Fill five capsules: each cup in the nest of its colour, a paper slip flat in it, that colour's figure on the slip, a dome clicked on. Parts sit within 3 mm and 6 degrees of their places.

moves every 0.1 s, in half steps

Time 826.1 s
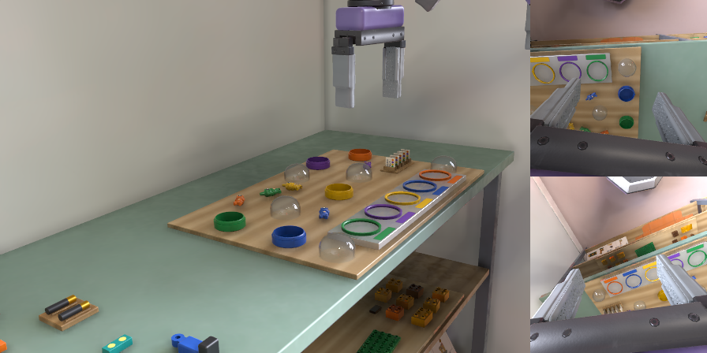C517 R617525493500600500423500436094e699485498 L537539460500600500423500436094e539469377

hold
B501500504
B504500514
B509500528
R496500501 L496502499 B514500542
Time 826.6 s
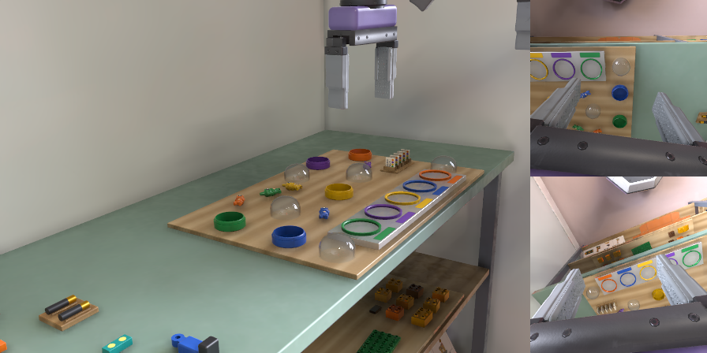C517 R610525493500600500427500432094e694485501 L532538456500600500427500432094e538469375

L494502499 B517501554
R494500501 B520501564
R495500497 B523501570
B524502574
L498500498 B525502578
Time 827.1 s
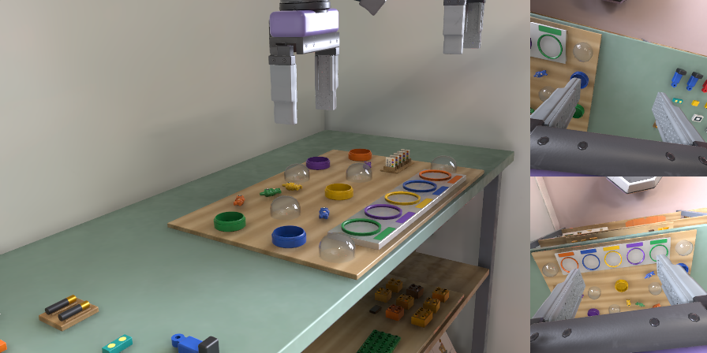C517 R580525491500600500444500417094e658485518 L512539438500600500444500417094e536469359

B525502577
B524502572
B521501566
B518501557
R504498501 L504498501 B515501547
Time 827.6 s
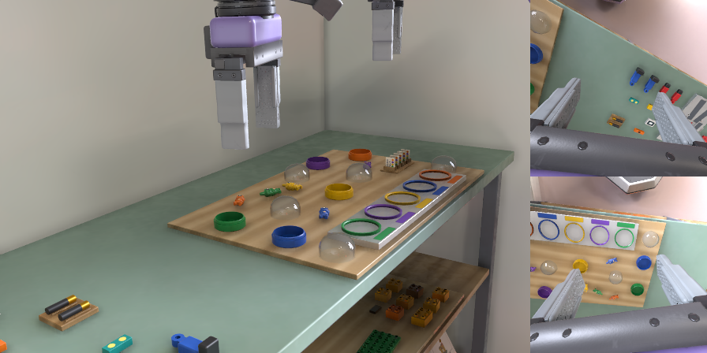C517 R545525480500600500468500405094e617485526 L494539410500600500468500405094e539469341

B512501536
B507500521
R502500502 L503500504
R507500503
hold
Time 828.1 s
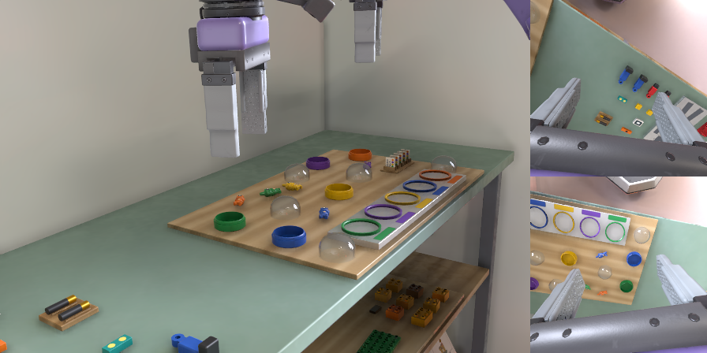C517 R539525477500600500473500404094e605485527 L492539404500600500473500404094e540469337

hold
hold
R484512502500500500480
R471528508
R450550515500504500500
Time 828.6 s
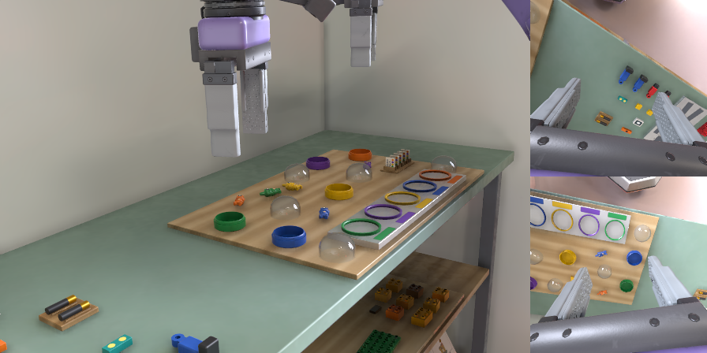C517 R537528478500600500473500404074e604486527 L492539404500600500473500404094e540469337

R428570520500508500500
R413584525500512500500e441526498
R407590525500516500500e435532497
R407590527500518502500e434534493
R407590527500520502500e436532489
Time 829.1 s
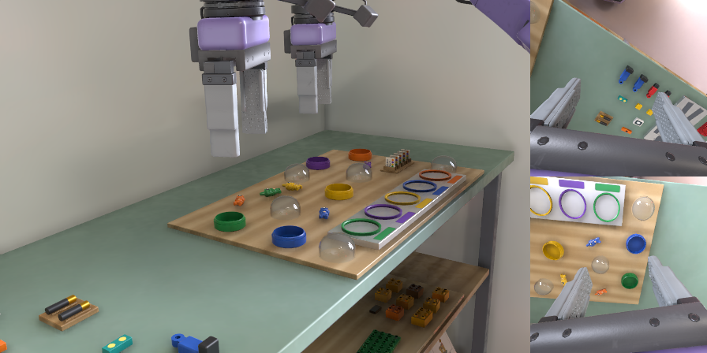C517 R517547484501600500463500407074e591491526 L492539404500600500473500404094e540469337

R407590527500520502500e435534485
R407590525500520502500e432536479
R407590525500520502500e432540475
R407590525501520504500e431544471
R407590527501518504500e433548467
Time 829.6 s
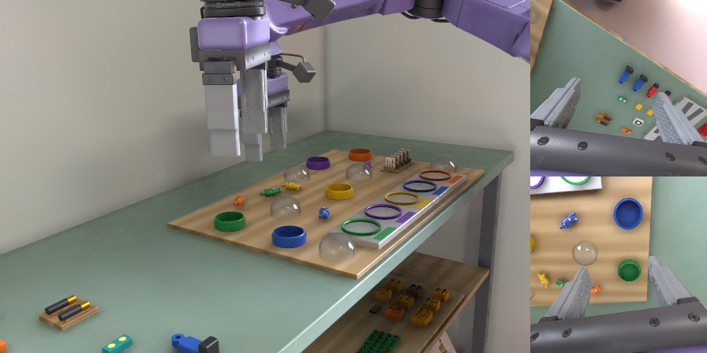C517 R496567490501600500449501414074e575499521 L492539404500600500473500404094e540469337

R409592527501516504500e432554463
R415594524500514502500e436560459
R422592521500512502500
R445580514
R467560509
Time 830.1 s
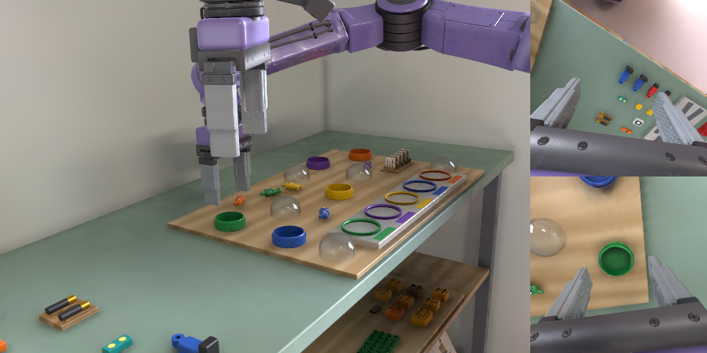C517 R480587494502600500441501419074e560512512 L492539404500600500473500404094e540469337

R486534504
hold
hold
hold
hold
R502510502
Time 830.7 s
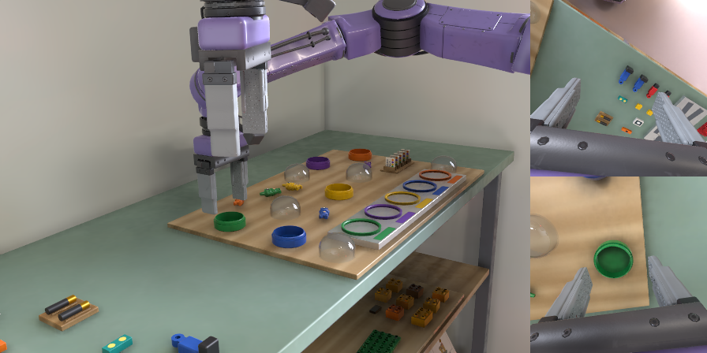C517 R479590495500600500441500419074e559515511 L492539404500600500473500404094e540469337

R505520505
R507528507
R507528507
R505530505
R502532502
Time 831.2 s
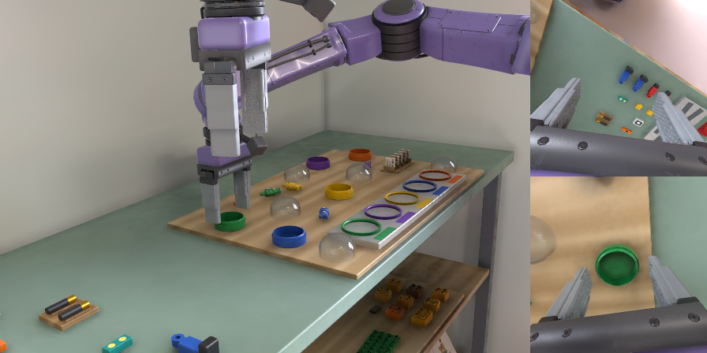C517 R480595496500600500441500419074e559517511 L492539404500600500473500404094e540469337

R500524500e498516500
Re500512502
hold
hold
hold
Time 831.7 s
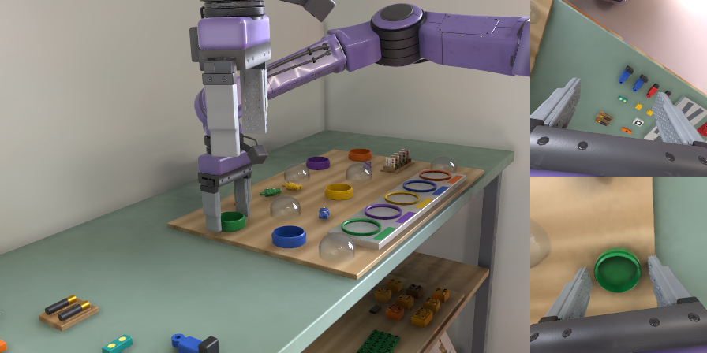C517 R480598496500600500441500419074e559519511 L492539404500600500473500404094e540469337

R500500500500500500481
hold
hold
hold
R502490500
R504472497
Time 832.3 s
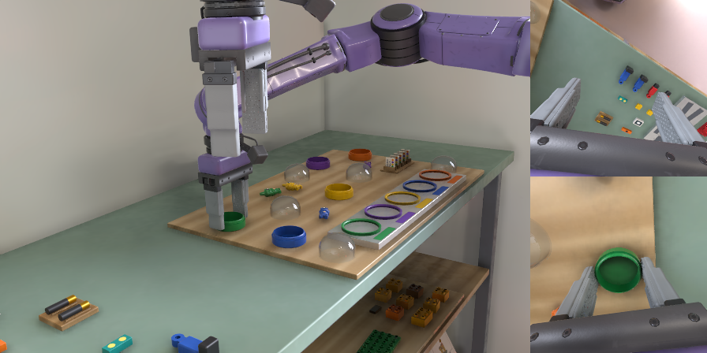C517 R480598496500600500441500419058e559519511 L492539404500600500473500404094e540469337

R521452493
R551436487
R586440480e564446556
R611454474e577450562
R627474470e583462561
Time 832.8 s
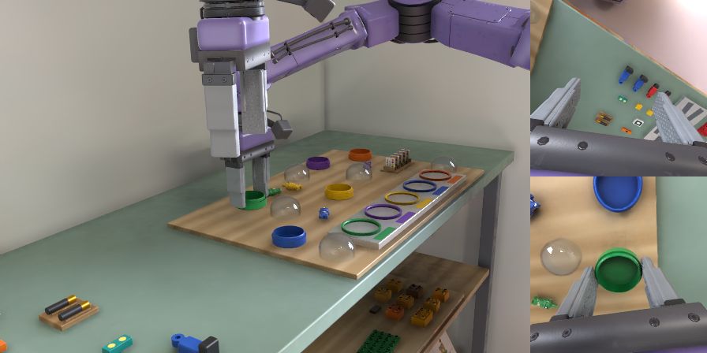C517 R493587493499600500441500419058e569509520 L492539404500600500473500404094e540469337

R631488469e583472555
R633498467e582486551
R633502467e579494545
R631506467e576500540
R629512470e571502532
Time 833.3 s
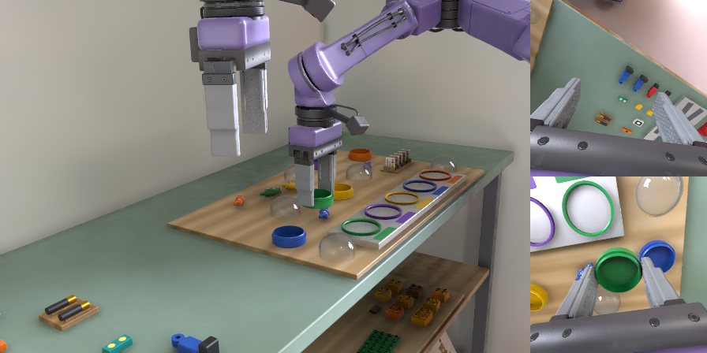C517 R522585485499600500441500419058e588505531 L492539404500600500473500404094e540469337

R607522473e556512526
R574532481
R539530490
R516520496
hold
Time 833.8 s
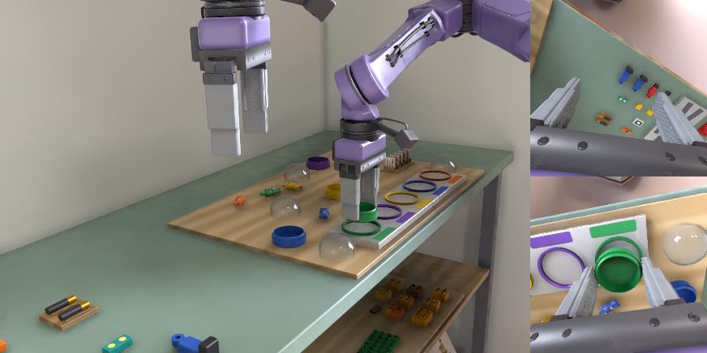C517 R537591481500600500441500419058e595507535 L492539404500600500473500404094e540469337

hold
hold
hold
R500510498
R501522496
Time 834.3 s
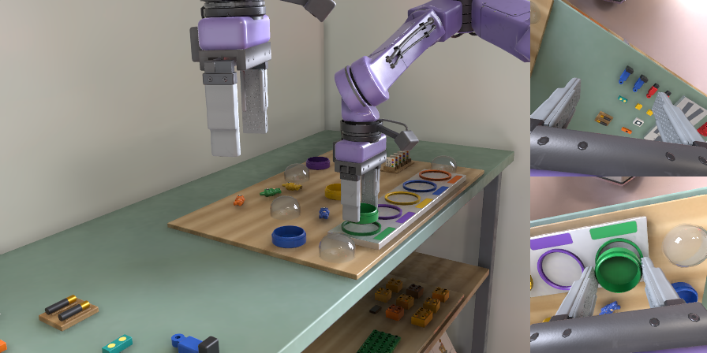C517 R538591481500600500441500419058e595507535 L492539404500600500473500404094e540469337

R501526496
R500522498
R500512500
R500506500
hold
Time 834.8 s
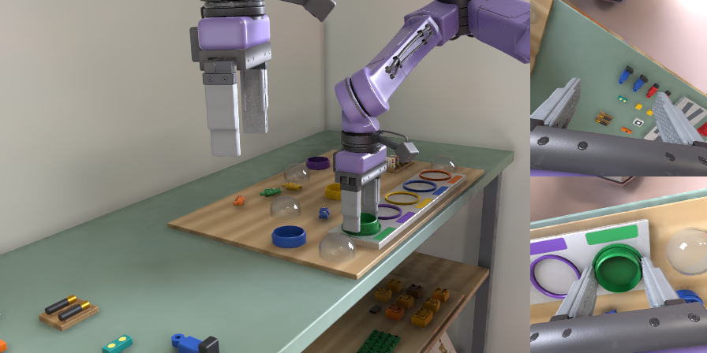C517 R538595481500600500441500419058e593508535 L492539404500600500473500404094e540469337

hold
R500502500500500500516
hold
hold
hold
R500490500
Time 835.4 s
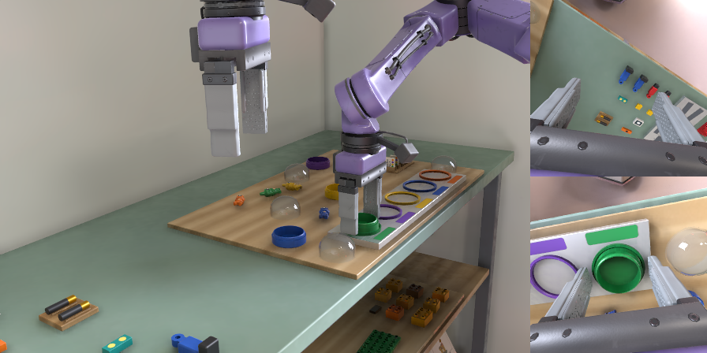C517 R538596481500600500441500419074e593508535 L492539404500600500473500404094e540469337

R500474498
R481454497
R452442493e477474483
R419446487e449472471
R395464483500502500500e425480458
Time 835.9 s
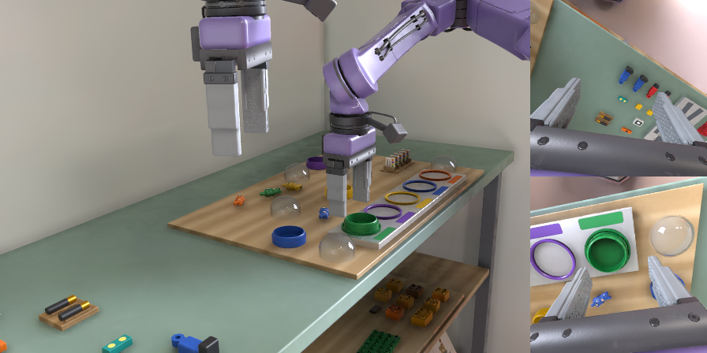C517 R531586480500600500441500419074e590504532 L492539404500600500473500404094e540469337

R382488480e412490450
R382506480e412504446
R403520483
R438530489
R471530496
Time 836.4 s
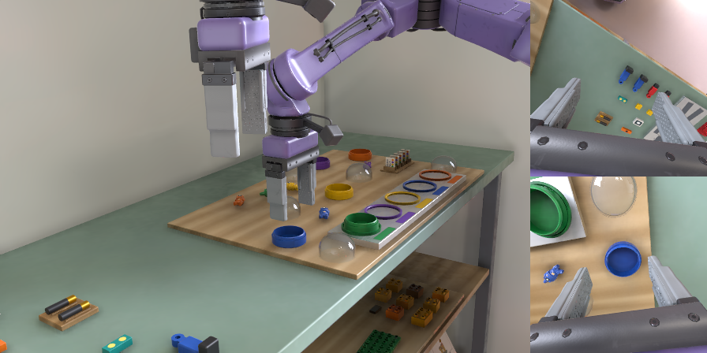C517 R508587476501600500440501420074e572504521 L492539404500600500473500404094e540469337

R492520499
hold
R500502500
hold
hold
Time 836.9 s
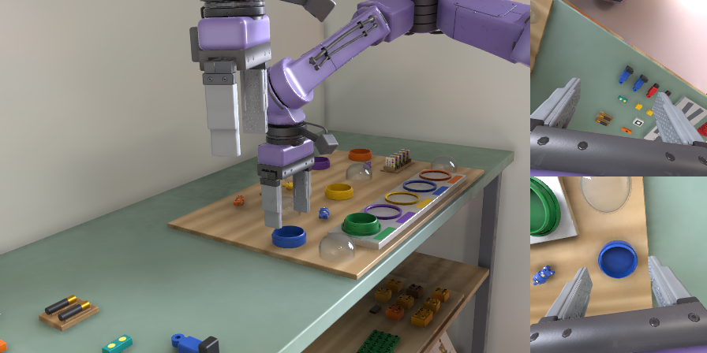C517 R506590476500600500440500420074e571505521 L492539404500600500473500404094e540469337

R500518502
R500538502
R500548502
R500542500e492524501
R500526498
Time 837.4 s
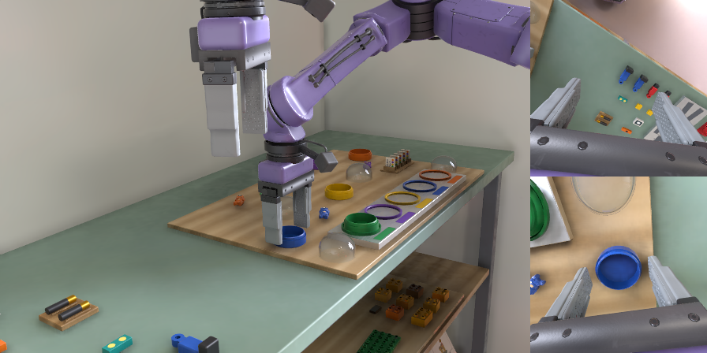C517 R506598476500600500441500420074e569508520 L492539404500600500473500404094e540469337

hold
hold
hold
R500498500500500500481
hold
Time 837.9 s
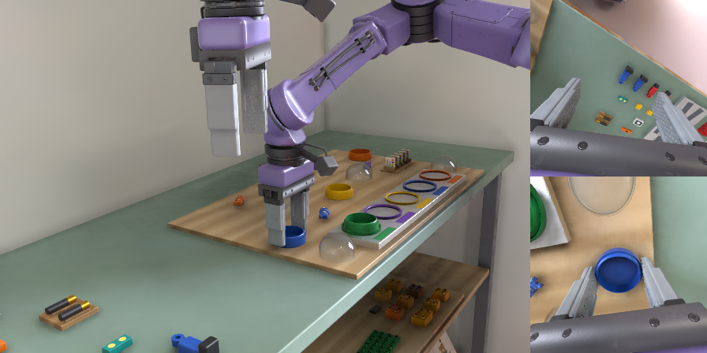C517 R506598476500600500440500420058e569510520 L492539404500600500473500404094e540469337

R500500500
hold
R502498500
R502484502
R507466507
R528450524
R553444543
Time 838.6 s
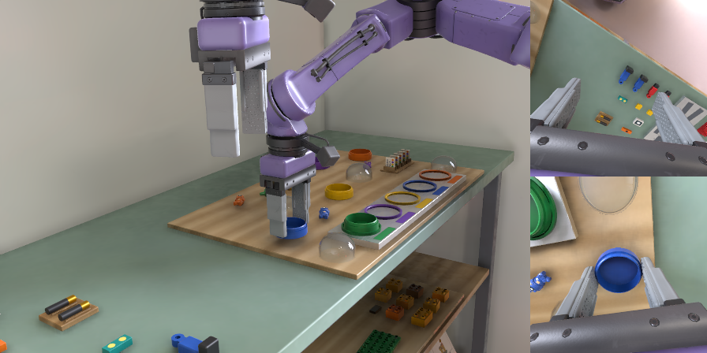C517 R508593477500600500441500420058e572507522 L492539404500600500473500404094e540469337

R577454562e591488560
R589468574e608504565
R596484581e616520562
R598494581e623532555
R598500581
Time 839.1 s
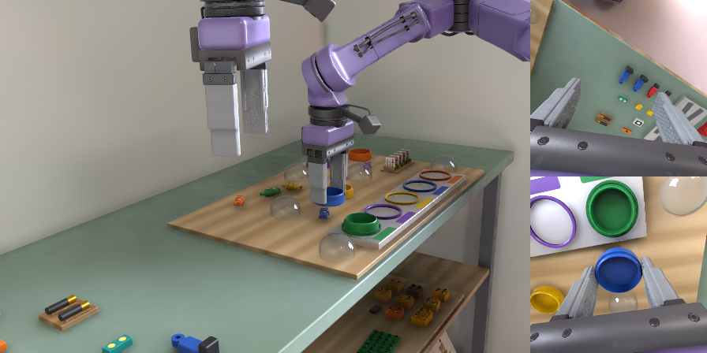C517 R525586492499600500441499420058e596508536 L492539405500600500473500404094e540469337

R600500579
R600500579
R600502579
R598502579
R598502579
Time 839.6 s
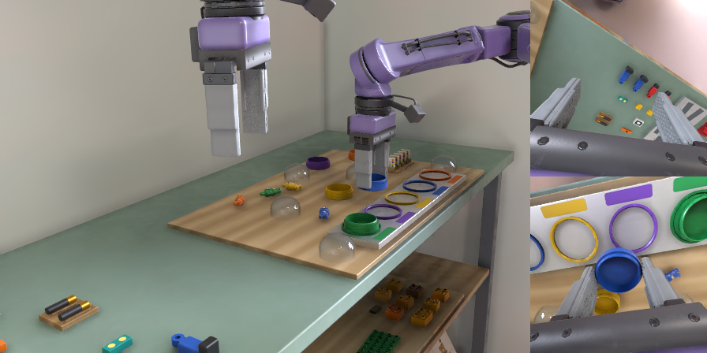C517 R550586511499600500441499420058e629526540 L492539404500600500473500404094e540469337

R598504581
R598506581
R598512579
R591518574
R568528553
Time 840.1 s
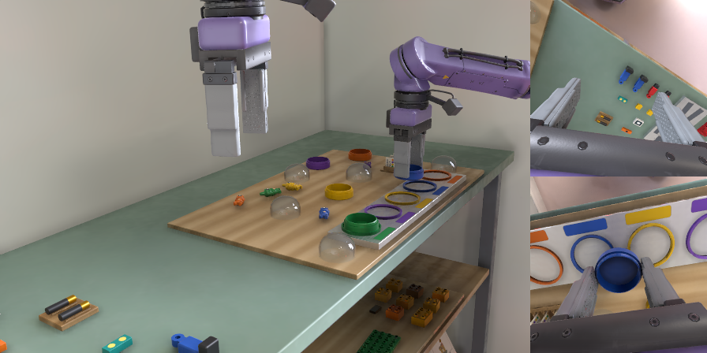C517 R571588528499600499441499419058e654549526 L492539404500600500473500404094e540469337

R541532533
R518524516
hold
hold
hold
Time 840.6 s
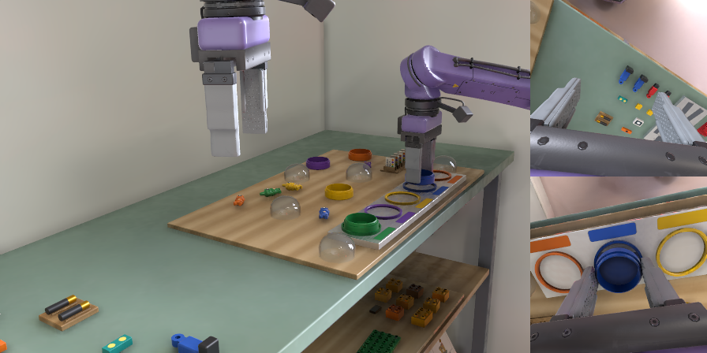C517 R576592532500600500441500420058e658553522 L492539404500600500473500404094e540469337

R500508500
R500514500
R500518500
R500518500
hold
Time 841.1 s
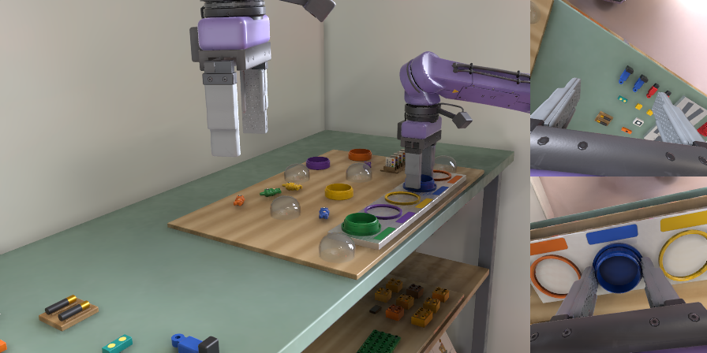C517 R576595532500600500441500420058e658554521 L492539404500600500473500404094e540469337

R500506500
hold
hold
R500500502
hold
hold
hold
R500500500
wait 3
R500500500500500500517
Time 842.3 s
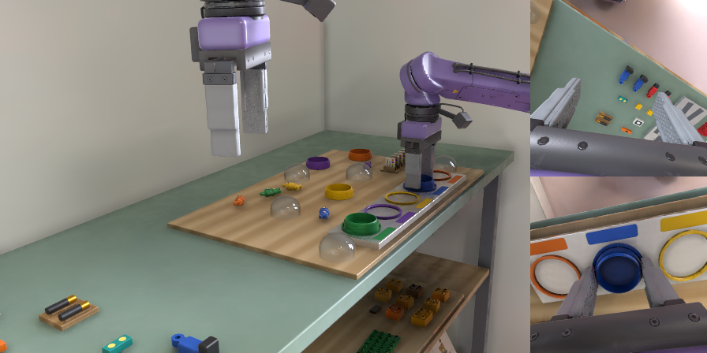C517 R576595532500600500441500420058e658554521 L492539404500600500473500404094e540469337

hold
hold
R500488500
R498470502
R480454519
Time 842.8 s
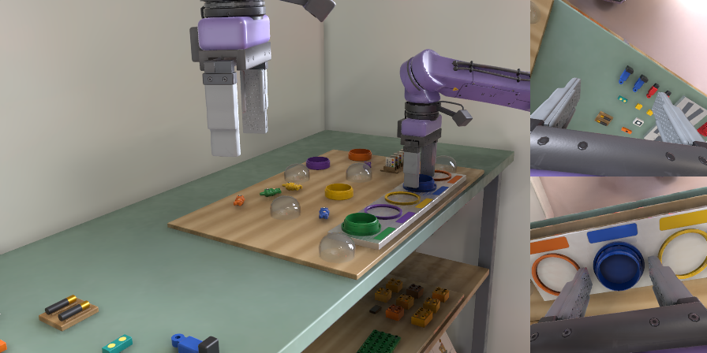C517 R576593533500600500441500420075e658553522 L492539404500600500473500404094e540469337

R458446546
R434452574
R420466590e418446560
R413484597e415440554
R411492599
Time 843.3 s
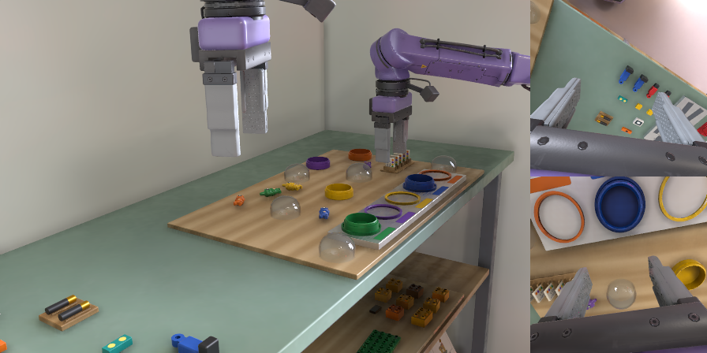C517 R562584548501600499441500420075e644541534 L492539404500600500473500404094e540469337

R411498599
R411498601
R413500601
R414500603
R413506601
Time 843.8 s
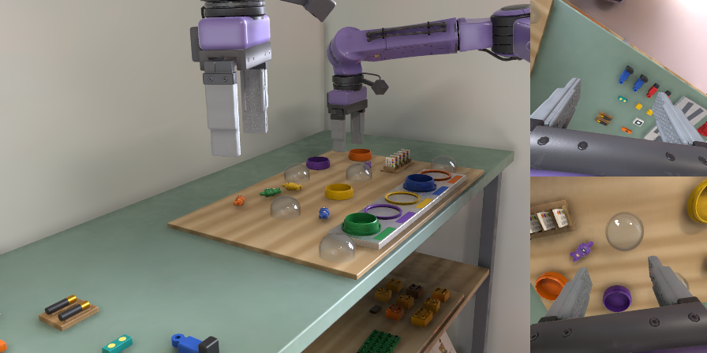C517 R543584571501600499440500420075e620519541 L492539404500600500473500404094e540469337

R413512601
R426524579
R451534551
R477532525
R493518511
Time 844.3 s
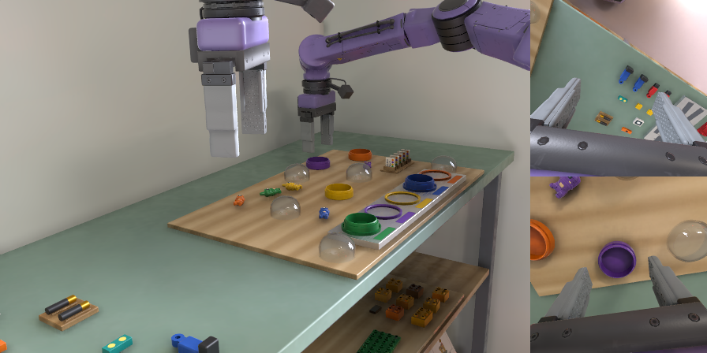C517 R529589586501600499441500420075e594516536 L492539404500600500473500404094e540469337

hold
hold
hold
R500504502
R502520502
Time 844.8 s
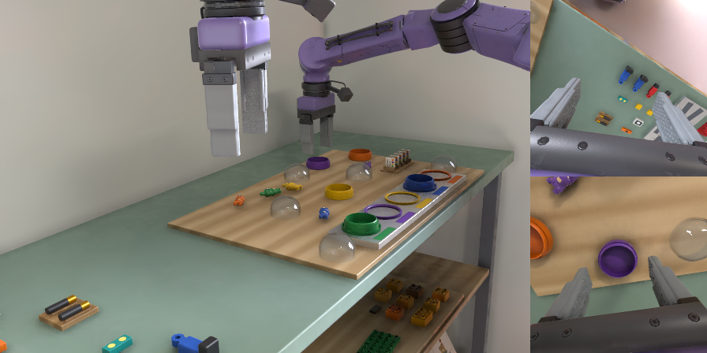C517 R529590587500600500441500420075e593516536 L492539404500600500473500404094e540469337

R502538500
R502546500
R500542500
R500526500
hold
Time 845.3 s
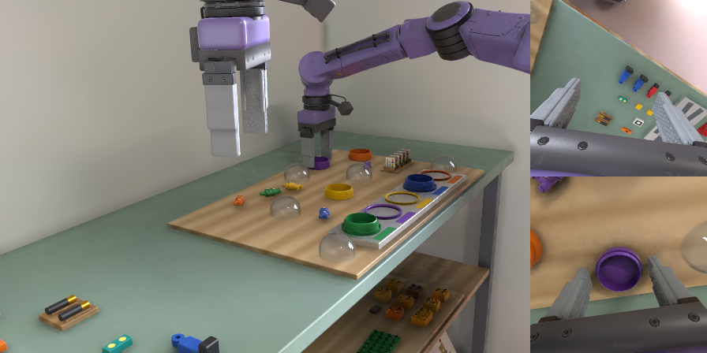C517 R529598587500600500441500420075e591520536 L492539405500600500473500404094e540469337

hold
hold
hold
R500500500500500500481
hold
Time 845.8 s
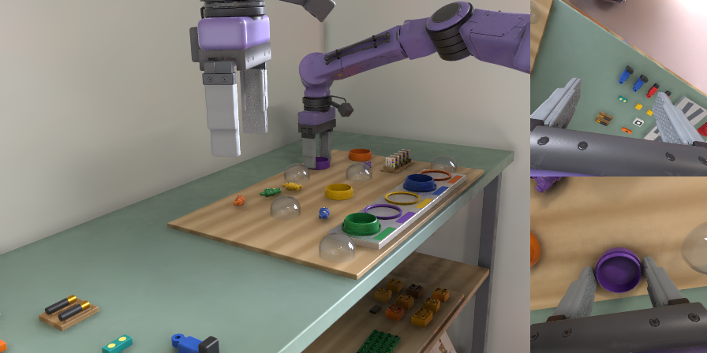C517 R529598587500600500441500420058e591520536 L492539404500600500473500404094e540469337

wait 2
R500498498
R499484496500500500497
R503466490
R511448462e549472515
R519442433e581466517
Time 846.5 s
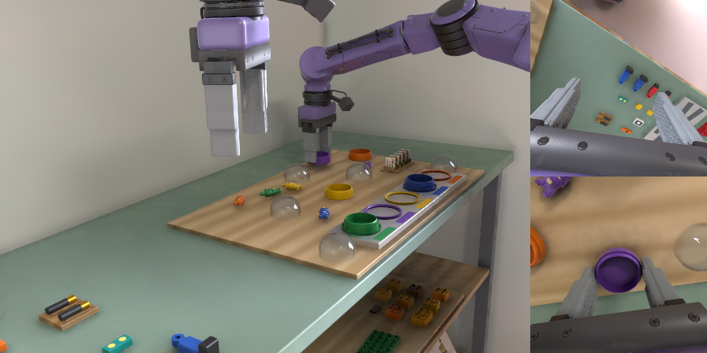C517 R529594585500600500440500420058e595517537 L492539405500600500473500404094e540469337

R524452402e592478519
R530468387
R531484376
R531494374
R531500374
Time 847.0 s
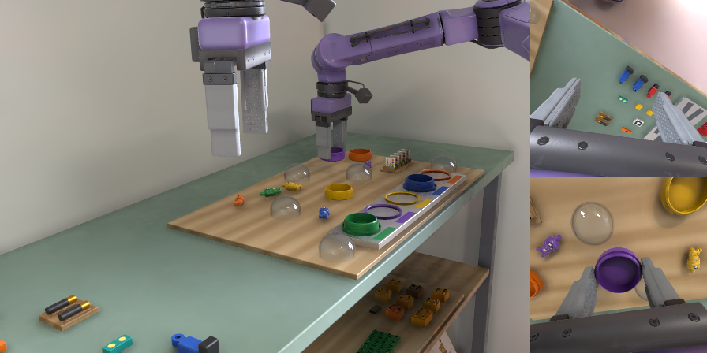C517 R535587560499600501441500420058e616515540 L492539404500600500473500404094e540469337

R533500374
R535500374
R533500374
R533502374
R533502374
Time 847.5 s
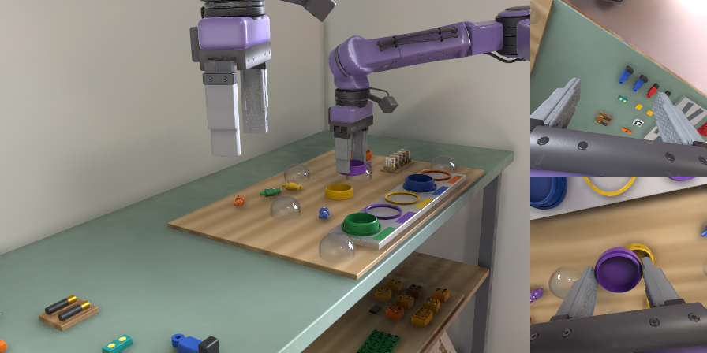C517 R542587532499600501440500420058e625522540 L492539404500600500473500404094e540469337

R533502374
R533504374
R533510378
R530518387e474478502
R522528416
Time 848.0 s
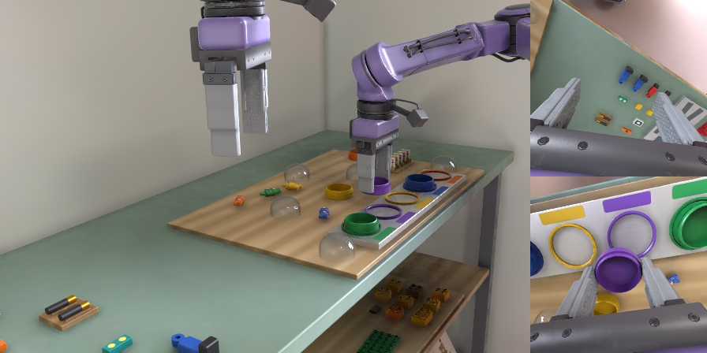C517 R549588505500600501441501420058e624520540 L492539404500600500473500404094e540469337

R515532447
R507524477
R503512492
hold
hold
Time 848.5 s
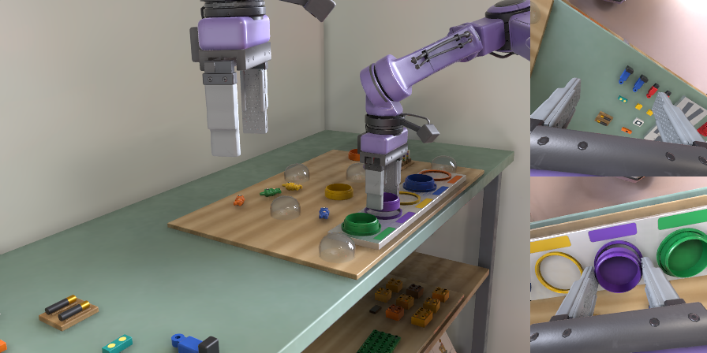C517 R551592498500600500441500420058e620518540 L492539404500600500473500404094e540469337

hold
R500506500
R500510500
R500516500
R500516500
R502512498
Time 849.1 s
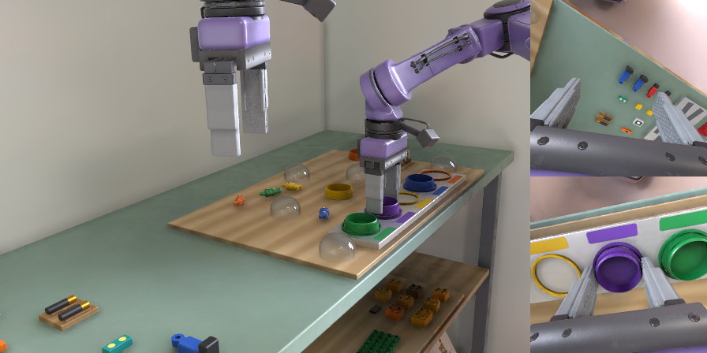C517 R551594498500600500441500420058e620518540 L492539404500600500473500404094e540469337

hold
hold
R500502500
hold
R500502500500500500516
hold
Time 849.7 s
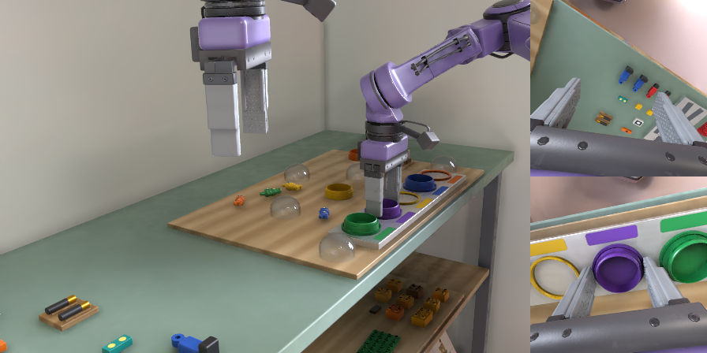C517 R551596498500600500440500420074e619518540 L492539404500600500473500404094e540469337

R500500500
hold
R500496500
R500484500
R499470504
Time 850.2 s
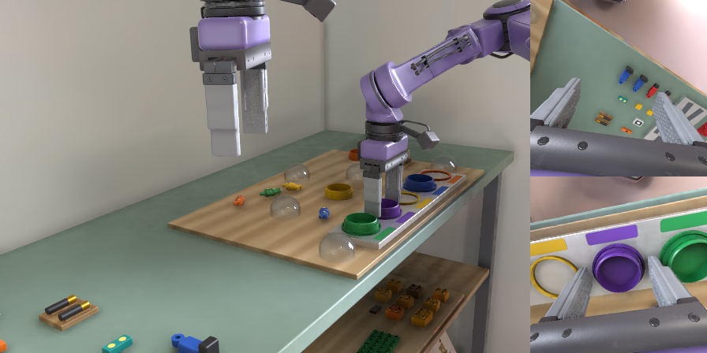C517 R551595498500600500441500420074e620518540 L492539404500600500473500404094e540469337

R489452522
R478442546
R466450572
R456466591
R452486602
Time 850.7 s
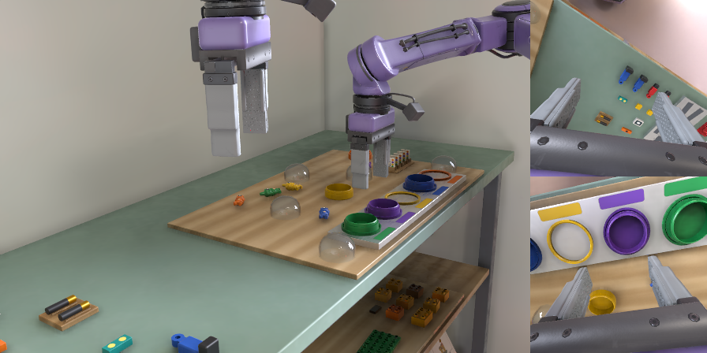C517 R545585509500600500441500420074e623519540 L492539404500600500473500404094e540469337

R448498606
R452510602
R456520591
R471528563
R483532535
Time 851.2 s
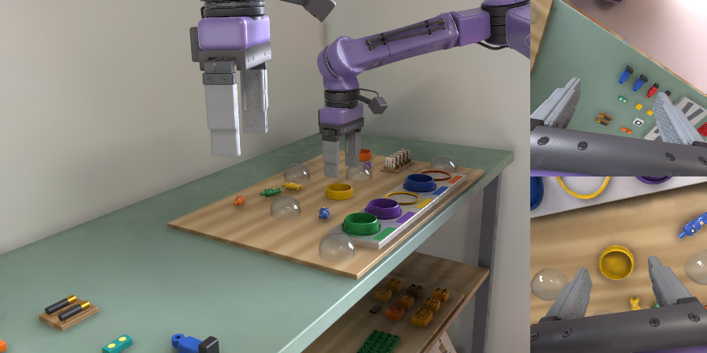C517 R535587530500600499440500420074e617515540 L492539404500600500473500404094e540469337

R494524513
hold
hold
hold
R500518500
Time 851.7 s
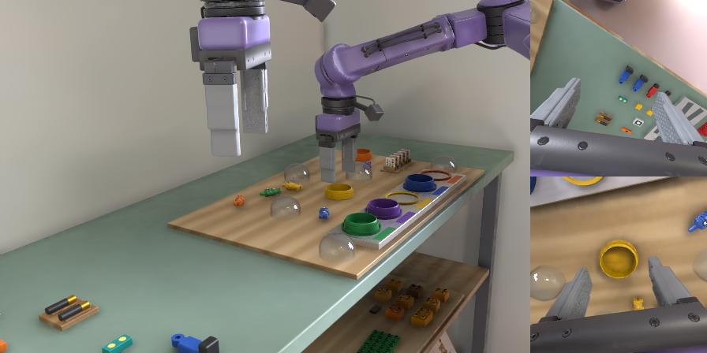C517 R535590532500600500441500420074e616515540 L492539404500600500473500404094e540469337

R500538500
R502548500e492510501
R502542500e492512501
R500524500
R500510500
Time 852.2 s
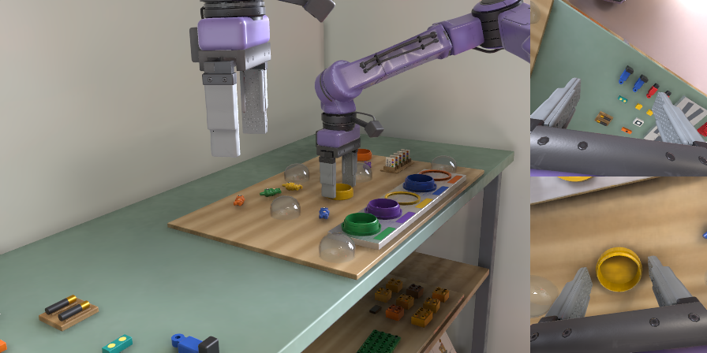C517 R535598532500600500440500420074e614516540 L492539404500600500473500404094e540469337

hold
R500500498
hold
R500500500500500500481
hold
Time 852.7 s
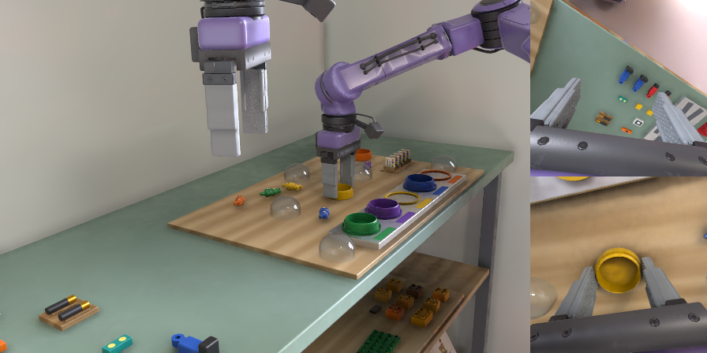C517 R535598532500600500441500420058e614516540 L492539404500600500473500404094e540469337

hold
hold
R500496500
R502482498
R507466495
R532448481
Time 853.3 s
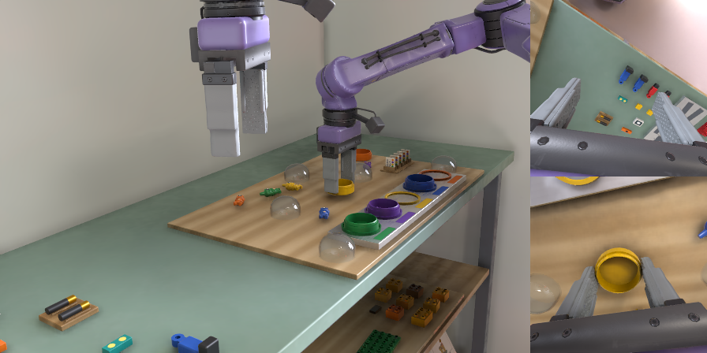C517 R536595532500600500440500420058e615516540 L492539404500600500473500404094e540469337

R560440467
R588454449
R603476441
R608500436e601620470
R601514441e589602459
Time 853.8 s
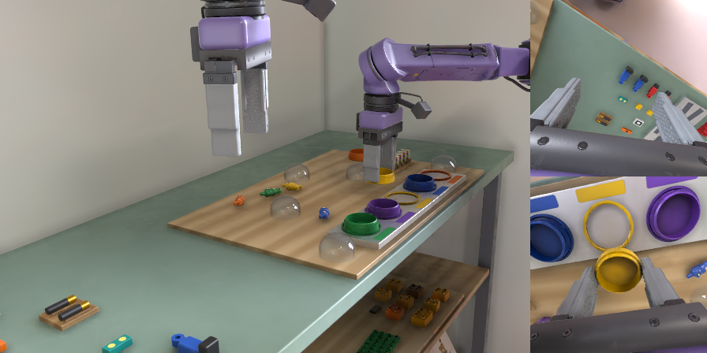C517 R553587521499600500441499419058e636536538 L492539404500600500473500404094e540469337

R575526457e566568464
R545530473e537542475
R521524489e514516488
R508514497
hold
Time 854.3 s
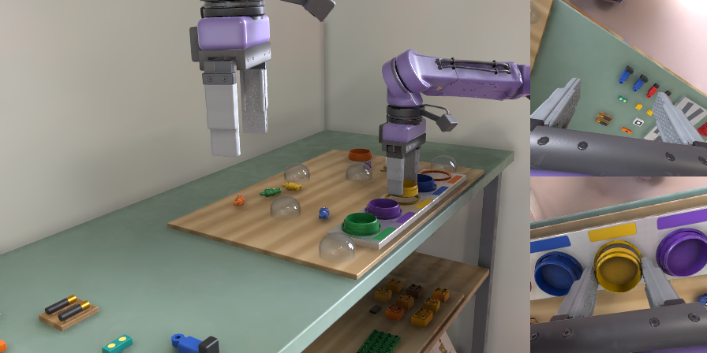C517 R563592515500600500441500420058e645546532 L492539404500600500473500404094e540469337

R502502498500500498500
hold
hold
R500504500
R500510500
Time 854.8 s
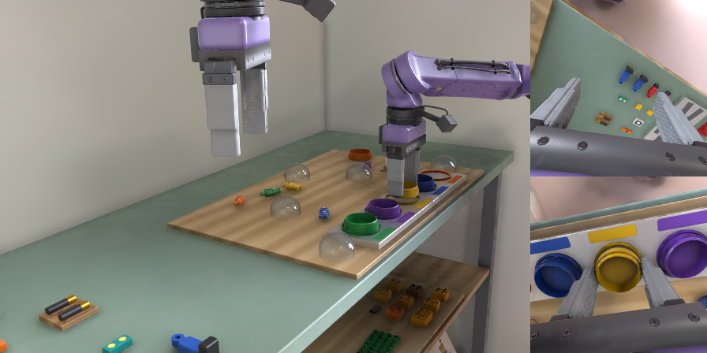C517 R564593515501600500441500420058e645545532 L492539404500600500473500404094e540469337

R500516500
R500516500
R500512500
hold
hold
hold
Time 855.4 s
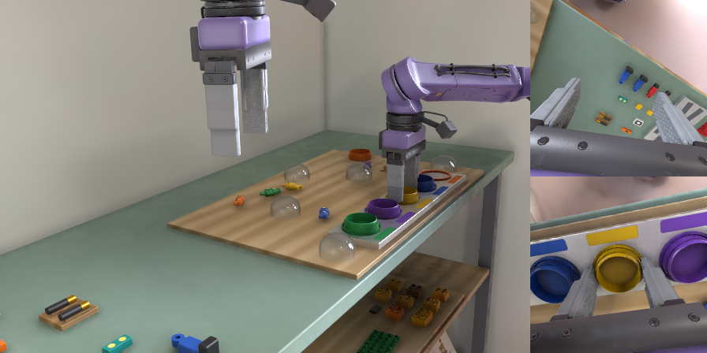C517 R564595515500600500441500420058e645546532 L492539404500600500473500404094e540469337

R500500500500500500516
hold
hold
hold
R500492500
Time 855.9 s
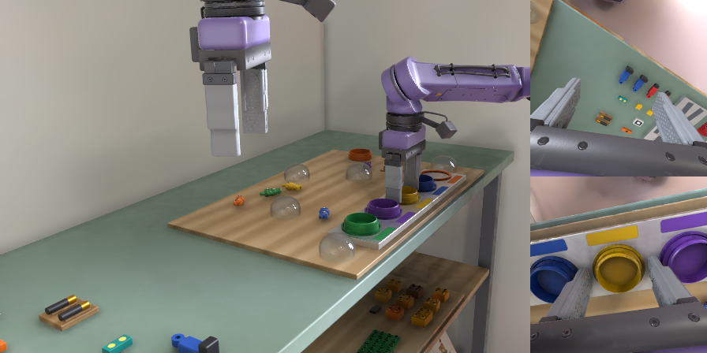C517 R564595515500600500441500420074e645546532 L492539404500600500473500404094e540469337

R500476500
R499458518
R497444547
R493446580
R491460604e494500503
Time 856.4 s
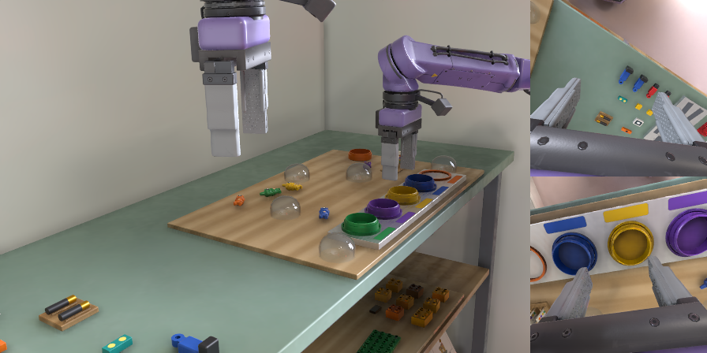C517 R563585524500600500441500420074e645544533 L492539404500600500473500404094e540469337

R490478617e490502503
R489492621e485500506
R489498623e481494509
R489500625
R489500625
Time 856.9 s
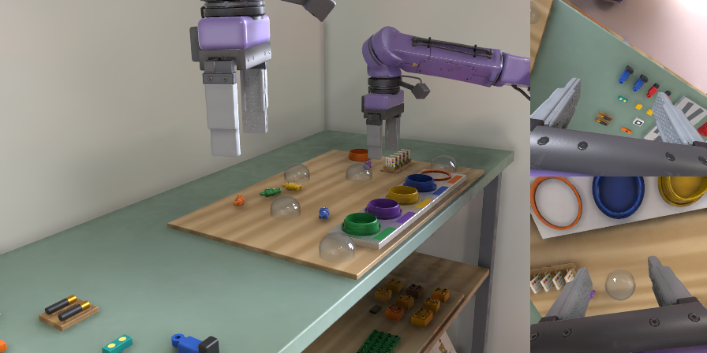C517 R561584552501600499441500420074e642543534 L492539404500600500473500404094e540469337

R491500624
R489500625
R489500625
R489502623
R489502623
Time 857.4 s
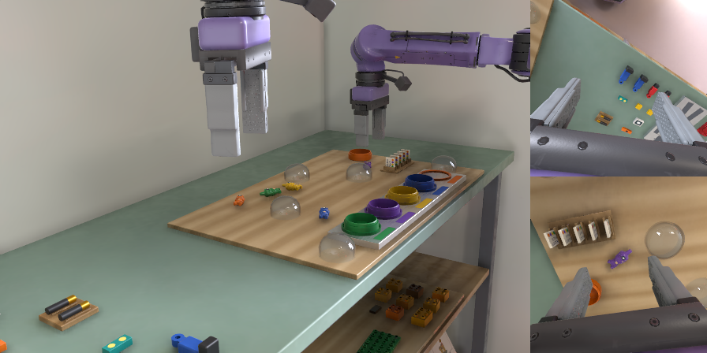C517 R559584577501600498441499420074e633532539 L492539404500600500473500404094e540469337

R491506624
R491512622
R490520600
R491528566
R495528533
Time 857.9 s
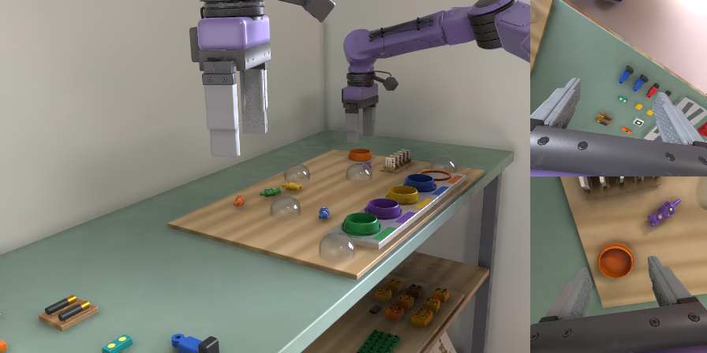C517 R557588601501600499441500420074e613516540 L492539405500600500473500404094e540469337

R500518514
R501508504502500502500
hold
R500500500
hold
R500510500
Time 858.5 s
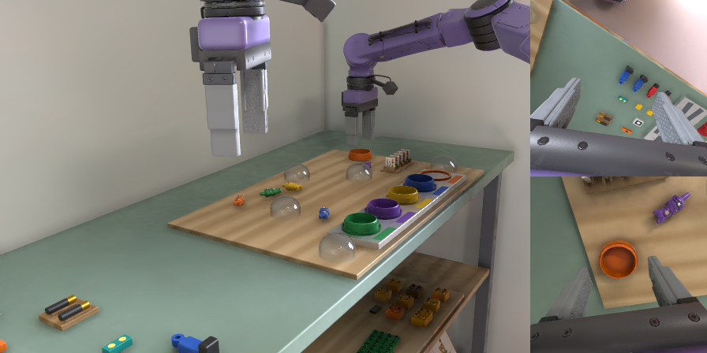C517 R557590602500600500440500420074e611516540 L492539404500600500473500404094e540469337

R500528500
R500542500
R500546500
R500534500
R500518500
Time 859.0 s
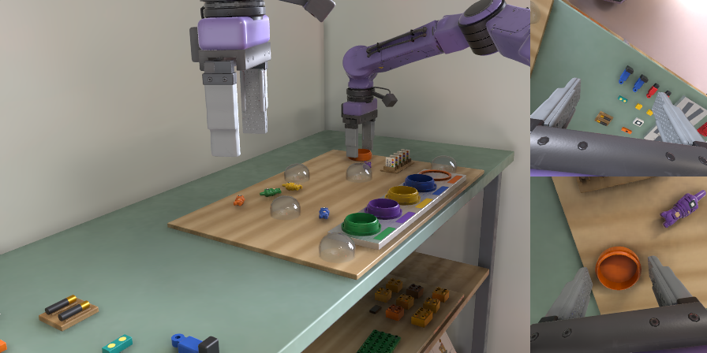C517 R557597602500600500440500420074e608518540 L492539405500600500473500404094e540469337

hold
hold
hold
hold
R500500500500500500481
hold
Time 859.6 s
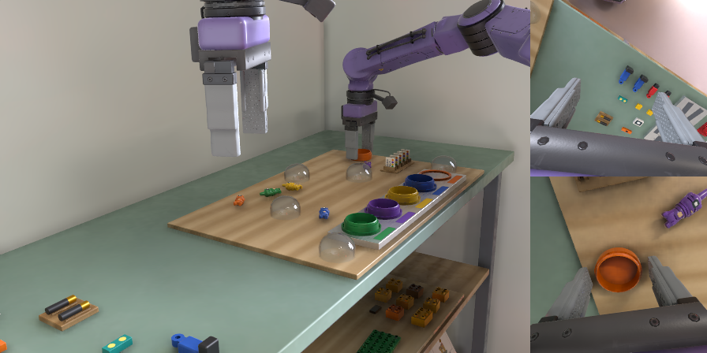C517 R557598602500600500440500420062e608519540 L492539404500600500473500404094e540469337

hold
hold
R502492498
R502478498
R512460484
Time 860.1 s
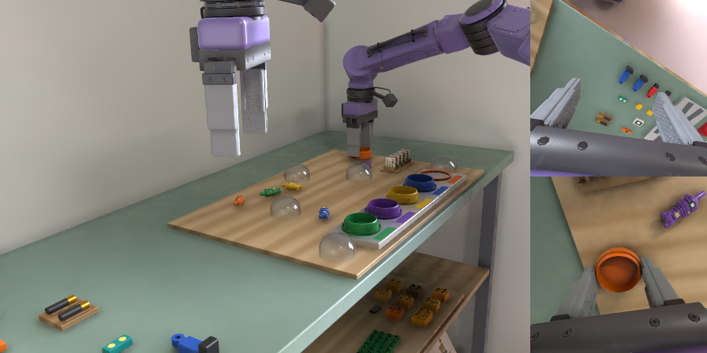C517 R557596602500600500441500420057e609518540 L492539405500600500473500404094e540469337

R527446462
R543448435498500498500
R550462412e632616491
R555478401e616650476
R559488403500500500500e597642460
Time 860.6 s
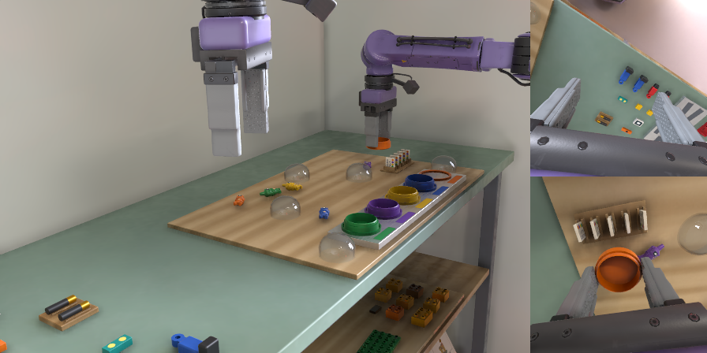C517 R566587585500600499441499419057e633534539 L492539405500600500473500404094e540469337

R565494404
R569498401
R569500399
R569502399
R565508402e569536442
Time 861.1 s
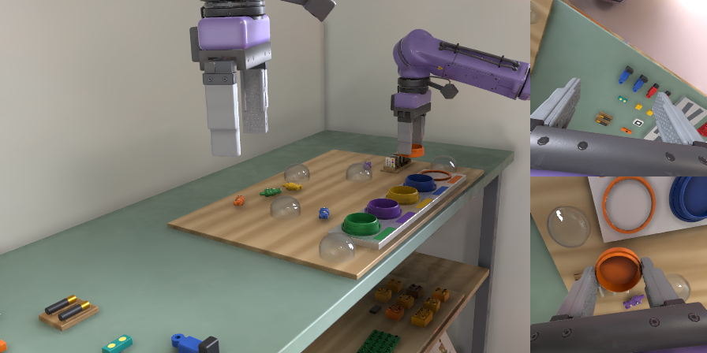C517 R581587563499600500441500419057e652552527 L492539404500600500473500404094e540469337

R563516404
R550522422500500498500
R533528449
R516526473
R507518491e509498493
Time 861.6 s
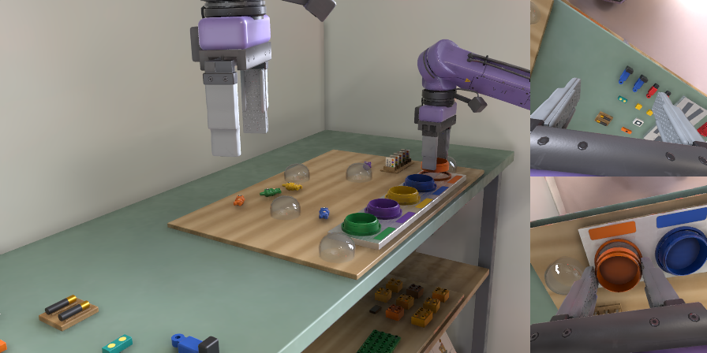C517 R589591550499600501441500420057e662559515 L492539404500600500473500404094e540469337

R502508498498500498500
hold
hold
R502506500
R500512500
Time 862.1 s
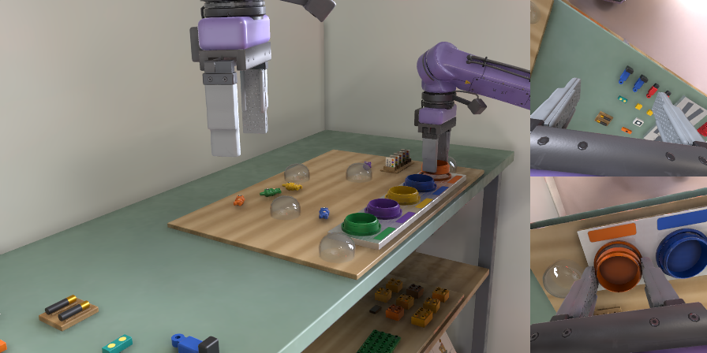C517 R589593550500600500441500420057e663558515 L492539404500600500473500404094e540469337

R500518500
R500516500
R500512500
hold
hold
hold
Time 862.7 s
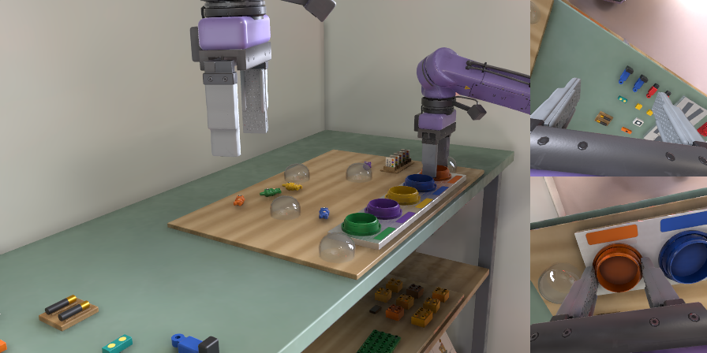C517 R589595550500600500441500420057e663559514 L492539404500600500473500404094e540469337

R500502500500500500517
hold
hold
hold
R500496500
R500482500
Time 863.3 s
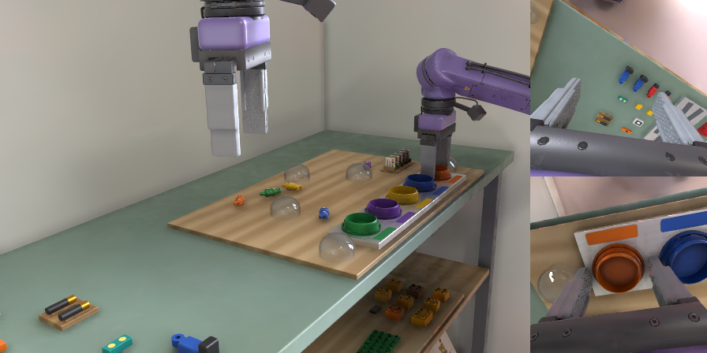C517 R589595550500600500441500419074e663559514 L492539404500600500473500404094e540469337

R498466502502494498500
R488454512507470493500e486474530
R477452521512446486500e472472542
R470462531516428482500e460476546
R466476533517420477500e456478545
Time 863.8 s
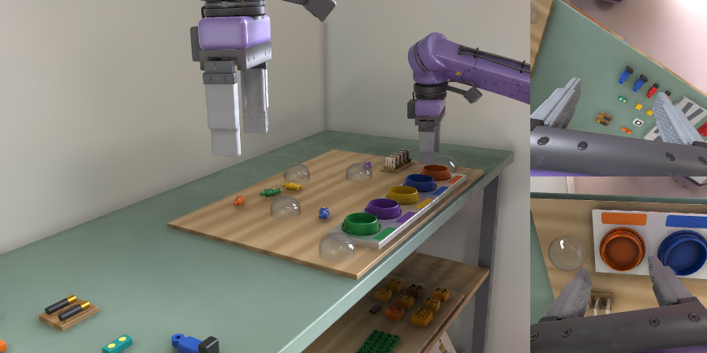C517 R587587552505600505459507409074e659554521 L492539404500600500473500404094e540469337

R467486535514418474500e458472542
R466490533514420472500e458462542
R468494533510422468500e459464538
R468498533509422466500
R467498535507422465500
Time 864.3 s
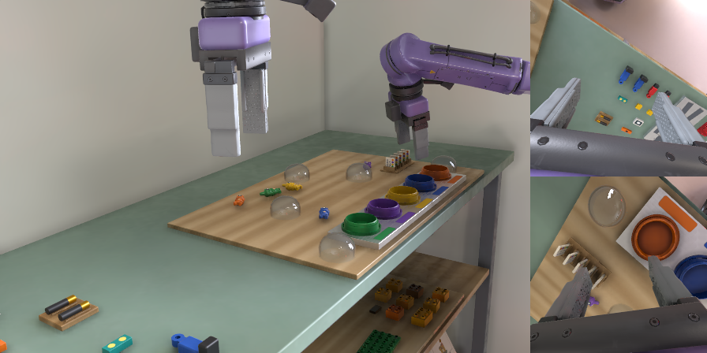C517 R579585561519595524530517406074e649547530 L492539404500600500473500404094e540469337

R465500535505424463500
R461502536502426459500
R459508536502432459500
R466518529502452471500
R478526519500472484500
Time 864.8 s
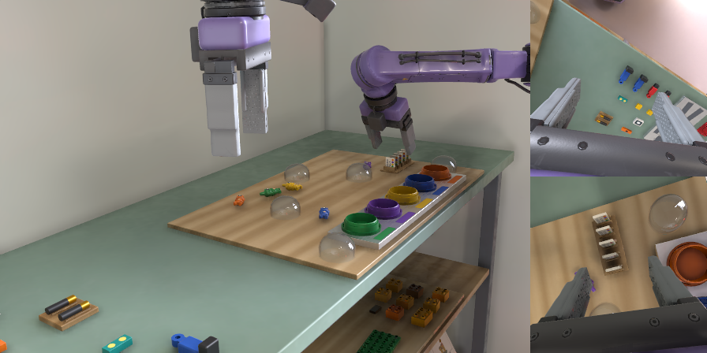C517 R570586569530587539577502436074e637536537 L492539404500600500473500404094e540469337

R489522510
hold
hold
hold
R500500498
hold
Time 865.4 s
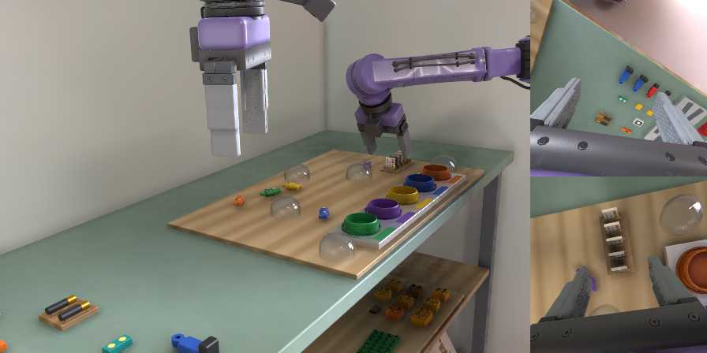C517 R569589570530587540580500440074e635535538 L492539404500600500473500404094e540469337

hold
R500500498
hold
R500500498
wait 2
R500500500500500500460
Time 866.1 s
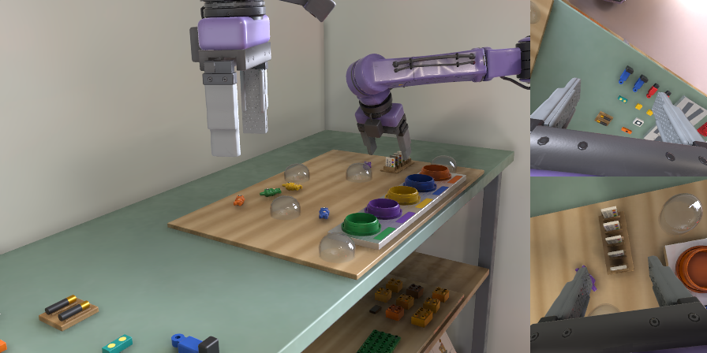C517 R569589570530587540580500440074e635535538 L492539404500600500473500404094e540469337

R500500500500500500460
R500500500500500500460
R500500500500500500487
hold
hold
R500504498
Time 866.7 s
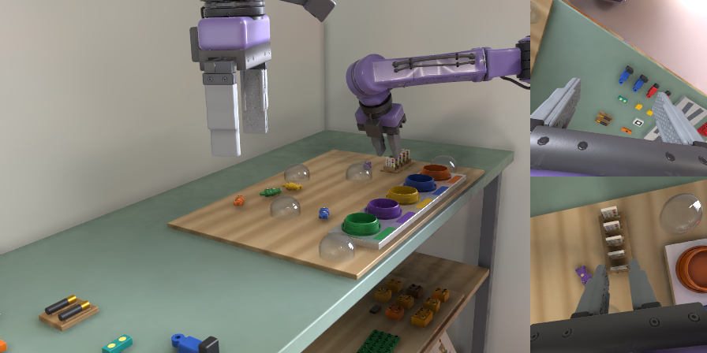C517 R569589570530587540580500440028e635535538 L492539404500600500473500404094e540469337

R500514498
R500524498
R500528498
R500522498
R500514500
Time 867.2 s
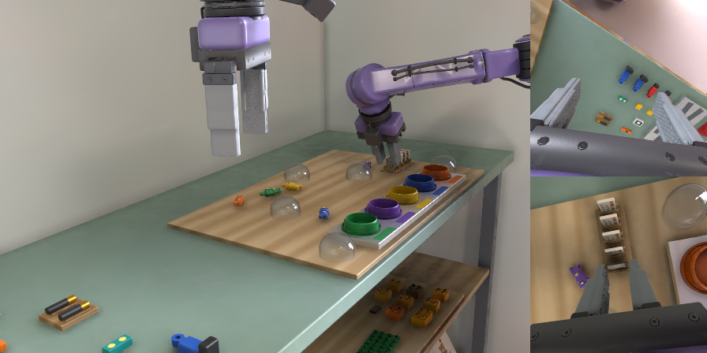C517 R569594569530587540580500440028e635534538 L492539404500600500473500404094e540469337

R500504500
hold
hold
R500500500
R500500500500498500490
hold
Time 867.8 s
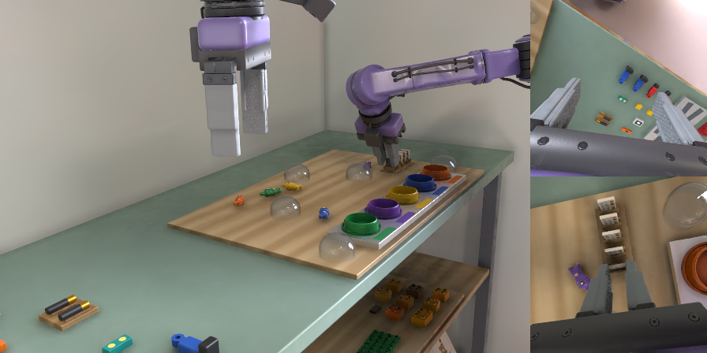C517 R569594569530587540580500440021e635534538 L492539404500600500473500404094e540469337

hold
hold
R500498500
R500484498500502500500
R503464495496502503500
R515442480480502515500
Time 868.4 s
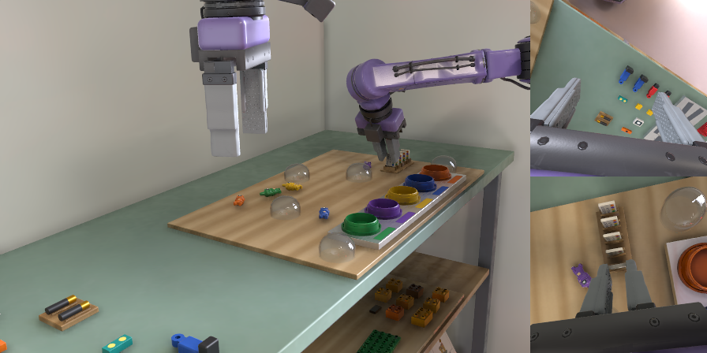C517 R569592569530587540580500440021e635535538 L492539404500600500473500404094e540469337

R533432461460500530500
R555446444441500543500
R571470433432500548500
R580494426430500548500e593576416
R578506424435500543500e589550417
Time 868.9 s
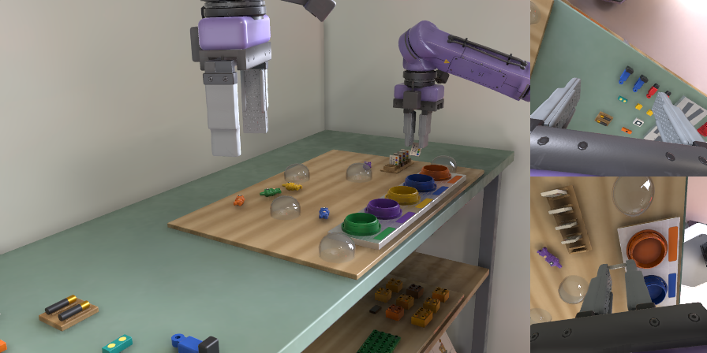C517 R582582555495600495580501440021e653554525 L492539404500600500473500404094e540469337

R560518441454500531500e571524433
R537526464474500516500e546508455
R516522486489500506500e523500479
R505512495e507498493
Re504500497
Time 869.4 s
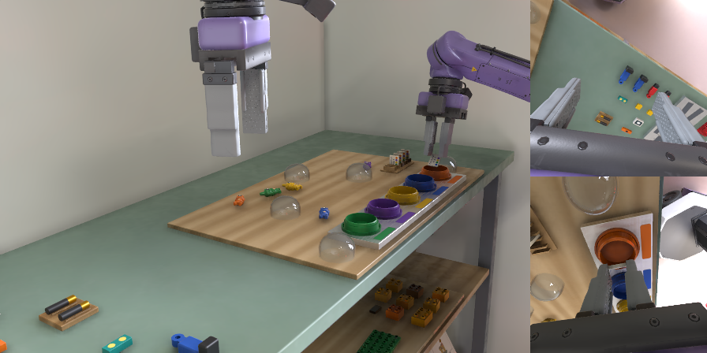C517 R589586549485597479580500440021e663558515 L492539404500600500473500404094e540469337

hold
hold
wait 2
R500500502
hold
hold
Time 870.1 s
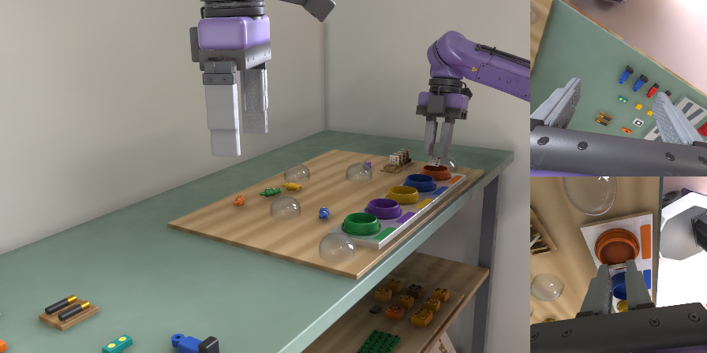C517 R589586549485597479580500440021e663557515 L492539404500600500473500404094e540469337

hold
R500510498
R500520498
R500528498
R500526498
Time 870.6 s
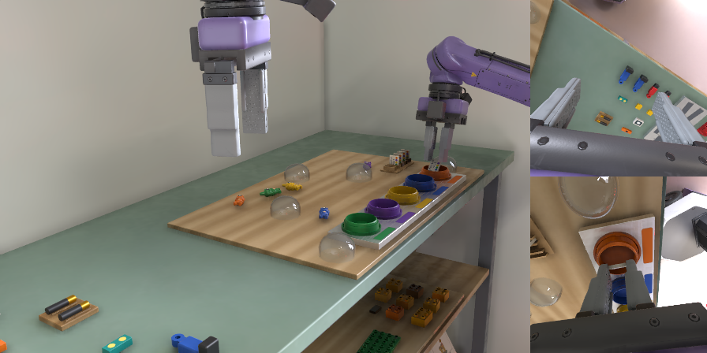C517 R589589549485597479580500440021e663559514 L492539404500600500473500404094e540469337

R500518498
hold
R500502500
hold
hold
R500500500500500500510
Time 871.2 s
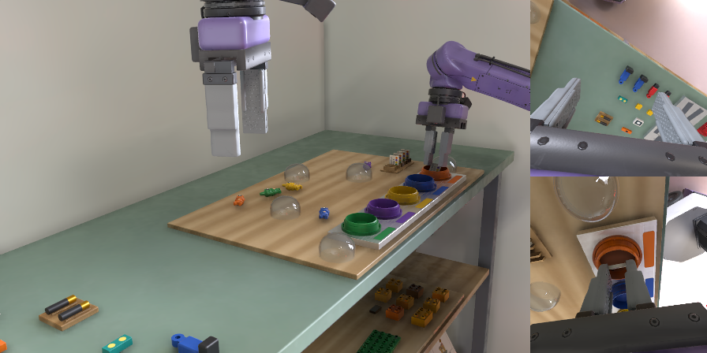C517 R589591549485597479580500440022e663560513 L492539404500600500473500404094e540469337

R500500500500500500507
hold
hold
R498492500502500500500
R497476505504500497500
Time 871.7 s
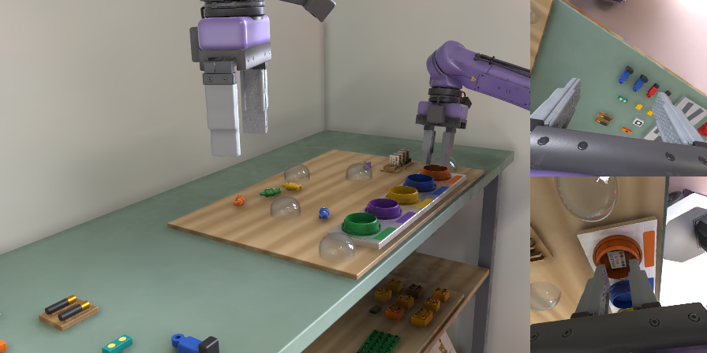C517 R589590549485597480580500440028e663560513 L492539404500600500473500404094e540469337

R485466520515500490500
R466466547533500475500
R451476570551500462500e444440577
R445486581564498453500e429432581
R443494585568500452500
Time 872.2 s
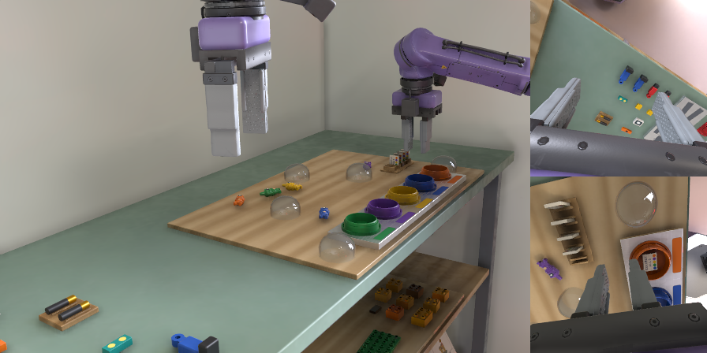C517 R580585561509599511580499440028e654549526 L492539404500600500473500404094e540469337

R441500585568498452500
R450510572555500464500
R466522547535498477500
R483526525
hold
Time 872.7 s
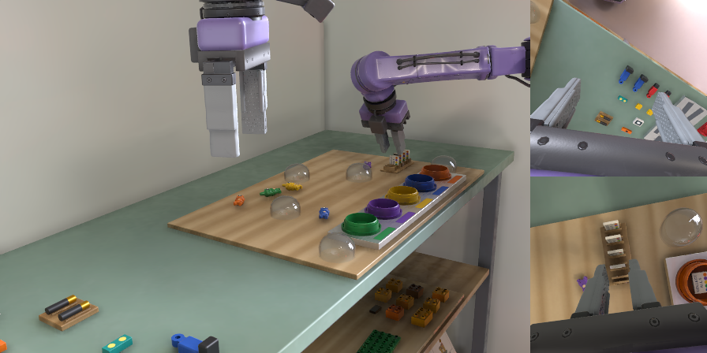C517 R572588573530587540580499441028e638534537 L492539404500600500473500404094e540469337

R501506504502500502500
hold
hold
hold
R500510500
R500522500
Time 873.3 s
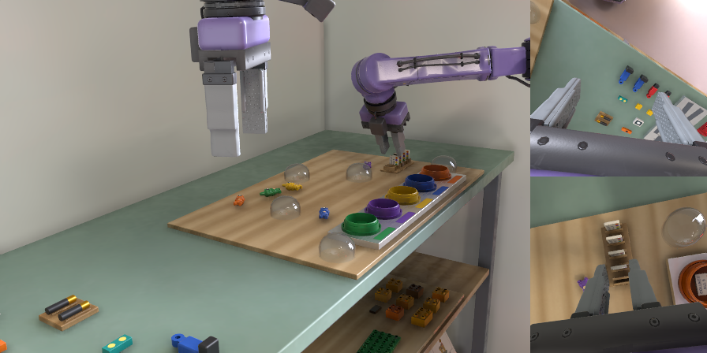C517 R572589574530587540580500441028e638534537 L492539404500600500473500404094e540469337

R500528500
R500528500
R500518500
hold
hold
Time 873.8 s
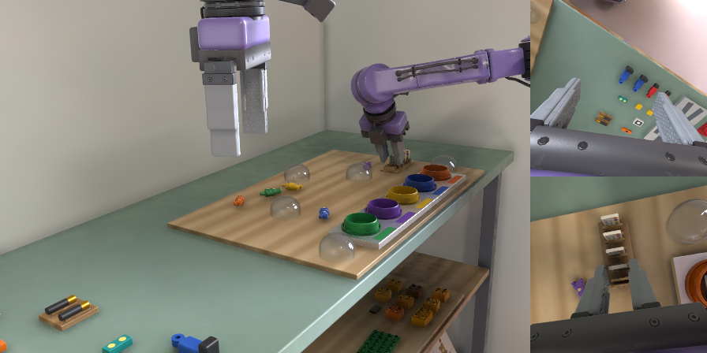C517 R572594574530587540580500441028e637534538 L492539404500600500473500404094e540469337

hold
R500500500500502500490
hold
hold
hold
R500492500
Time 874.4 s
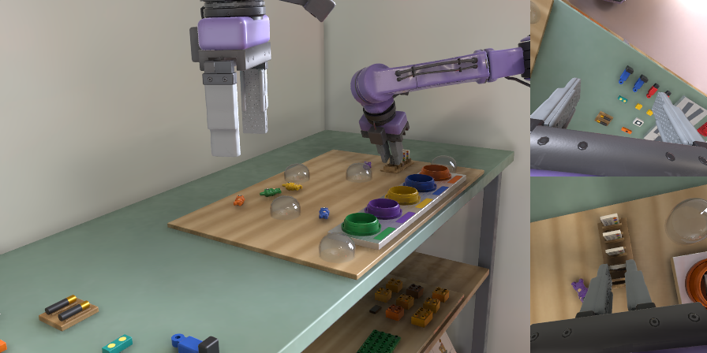C517 R572594574530587540580500440021e637534538 L492539404500600500473500404094e540469337

R500476500500498500500
R500456488495498505500
R503434465482498513500
R507434432467500523500
R510448402452500533500
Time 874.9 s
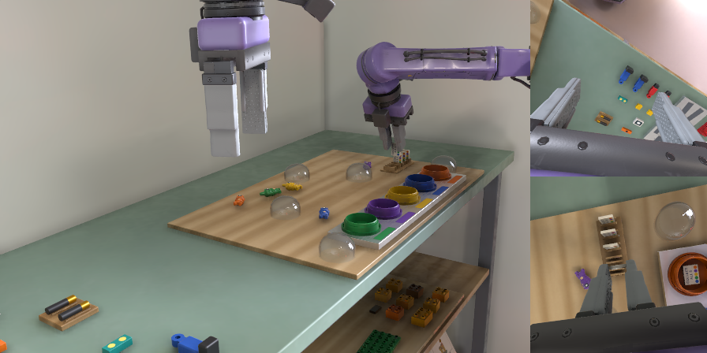C517 R572584568523592532581501441021e642537536 L492539404500600500473500404094e540469337

R513472379443502540500
R515488367437500543500
R515500367439500541500e562570441
R514510371445500536500e557574433
R511520395458500528500
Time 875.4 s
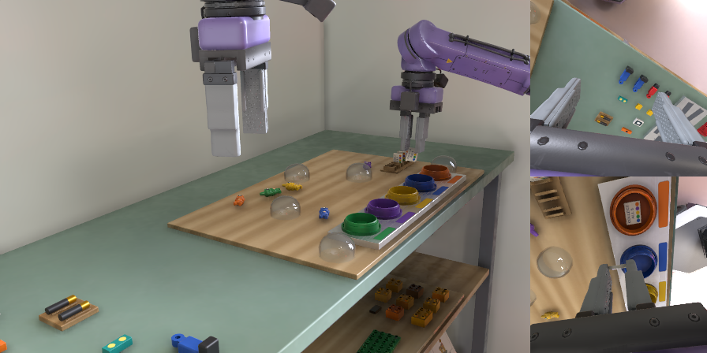C517 R575581540492599490580501440021e656552524 L492539404500600500473500404094e540469337

R507528432474500516500
R503528467
R500518488
hold
hold
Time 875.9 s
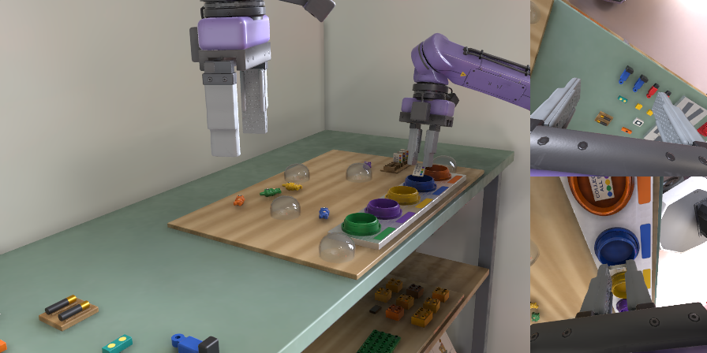C517 R576586531485597479580500440021e660558517 L492539404500600500473500404094e540469337

hold
R500512500
R500524500
R500532500
R500528500
R500518498
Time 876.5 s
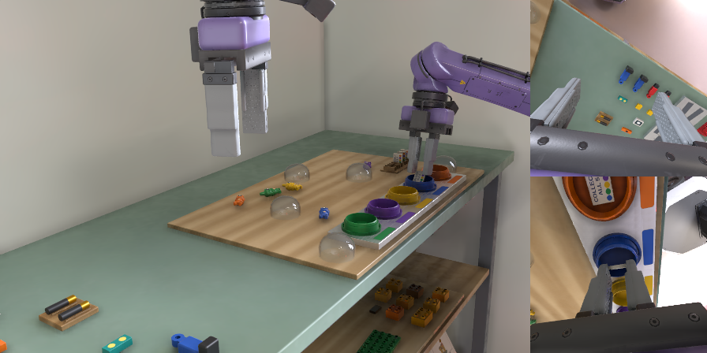C517 R576590531485597479580500441021e660561516 L492539404500600500473500404094e540469337

R500508498
hold
hold
hold
R500500500500500500510
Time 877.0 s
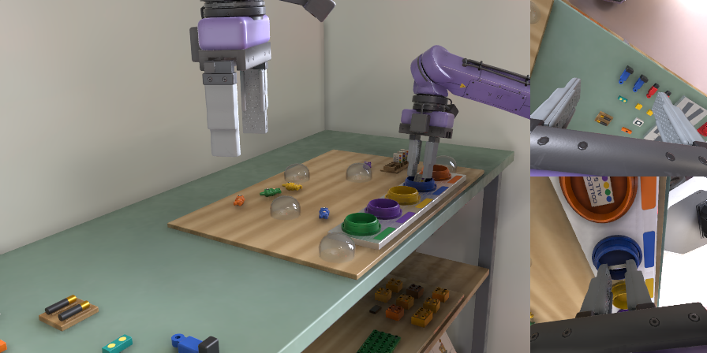C517 R576591531485597479580500440022e660561515 L492539404500600500473500404094e540469337

R500500500500500500507
hold
hold
R500492502
R501478504
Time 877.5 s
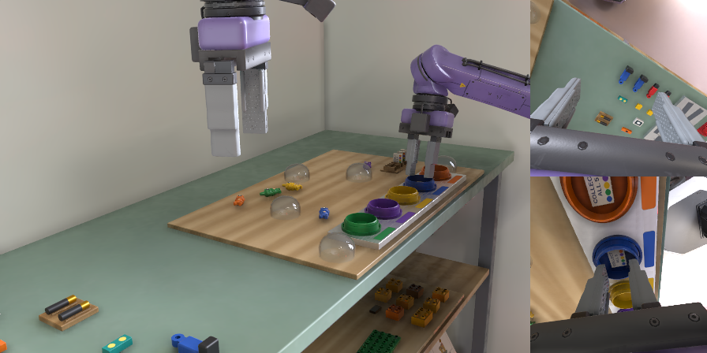C517 R576591532485597479580500440028e660561515 L492539404500600500473500404094e540469337

R500468526509500495500e490476526
R499464561520500485500e476458546
R495468596537500473500e460442562
R495478620549500463500
R496490630559500457500
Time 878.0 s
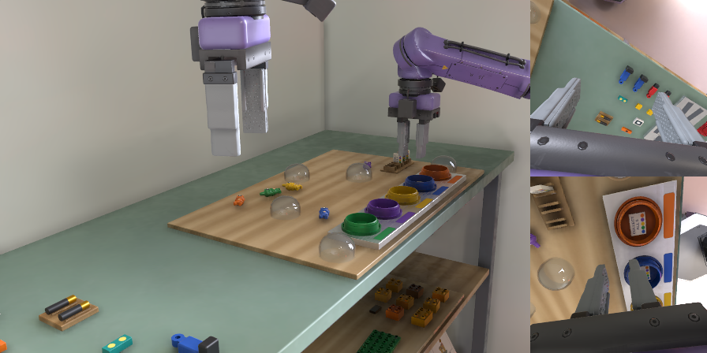C517 R575584549502600502580499440028e654551526 L492539404500600500473500404094e540469337

R499496635563500457500
R498500632559500459500
R497508624552500464500
R496518600539500474500
R497528563
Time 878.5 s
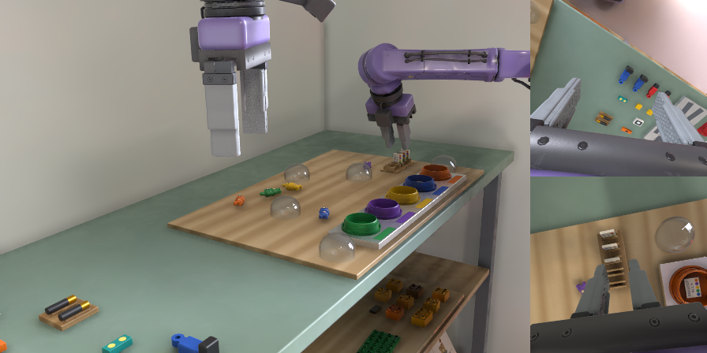C517 R575586576529588538580499440028e641537536 L492539404500600500473500404094e540469337

R498526531509500495500
hold
hold
R500502500
hold
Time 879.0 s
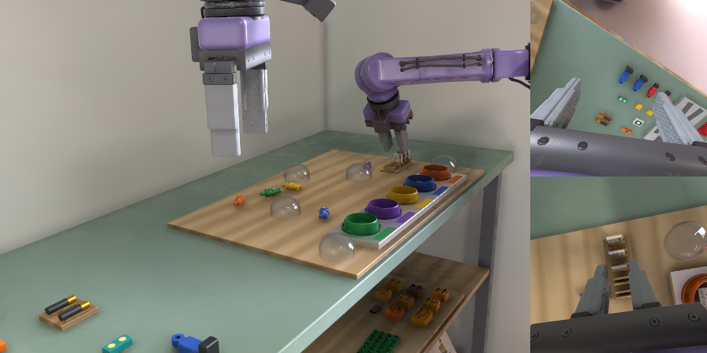C517 R575589578530587540580500440028e639536537 L492539404500600500473500404094e540469337

hold
R502510500
R502520500
R502528500500498500500
R500528500
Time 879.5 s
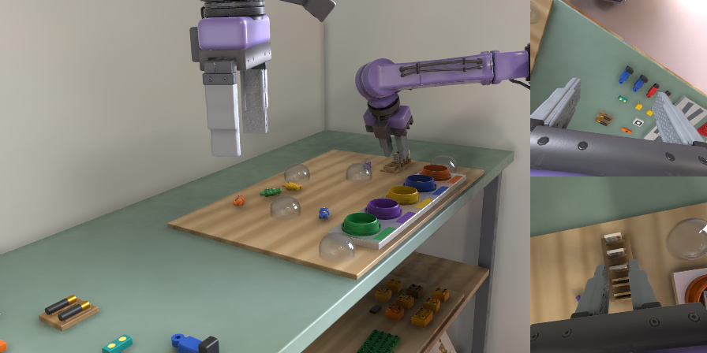C517 R575593578530587540580500440028e639536537 L492539404500600500473500404094e540469337

R500518500
R500508498
Re504510497
hold
hold
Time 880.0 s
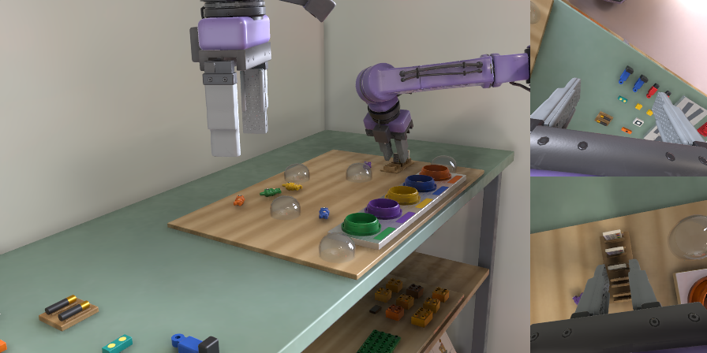C517 R575594578530587540581500441028e639537536 L492539404500600500473500404094e540469337

hold
R500500500500500500490
hold
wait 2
R500498500
R500484500
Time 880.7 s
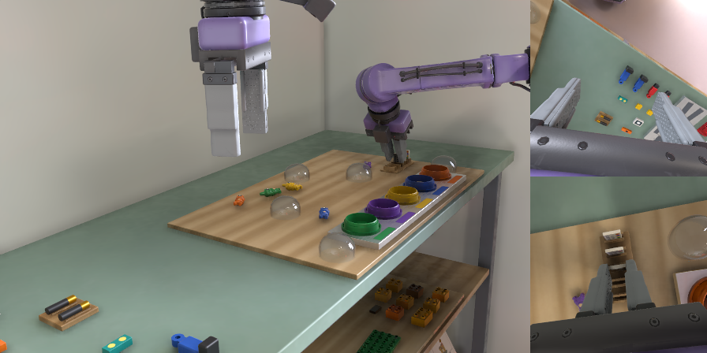C517 R575594578530587540581500441021e639537536 L492539404500600500473500404094e540469337

R499468496
R497446476495500505500
R493434450487500510500
R487440419476500516500
R481458396469500521500
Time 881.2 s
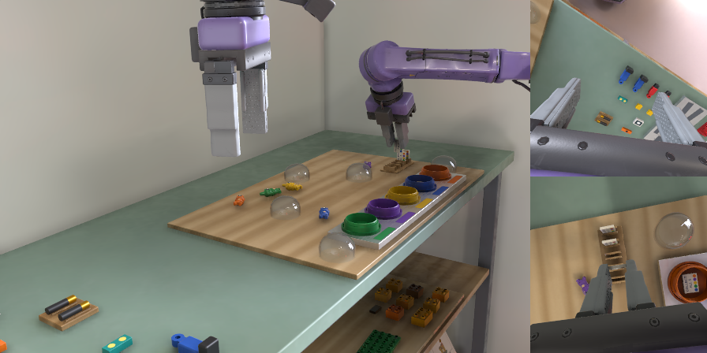C517 R574583571525591534581500441021e642539535 L492539404500600500473500404094e540469337

R479478378461500526500
R478490372458502530500
R477498368456502530500
R475500368454500531500e527538478
R475502368456500530500e525544474
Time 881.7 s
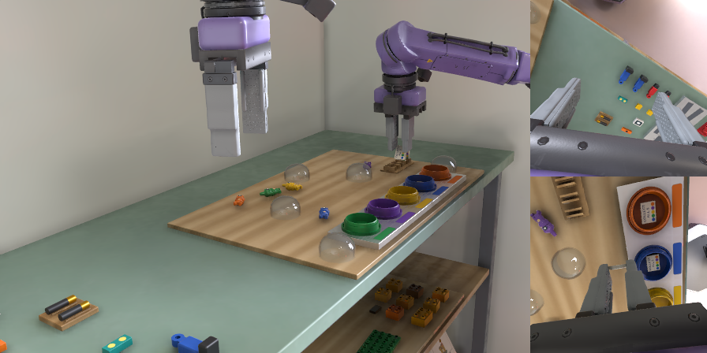C517 R569580546505599508580501441021e648544531 L492539404500600500473500404094e540469337

R475504368458500528500e522548473
R478510374465500523500
R482518385470500518500
R486526417482500513500
R493528450
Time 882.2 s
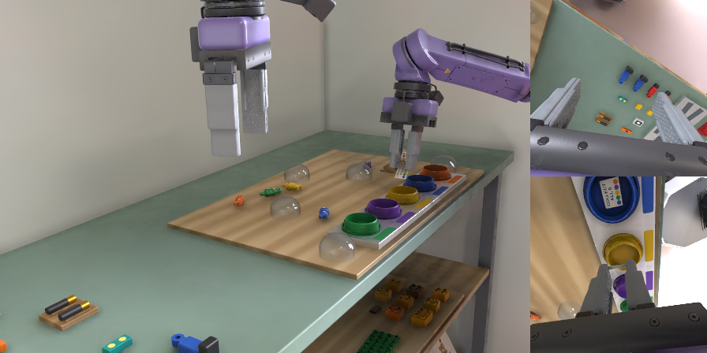C517 R563583517486597481580500440021e652553526 L492539404500600500473500404094e540469337

R497522478
hold
hold
hold
R500510500
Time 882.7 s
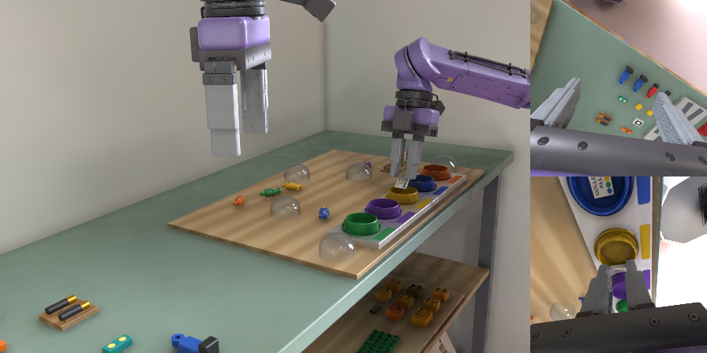C517 R563586514485597480580500441021e653554525 L492539404500600500473500404094e540469337

R500522500
R500530500e502520488
R500528500
R500518500
hold
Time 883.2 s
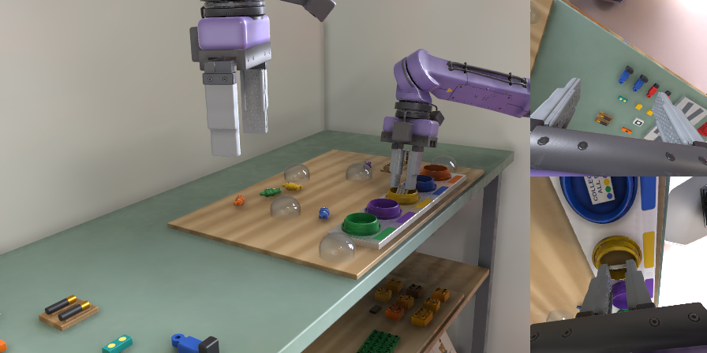C517 R563591514485597479580500441021e653557523 L492539404500600500473500404094e540469337

hold
hold
R502500500500500500507
hold
hold
hold
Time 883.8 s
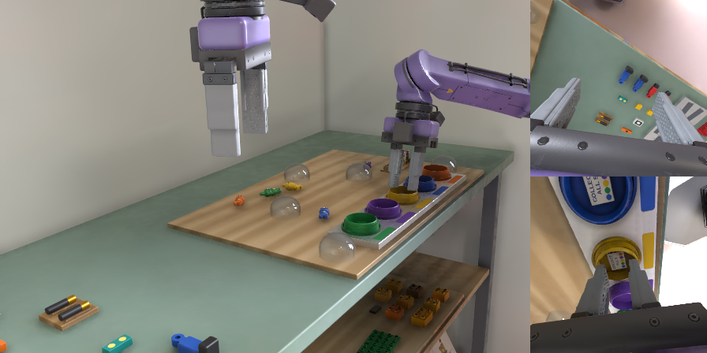C517 R563592514485597479580500441028e653557523 L492539404500600500473500404094e540469337

R498492502
R499478504
R504468526504500497500
R512464559511500492500
R519470594520500485500e487466524
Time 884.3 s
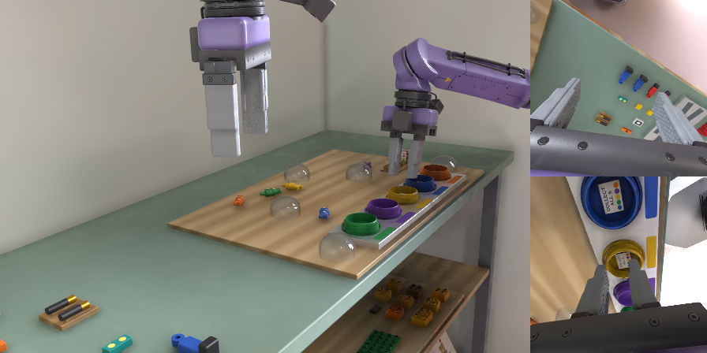C517 R564586521487598483580500441028e653554525 L492539404500600500473500404094e540469337

R524480614529500478500e482460529
R526490624535500473500e478458529
R528494629540500470500e478458527
R529496631544500470500e475464524
R529496631544500470500
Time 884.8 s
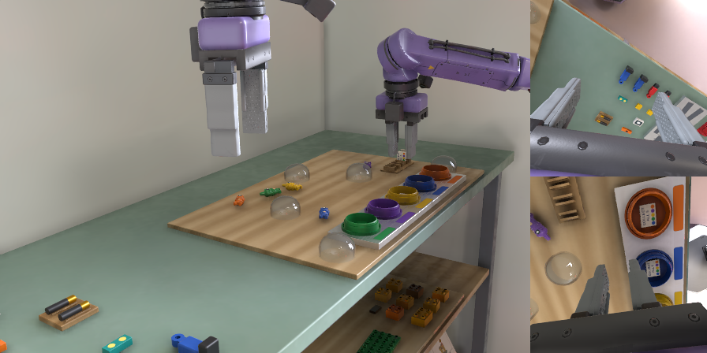C517 R571584549508599511580500441028e648546531 L492539404500600500473500404094e540469337

R528498629544500470500
R528500629542500470500
R528504625537500473500
R525510620531500477500
R520520596522500485500
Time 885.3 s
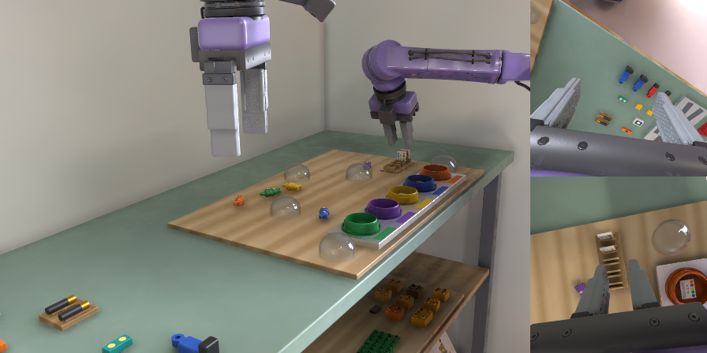C517 R577585577528589536580499440028e643539535 L492539404500600500473500404094e540469337

R513528563
R506526529
R501516510504498499500
hold
hold
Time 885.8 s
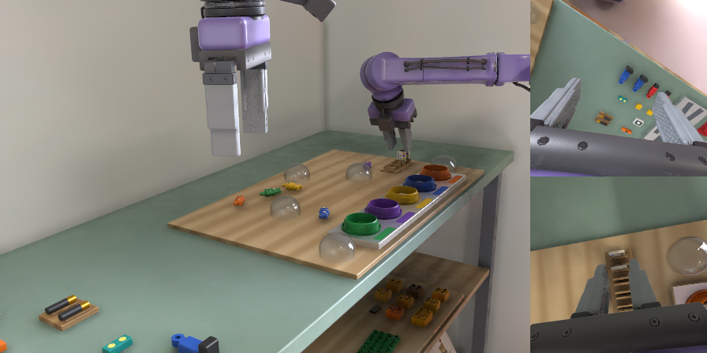C517 R578589582530586540581500441028e641539535 L492539404500600500473500404094e540469337

hold
hold
R500512500
R500522500
R500528500e502510498
R500526500e500512498
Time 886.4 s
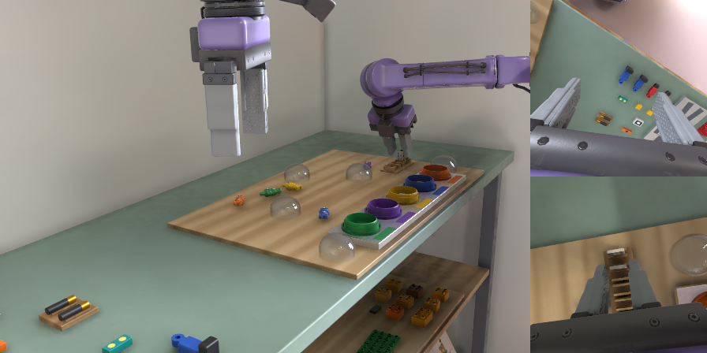C517 R578593582530586540580500441028e641539535 L492539404500600500473500404094e540469337

Re502508498
R500508500
R500502498
hold
hold
R500500500500500500490
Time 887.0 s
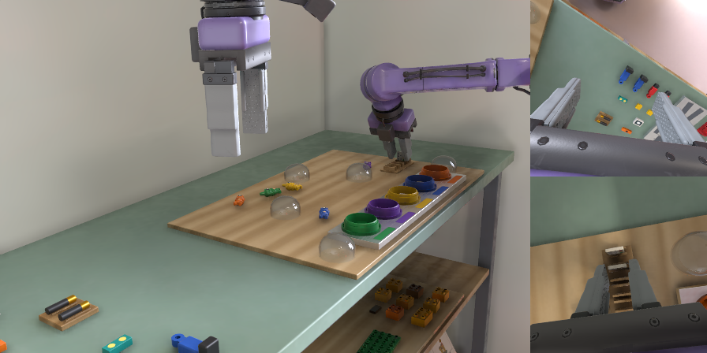C517 R578594582530586540581500441028e641540535 L492539404500600500473500404094e540469337

hold
hold
hold
R500496500
R500484500
R499466496
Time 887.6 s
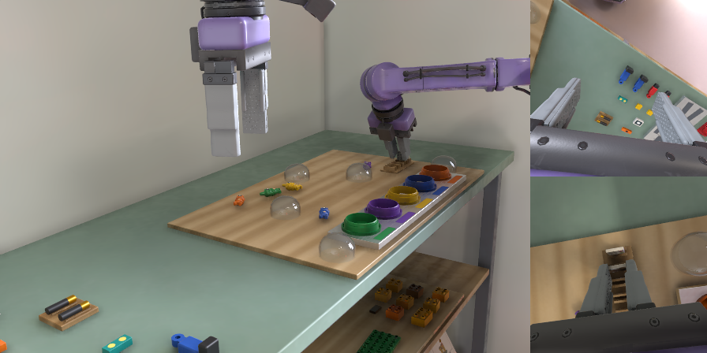C517 R578594582530586540581500441021e641540535 L492539404500600500473500404094e540469337

R492444475496500503500
R485432450491500507500
R476440419485500510500
R469458397480500513500
R463478382474500518500
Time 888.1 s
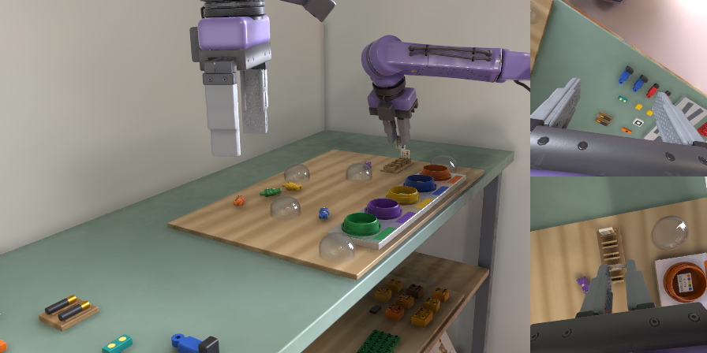C517 R575582572525590535581500441021e643539535 L492539404500600500473500404094e540469337

R460490376471502520500
R462500372467502521500
R462502372467500523500
R459502370465500523500
R457500371465500525500e502514498
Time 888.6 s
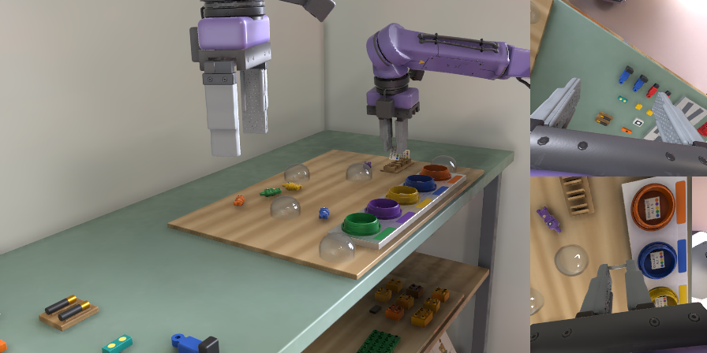C517 R565581542508599512581501441021e643539535 L492539404500600500473500404094e540469337

R459500370465500523500e498516498
R459500370465500523500
R460502372469502521500
R460504374471502520500
R463508378476500518500
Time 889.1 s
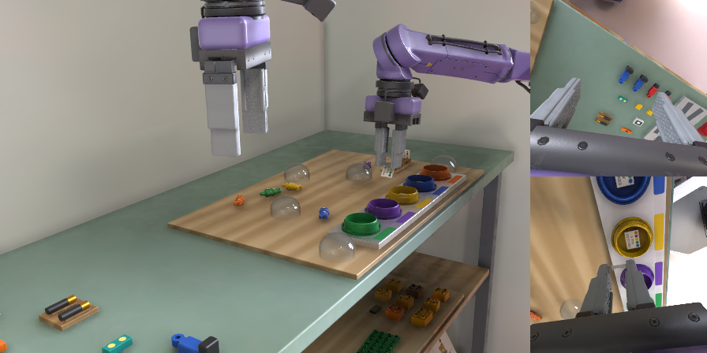C517 R556581513491599488580500440021e642540535 L492539404500600500473500404094e540469337

R466514388480500515500
R474524419
R485530452493500505500
R493522479
hold
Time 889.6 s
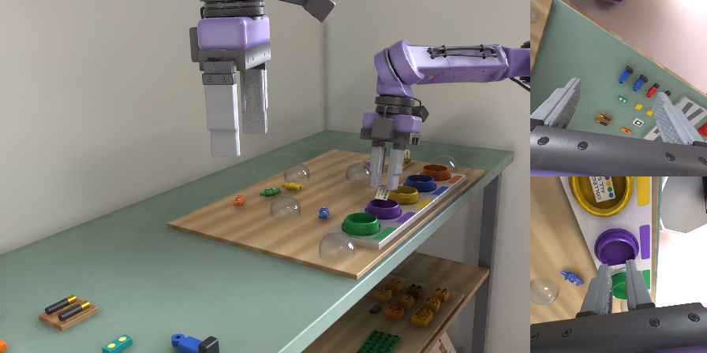C517 R550585497485597480580500441021e637536537 L492539404500600500473500404094e540469337

R500502498
hold
hold
R500510500
R500520500
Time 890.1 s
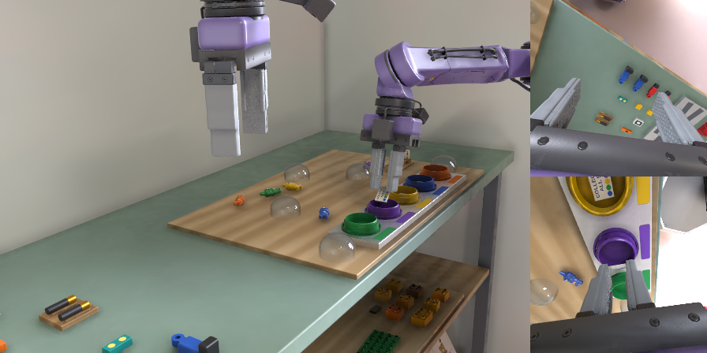C517 R550586497485597479580500441021e637536537 L492539404500600500473500404094e540469337

R500528500
R500528500
R500520500
hold
R500502500
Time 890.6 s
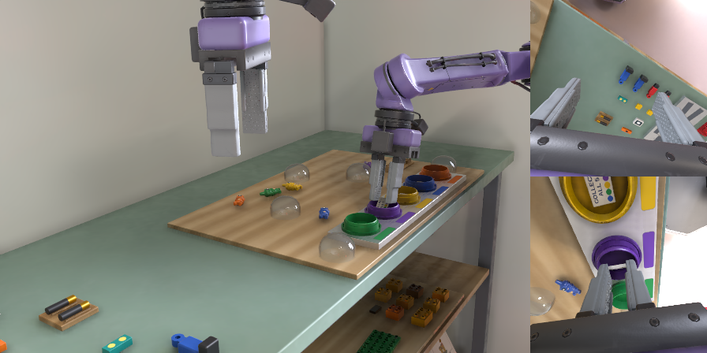C517 R550591497485597479580500441021e637536537 L492539404500600500473500404094e540469337

hold
hold
R500500500500500500507
hold
hold
hold
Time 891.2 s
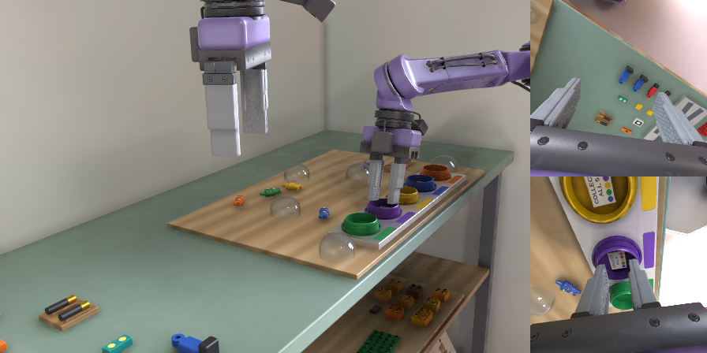C517 R550592497485597479580500441028e637536537 L492539404500600500473500404094e540469337

R500492502
R503478506
R510466527504500497500
R521462560507500495500
R529468593513500490500e528532484
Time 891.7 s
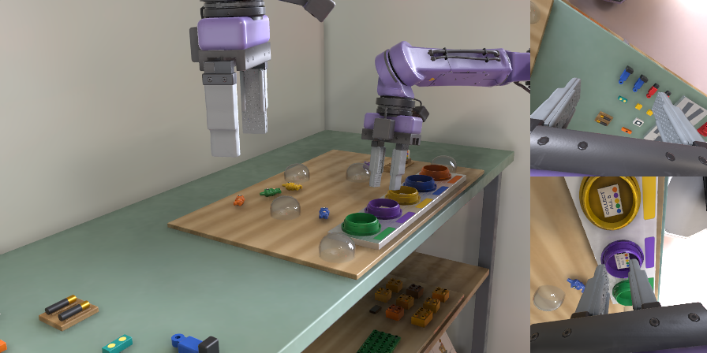C517 R553586503486597482580500441028e640539536 L492539404500600500473500404094e540469337

R536480612518500485500
R539490622524500482500
R542498625529500480500
R544500627531500477500
R545500629533500475500
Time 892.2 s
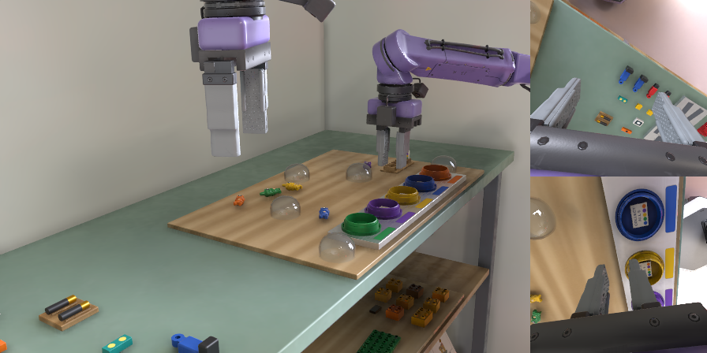C517 R562584531500600500580500441028e645542534 L492539404500600500473500404094e540469337

R543498629535500475500
R543498629535500475500e494494503
R542498627535500475500
R544498627533500475500
R544498627531500477500
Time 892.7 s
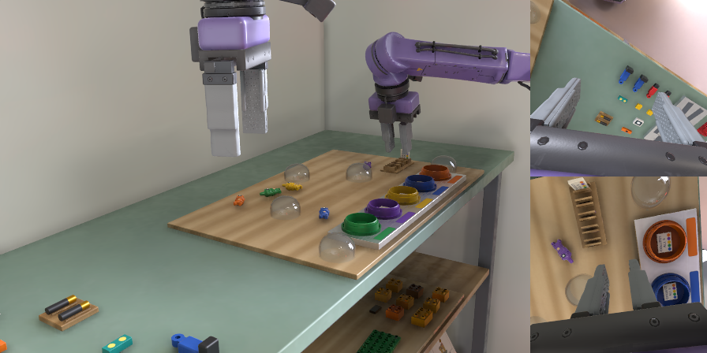C517 R572584559519595525580500441028e644540534 L492539404500600500473500404094e540469337

R542498627529500480500
R542502623526500482500
R539510618522500485500
R532520596517500490500e494508501
R521528564e500512498
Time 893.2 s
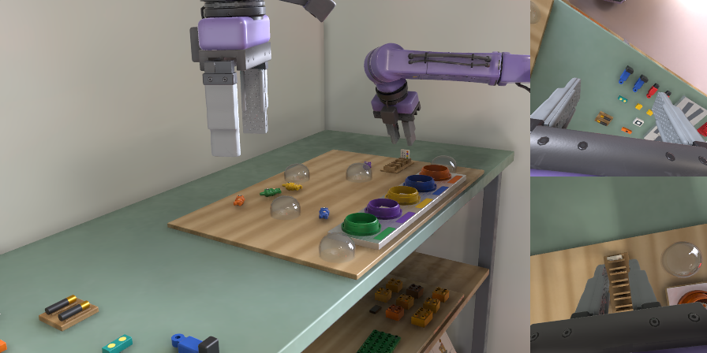C517 R580585583529588538580499440028e643540535 L492539404500600500473500404094e540469337

R510528531
hold
hold
hold
R500512500
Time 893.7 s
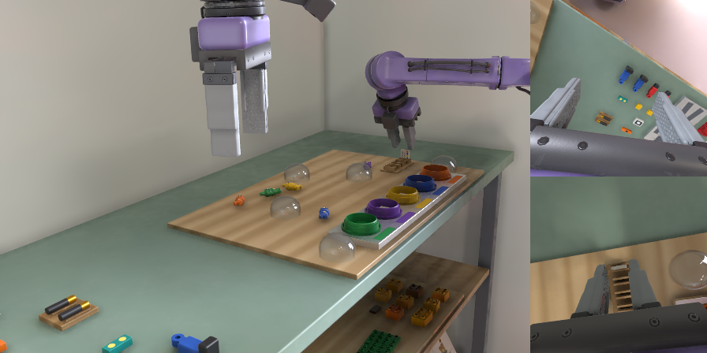C517 R581589586530587540580500440028e643541534 L492539404500600500473500404094e540469337

R500522502
R500528502
R500526500
hold
R500508498
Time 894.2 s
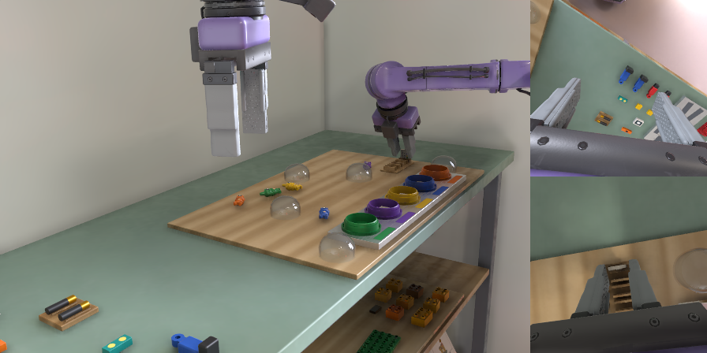C517 R581594587530587540580500440028e643541534 L492539404500600500473500404094e540469337

hold
R500500500
hold
R500500500500500500490
hold
hold
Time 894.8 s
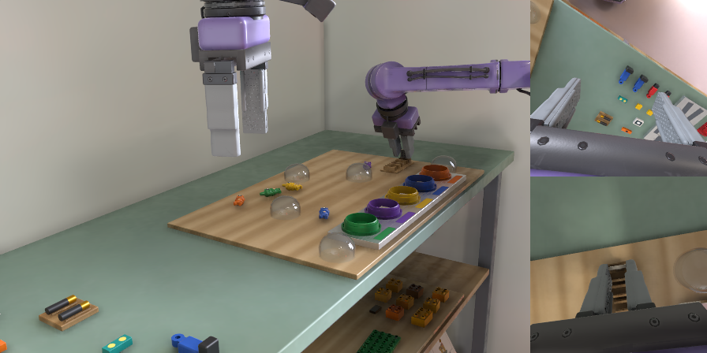C517 R581594587530587540580500440021e643541534 L492539404500600500473500404094e540469337

hold
R500496500
R500482500
R499464494
R490444473498500502500
R481432448495500505500
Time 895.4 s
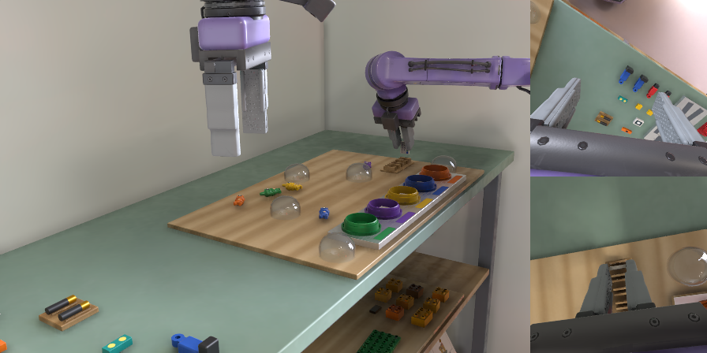C517 R580587584529587540580500441021e643541534 L492539405500600500473500404094e540469337

R468440420489500508500
R459458397485500510500
R453478383481500511500
R450490378478500513500
R452500375474500516500
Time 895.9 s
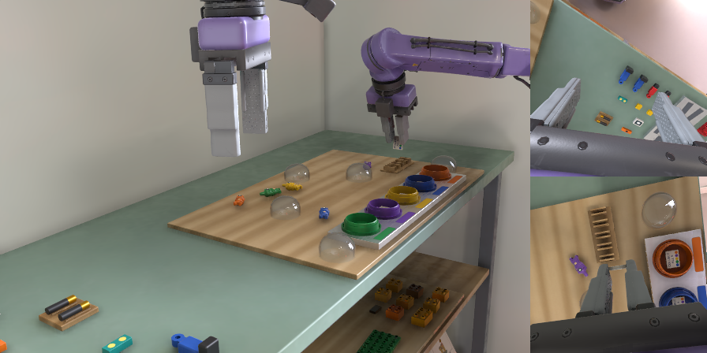C517 R570580561520594529581501441021e642538535 L492539404500600500473500404094e540469337

R452502374474500518500
R450502374472500518500
R450502374472500518500
R450502372470500518500
R450502372470500518500
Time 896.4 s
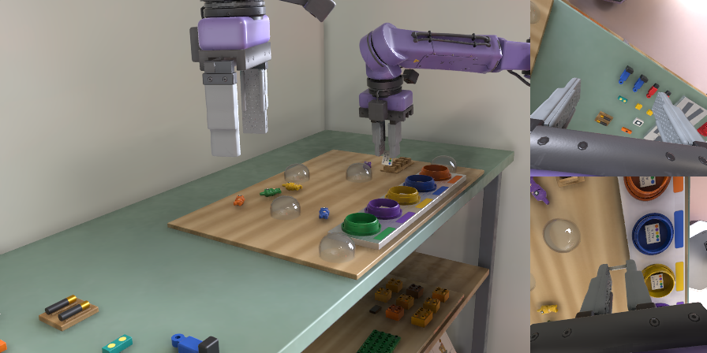C517 R559580533507599510581500441021e639534537 L492539404500600500473500404094e540469337

R450502372471500520500
R450500374473500520500
R450500374475500520500
R450498374474500518500
R450500374476500516500
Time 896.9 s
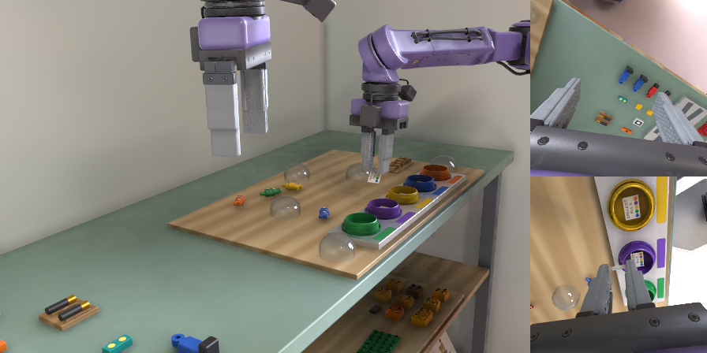C517 R547580505493599491580500441021e631528540 L492539404500600500473500404094e540469337

R450502376478500515500
R453510379482500513500
R458516389485500510500e423438499
R468526418489500508500
R481530450
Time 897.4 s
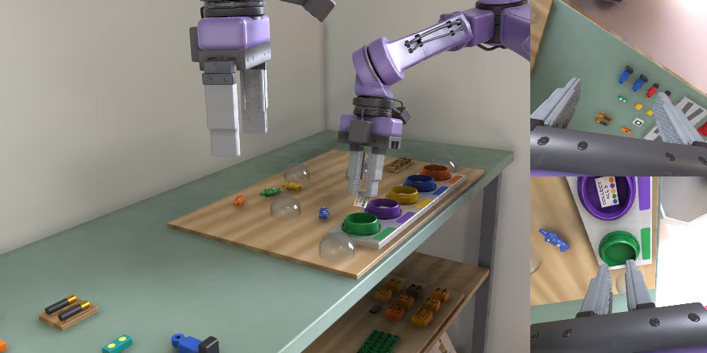C517 R538584481485597480580500441021e614515540 L492539404500600500473500404094e540469337

R493524479
hold
hold
hold
hold
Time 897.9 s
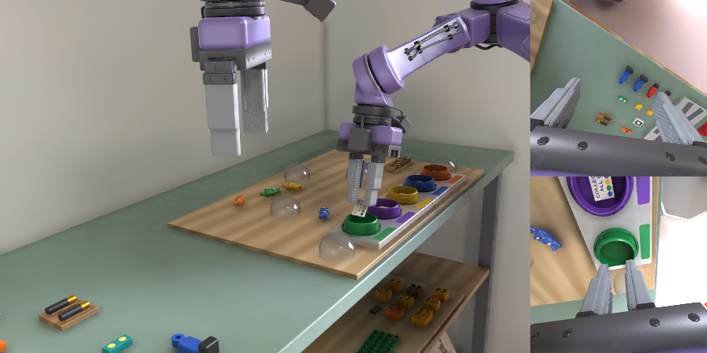C517 R538586480484597479580500441021e612514540 L492539404500600500473500404094e540469337

R498512500
R500522502
R500530502
R500528502
R500520500
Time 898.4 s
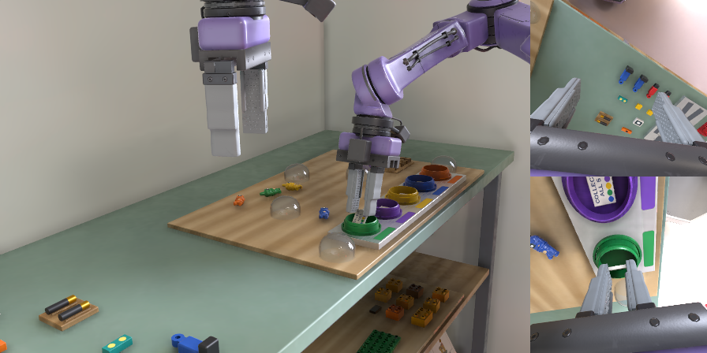C517 R537591480485597479580500441021e611515540 L492539404500600500473500404094e540469337

hold
hold
hold
R500500500500500500507
hold
hold
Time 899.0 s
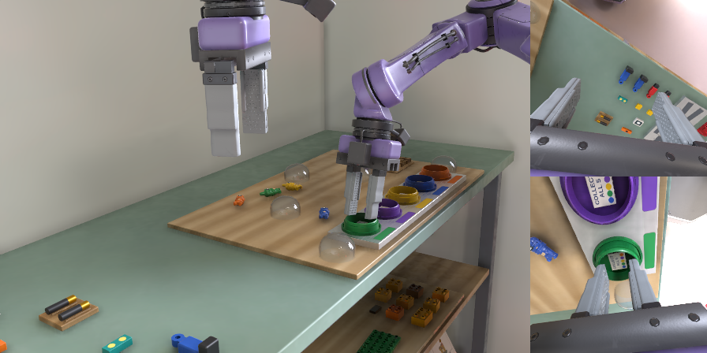C517 R537592480485597479580500441028e610515540 L492539404500600500473500404094e540469337

hold
R500496500
R496484503
R489470508
R464462529504494499500
R438462549508486499500
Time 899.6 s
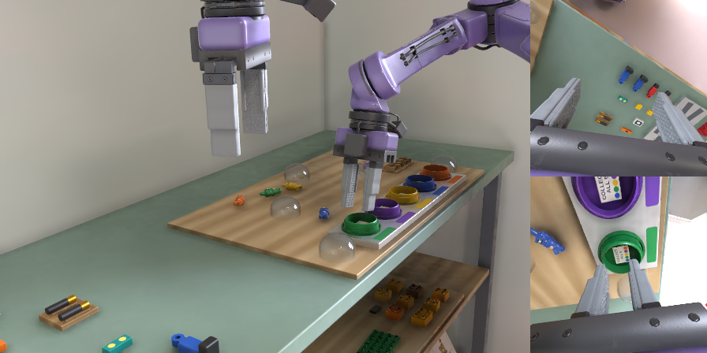C517 R535587482485597479581500441028e610514540 L492539404500600500473500404094e540469337

R417472568512478498500
R406484576514474496500
R402494581516470496500e424480476
R403498582518468495500e419488473
R405498582518466495500e417496469
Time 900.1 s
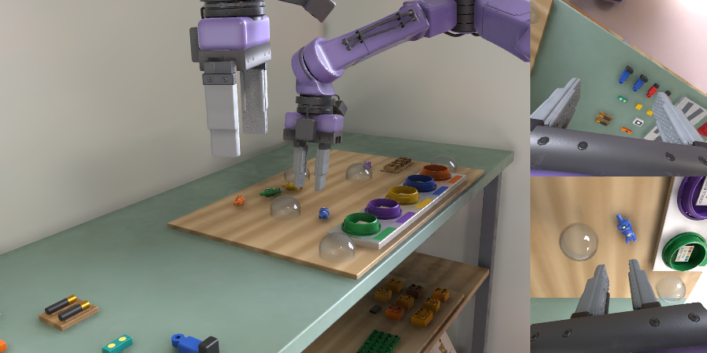C517 R515584499492599487591502459028e595508535 L492539404500600500473500404094e540469337

R403500582518466495500e416500465
R403502582517466494500e413510460
R402506581515468494500
R406512578513474494500
R413518573512480496500
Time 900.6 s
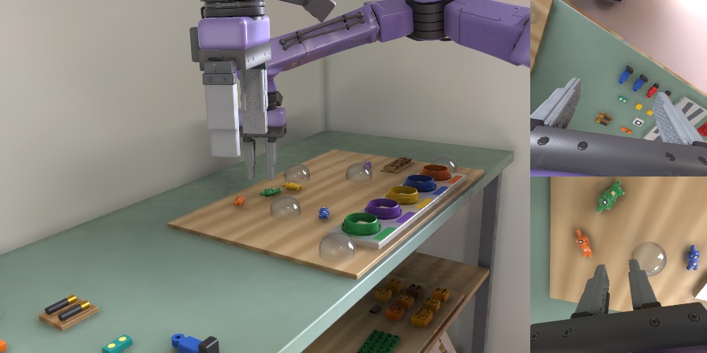C517 R493584517499600497599500484028e575510526 L492539404500600500473500404094e540469337

R437528553508488499500
R464532531
R486526514502498502500
hold
hold
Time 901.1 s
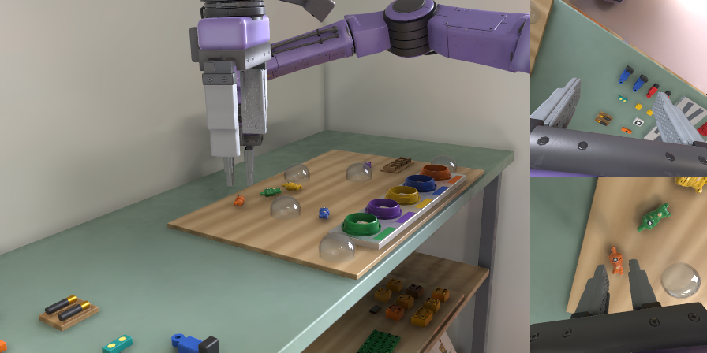C517 R485590525501600500599499490028e566516519 L492539404500600500473500404094e540469337

hold
R496520501500498500506
R494538499500496500500
R496546499500496500500
R498536498
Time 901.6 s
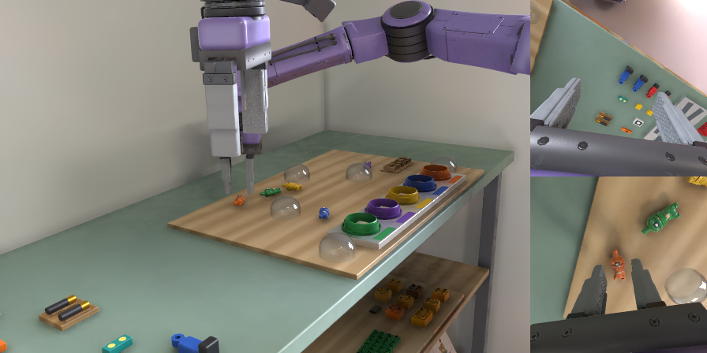C517 R484595524500600500600500492034e565518518 L492539404500600500473500404094e540469337

R500522500
hold
hold
hold
R500500500500500500480
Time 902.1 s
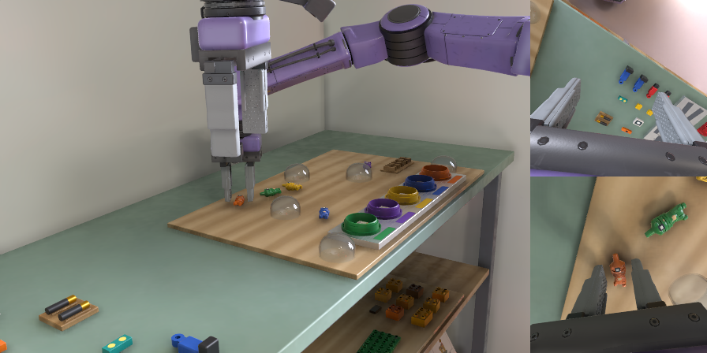C517 R484598524500600500600500492034e564520518 L492539404500600500473500404094e540469337

hold
hold
hold
R500496500
R502482500
R508462501500504500500e514484512
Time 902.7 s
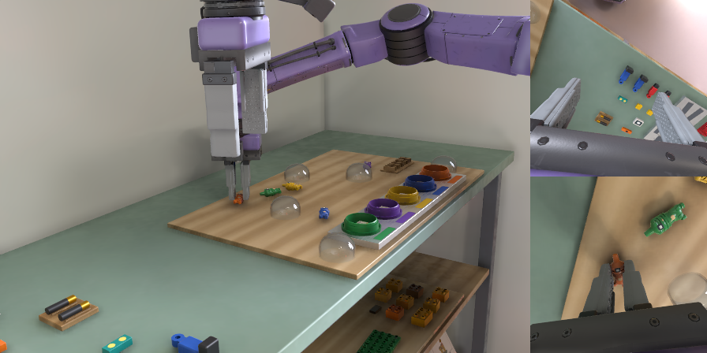C517 R484596524500600500600500492017e564519518 L492539404500600500473500404094e540469337

R529440508500524500500
R557430514500546500500
R580438521500568500500
R592456523500580500500
R594476523498586498500e587466546
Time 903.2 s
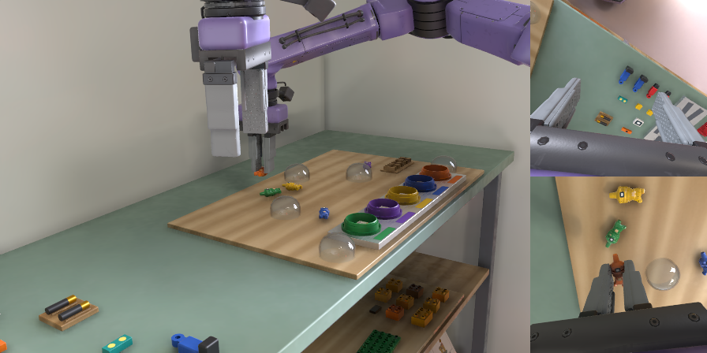C517 R498583528499600501587501451017e578508527 L492539404500600500473500404094e540469337

R590490522498588498500e582478539
R584498520498588498500e577488533
R579500519500588498500
R577500517500588498500
R577500517500588498500
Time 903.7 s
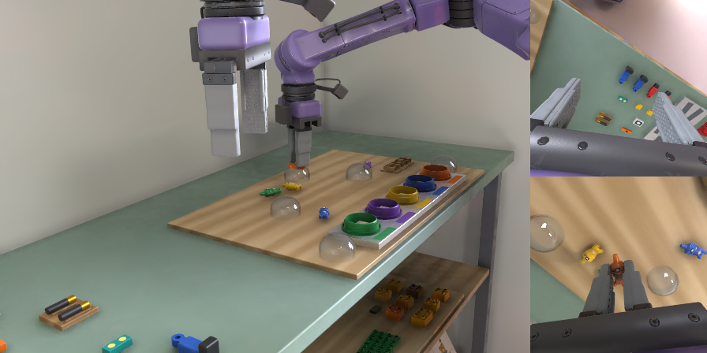C517 R517582532499600501536501407017e596505535 L492539404500600500473500404094e540469337

R575500518498588498500e569502518
R573502518498588498500e569510516
R571502518498588498500e569516515
R569502516500588498500e573524514
R569500516500588498500
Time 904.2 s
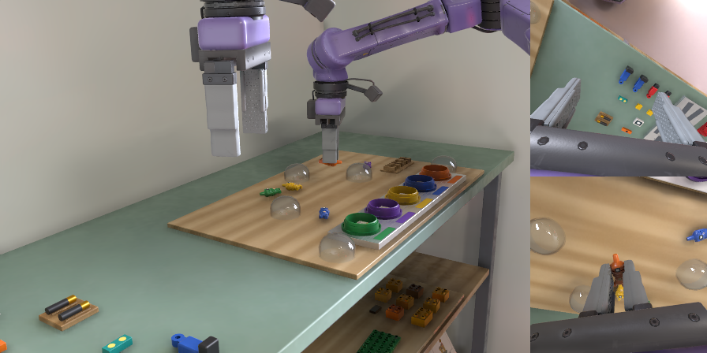C517 R533582536499600500469500405017e613507538 L492539404500600500473500404094e540469337

R571500516500588498500e579558513
R571502516500588498500e578596511
R569502515498588498500e577630503
R571502516498588498500e570634492
R573502518500588498500e566612481
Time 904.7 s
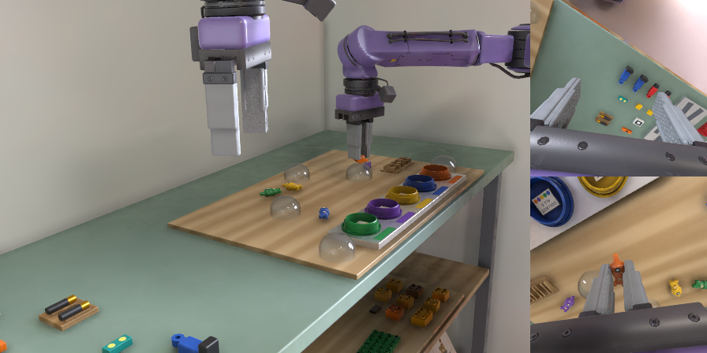C517 R548582540499600499416498445017e631530540 L492539405500600500473500404094e540469337

R580504521501588496500
R580500521502588498500
R582500521500588498500
R586502522500590498500
R592504523499588496500
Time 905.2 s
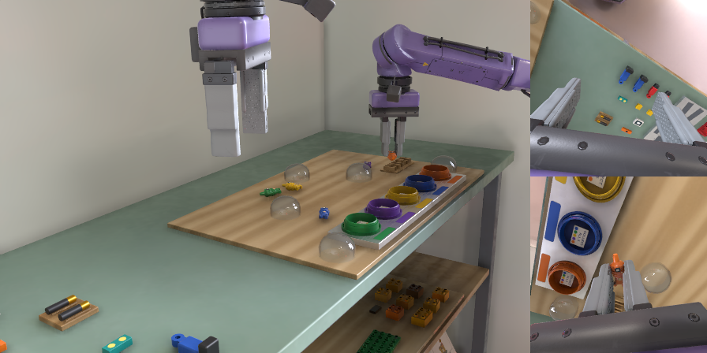C517 R566583544499600500401499511017e646546532 L492539404500600500473500404094e540469337

R598504524499588496500
R607510525500580498500e581512444
R607516527500570498500e583500442
R586526520500546498500e564500451
R554530513
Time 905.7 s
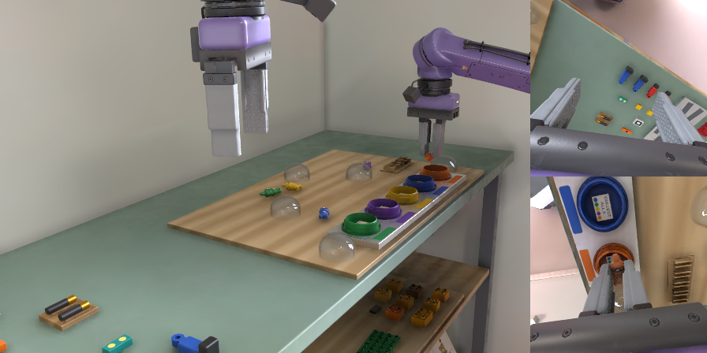C517 R587586549499600500419499559017e663550520 L492539404500600500473500404094e540469337

R523524505
R508514503
hold
hold
hold
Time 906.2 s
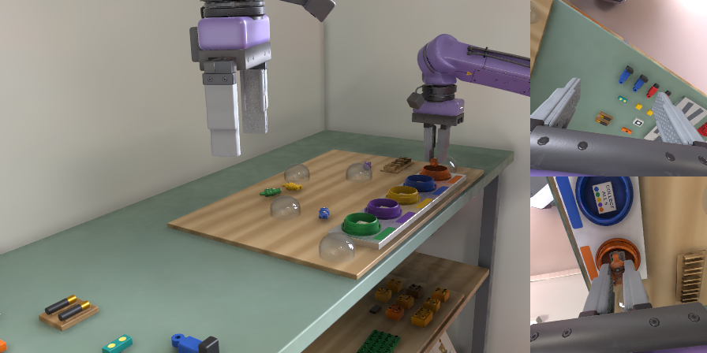C517 R589588550500600500420500560017e665551517 L492539404500600500473500404094e540469337

R500508500
R502516500500502500500
R502524500
R502524500
R500518500
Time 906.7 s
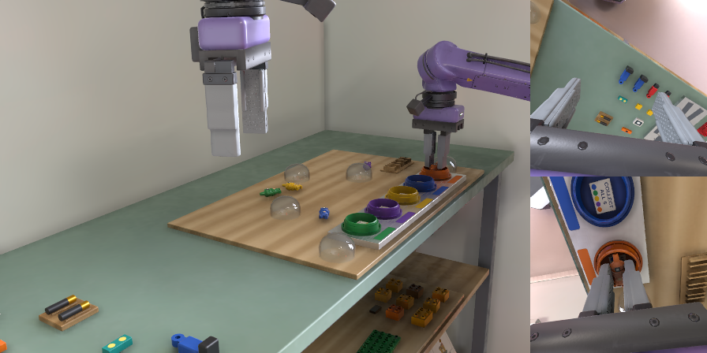C517 R589592550500600500420500560017e665552516 L492539404500600500473500404094e540469337

hold
hold
hold
R500502500500500500503
hold
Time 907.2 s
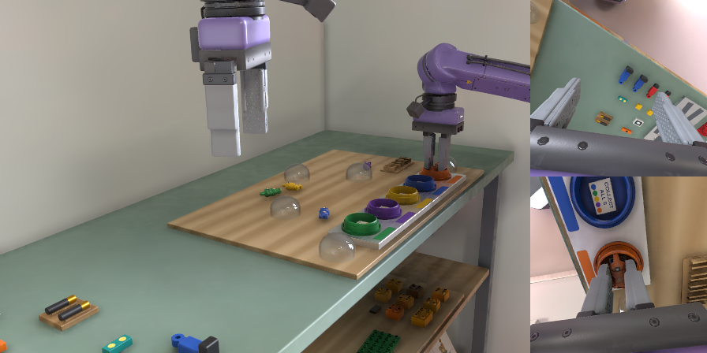C517 R589593550500600500420500560020e665552516 L492539404500600500473500404094e540469337

R500498500
R500486500
R500472500500498500500
R493460507500492500500e492486515
R486458512500480500500e483484523
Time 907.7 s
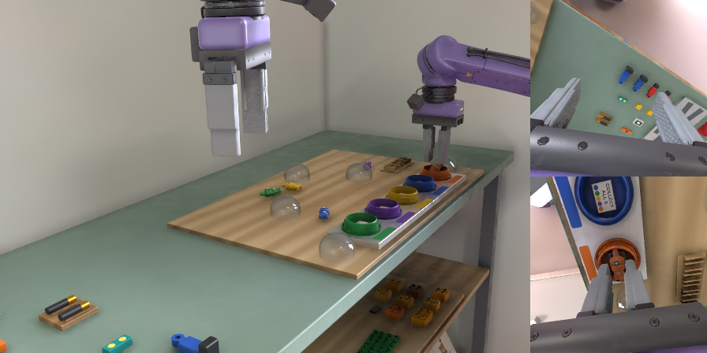C517 R589589550500600500419500559020e665551517 L492539404500600500473500404094e540469337

R475468520500456500500e472492528
R469480525500434500500e466500529
R467490527500418500500e463510525
R471494526500414500500e463512521
R473496524500414500500e464512519
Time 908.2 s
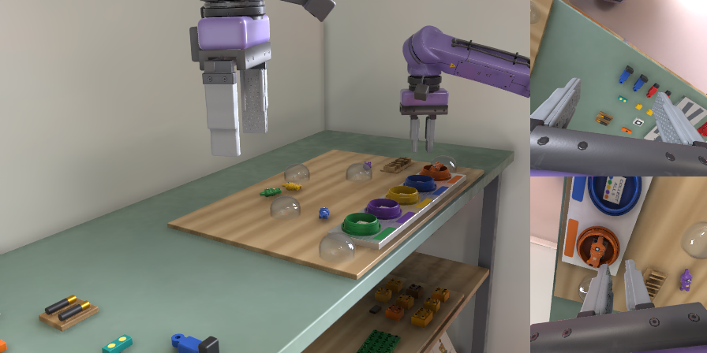C517 R582584556500600500400500507020e657551523 L492539404500600500473500404094e540469337

R477498521500414500500e468512517
R477498519500412500500e470514514
R476498518500412500500e471514512
R478500517502414500500e471512510
R478500517502414502500e479500511
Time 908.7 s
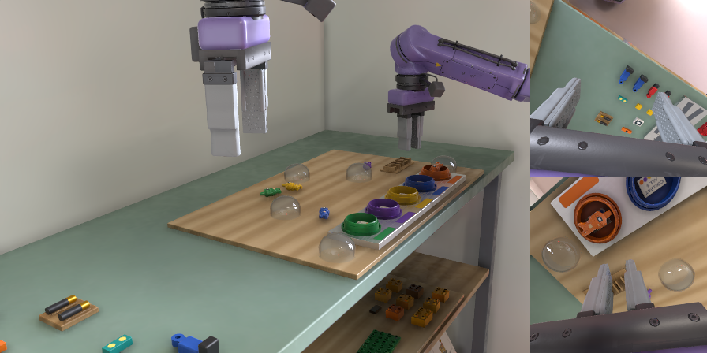C517 R577584560501600500418500442020e650553527 L492539404500600500473500404094e540469337

R478500519500414502500
R480498519500412500500
R480498517500412500500e480488515
R480500517502412500500e484484514
R478500517500414502500e486482514
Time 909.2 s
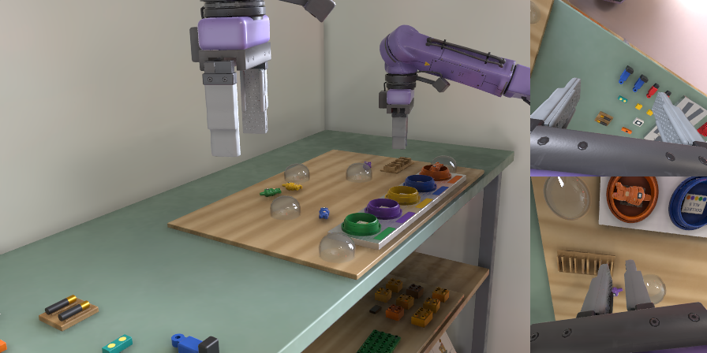C517 R573584564501600500467500406020e646551530 L492539404500600500473500404094e540469337

R478500517500414502500
R478500517500414502500e482484513
R478500517502412500500e482484513
R478500519502412500500e484474514
R478502519502414500500
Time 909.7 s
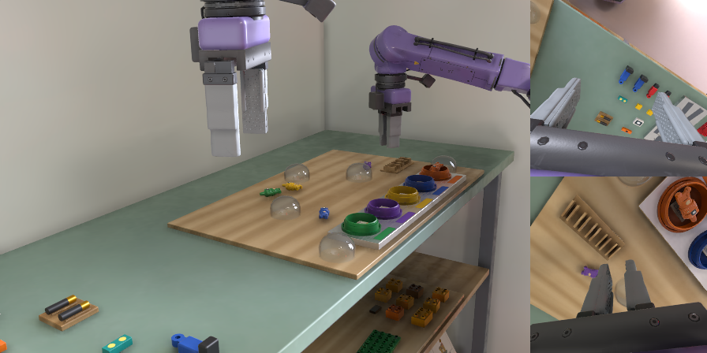C517 R567584569501600500540500408020e642547533 L492539404500600500473500404094e540469337

R477502519500414502500e482472515
R475502520500414502500e480470515
R475502522500412502500
R473504524500412502500e476462516
R471508526500414502500
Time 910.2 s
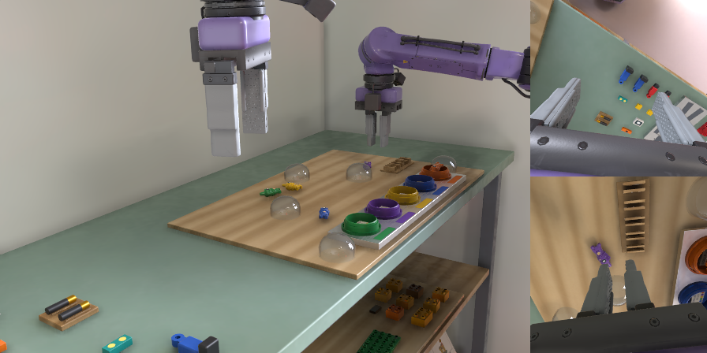C517 R562585574500600499589500454020e637540537 L492539404500600500473500404094e540469337

R469514525502420500500
R475522522502442500500
R482528515502466502500
R491522507
hold
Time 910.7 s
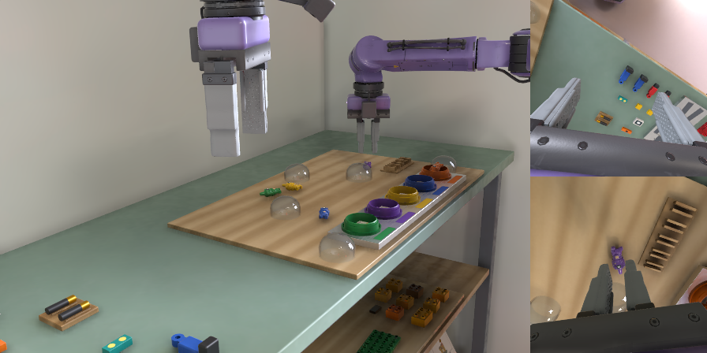C517 R557590577500600500599500487020e632532539 L492539404500600500473500404094e540469337

hold
R500500500
hold
R500502500500500500514
R500518498
R500536498
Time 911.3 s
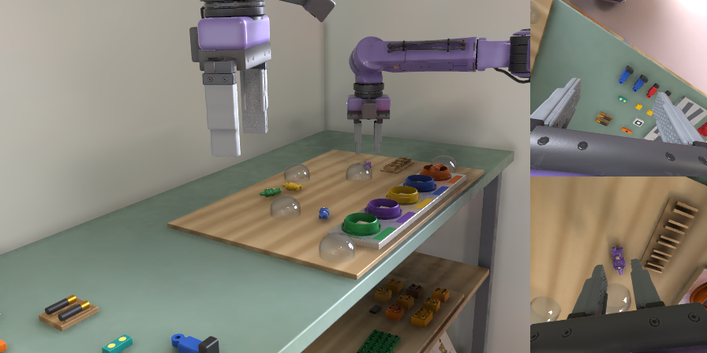C517 R557591577500600500599500487034e632532539 L492539404500600500473500404094e540469337

R500542498500502500500
R500536500
R500522500
hold
hold
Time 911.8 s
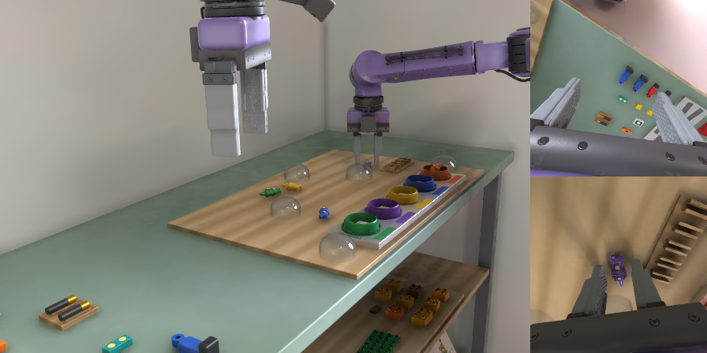C517 R557598577500600500599500486034e631531539 L492539404500600500473500404094e540469337

hold
R500500500500500500480
hold
hold
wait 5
R500496498
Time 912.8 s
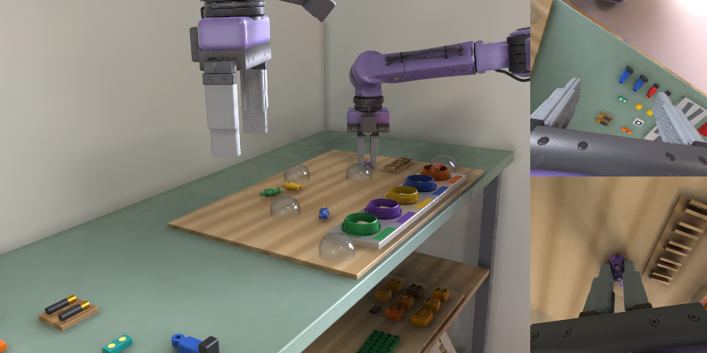C517 R557598577500600500599500486017e631531539 L492539404500600500473500404094e540469337

R500484498
R499466496
R498438484500504500500
R497418464500508500500
R495418434500512500500
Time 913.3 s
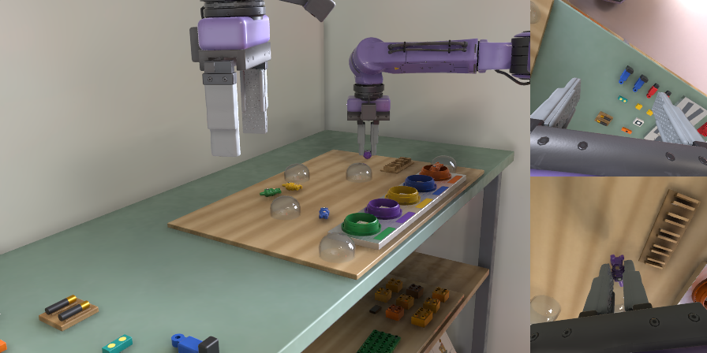C517 R557588575499600500599501484017e633533539 L492539405500600500473500404094e540469337

R495434410500516500500
R494458390500520498500
R493478382498522498500
R493492376498524498500
R492498374498524498500
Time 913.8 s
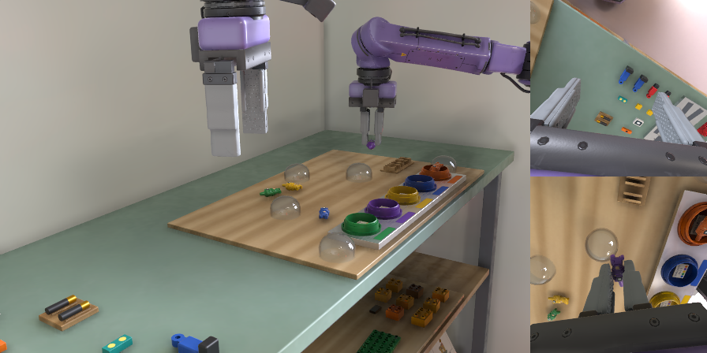C517 R555579552499600501595501469017e637538537 L492539404500600500473500404094e540469337

R492500374498526498500
R492500374498526498500
R492500374498526500500
R492502374498524500500
R492506374496522501500
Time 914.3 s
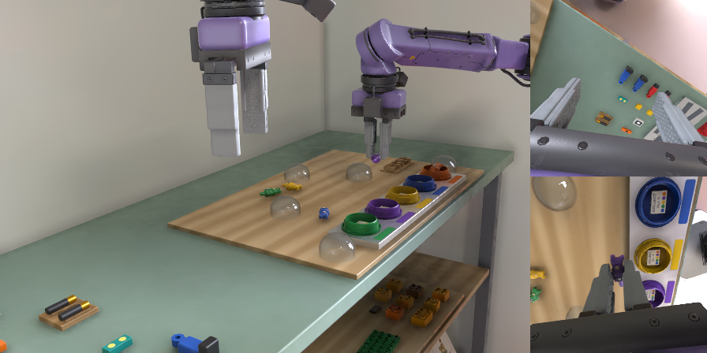C517 R553579524500600502587501451017e635533538 L492539404500600500473500404094e540469337

R493512376496520499500
R493526382498518498500
R493538396498514500500
R496546428
R499544462
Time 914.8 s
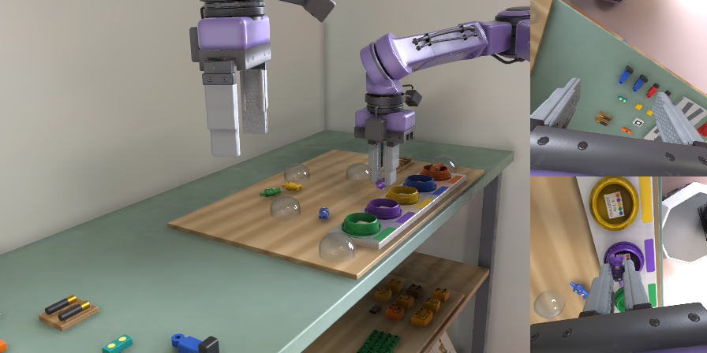C517 R551585500500600501581501441017e624521540 L492539404500600500473500404094e540469337

R502530486
hold
hold
hold
R497506496
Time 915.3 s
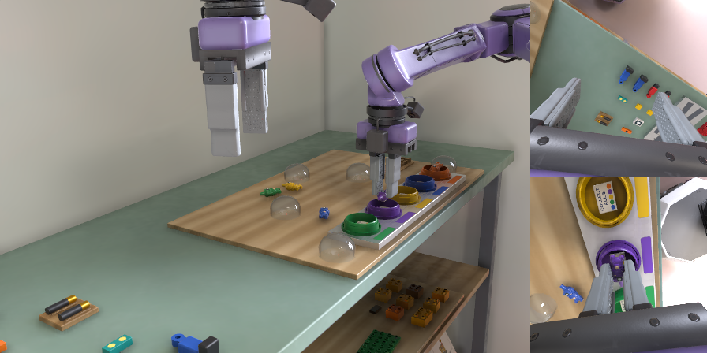C517 R551589498500600500580500441017e623521541 L492539404500600500473500404094e540469337

R497514496
R500522498
R500522500500498500500
R500516500
R500508500
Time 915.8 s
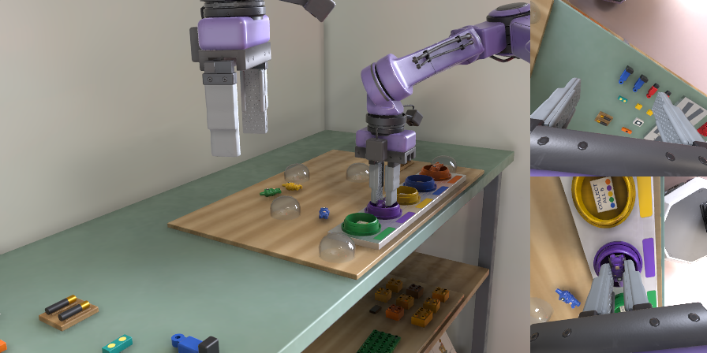C517 R551592498500600500581500441017e621520541 L492539404500600500473500404094e540469337

hold
hold
hold
R500500500500500500503
hold
R500492500
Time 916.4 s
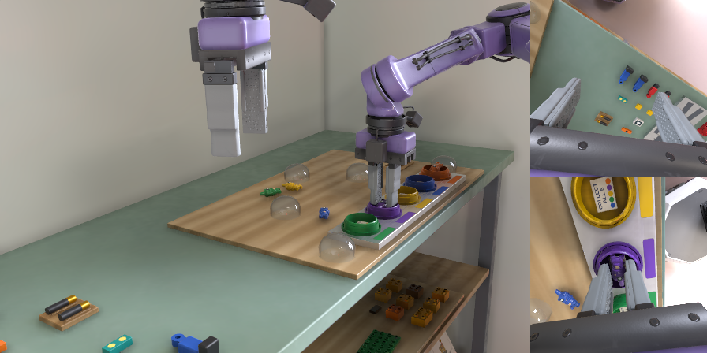C517 R551593498500600500581500441020e621520541 L492539404500600500473500404094e540469337

R500480500
R495466505500504500500
R484458516500508500500
R465460539500524500500
R444472562500550500500
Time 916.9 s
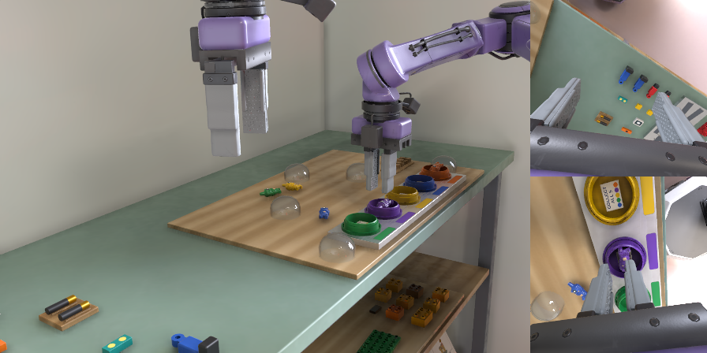C517 R548586501500600500577500437020e621519540 L492539404500600500473500404094e540469337

R432484576500572498500
R430494579500584500500
R436498574500586500500
R439498567500588502500
R443498565500588502500
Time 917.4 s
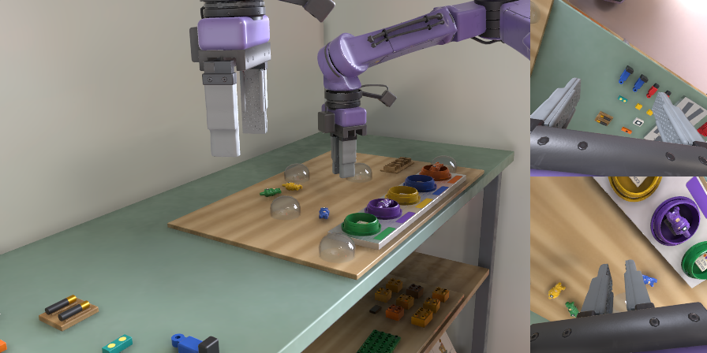C517 R534584517501600500526499404020e613511539 L492539404500600500473500404094e540469337

R443500565500590500500
R441502567502588500500
R437502570502588500500
R434506574502586502500e437484481
R428512579500582502500e428496478
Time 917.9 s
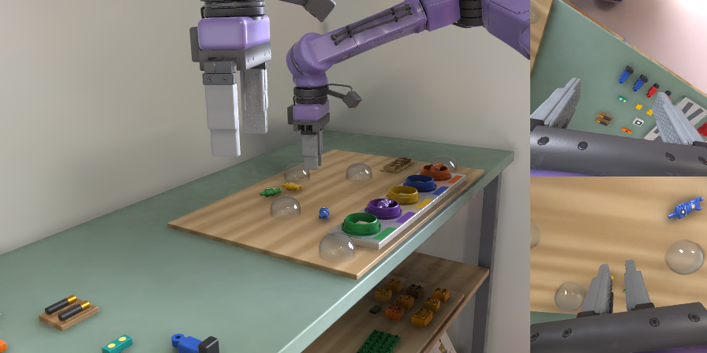C517 R520584533501600500458500409020e600504535 L492539404500600500473500404094e540469337

R437522570500564502500
R456532549500536502500
R477530525500514502500
R493520511
hold
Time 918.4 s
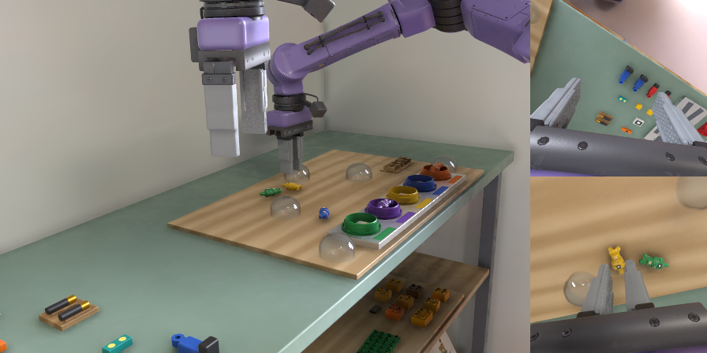C517 R511590543500600499434500425020e589506532 L492539404500600500473500404094e540469337

hold
hold
hold
R500518500502486500514
R500536502502476500500
R502544502500478500500
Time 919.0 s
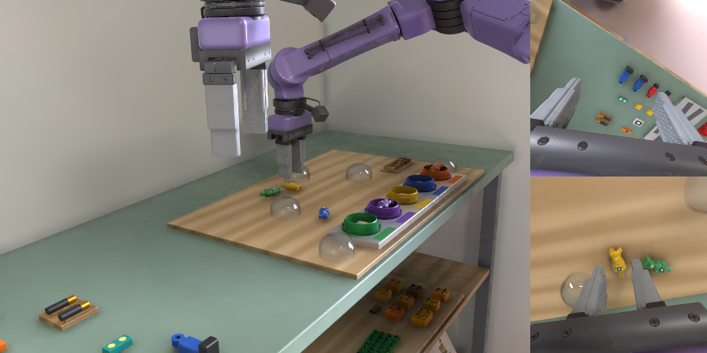C517 R511593543500600500439500421034e589507532 L492539404500600500473500404094e540469337

R500538502500488500500
R500522500
hold
hold
hold
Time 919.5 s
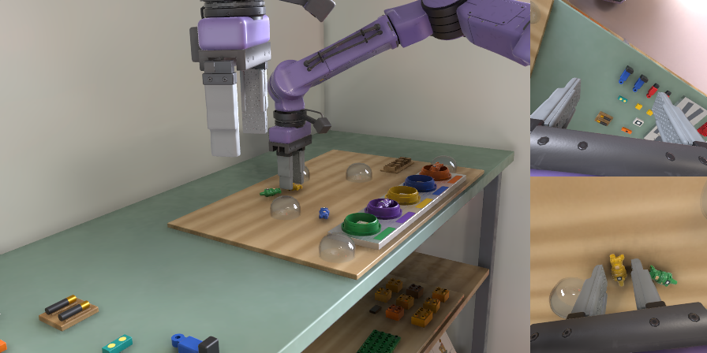C517 R511598544500600500444500417034e587509533 L492539404500600500473500404094e540469337

hold
R500500500500500500480
hold
R500500500
hold
R500498500
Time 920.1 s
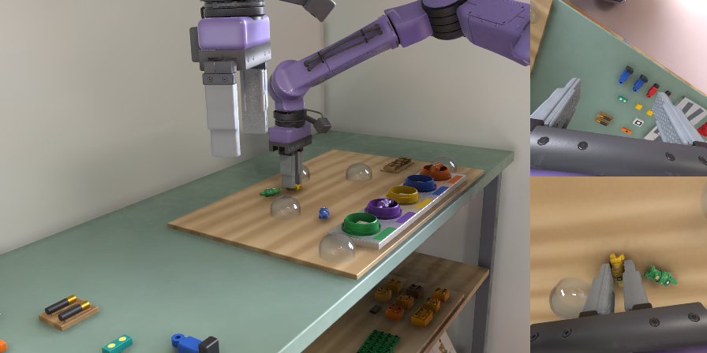C517 R511598544500600500443500418017e587509533 L492539404500600500473500404094e540469337

R502482498
R507464495500494500500
R528440484500476500500e547484516
R553428472500454500500
R577436461500432500500
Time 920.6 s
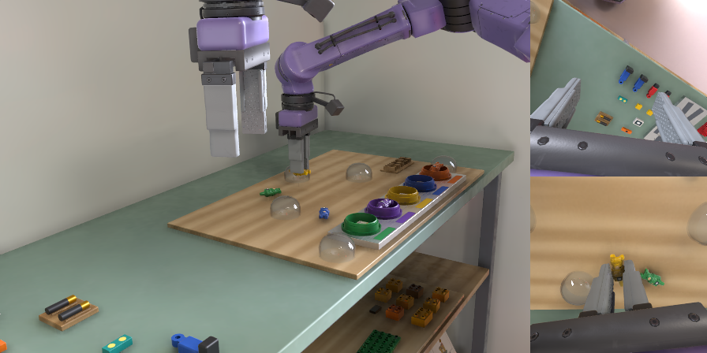C517 R517587540500600500459500409017e595507535 L492539404500600500473500404094e540469337

R590456453500420498500
R596478450500412498500
R594490448500410498500e600556522
R592496451500410498500e597574517
R592500451500412498500
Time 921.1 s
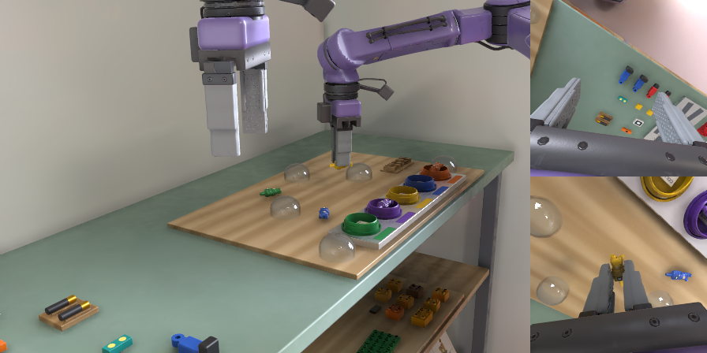C517 R538583529499600500525500403017e618515540 L492539404500600500473500404094e540469337

R596502450500412498500
R601504445500412498500
R605510443500418498500
R601518445502430498500
R577528459502454498500
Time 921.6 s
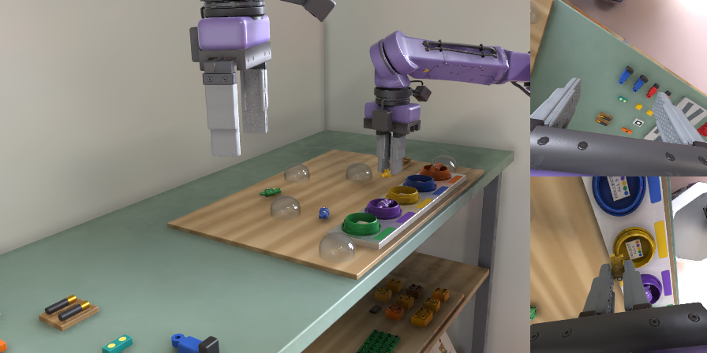C517 R558584518499600500574501433017e640540536 L492539404500600500473500404094e540469337

R547532475
R521526489
hold
hold
R502500500500500498500
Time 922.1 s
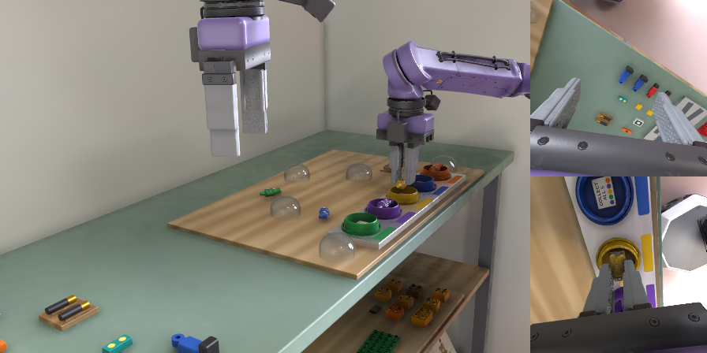C517 R564588515500600500580500440017e645546532 L492539404500600500473500404094e540469337

hold
hold
R500506500
R500514500500498500500
R500522500e501518494
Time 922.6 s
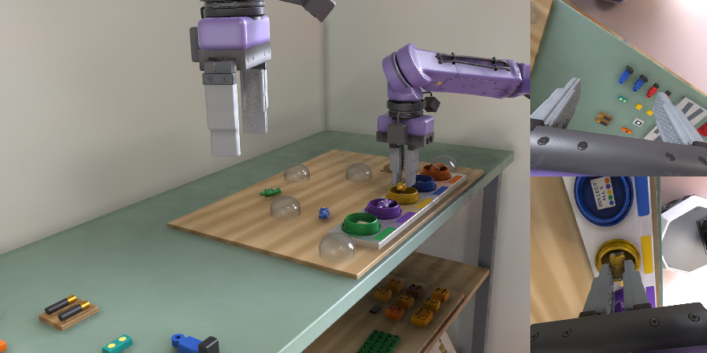C517 R564590515500600500581500441017e645546532 L492539404500600500473500404094e540469337

R500524500e505518493
R500518500
hold
hold
hold
R500498500500500500503
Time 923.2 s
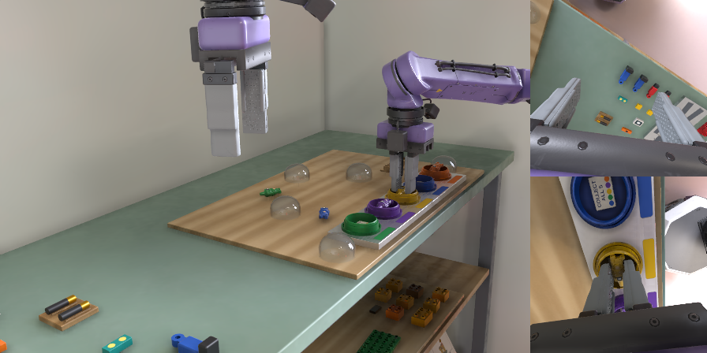C517 R564593515500600500581500441017e645548531 L492539404500600500473500404094e540469337

hold
R500498500
R500488500
R498476500
R484460504500502500500
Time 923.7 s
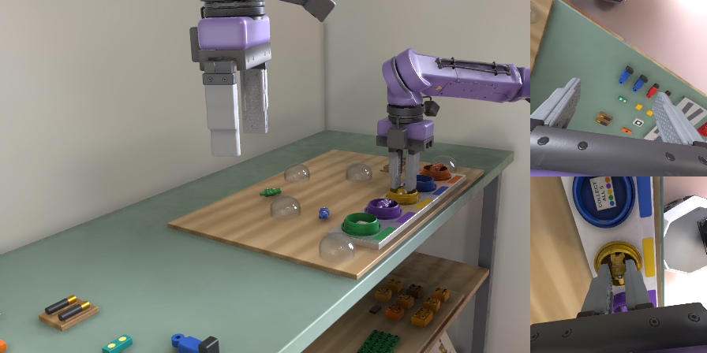C517 R564591515500600500581500441020e645547532 L492539404500600500473500404094e540469337

R463454511500504500500
R426462523500512500500
R396478533500520500500
R378490539500530500500
R371494545500536502500
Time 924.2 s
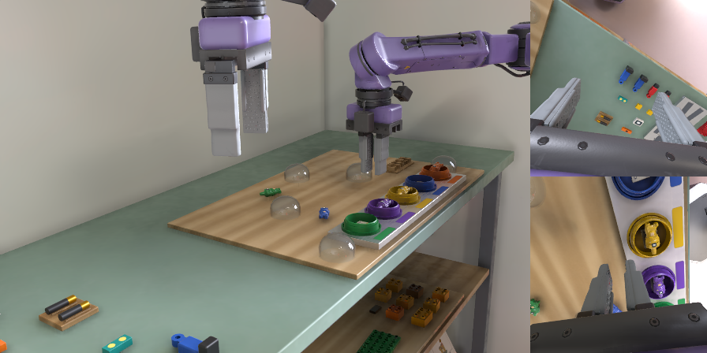C517 R547584520502600500574499432020e628525540 L492539405500600500473500404094e540469337

R371496543501538504500
R368496541501538504500e367414474
R368500541501538504500e372446468
R368502541501536504500e373472461
R372510540501532504500e375492457
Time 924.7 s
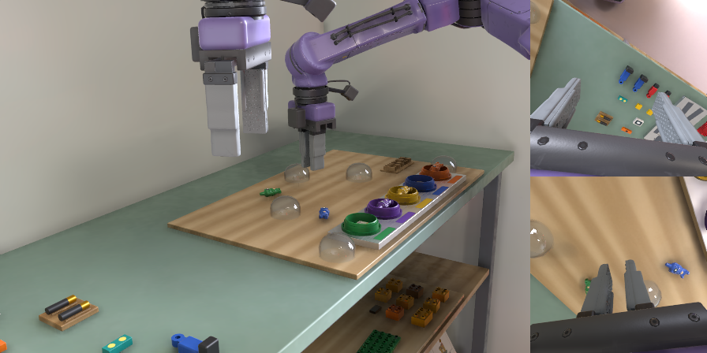C517 R518584530501600500551499414020e598504535 L492539404500600500473500404094e540469337

R380516537500526502500e384510454
R411528527500518502500
R448534515
R479528509
R495514505
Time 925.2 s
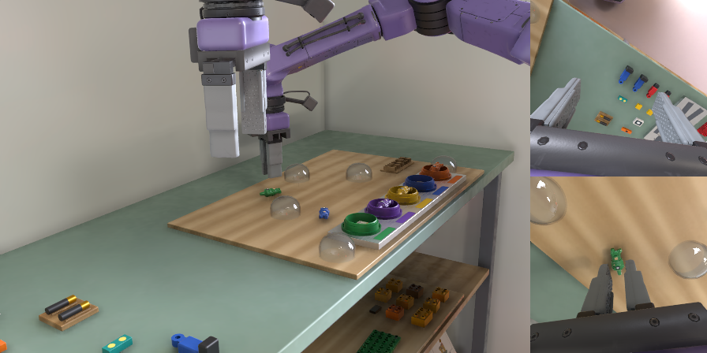C517 R500589535501600500539499408020e579507527 L492539404500600500473500404094e540469337

hold
R500500500500500502500
R500500500
hold
R500504500500500500514
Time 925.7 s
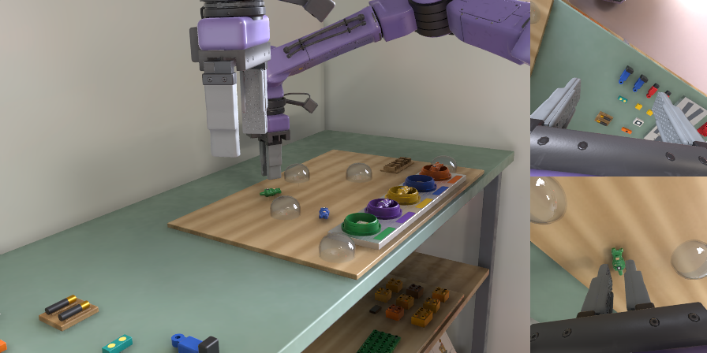C517 R500590536500600500539500408020e579508528 L492539404500600500473500404094e540469337

R498520500
R494536499500502500500
R494542499
R496536499
R500522498
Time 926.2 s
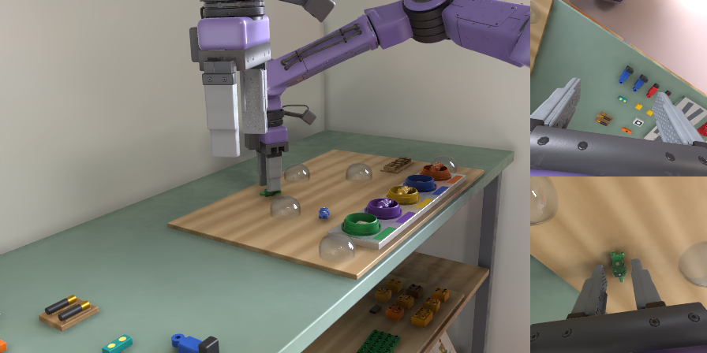C517 R499596536500600500538500408034e577510527 L492539404500600500473500404094e540469337

R500510500
R500502500
hold
hold
R500500500500500500480
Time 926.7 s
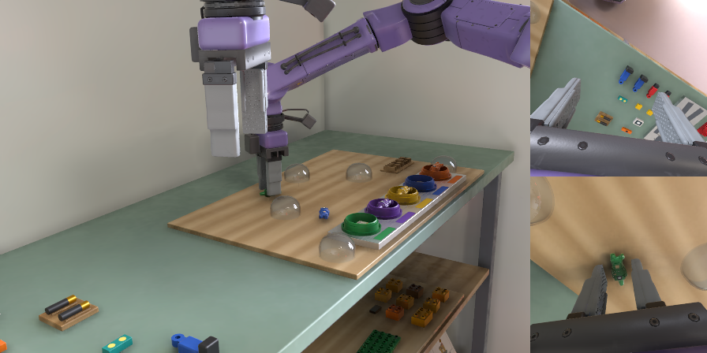C517 R499598535500600500538500408031e576511527 L492539404500600500473500404094e540469337

hold
hold
hold
R502490500
R502474498
R512450484500496500500
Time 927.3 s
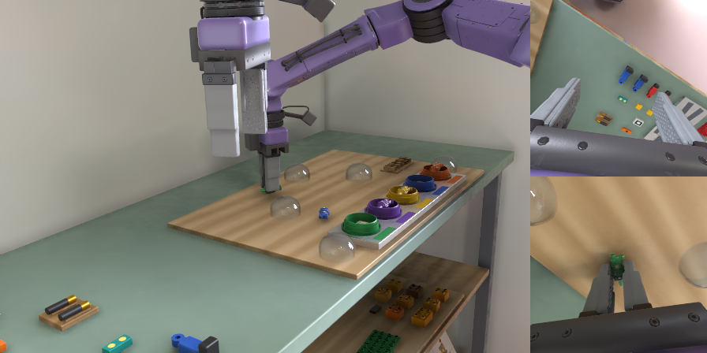C517 R499595535500600500539500408017e577510527 L492539404500600500473500404094e540469337

R527432462500490500500e538462513
R546430437500482500500e555458518
R561444417500476500500e561462520
R571466403500470498500e557472518
R574484397500466498500e553480517
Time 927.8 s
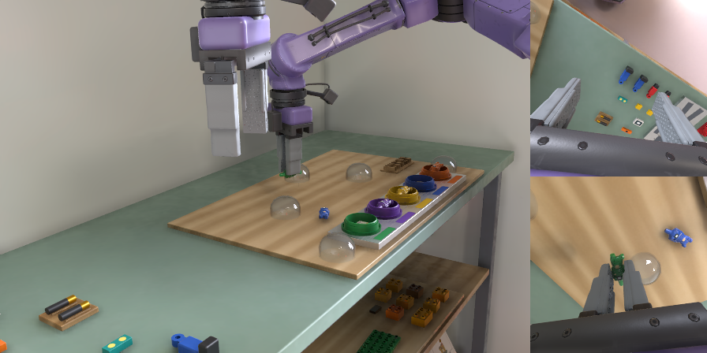C517 R509583521499600501551501414017e588502530 L492539404500600500473500404094e540469337

R576494394500464498500e544488514
R576498394500464498500
R578500392498466498500
R578502392498468498500
R576508394498470498500e510492501
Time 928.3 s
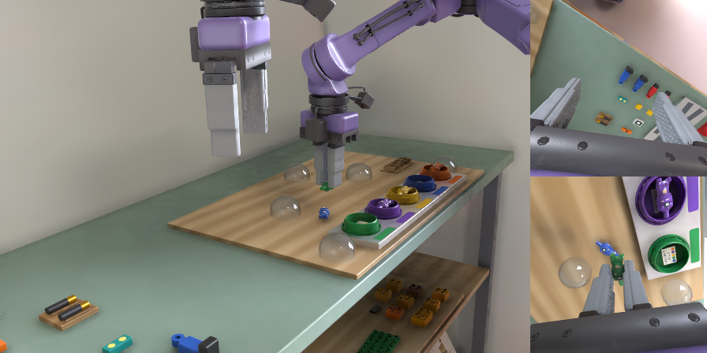C517 R528583495500600500573501432017e597499532 L492539404500600500473500404094e540469337

R574514397500474498500e497494496
R563522414500482498500
R542530441
R522528469498496500500
R508518489
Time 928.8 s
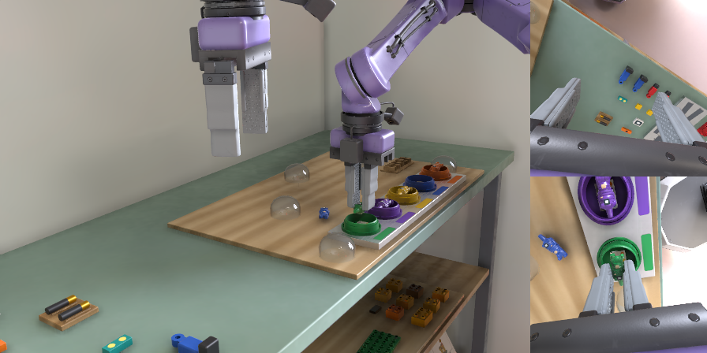C517 R538588480500600501580500440017e595498531 L492539404500600500473500404094e540469337

hold
hold
hold
R500500498
R500504498
R498508500
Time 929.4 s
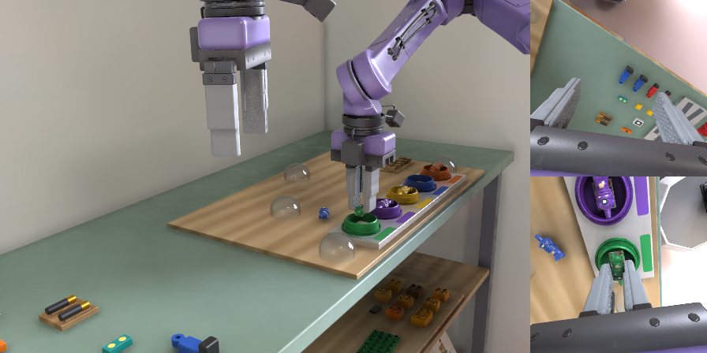C517 R538588480500600500580500440017e595498531 L492539404500600500473500404094e540469337

R498514502
R498520502
R500520500
hold
hold
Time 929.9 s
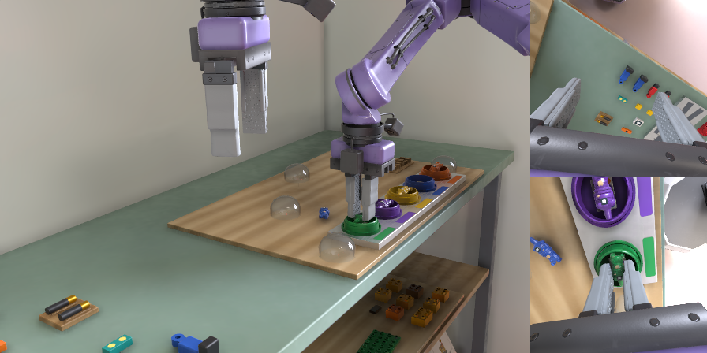C517 R538592480500600500580500440017e593499531 L492539404500600500473500404094e540469337

hold
R500500500500498500503
R500500500
R500498500
R500486500
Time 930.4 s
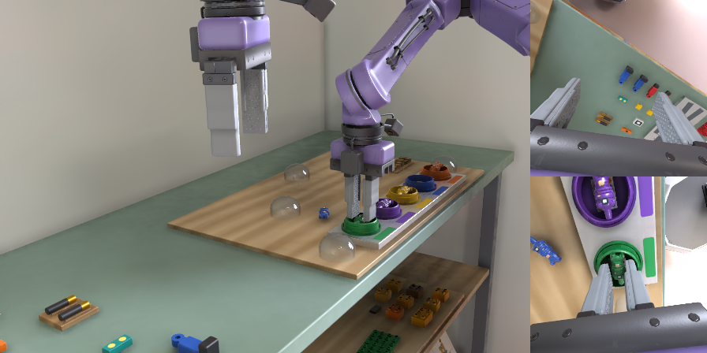C517 R538592480500600500581500441020e593499531 L492539404500600500473500404094e540469337

R498474502
R492464513500496500500
R482464529500486500500
R465474555500462500500e520520515
R450486578500440500500e515534518
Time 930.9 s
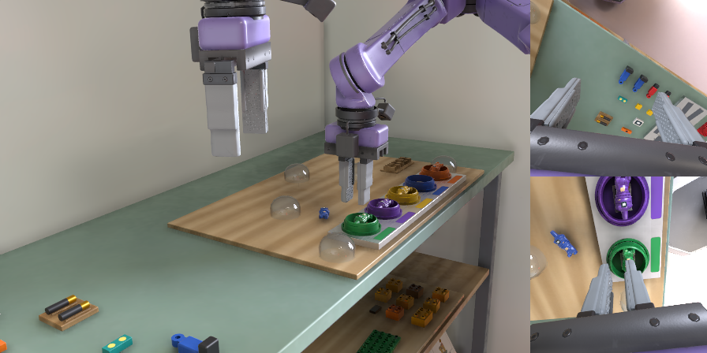C517 R535585485500600500586500449020e597499533 L492539404500600500473500404094e540469337

R442502589500428500500e506538517
R444512587502430500500e495536511
R461522564502450500500e491526505
R477528538502474500500
R490520514
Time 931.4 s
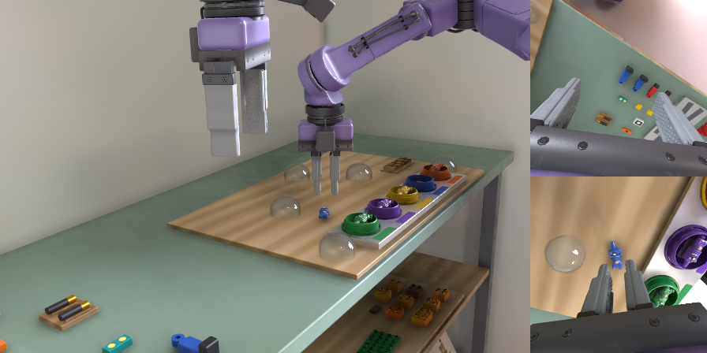C517 R525588502501600500600499491020e596506535 L492539404500600500473500404094e540469337

R496510503500498502500
R500502500
hold
hold
R500518500500500500514
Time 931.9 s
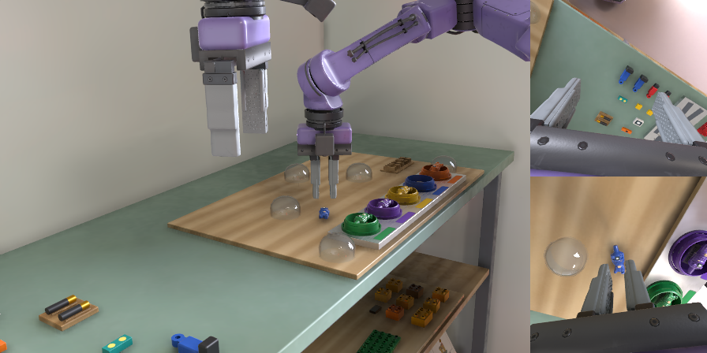C517 R524590502500600500600500492020e596506535 L492539404500600500473500404094e540469337

R500536502
R500544502
R500538502
R502524500
hold
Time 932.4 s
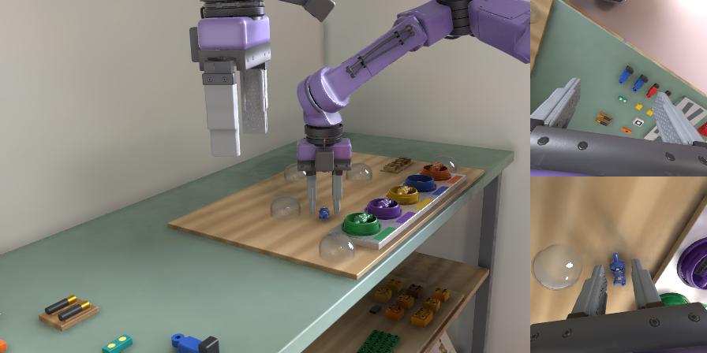C517 R524597502500600500600500492034e594508535 L492539404500600500473500404094e540469337

hold
hold
hold
R500500500500500500480
hold
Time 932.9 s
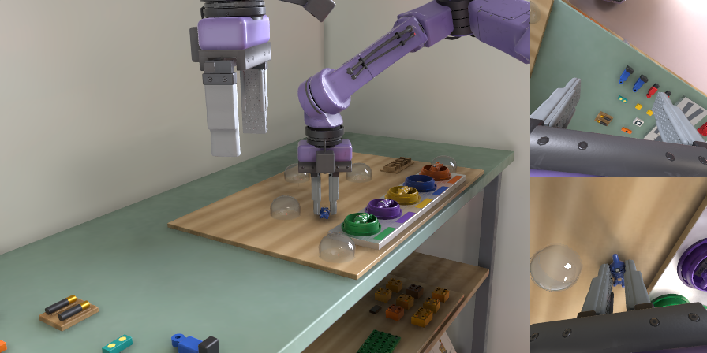C517 R525598502500600500600500492017e594509535 L492539404500600500473500404094e540469337

hold
hold
R500496500
R502480500500504500500
R505464503500512500500
R515448508500536500500e531488506
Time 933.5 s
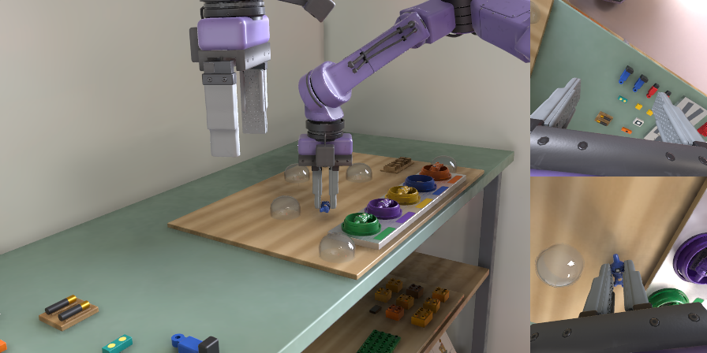C517 R525594503500600500599500487017e595507535 L492539404500600500473500404094e540469337

R526444514500562500500e544486508
R537452521500580500500e554490511
R542464524500588498500e554494511
R544476526500590498500e552502509
R542482524500590498500e552508509
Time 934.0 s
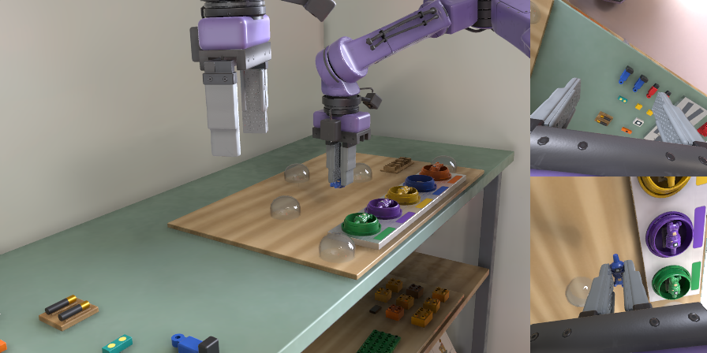C517 R533585507499600500577500436017e607506537 L492539404500600500473500404094e540469337

R542488524500590498500e552514509
R540490525500590498500e552518509
R540494523500590498500e549524507
R540496523500590498500
R539498521500590498500e554554509
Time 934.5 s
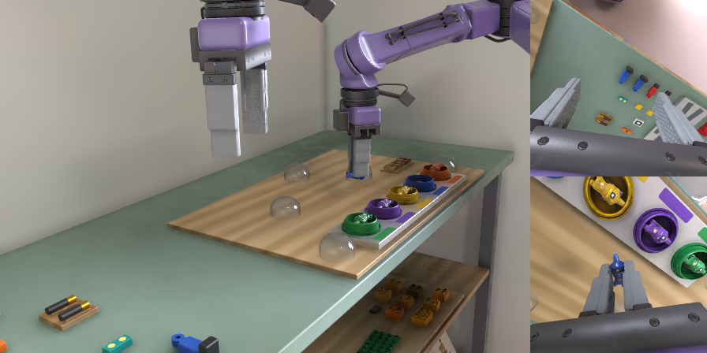C517 R542583512500600500511500401017e619511539 L492539404500600500473500404094e540469337

R537498521500590498500e554574509
R538500523500590498500
R538502525502592498500
R538502523502590498500
R537502521502590500500e545574488
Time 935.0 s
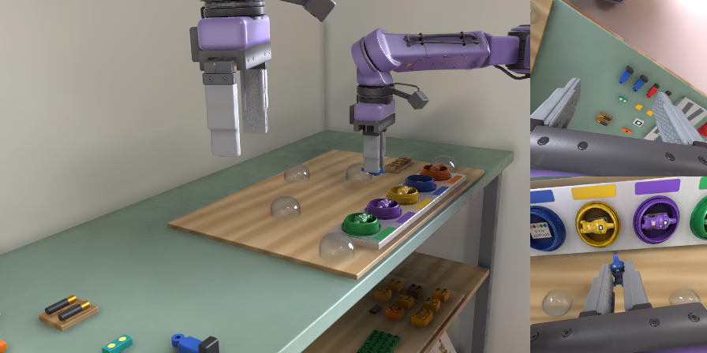C517 R551582517500600500444500417017e631530540 L492539404500600500473500404094e540469337

R537500521500590500500e544564484
R540502523500592498500e544554482
R540500525500592498500
R540502525500590498500
R542502526502590498500
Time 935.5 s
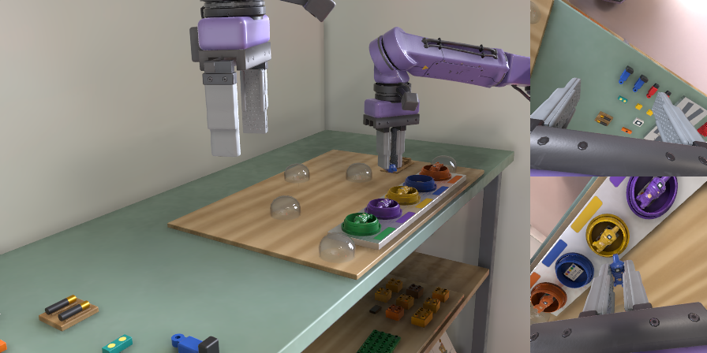C517 R559583522499600499404499474017e640543535 L492539404500600500473500404094e540469337

R544502526500590498500
R548502527500590498500e547524473
R551506529500590498500e548522471
R555510533502588498500e554504470
R555514533502582498500e560490469
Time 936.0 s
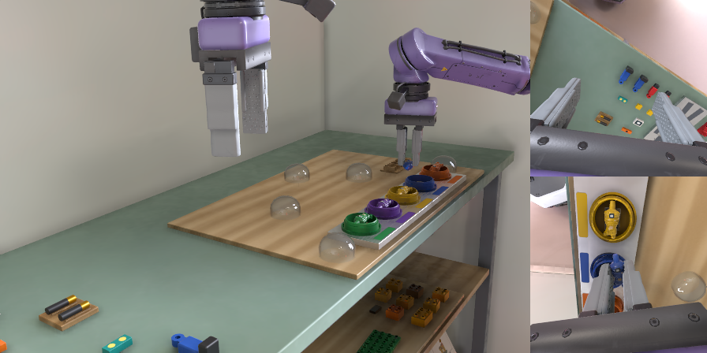C517 R571584529500600500409500542017e651547529 L492539404500600500473500404094e540469337

R546522528502558500500e550492471
R533528520500532500500
R518524510
hold
hold
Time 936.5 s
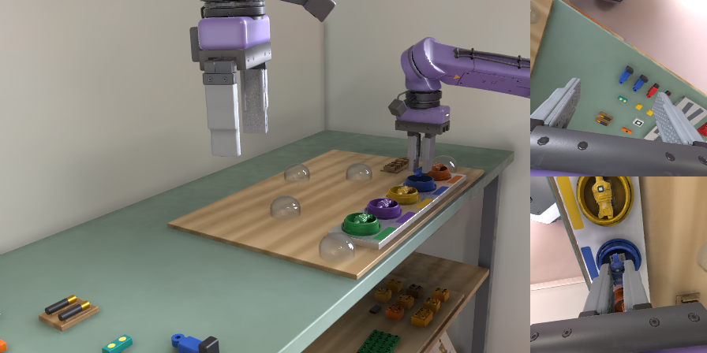C517 R576588532500600500420500560017e659547524 L492539404500600500473500404094e540469337

R500500500
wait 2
R500508502
R500516502500498500500
R500524500
R500524500
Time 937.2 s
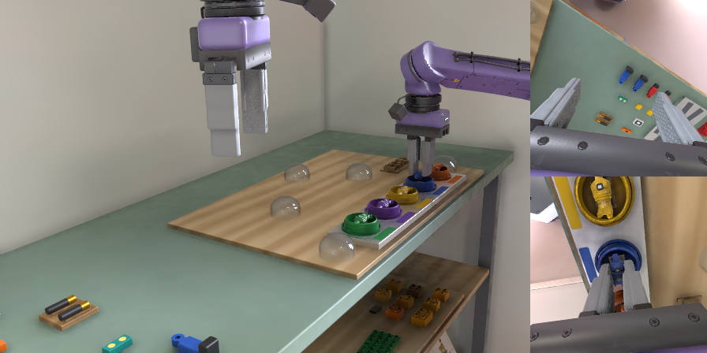C517 R576591532500600500419500559017e659548523 L492539404500600500473500404094e540469337

R500518500
hold
hold
hold
R500500500500500500510
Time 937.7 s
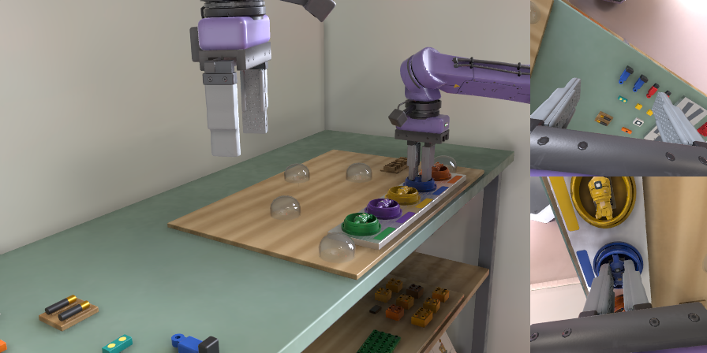C517 R576593532500600500419500559017e659549523 L492539404500600500473500404094e540469337

R500500500500500500503
R500492500
R500480500
R498464502500498500500
R493452507500492500500
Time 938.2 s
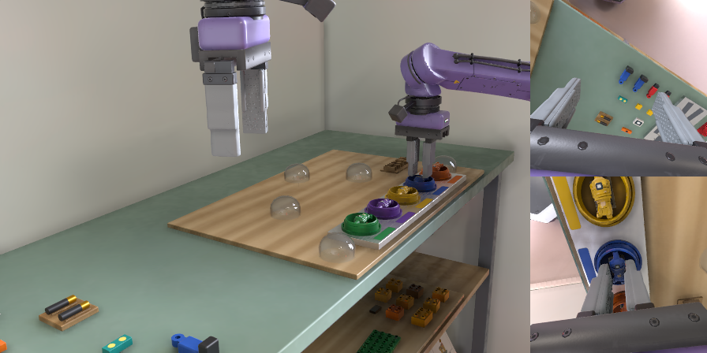C517 R576590533500600500419500559020e659548524 L492539404500600500473500404094e540469337

R480450519500474500500e473484524
R465462535500450500500e458486532
R456474547500430500500e450490533
R454486549500422500500e450488531
R458492544500420500500e455488527
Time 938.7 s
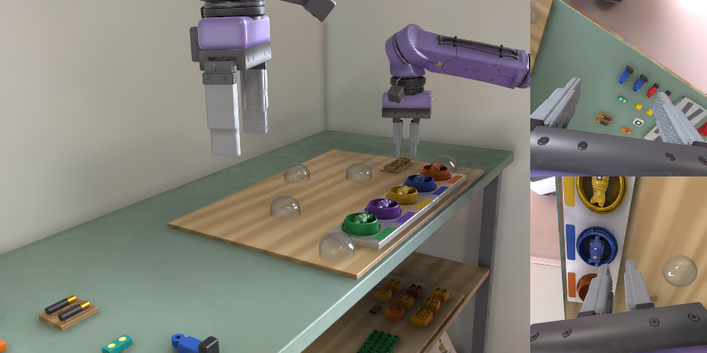C517 R569582540500600499403500524020e651544530 L492539405500600500473500404094e540469337

R460496542502420500500e459492522
R461498540502420502500e460488520
R461500540502420502500e460482520
R461502542500420502500e462478519
R460504542500418500500e458472520
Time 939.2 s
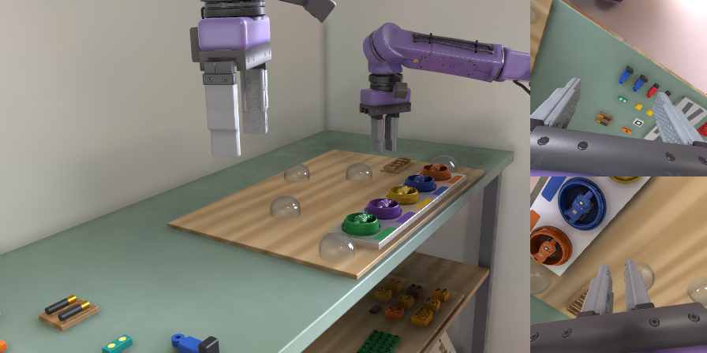C517 R560582550500600500407500462020e641541535 L492539404500600500473500404094e540469337

R456508547500420500500
R452514549502424502500
R458522544502440502500
R470530531502462502500
R486528516
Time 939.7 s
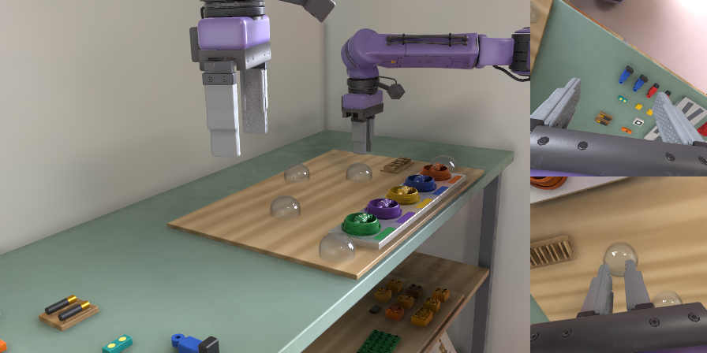C517 R551585559501600500439500421020e632530539 L492539404500600500473500404094e540469337

hold
R500506500500500502500
hold
hold
R500500500500500500540
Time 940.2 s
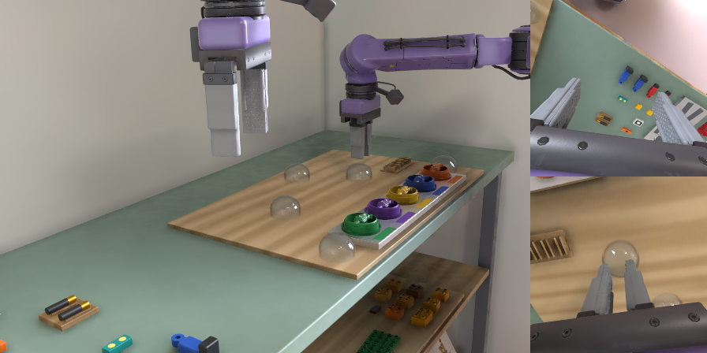C517 R550588560500600500440500420020e632530539 L492539404500600500473500404094e540469337

R500500500500500500540
R500500500500500500540
R500500500500500500521
hold
hold
R500504500
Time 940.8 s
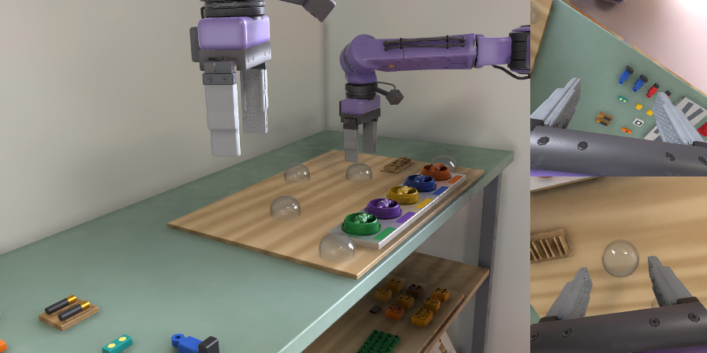C517 R550588560500600500440500420074e632530539 L492539404500600500473500404094e540469337

R496526499
R494548499
R494554499
R498544498
R500524498
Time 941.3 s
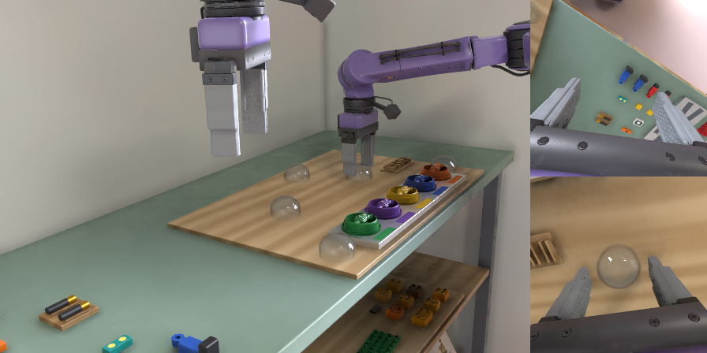C517 R549596560501600500440500420074e630528540 L492539404500600500473500404094e540469337

hold
R500500500
hold
hold
R500500500500500500481
hold
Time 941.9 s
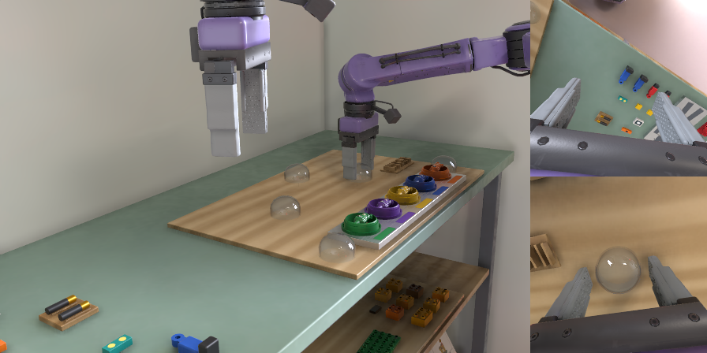C517 R549598560500600500440500420062e630528540 L492539404500600500473500404094e540469337

hold
hold
R500490500
R502474500
R514450496
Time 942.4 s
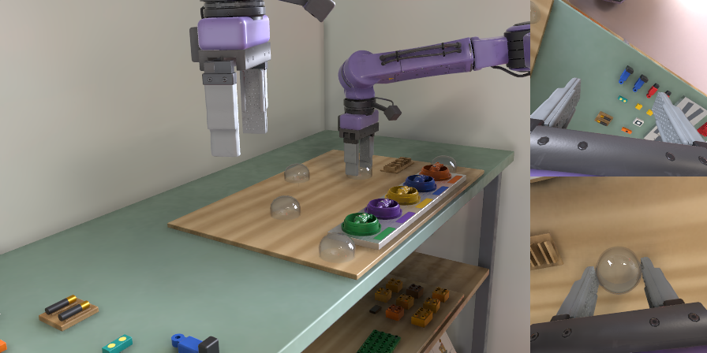C517 R550595560500600500440500420057e630529540 L492539404500600500473500404094e540469337

R535428489
R562426481
R591440475
R611464474
R623484472
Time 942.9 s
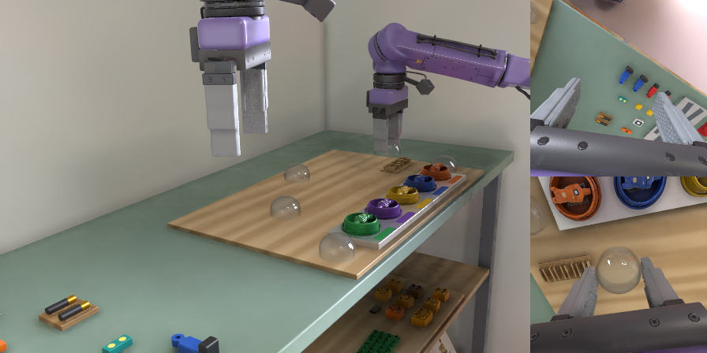C517 R567582555499600500440500420057e644545533 L492539404500600500473500404094e540469337

R625500472e587564431
R621512471e588546425
R599522474e573528433
R566530483e552512452
R533530491e529504474
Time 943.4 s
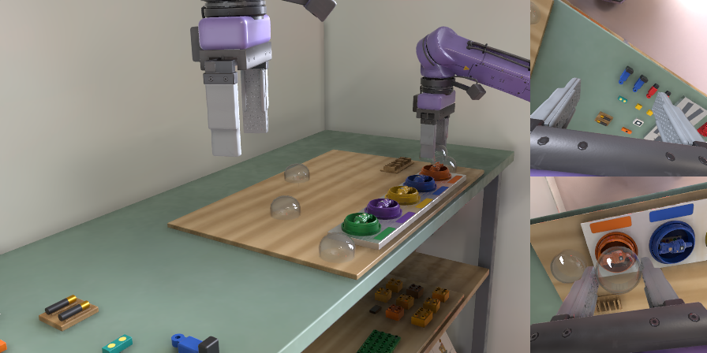C517 R588585550499600500440500420057e661556518 L492539404500600500473500404094e540469337

R512520496
hold
hold
hold
R500504500
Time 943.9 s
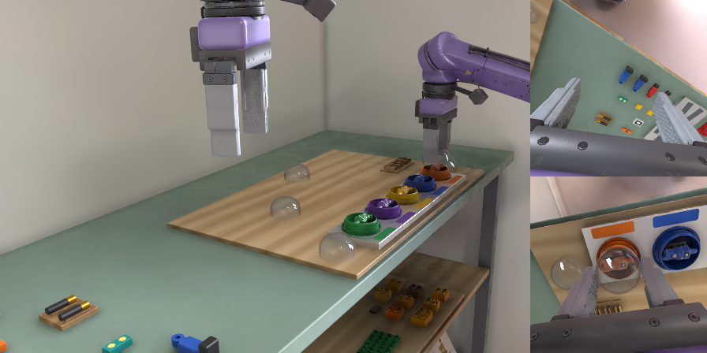C517 R589587549500600500440500420057e663556516 L492539404500600500473500404094e540469337

R500512500
R500516500
R500516500
R500512500
hold
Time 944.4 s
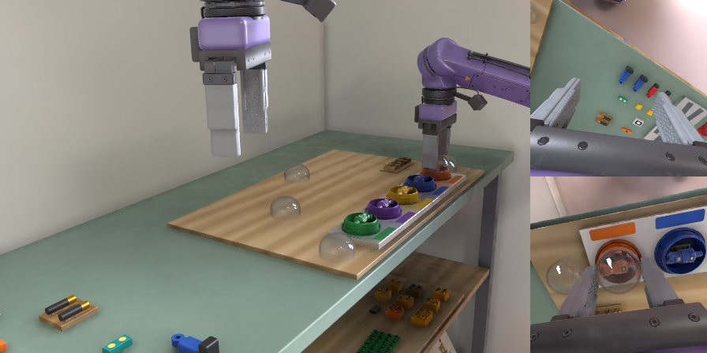C517 R589590550500600500440500420057e663557516 L492539404500600500473500404094e540469337

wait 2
R500498500500500500517
hold
R500500500
hold
R500498500
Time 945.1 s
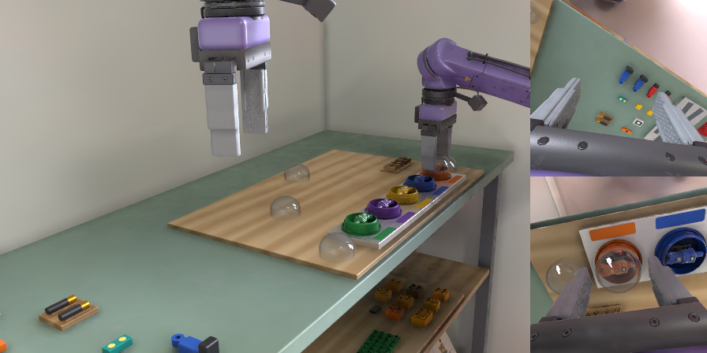C517 R589590550500600500440500420074e663557515 L492539404500600500473500404094e540469337

R500482500
R502460502500502500500
R508432513500518500500e503454522
R516414530500538500500e504442526
R530430558500562500500e505448520
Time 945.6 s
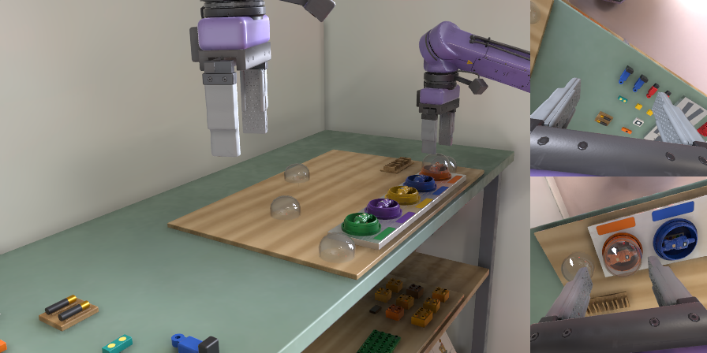C517 R591580552500600500433500426074e663550519 L492539404500600500473500404094e540469337

R541466579500578500500e507464509
R544518583498582500500e502494500
R540556571500576500500e501516492
R527568545500552500500e498530488
R513560520502526500500
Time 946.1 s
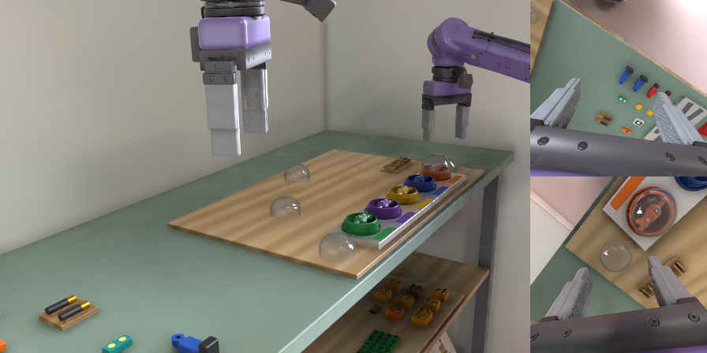C517 R599583567500600499404500474074e664549519 L492539405500600500473500404094e540469337

R503536504502508500500
R500518498
hold
hold
hold
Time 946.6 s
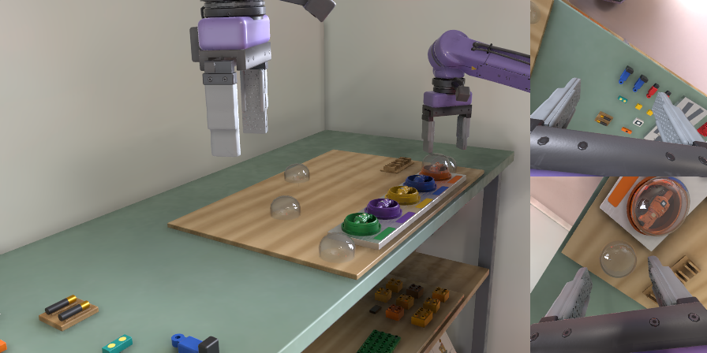C517 R599588568500600500403500477074e664551518 L492539404500600500473500404094e540469337

R500526502
R501550504
R501556504
R500544502e495526491
R500524500
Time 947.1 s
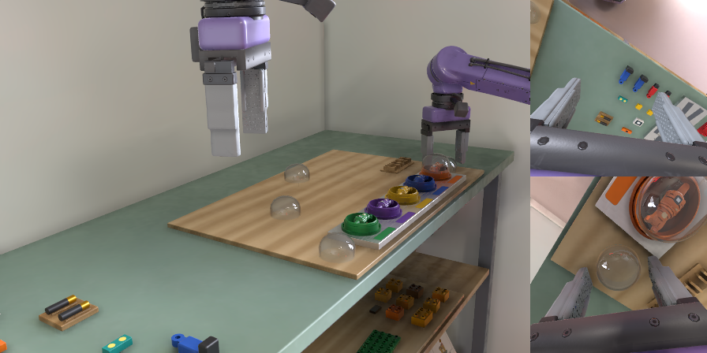C517 R600597569500600500403500477074e663555516 L492539405500600500473500404094e540469337

hold
hold
hold
R500500500500500500481
hold
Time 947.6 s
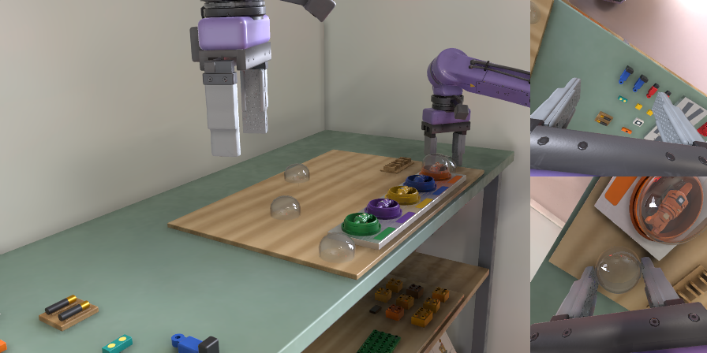C517 R600597568500600500403500477057e663556516 L492539404500600500473500404094e540469337

hold
R500500500
R500496500
R500482500
R500460498
R495426491500494500500
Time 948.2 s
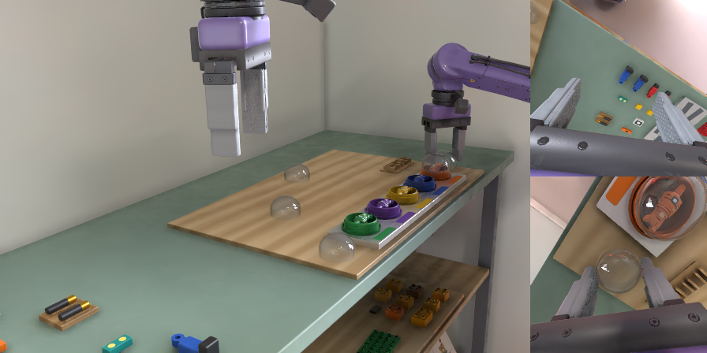C517 R600593568500600500403500477057e664554516 L492539405500600500473500404094e540469337

R487400482500488500500e503450522
R474394457500480500500e501448522
R458408433500476500500e497452521
R443436409498470498500e493460521
R435464396498468498500e485470522
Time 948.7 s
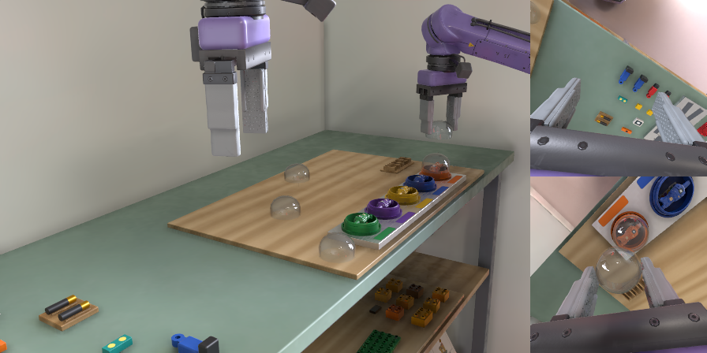C517 R591573556500600500408500460057e664544521 L492539404500600500473500404094e540469337

R432492388498468498500
R432514388500470500500
R439544400498472500500
R450566418498478500500
R469572450498486500500e488520504
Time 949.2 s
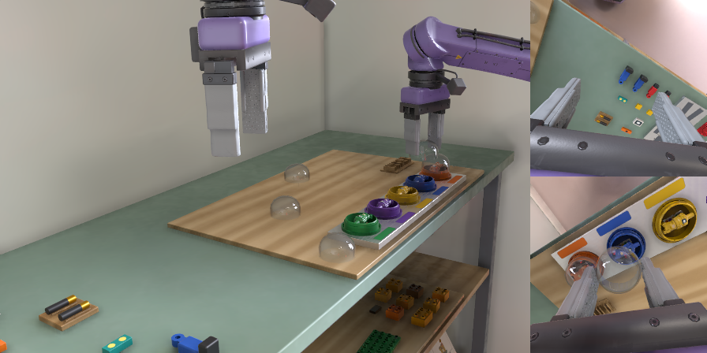C517 R578581534501600500418501442057e659542525 L492539404500600500473500404094e540469337

R484560476e497522496
R497538492e503522492
Re503514493
hold
hold
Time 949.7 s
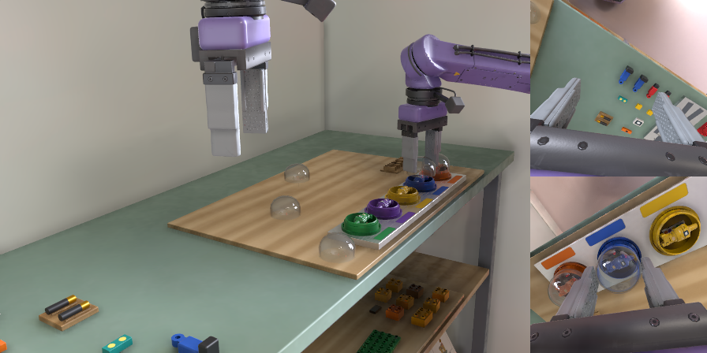C517 R577587532500600500419500441057e659545524 L492539404500600500473500404094e540469337

hold
R498506498
R498510498
R500516500
R500516500
hold
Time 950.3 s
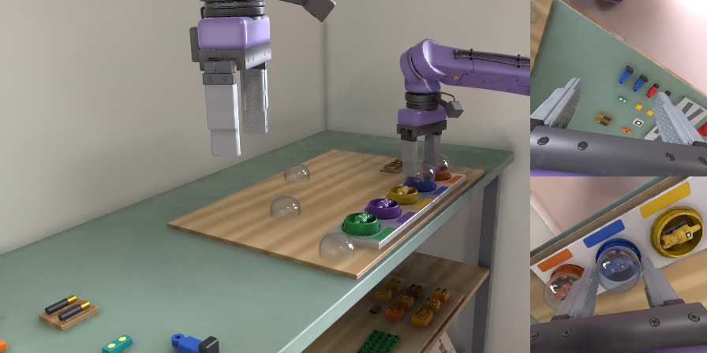C517 R576590532501600500419500441057e659546524 L492539404500600500473500404094e540469337

hold
R500502500
hold
hold
R500502500500500500517
hold
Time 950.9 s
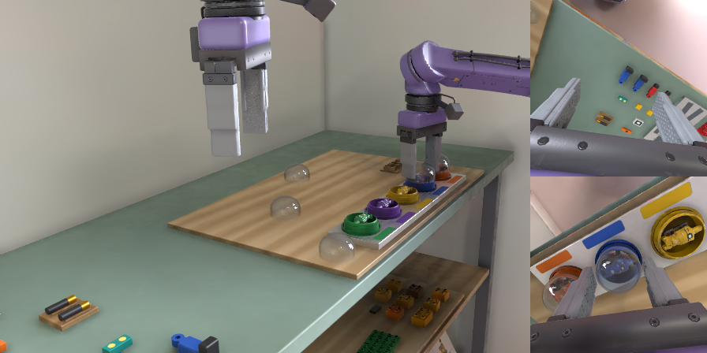C517 R576590532501600500419500441074e659546524 L492539404500600500473500404094e540469337

hold
hold
R500496500
R500482500
R498464500
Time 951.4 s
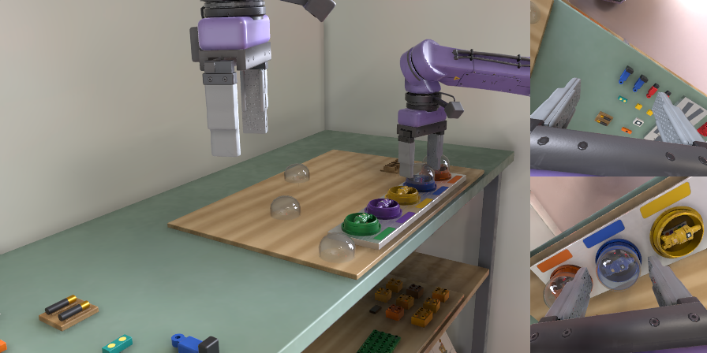C517 R576589532500600500419500441074e659546524 L492539404500600500473500404094e540469337

R481444509500498500500
R460430520500496500500
R432440534500492500500
R409458545500488500500
R396478553500486500500
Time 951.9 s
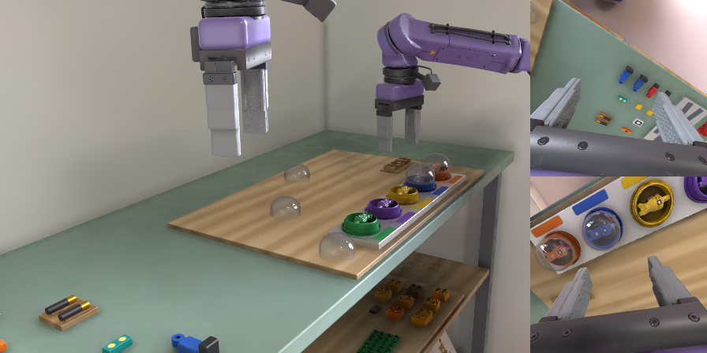C517 R564577539501600500423500437074e648537533 L492539404500600500473500404094e540469337

R391488556500484500500
R391496556500484502500
R391498556500482502500
R391500556502482502500
R391502556502482502500
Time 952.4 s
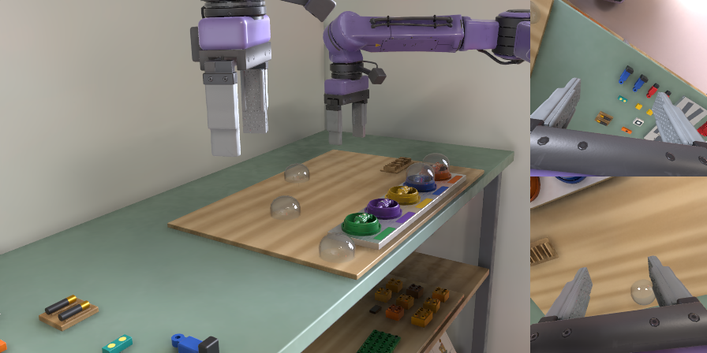C517 R539575551502600499432500427074e624523541 L492539404500600500473500404094e540469337

R391508556503482504500
R395518555503484504500
R404536552503486504500
R419552544502490502500
R448558530
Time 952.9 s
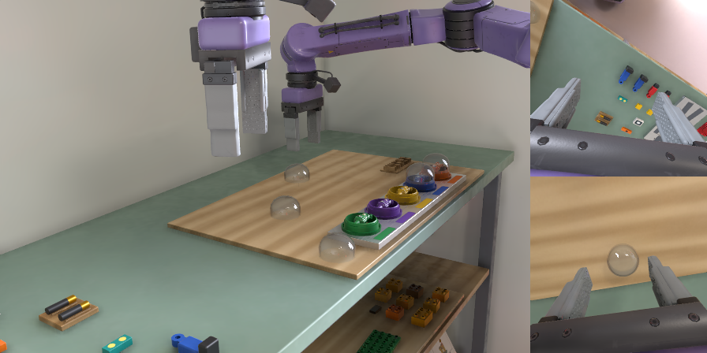C517 R518582562501600499440500420074e598516538 L492539404500600500473500404094e540469337

R476550516
R495532507
hold
hold
hold
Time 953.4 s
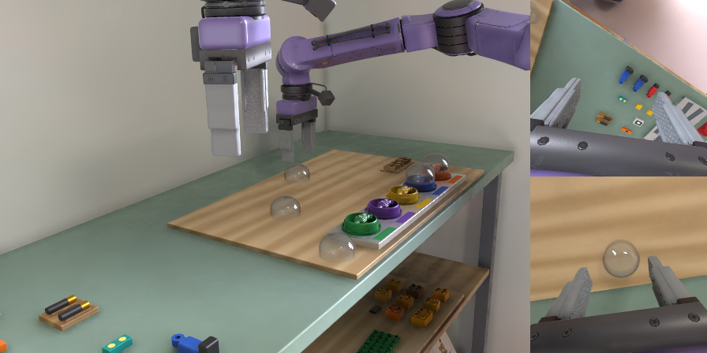C517 R516588564501600500440500420074e594518537 L492539404500600500473500404094e540469337

hold
R498526500e498516500
R494550499
R496560499
R496544499
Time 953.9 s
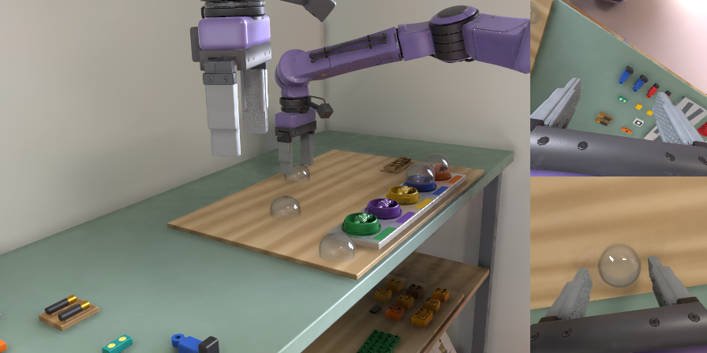C517 R515595564501600500440500420074e592521536 L492539405500600500473500404094e540469337

R500524498
R500508498
hold
hold
hold
R500500500500500500481
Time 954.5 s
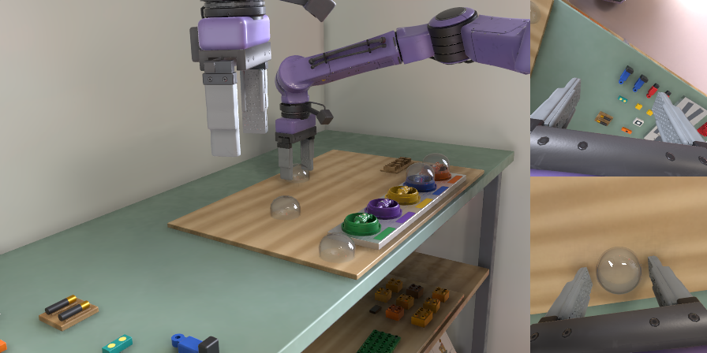C517 R515597563501600500440500420074e592522536 L492539404500600500473500404094e540469337

hold
hold
hold
R500496500
R502482500
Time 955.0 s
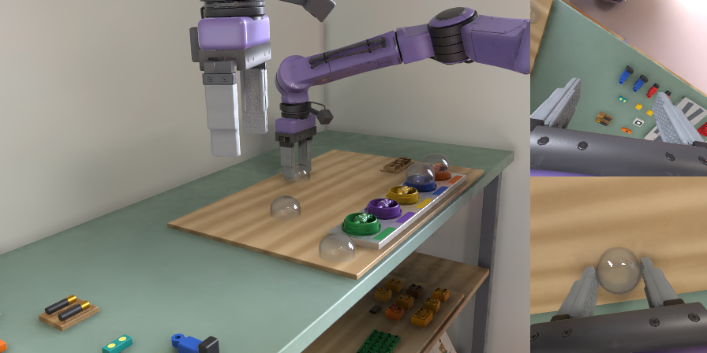C517 R515597563501600500440500420057e592522536 L492539404500600500473500404094e540469337

R505462495
R523436479
R542424458
R566432436
R582452420
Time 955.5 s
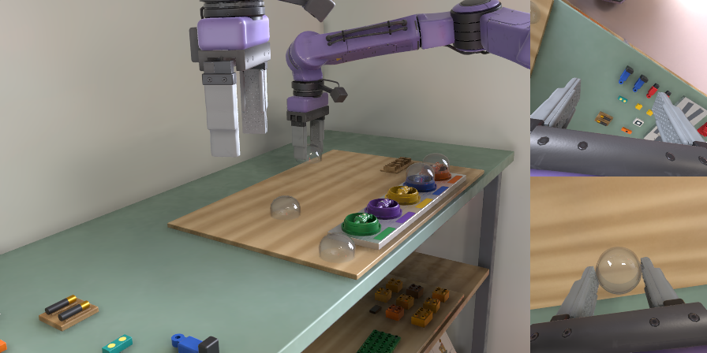C517 R523584555500600501440500420057e603517539 L492539404500600500473500404094e540469337

R592474410
R596490408
R596498406
R596500406
R596502406
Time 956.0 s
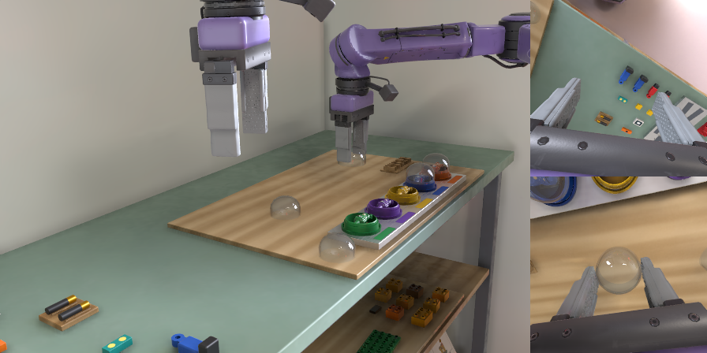C517 R544581535499600501440500420057e626524540 L492539404500600500473500404094e540469337

R596504406e585552484
R594510408e580544479
R589518415e575540475
R568526436
R541532460
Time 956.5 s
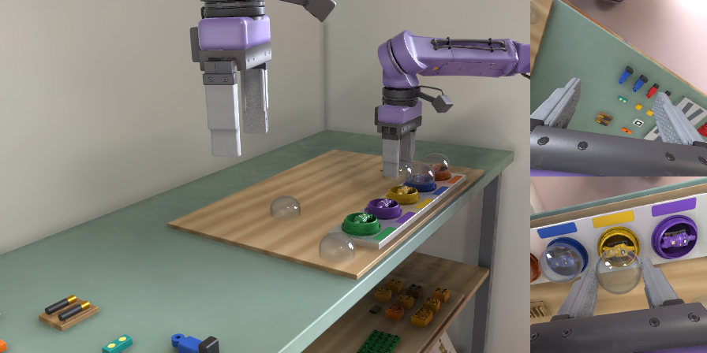C517 R562584516499600501440500420057e643535535 L492539404500600500473500404094e540469337

R518524481
R507514493
hold
hold
hold
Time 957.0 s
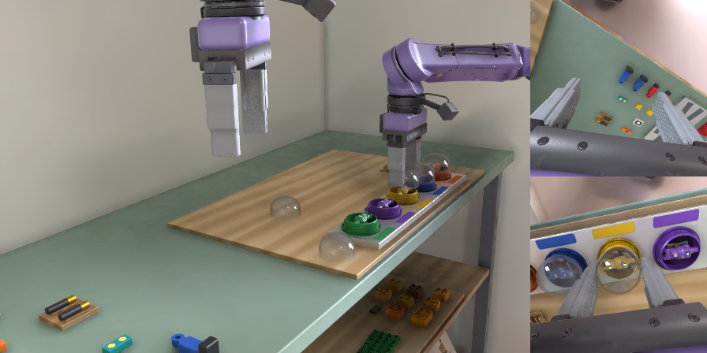C517 R564587515500600500440500420057e645536535 L492539404500600500473500404094e540469337

R500506500
R500512500
R500518500
R500518500
R500512500
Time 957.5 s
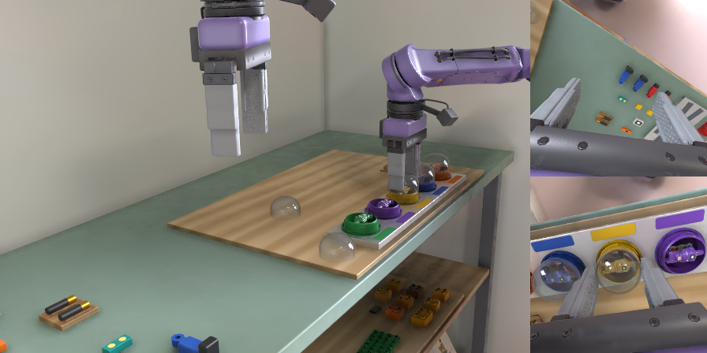C517 R564590515500600500440500420057e645536534 L492539404500600500473500404094e540469337

hold
hold
hold
hold
hold
R502500500500500500517
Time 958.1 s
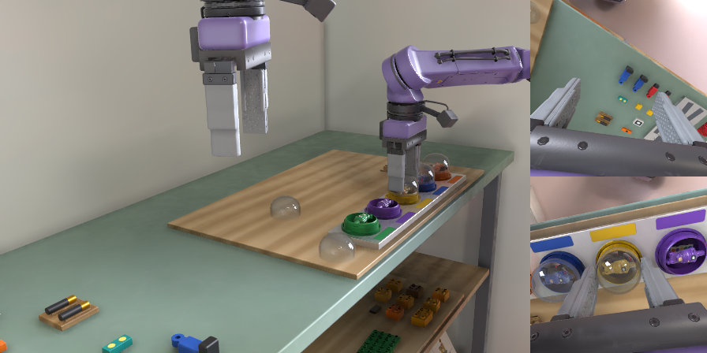C517 R564590515500600500440500420059e645536534 L492539404500600500473500404094e540469337

hold
R500500500
hold
R500490500
R500476500
R488454498
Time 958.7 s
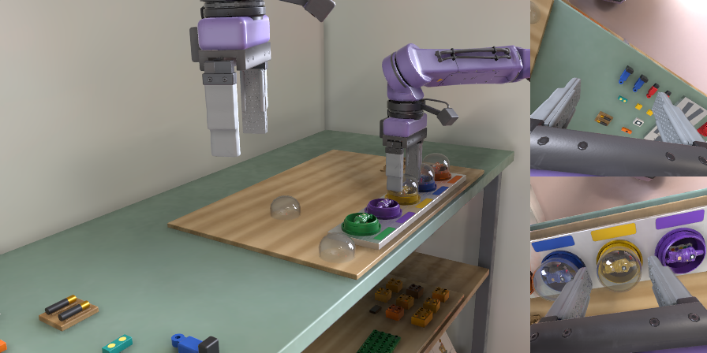C517 R564589515500600500440500420074e645536534 L492539404500600500473500404094e540469337

R467434497
R438432493
R410446489
R391468485
R380484483
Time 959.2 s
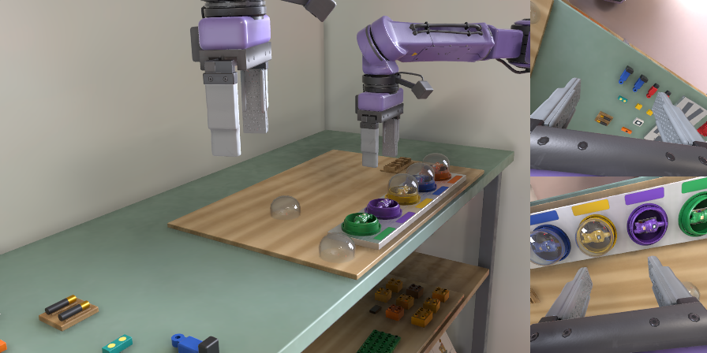C517 R549577514501600500440500420074e628526540 L492539404500600500473500404094e540469337

R378494483
R376498483
R377504485
R376512483
R385526484
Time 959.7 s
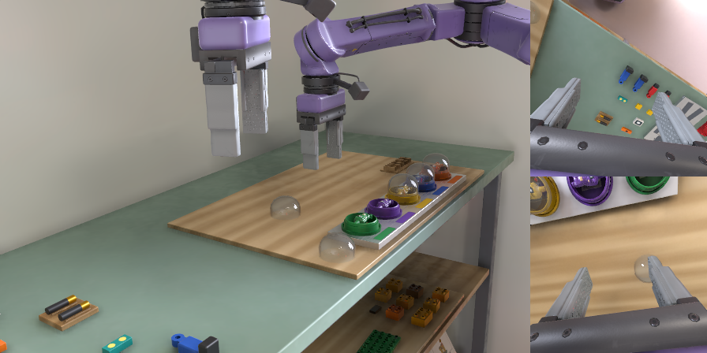C517 R522576510502600500440501420074e600513538 L492539404500600500473500404094e540469337

R397544486e402506467
R424556491
R457556496
R484542500
R498524502
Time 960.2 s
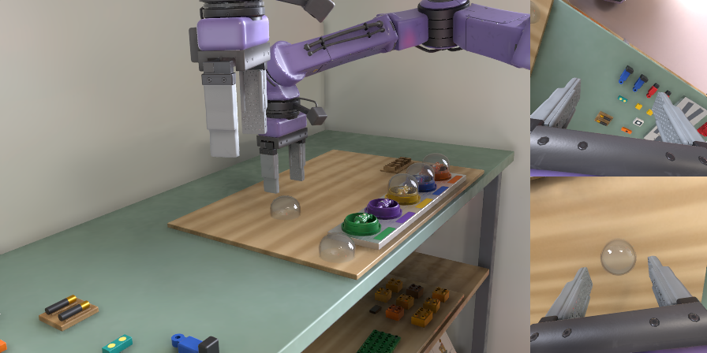C517 R506586508501600500440501420074e584515532 L492539404500600500473500404094e540469337

hold
hold
hold
R498528502
R498550502
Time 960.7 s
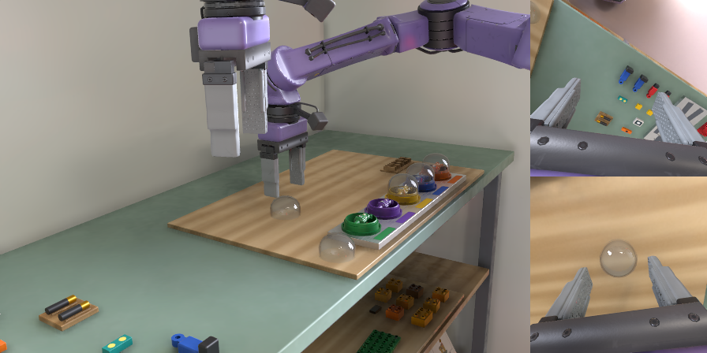C517 R506588508500600500440500420074e584515532 L492539404500600500473500404094e540469337

R500558502
R500542502
R500524502
R500510500
hold
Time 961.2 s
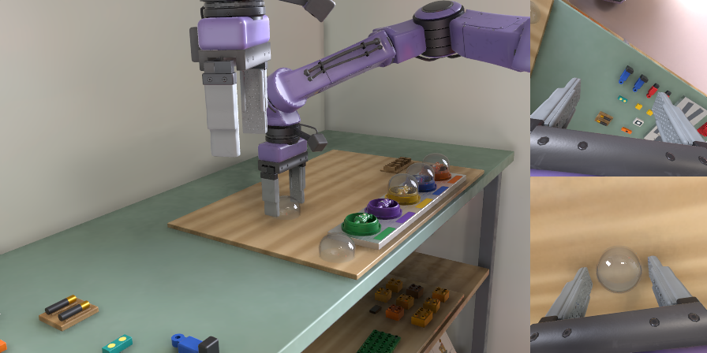C517 R506597509501600500440500420074e583518532 L492539404500600500473500404094e540469337

hold
hold
R500500500500500500481
hold
hold
hold
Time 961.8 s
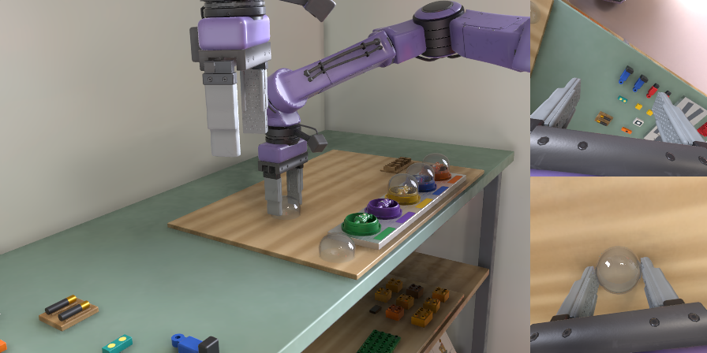C517 R506598508500600500440500420057e583518532 L492539404500600500473500404094e540469337

R502492500
R502478500
R512456498e517490508
R525434494
R551428489
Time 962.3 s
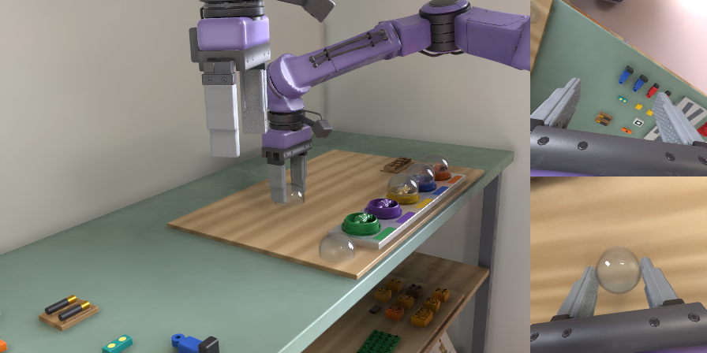C517 R509589508500600500440500420057e586516533 L492539404500600500473500404094e540469337

R576436483
R598456476
R609476474e589510528
R613490474
R615500474
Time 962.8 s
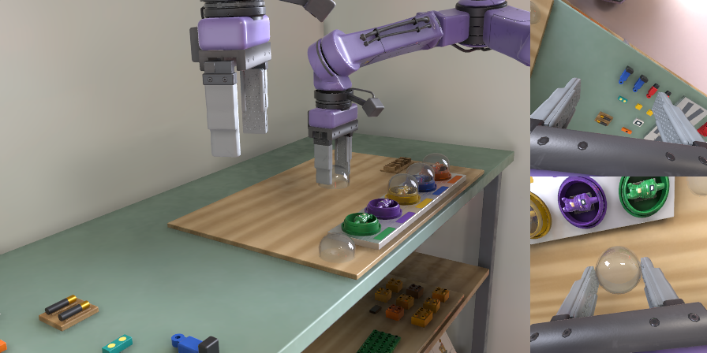C517 R531582503499600500440500420057e604515539 L492539404500600500473500404094e540469337

R611508474
R608516475
R586524480
R557530486
R527526492
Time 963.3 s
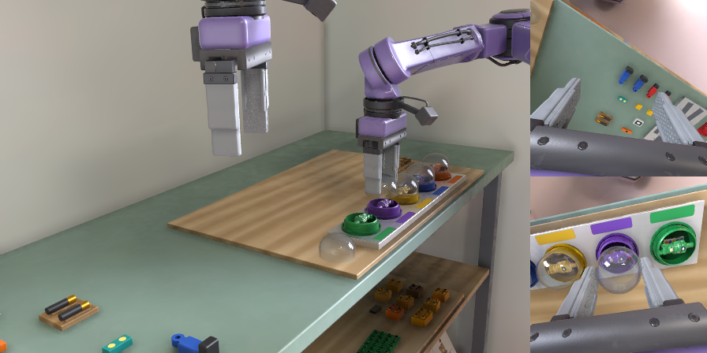C517 R550586498500600500440500420057e622523541 L492539404500600500473500404094e540469337

R510516497
hold
hold
hold
R500506500
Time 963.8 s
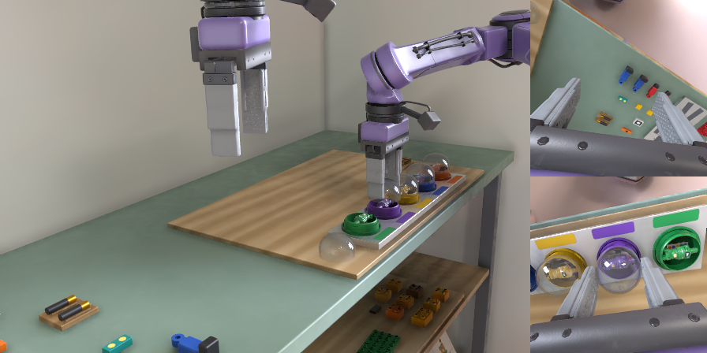C517 R551587498500600500440500420057e622523541 L492539404500600500473500404094e540469337

R500514500
R500518500
R500518500
hold
hold
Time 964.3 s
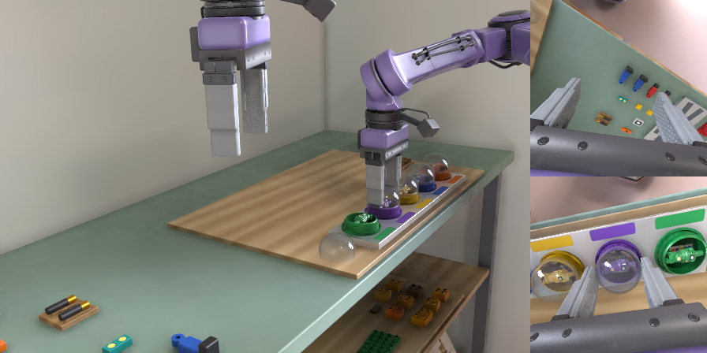C517 R551590498500600500440500420057e622524541 L492539404500600500473500404094e540469337

hold
hold
R500500500
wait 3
R500500500500500500517
hold
hold
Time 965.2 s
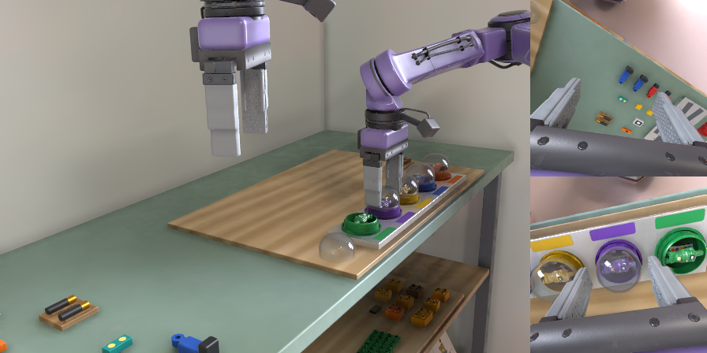C517 R551590498500600500440500420074e622524541 L492539404500600500473500404094e540469337

R500500500
R500494500
R500478500
R497454494
R490428483
R474418461
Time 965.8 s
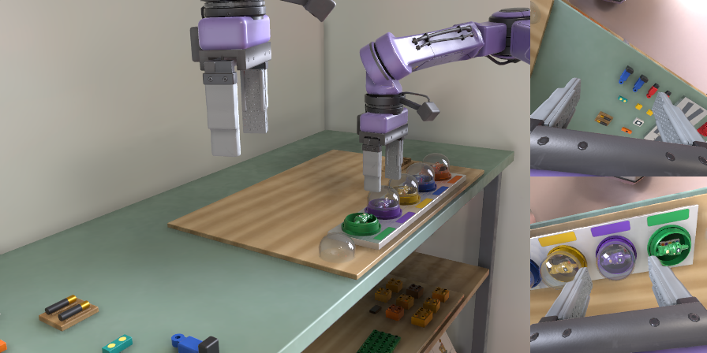C517 R550581496500600500440500420074e621522541 L492539405500600500473500404094e540469337

R454430434
R439454412
R431476399e372430468
R428494393e369448456
R430510393
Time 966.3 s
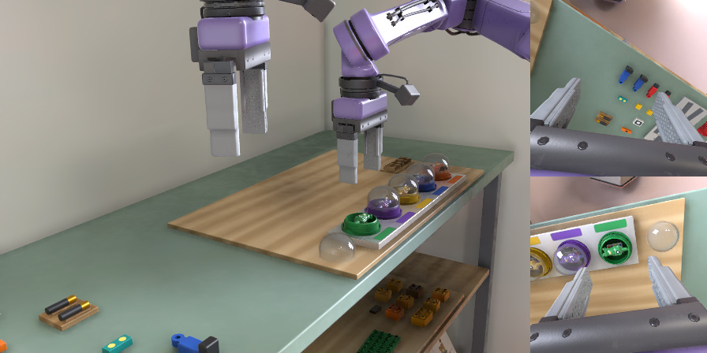C517 R535573476501600501440501420074e597507536 L492539404500600500473500404094e540469337

R433530400
R444554415
R457572435e419520457
R477570463e450530477
R490554487
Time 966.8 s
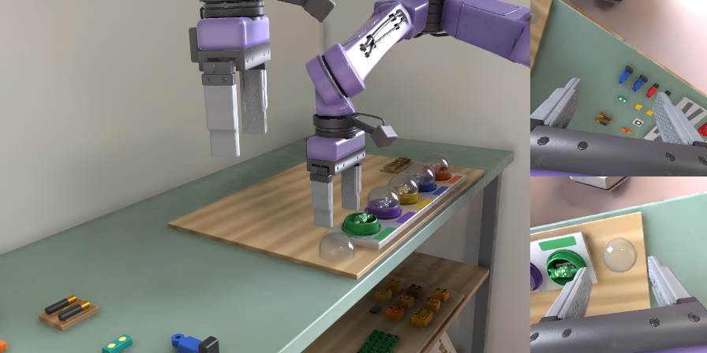C517 R525585461501600500440501420074e575506524 L492539404500600500473500404094e540469337

hold
R502512502
hold
hold
hold
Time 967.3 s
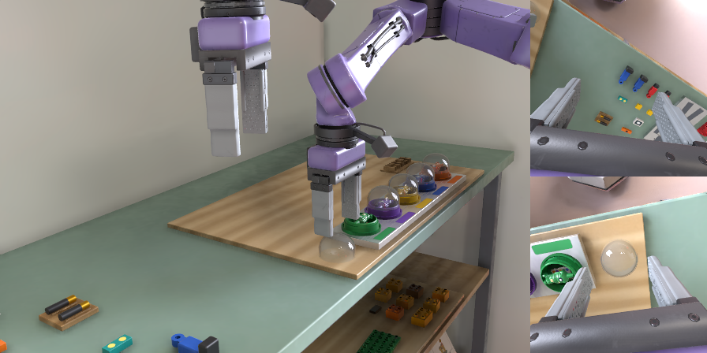C517 R525588461500600500440500420074e574508524 L492539404500600500473500404094e540469337

R498526500
R498550500
R500558500e488530500
R500544500
R500524500
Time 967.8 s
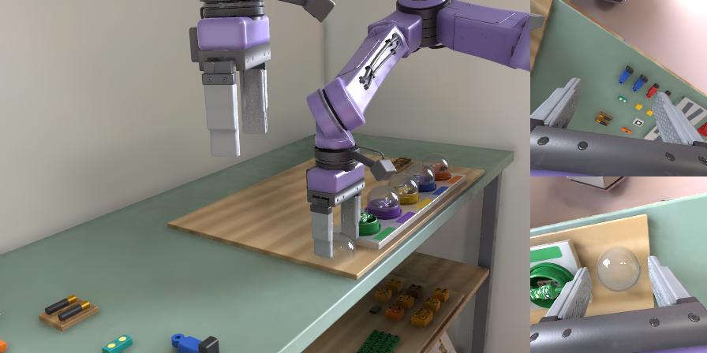C517 R525596461501600500440500420074e572512524 L492539404500600500473500404094e540469337

hold
hold
hold
hold
R500500500500500500481
hold
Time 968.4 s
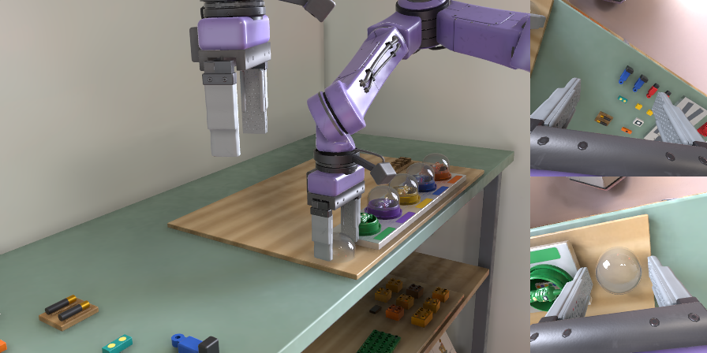C517 R525598461500600500440500420060e572513524 L492539404500600500473500404094e540469337

hold
hold
R500498500
R500486500
R502470502
R508446511
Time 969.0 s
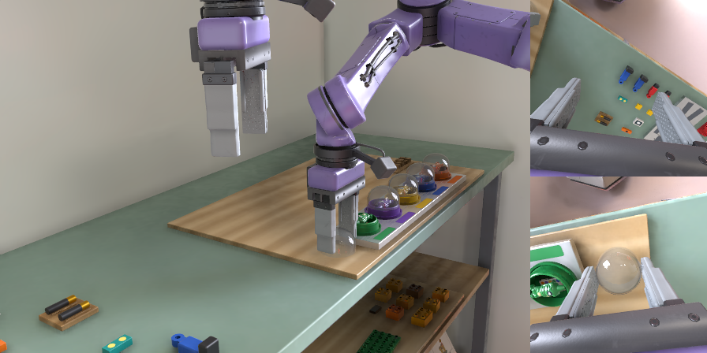C517 R525594461500600500440500420057e573512524 L492539404500600500473500404094e540469337

R516430526e542472522
R531434550e566482539
R547454572e588498552
R554480583e596514553
R554502581e594526547
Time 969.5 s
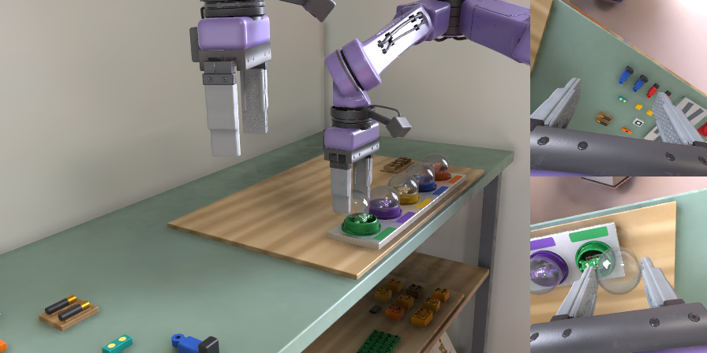C517 R534584475500600500440499420057e588509533 L492539404500600500473500404094e540469337

R539518559
R523526533
R508520513
R503510504
hold
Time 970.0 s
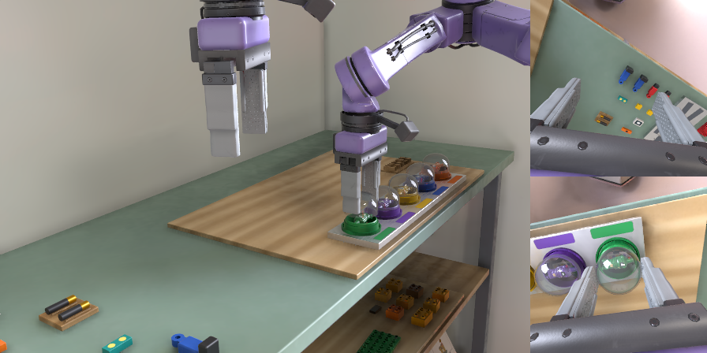C517 R538587480500600500440500420057e597513537 L492539404500600500473500404094e540469337

hold
hold
R500506500
R500512502
R500516502
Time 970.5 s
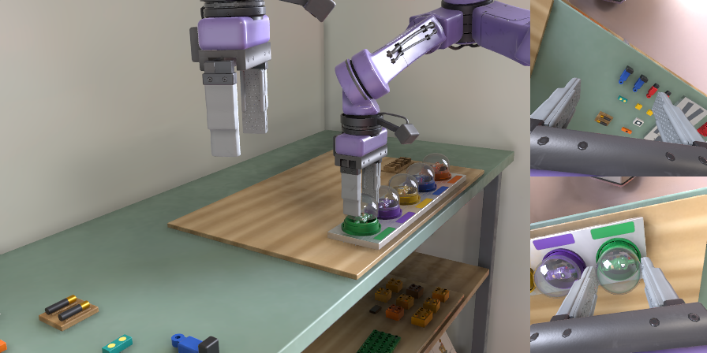C517 R538589481501600500440500420057e597513537 L492539404500600500473500404094e540469337

R502516500
R500512500
hold
R500502500
hold
hold
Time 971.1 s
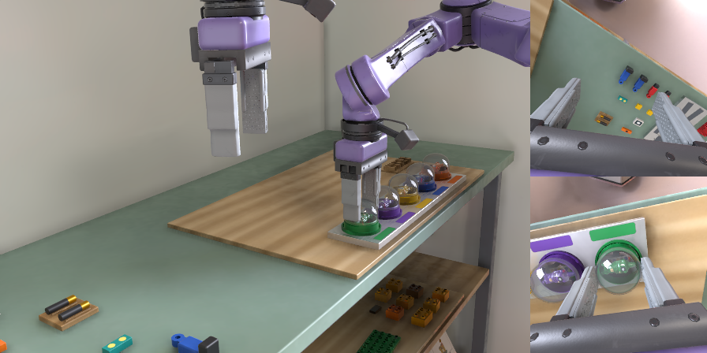C517 R538591481500600500440500420057e596514537 L492539404500600500473500404094e540469337

R500500500500500500517
hold
hold
hold
R500490500
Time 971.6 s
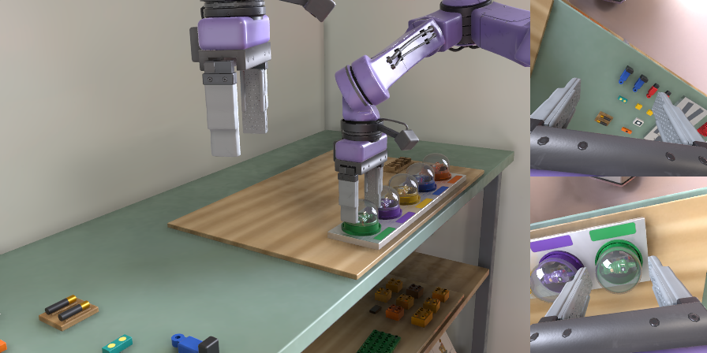C517 R538591481500600500440500420074e596514537 L492539404500600500473500404094e540469337

R500474500
R500460500
R500454500
R502462500
hold
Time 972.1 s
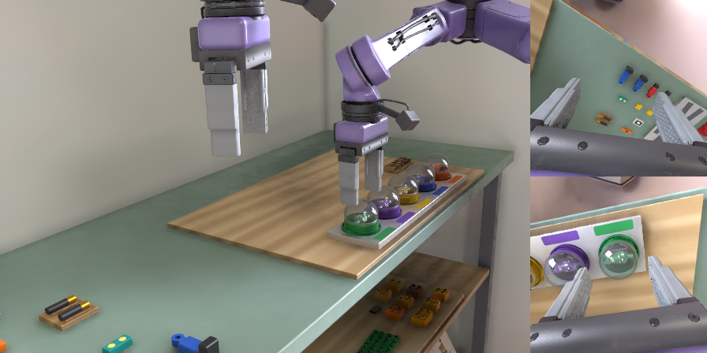C517 R538582481500600500440500420074e598511537 L492539404500600500473500404094e540469337

hold
hold
R500500500500500500460
R500500500500500500460
R500500500500500500460
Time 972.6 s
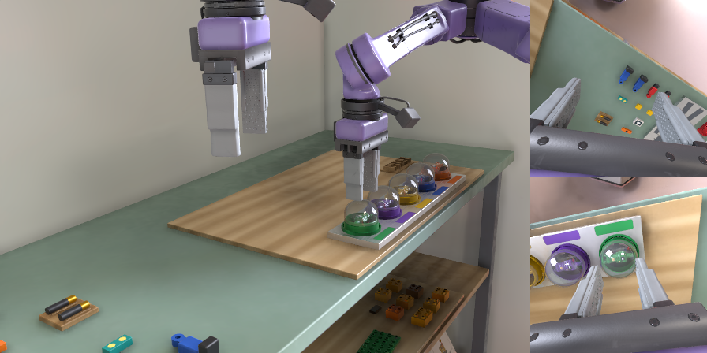C517 R538582481500600500440500420044e598511537 L492539404500600500473500404094e540469337

R500500500500500500486
R500502500
R500510500
R500520500
R500528500e494516501
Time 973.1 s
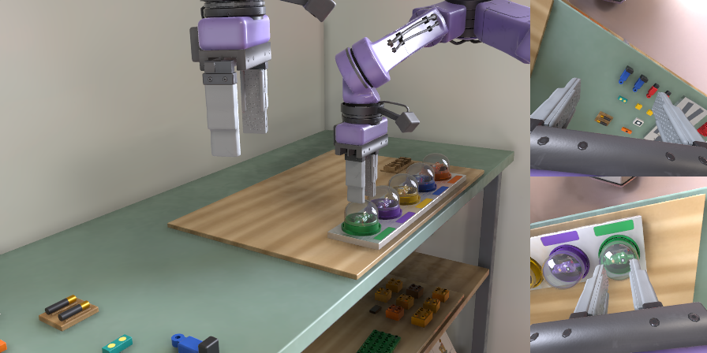C517 R538584481500600500440500420030e598511537 L492539404500600500473500404094e540469337

R500528500
R500522500
R500522500
R500522500
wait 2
R500502500
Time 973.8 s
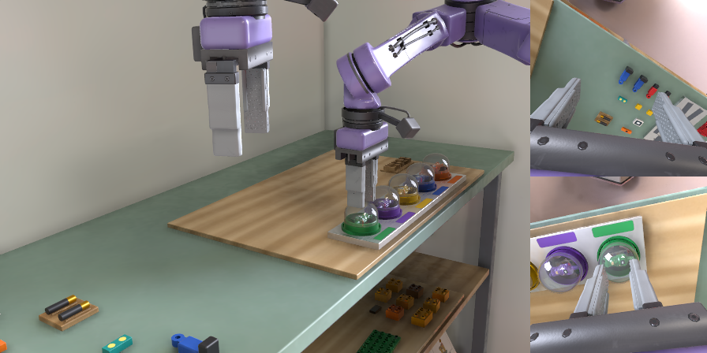C517 R538586481500600500440500420030e597513537 L493539404500600500473500404094e540469337

R500482500
R500466500
R502456502
R512462512
R524472529
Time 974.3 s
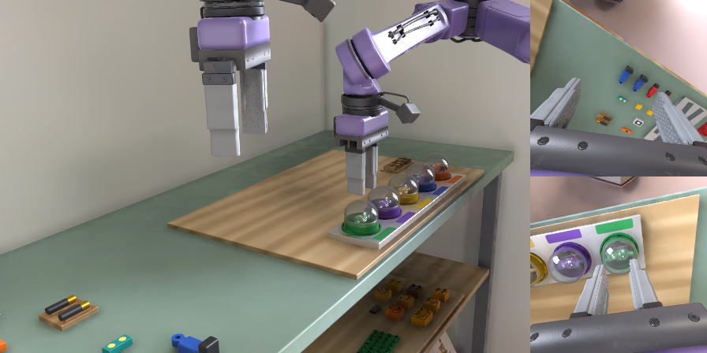C517 R538579481500600500440500420030e600510537 L492539404500600500473500404094e540469337

R543486559
R556496579
R558510579
R549522564
R530534538
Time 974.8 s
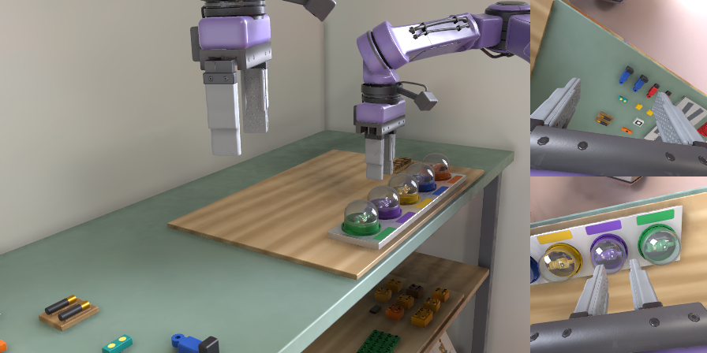C517 R549579496500600499440499420030e620520541 L492539405500600500473500404094e540469337

R512544516
R503542506
R500534502
R500522500
R502522500
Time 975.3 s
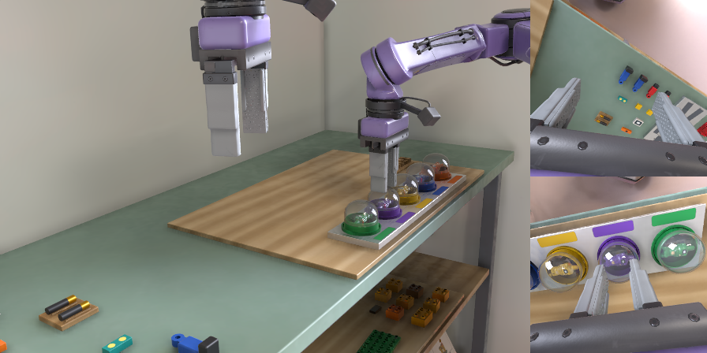C517 R551585498500600500440500420030e623523541 L492539404500600500473500404094e540469337

hold
R500520502
hold
hold
R502502502
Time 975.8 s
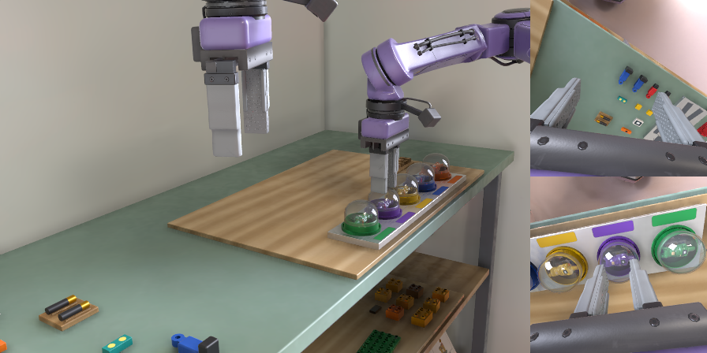C517 R551586498500600500440500420030e623523541 L492539404500600500473500404094e540469337

R502482502
R500466502
R502456502
R510460511
R522472527
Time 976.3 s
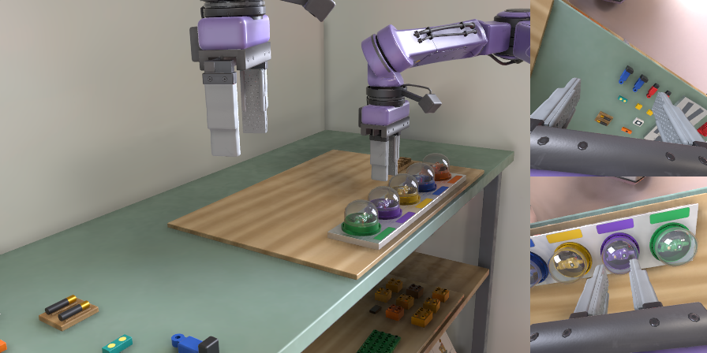C517 R551580498500600500440500420030e624523541 L492539404500600500473500404094e540469337

R540486557
R558498579e596568478
R560510580e593568471
R550522566e573550472
R530536540e546532479
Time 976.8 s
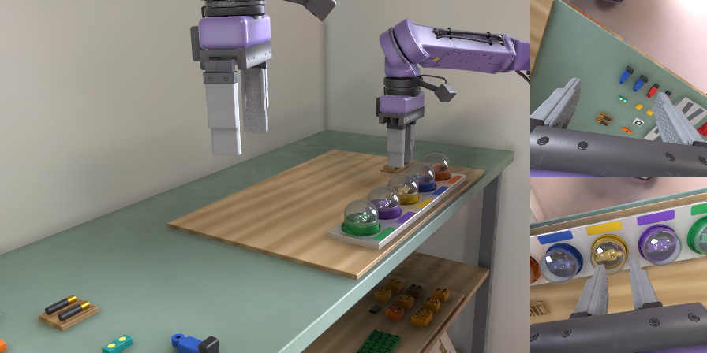C517 R562579513500600499440499420030e642536536 L492539405500600500473500404094e540469337

R513544518
R503542506
R500534500
R500524500
R502522500
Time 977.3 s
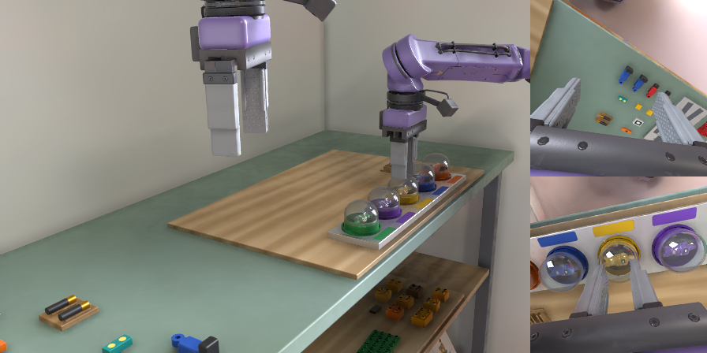C517 R564586515500600500440500420030e645538534 L492539404500600500473500404094e540469337

hold
hold
hold
hold
R500502500
R500482500
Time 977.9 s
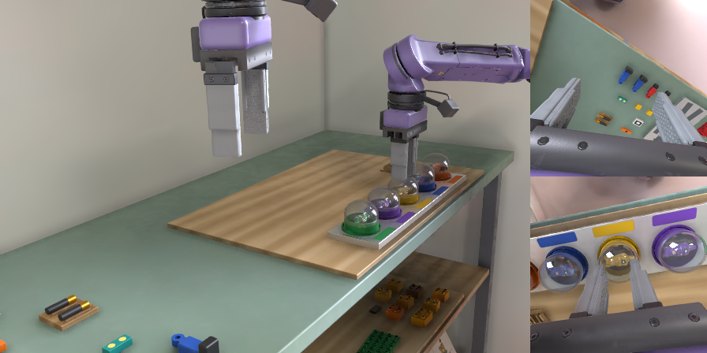C517 R564586515499600500440499420030e645538534 L492539404500600500473500404094e540469337

R500466500
R502456502
R512462510
R522472529
R541486559
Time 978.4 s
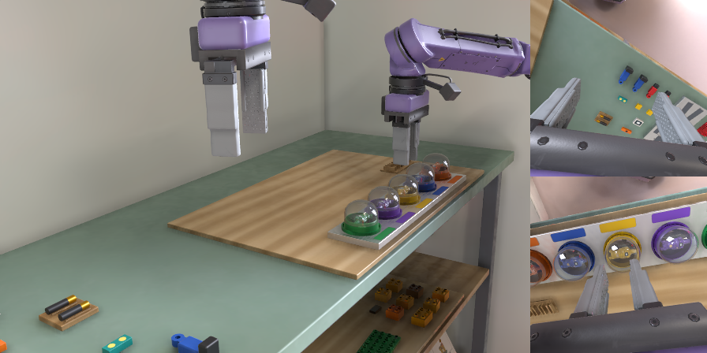C517 R565578517500600500440500420030e646538534 L492539404500600500473500404094e540469337

R556496579
R560510578
R549522564
R530536538e526536472
R513544518
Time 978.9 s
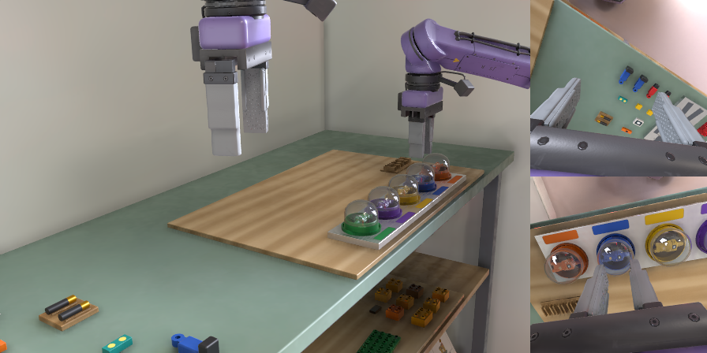C517 R576581532500600499440499420030e657546525 L492539404500600500473500404094e540469337

R503542504
R500534500
R500524500
R500522500
R500522502
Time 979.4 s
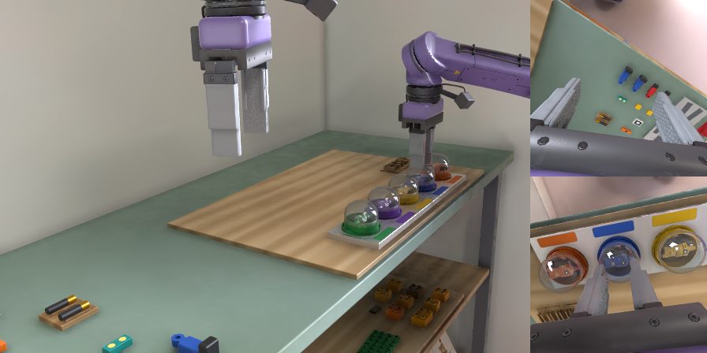C517 R577586532500600500440500420030e658549524 L492539404500600500473500404094e540469337

hold
hold
R500502500
R500482502
R500466502
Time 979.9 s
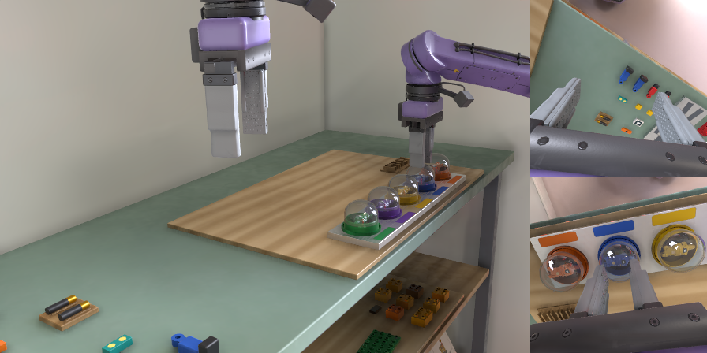C517 R576584533500600499440500420030e658549524 L492539405500600500473500404094e540469337

R502456502
R511462508
R522472527
R540486557e519516479
R556496581e526530470
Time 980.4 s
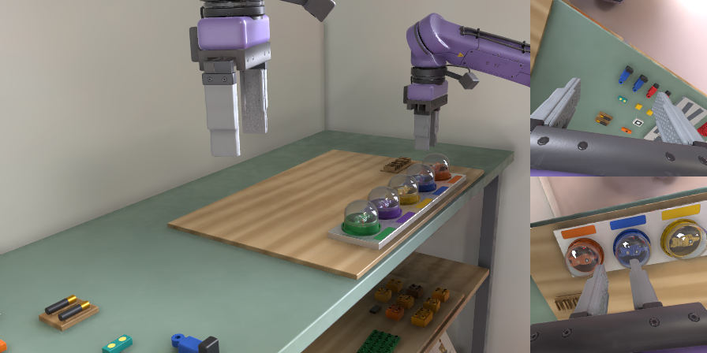C517 R581578539500600500440500420030e659546524 L492539404500600500473500404094e540469337

R558510581
R547522564
R527536537
R510544517
R503542504e504516487
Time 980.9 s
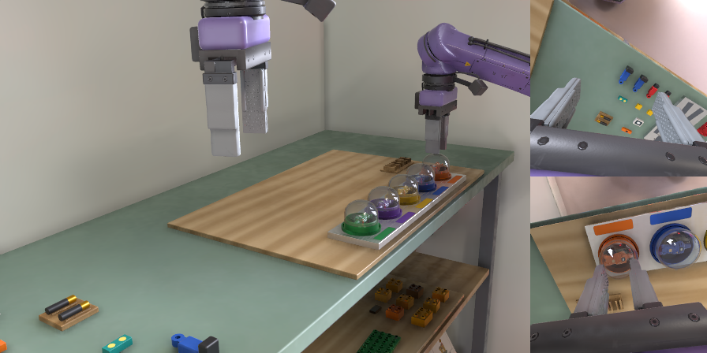C517 R589584550500600499440500420030e662553518 L492539404500600500473500404094e540469337

R500534500e507506491
R500524500
R502522500
hold
hold
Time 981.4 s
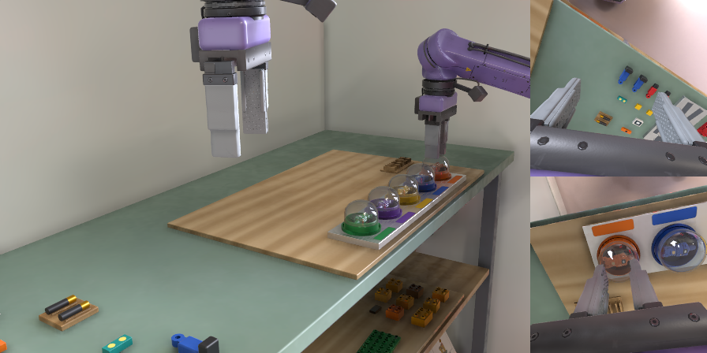C517 R589586550500600500440500420030e663554517 L492539404500600500473500404094e540469337

R502520500
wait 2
R502504500
R500484500500500500500
R500458502
R500438500
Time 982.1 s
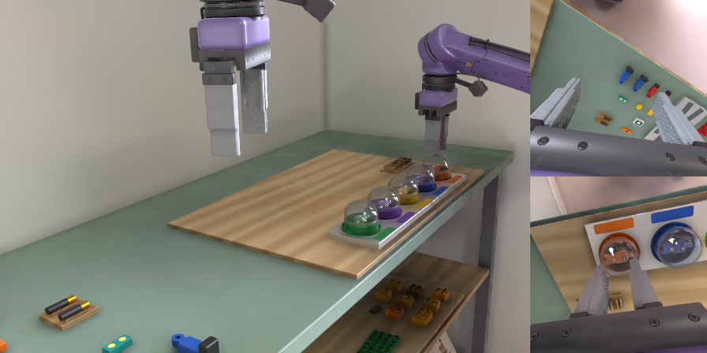C517 R589582550499600500440500420030e663552518 L492539405500600500473500404094e540469337

R499448496
hold
hold
hold
hold
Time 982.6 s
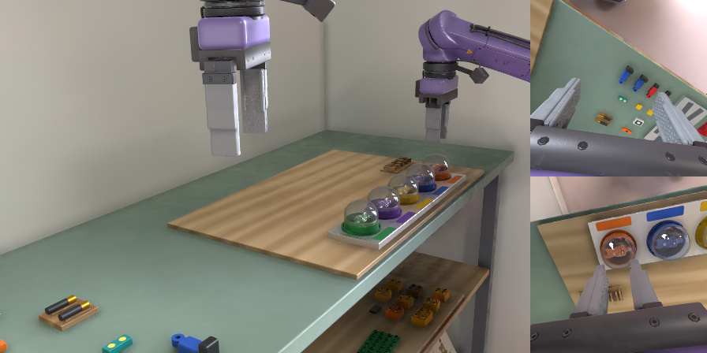C517 R589577550500600500440500420030e663547520 L492539405500600500473500404094e540469337

R500486500500500500540
R500470498500500500540
R495442495500500500535
R492422489e491454521
R482408476e486444526
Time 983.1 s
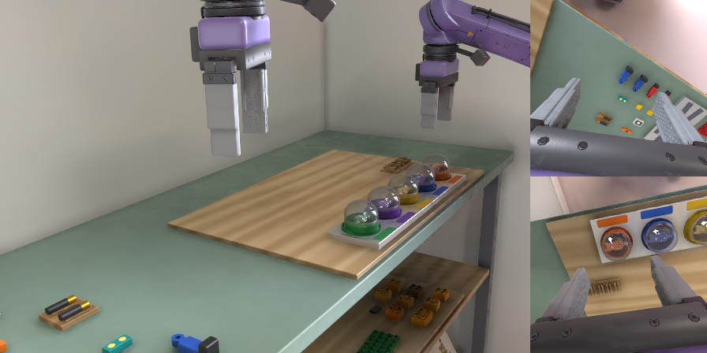C517 R588566549499600500440500420080e663542522 L492539405500600500473500404094e540469337

R470410462e474440532
R453430442
R441458428
R436484420498500498500
R439504424
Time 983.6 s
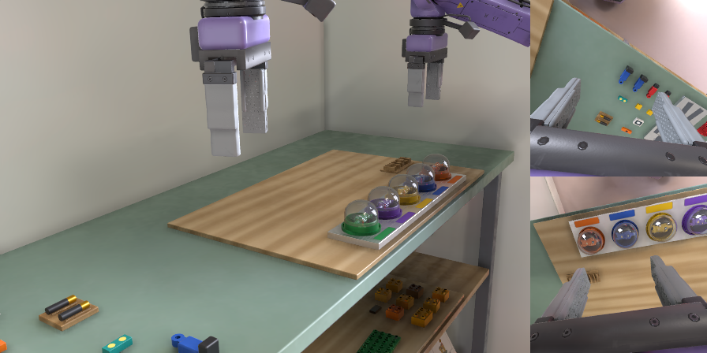C517 R577554535500600500440500420080e656531530 L492539404500600500473500404094e540470337

R455516442
R472520462
R487514482
hold
hold
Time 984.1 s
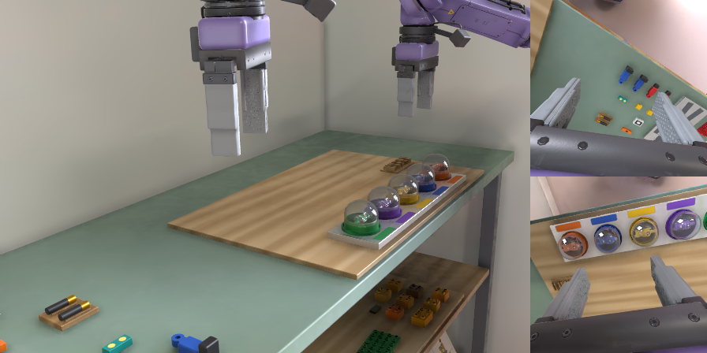C517 R572557528500600500440500420080e651530533 L492539404500600500473500404094e540470337

hold
hold
hold
hold
hold
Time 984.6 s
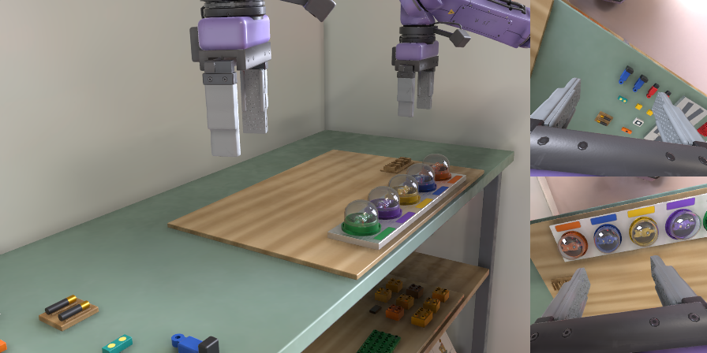C517 R572557528500600500440500420080e651530533 L492539404500600500473500404094e540470337

hold
hold
hold
hold
hold
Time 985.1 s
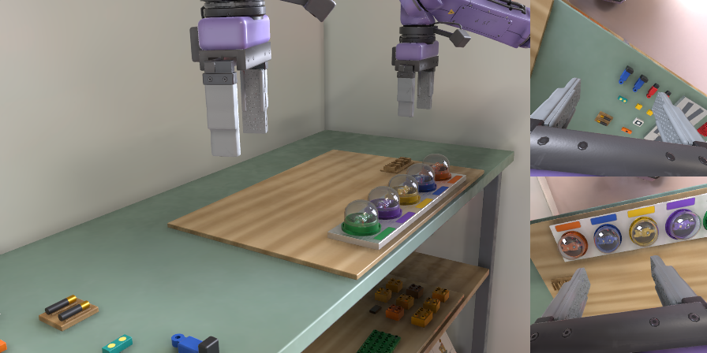C517 R572557528500600500440500420080e651530533 L492539404500600500473500404094e540470337

done
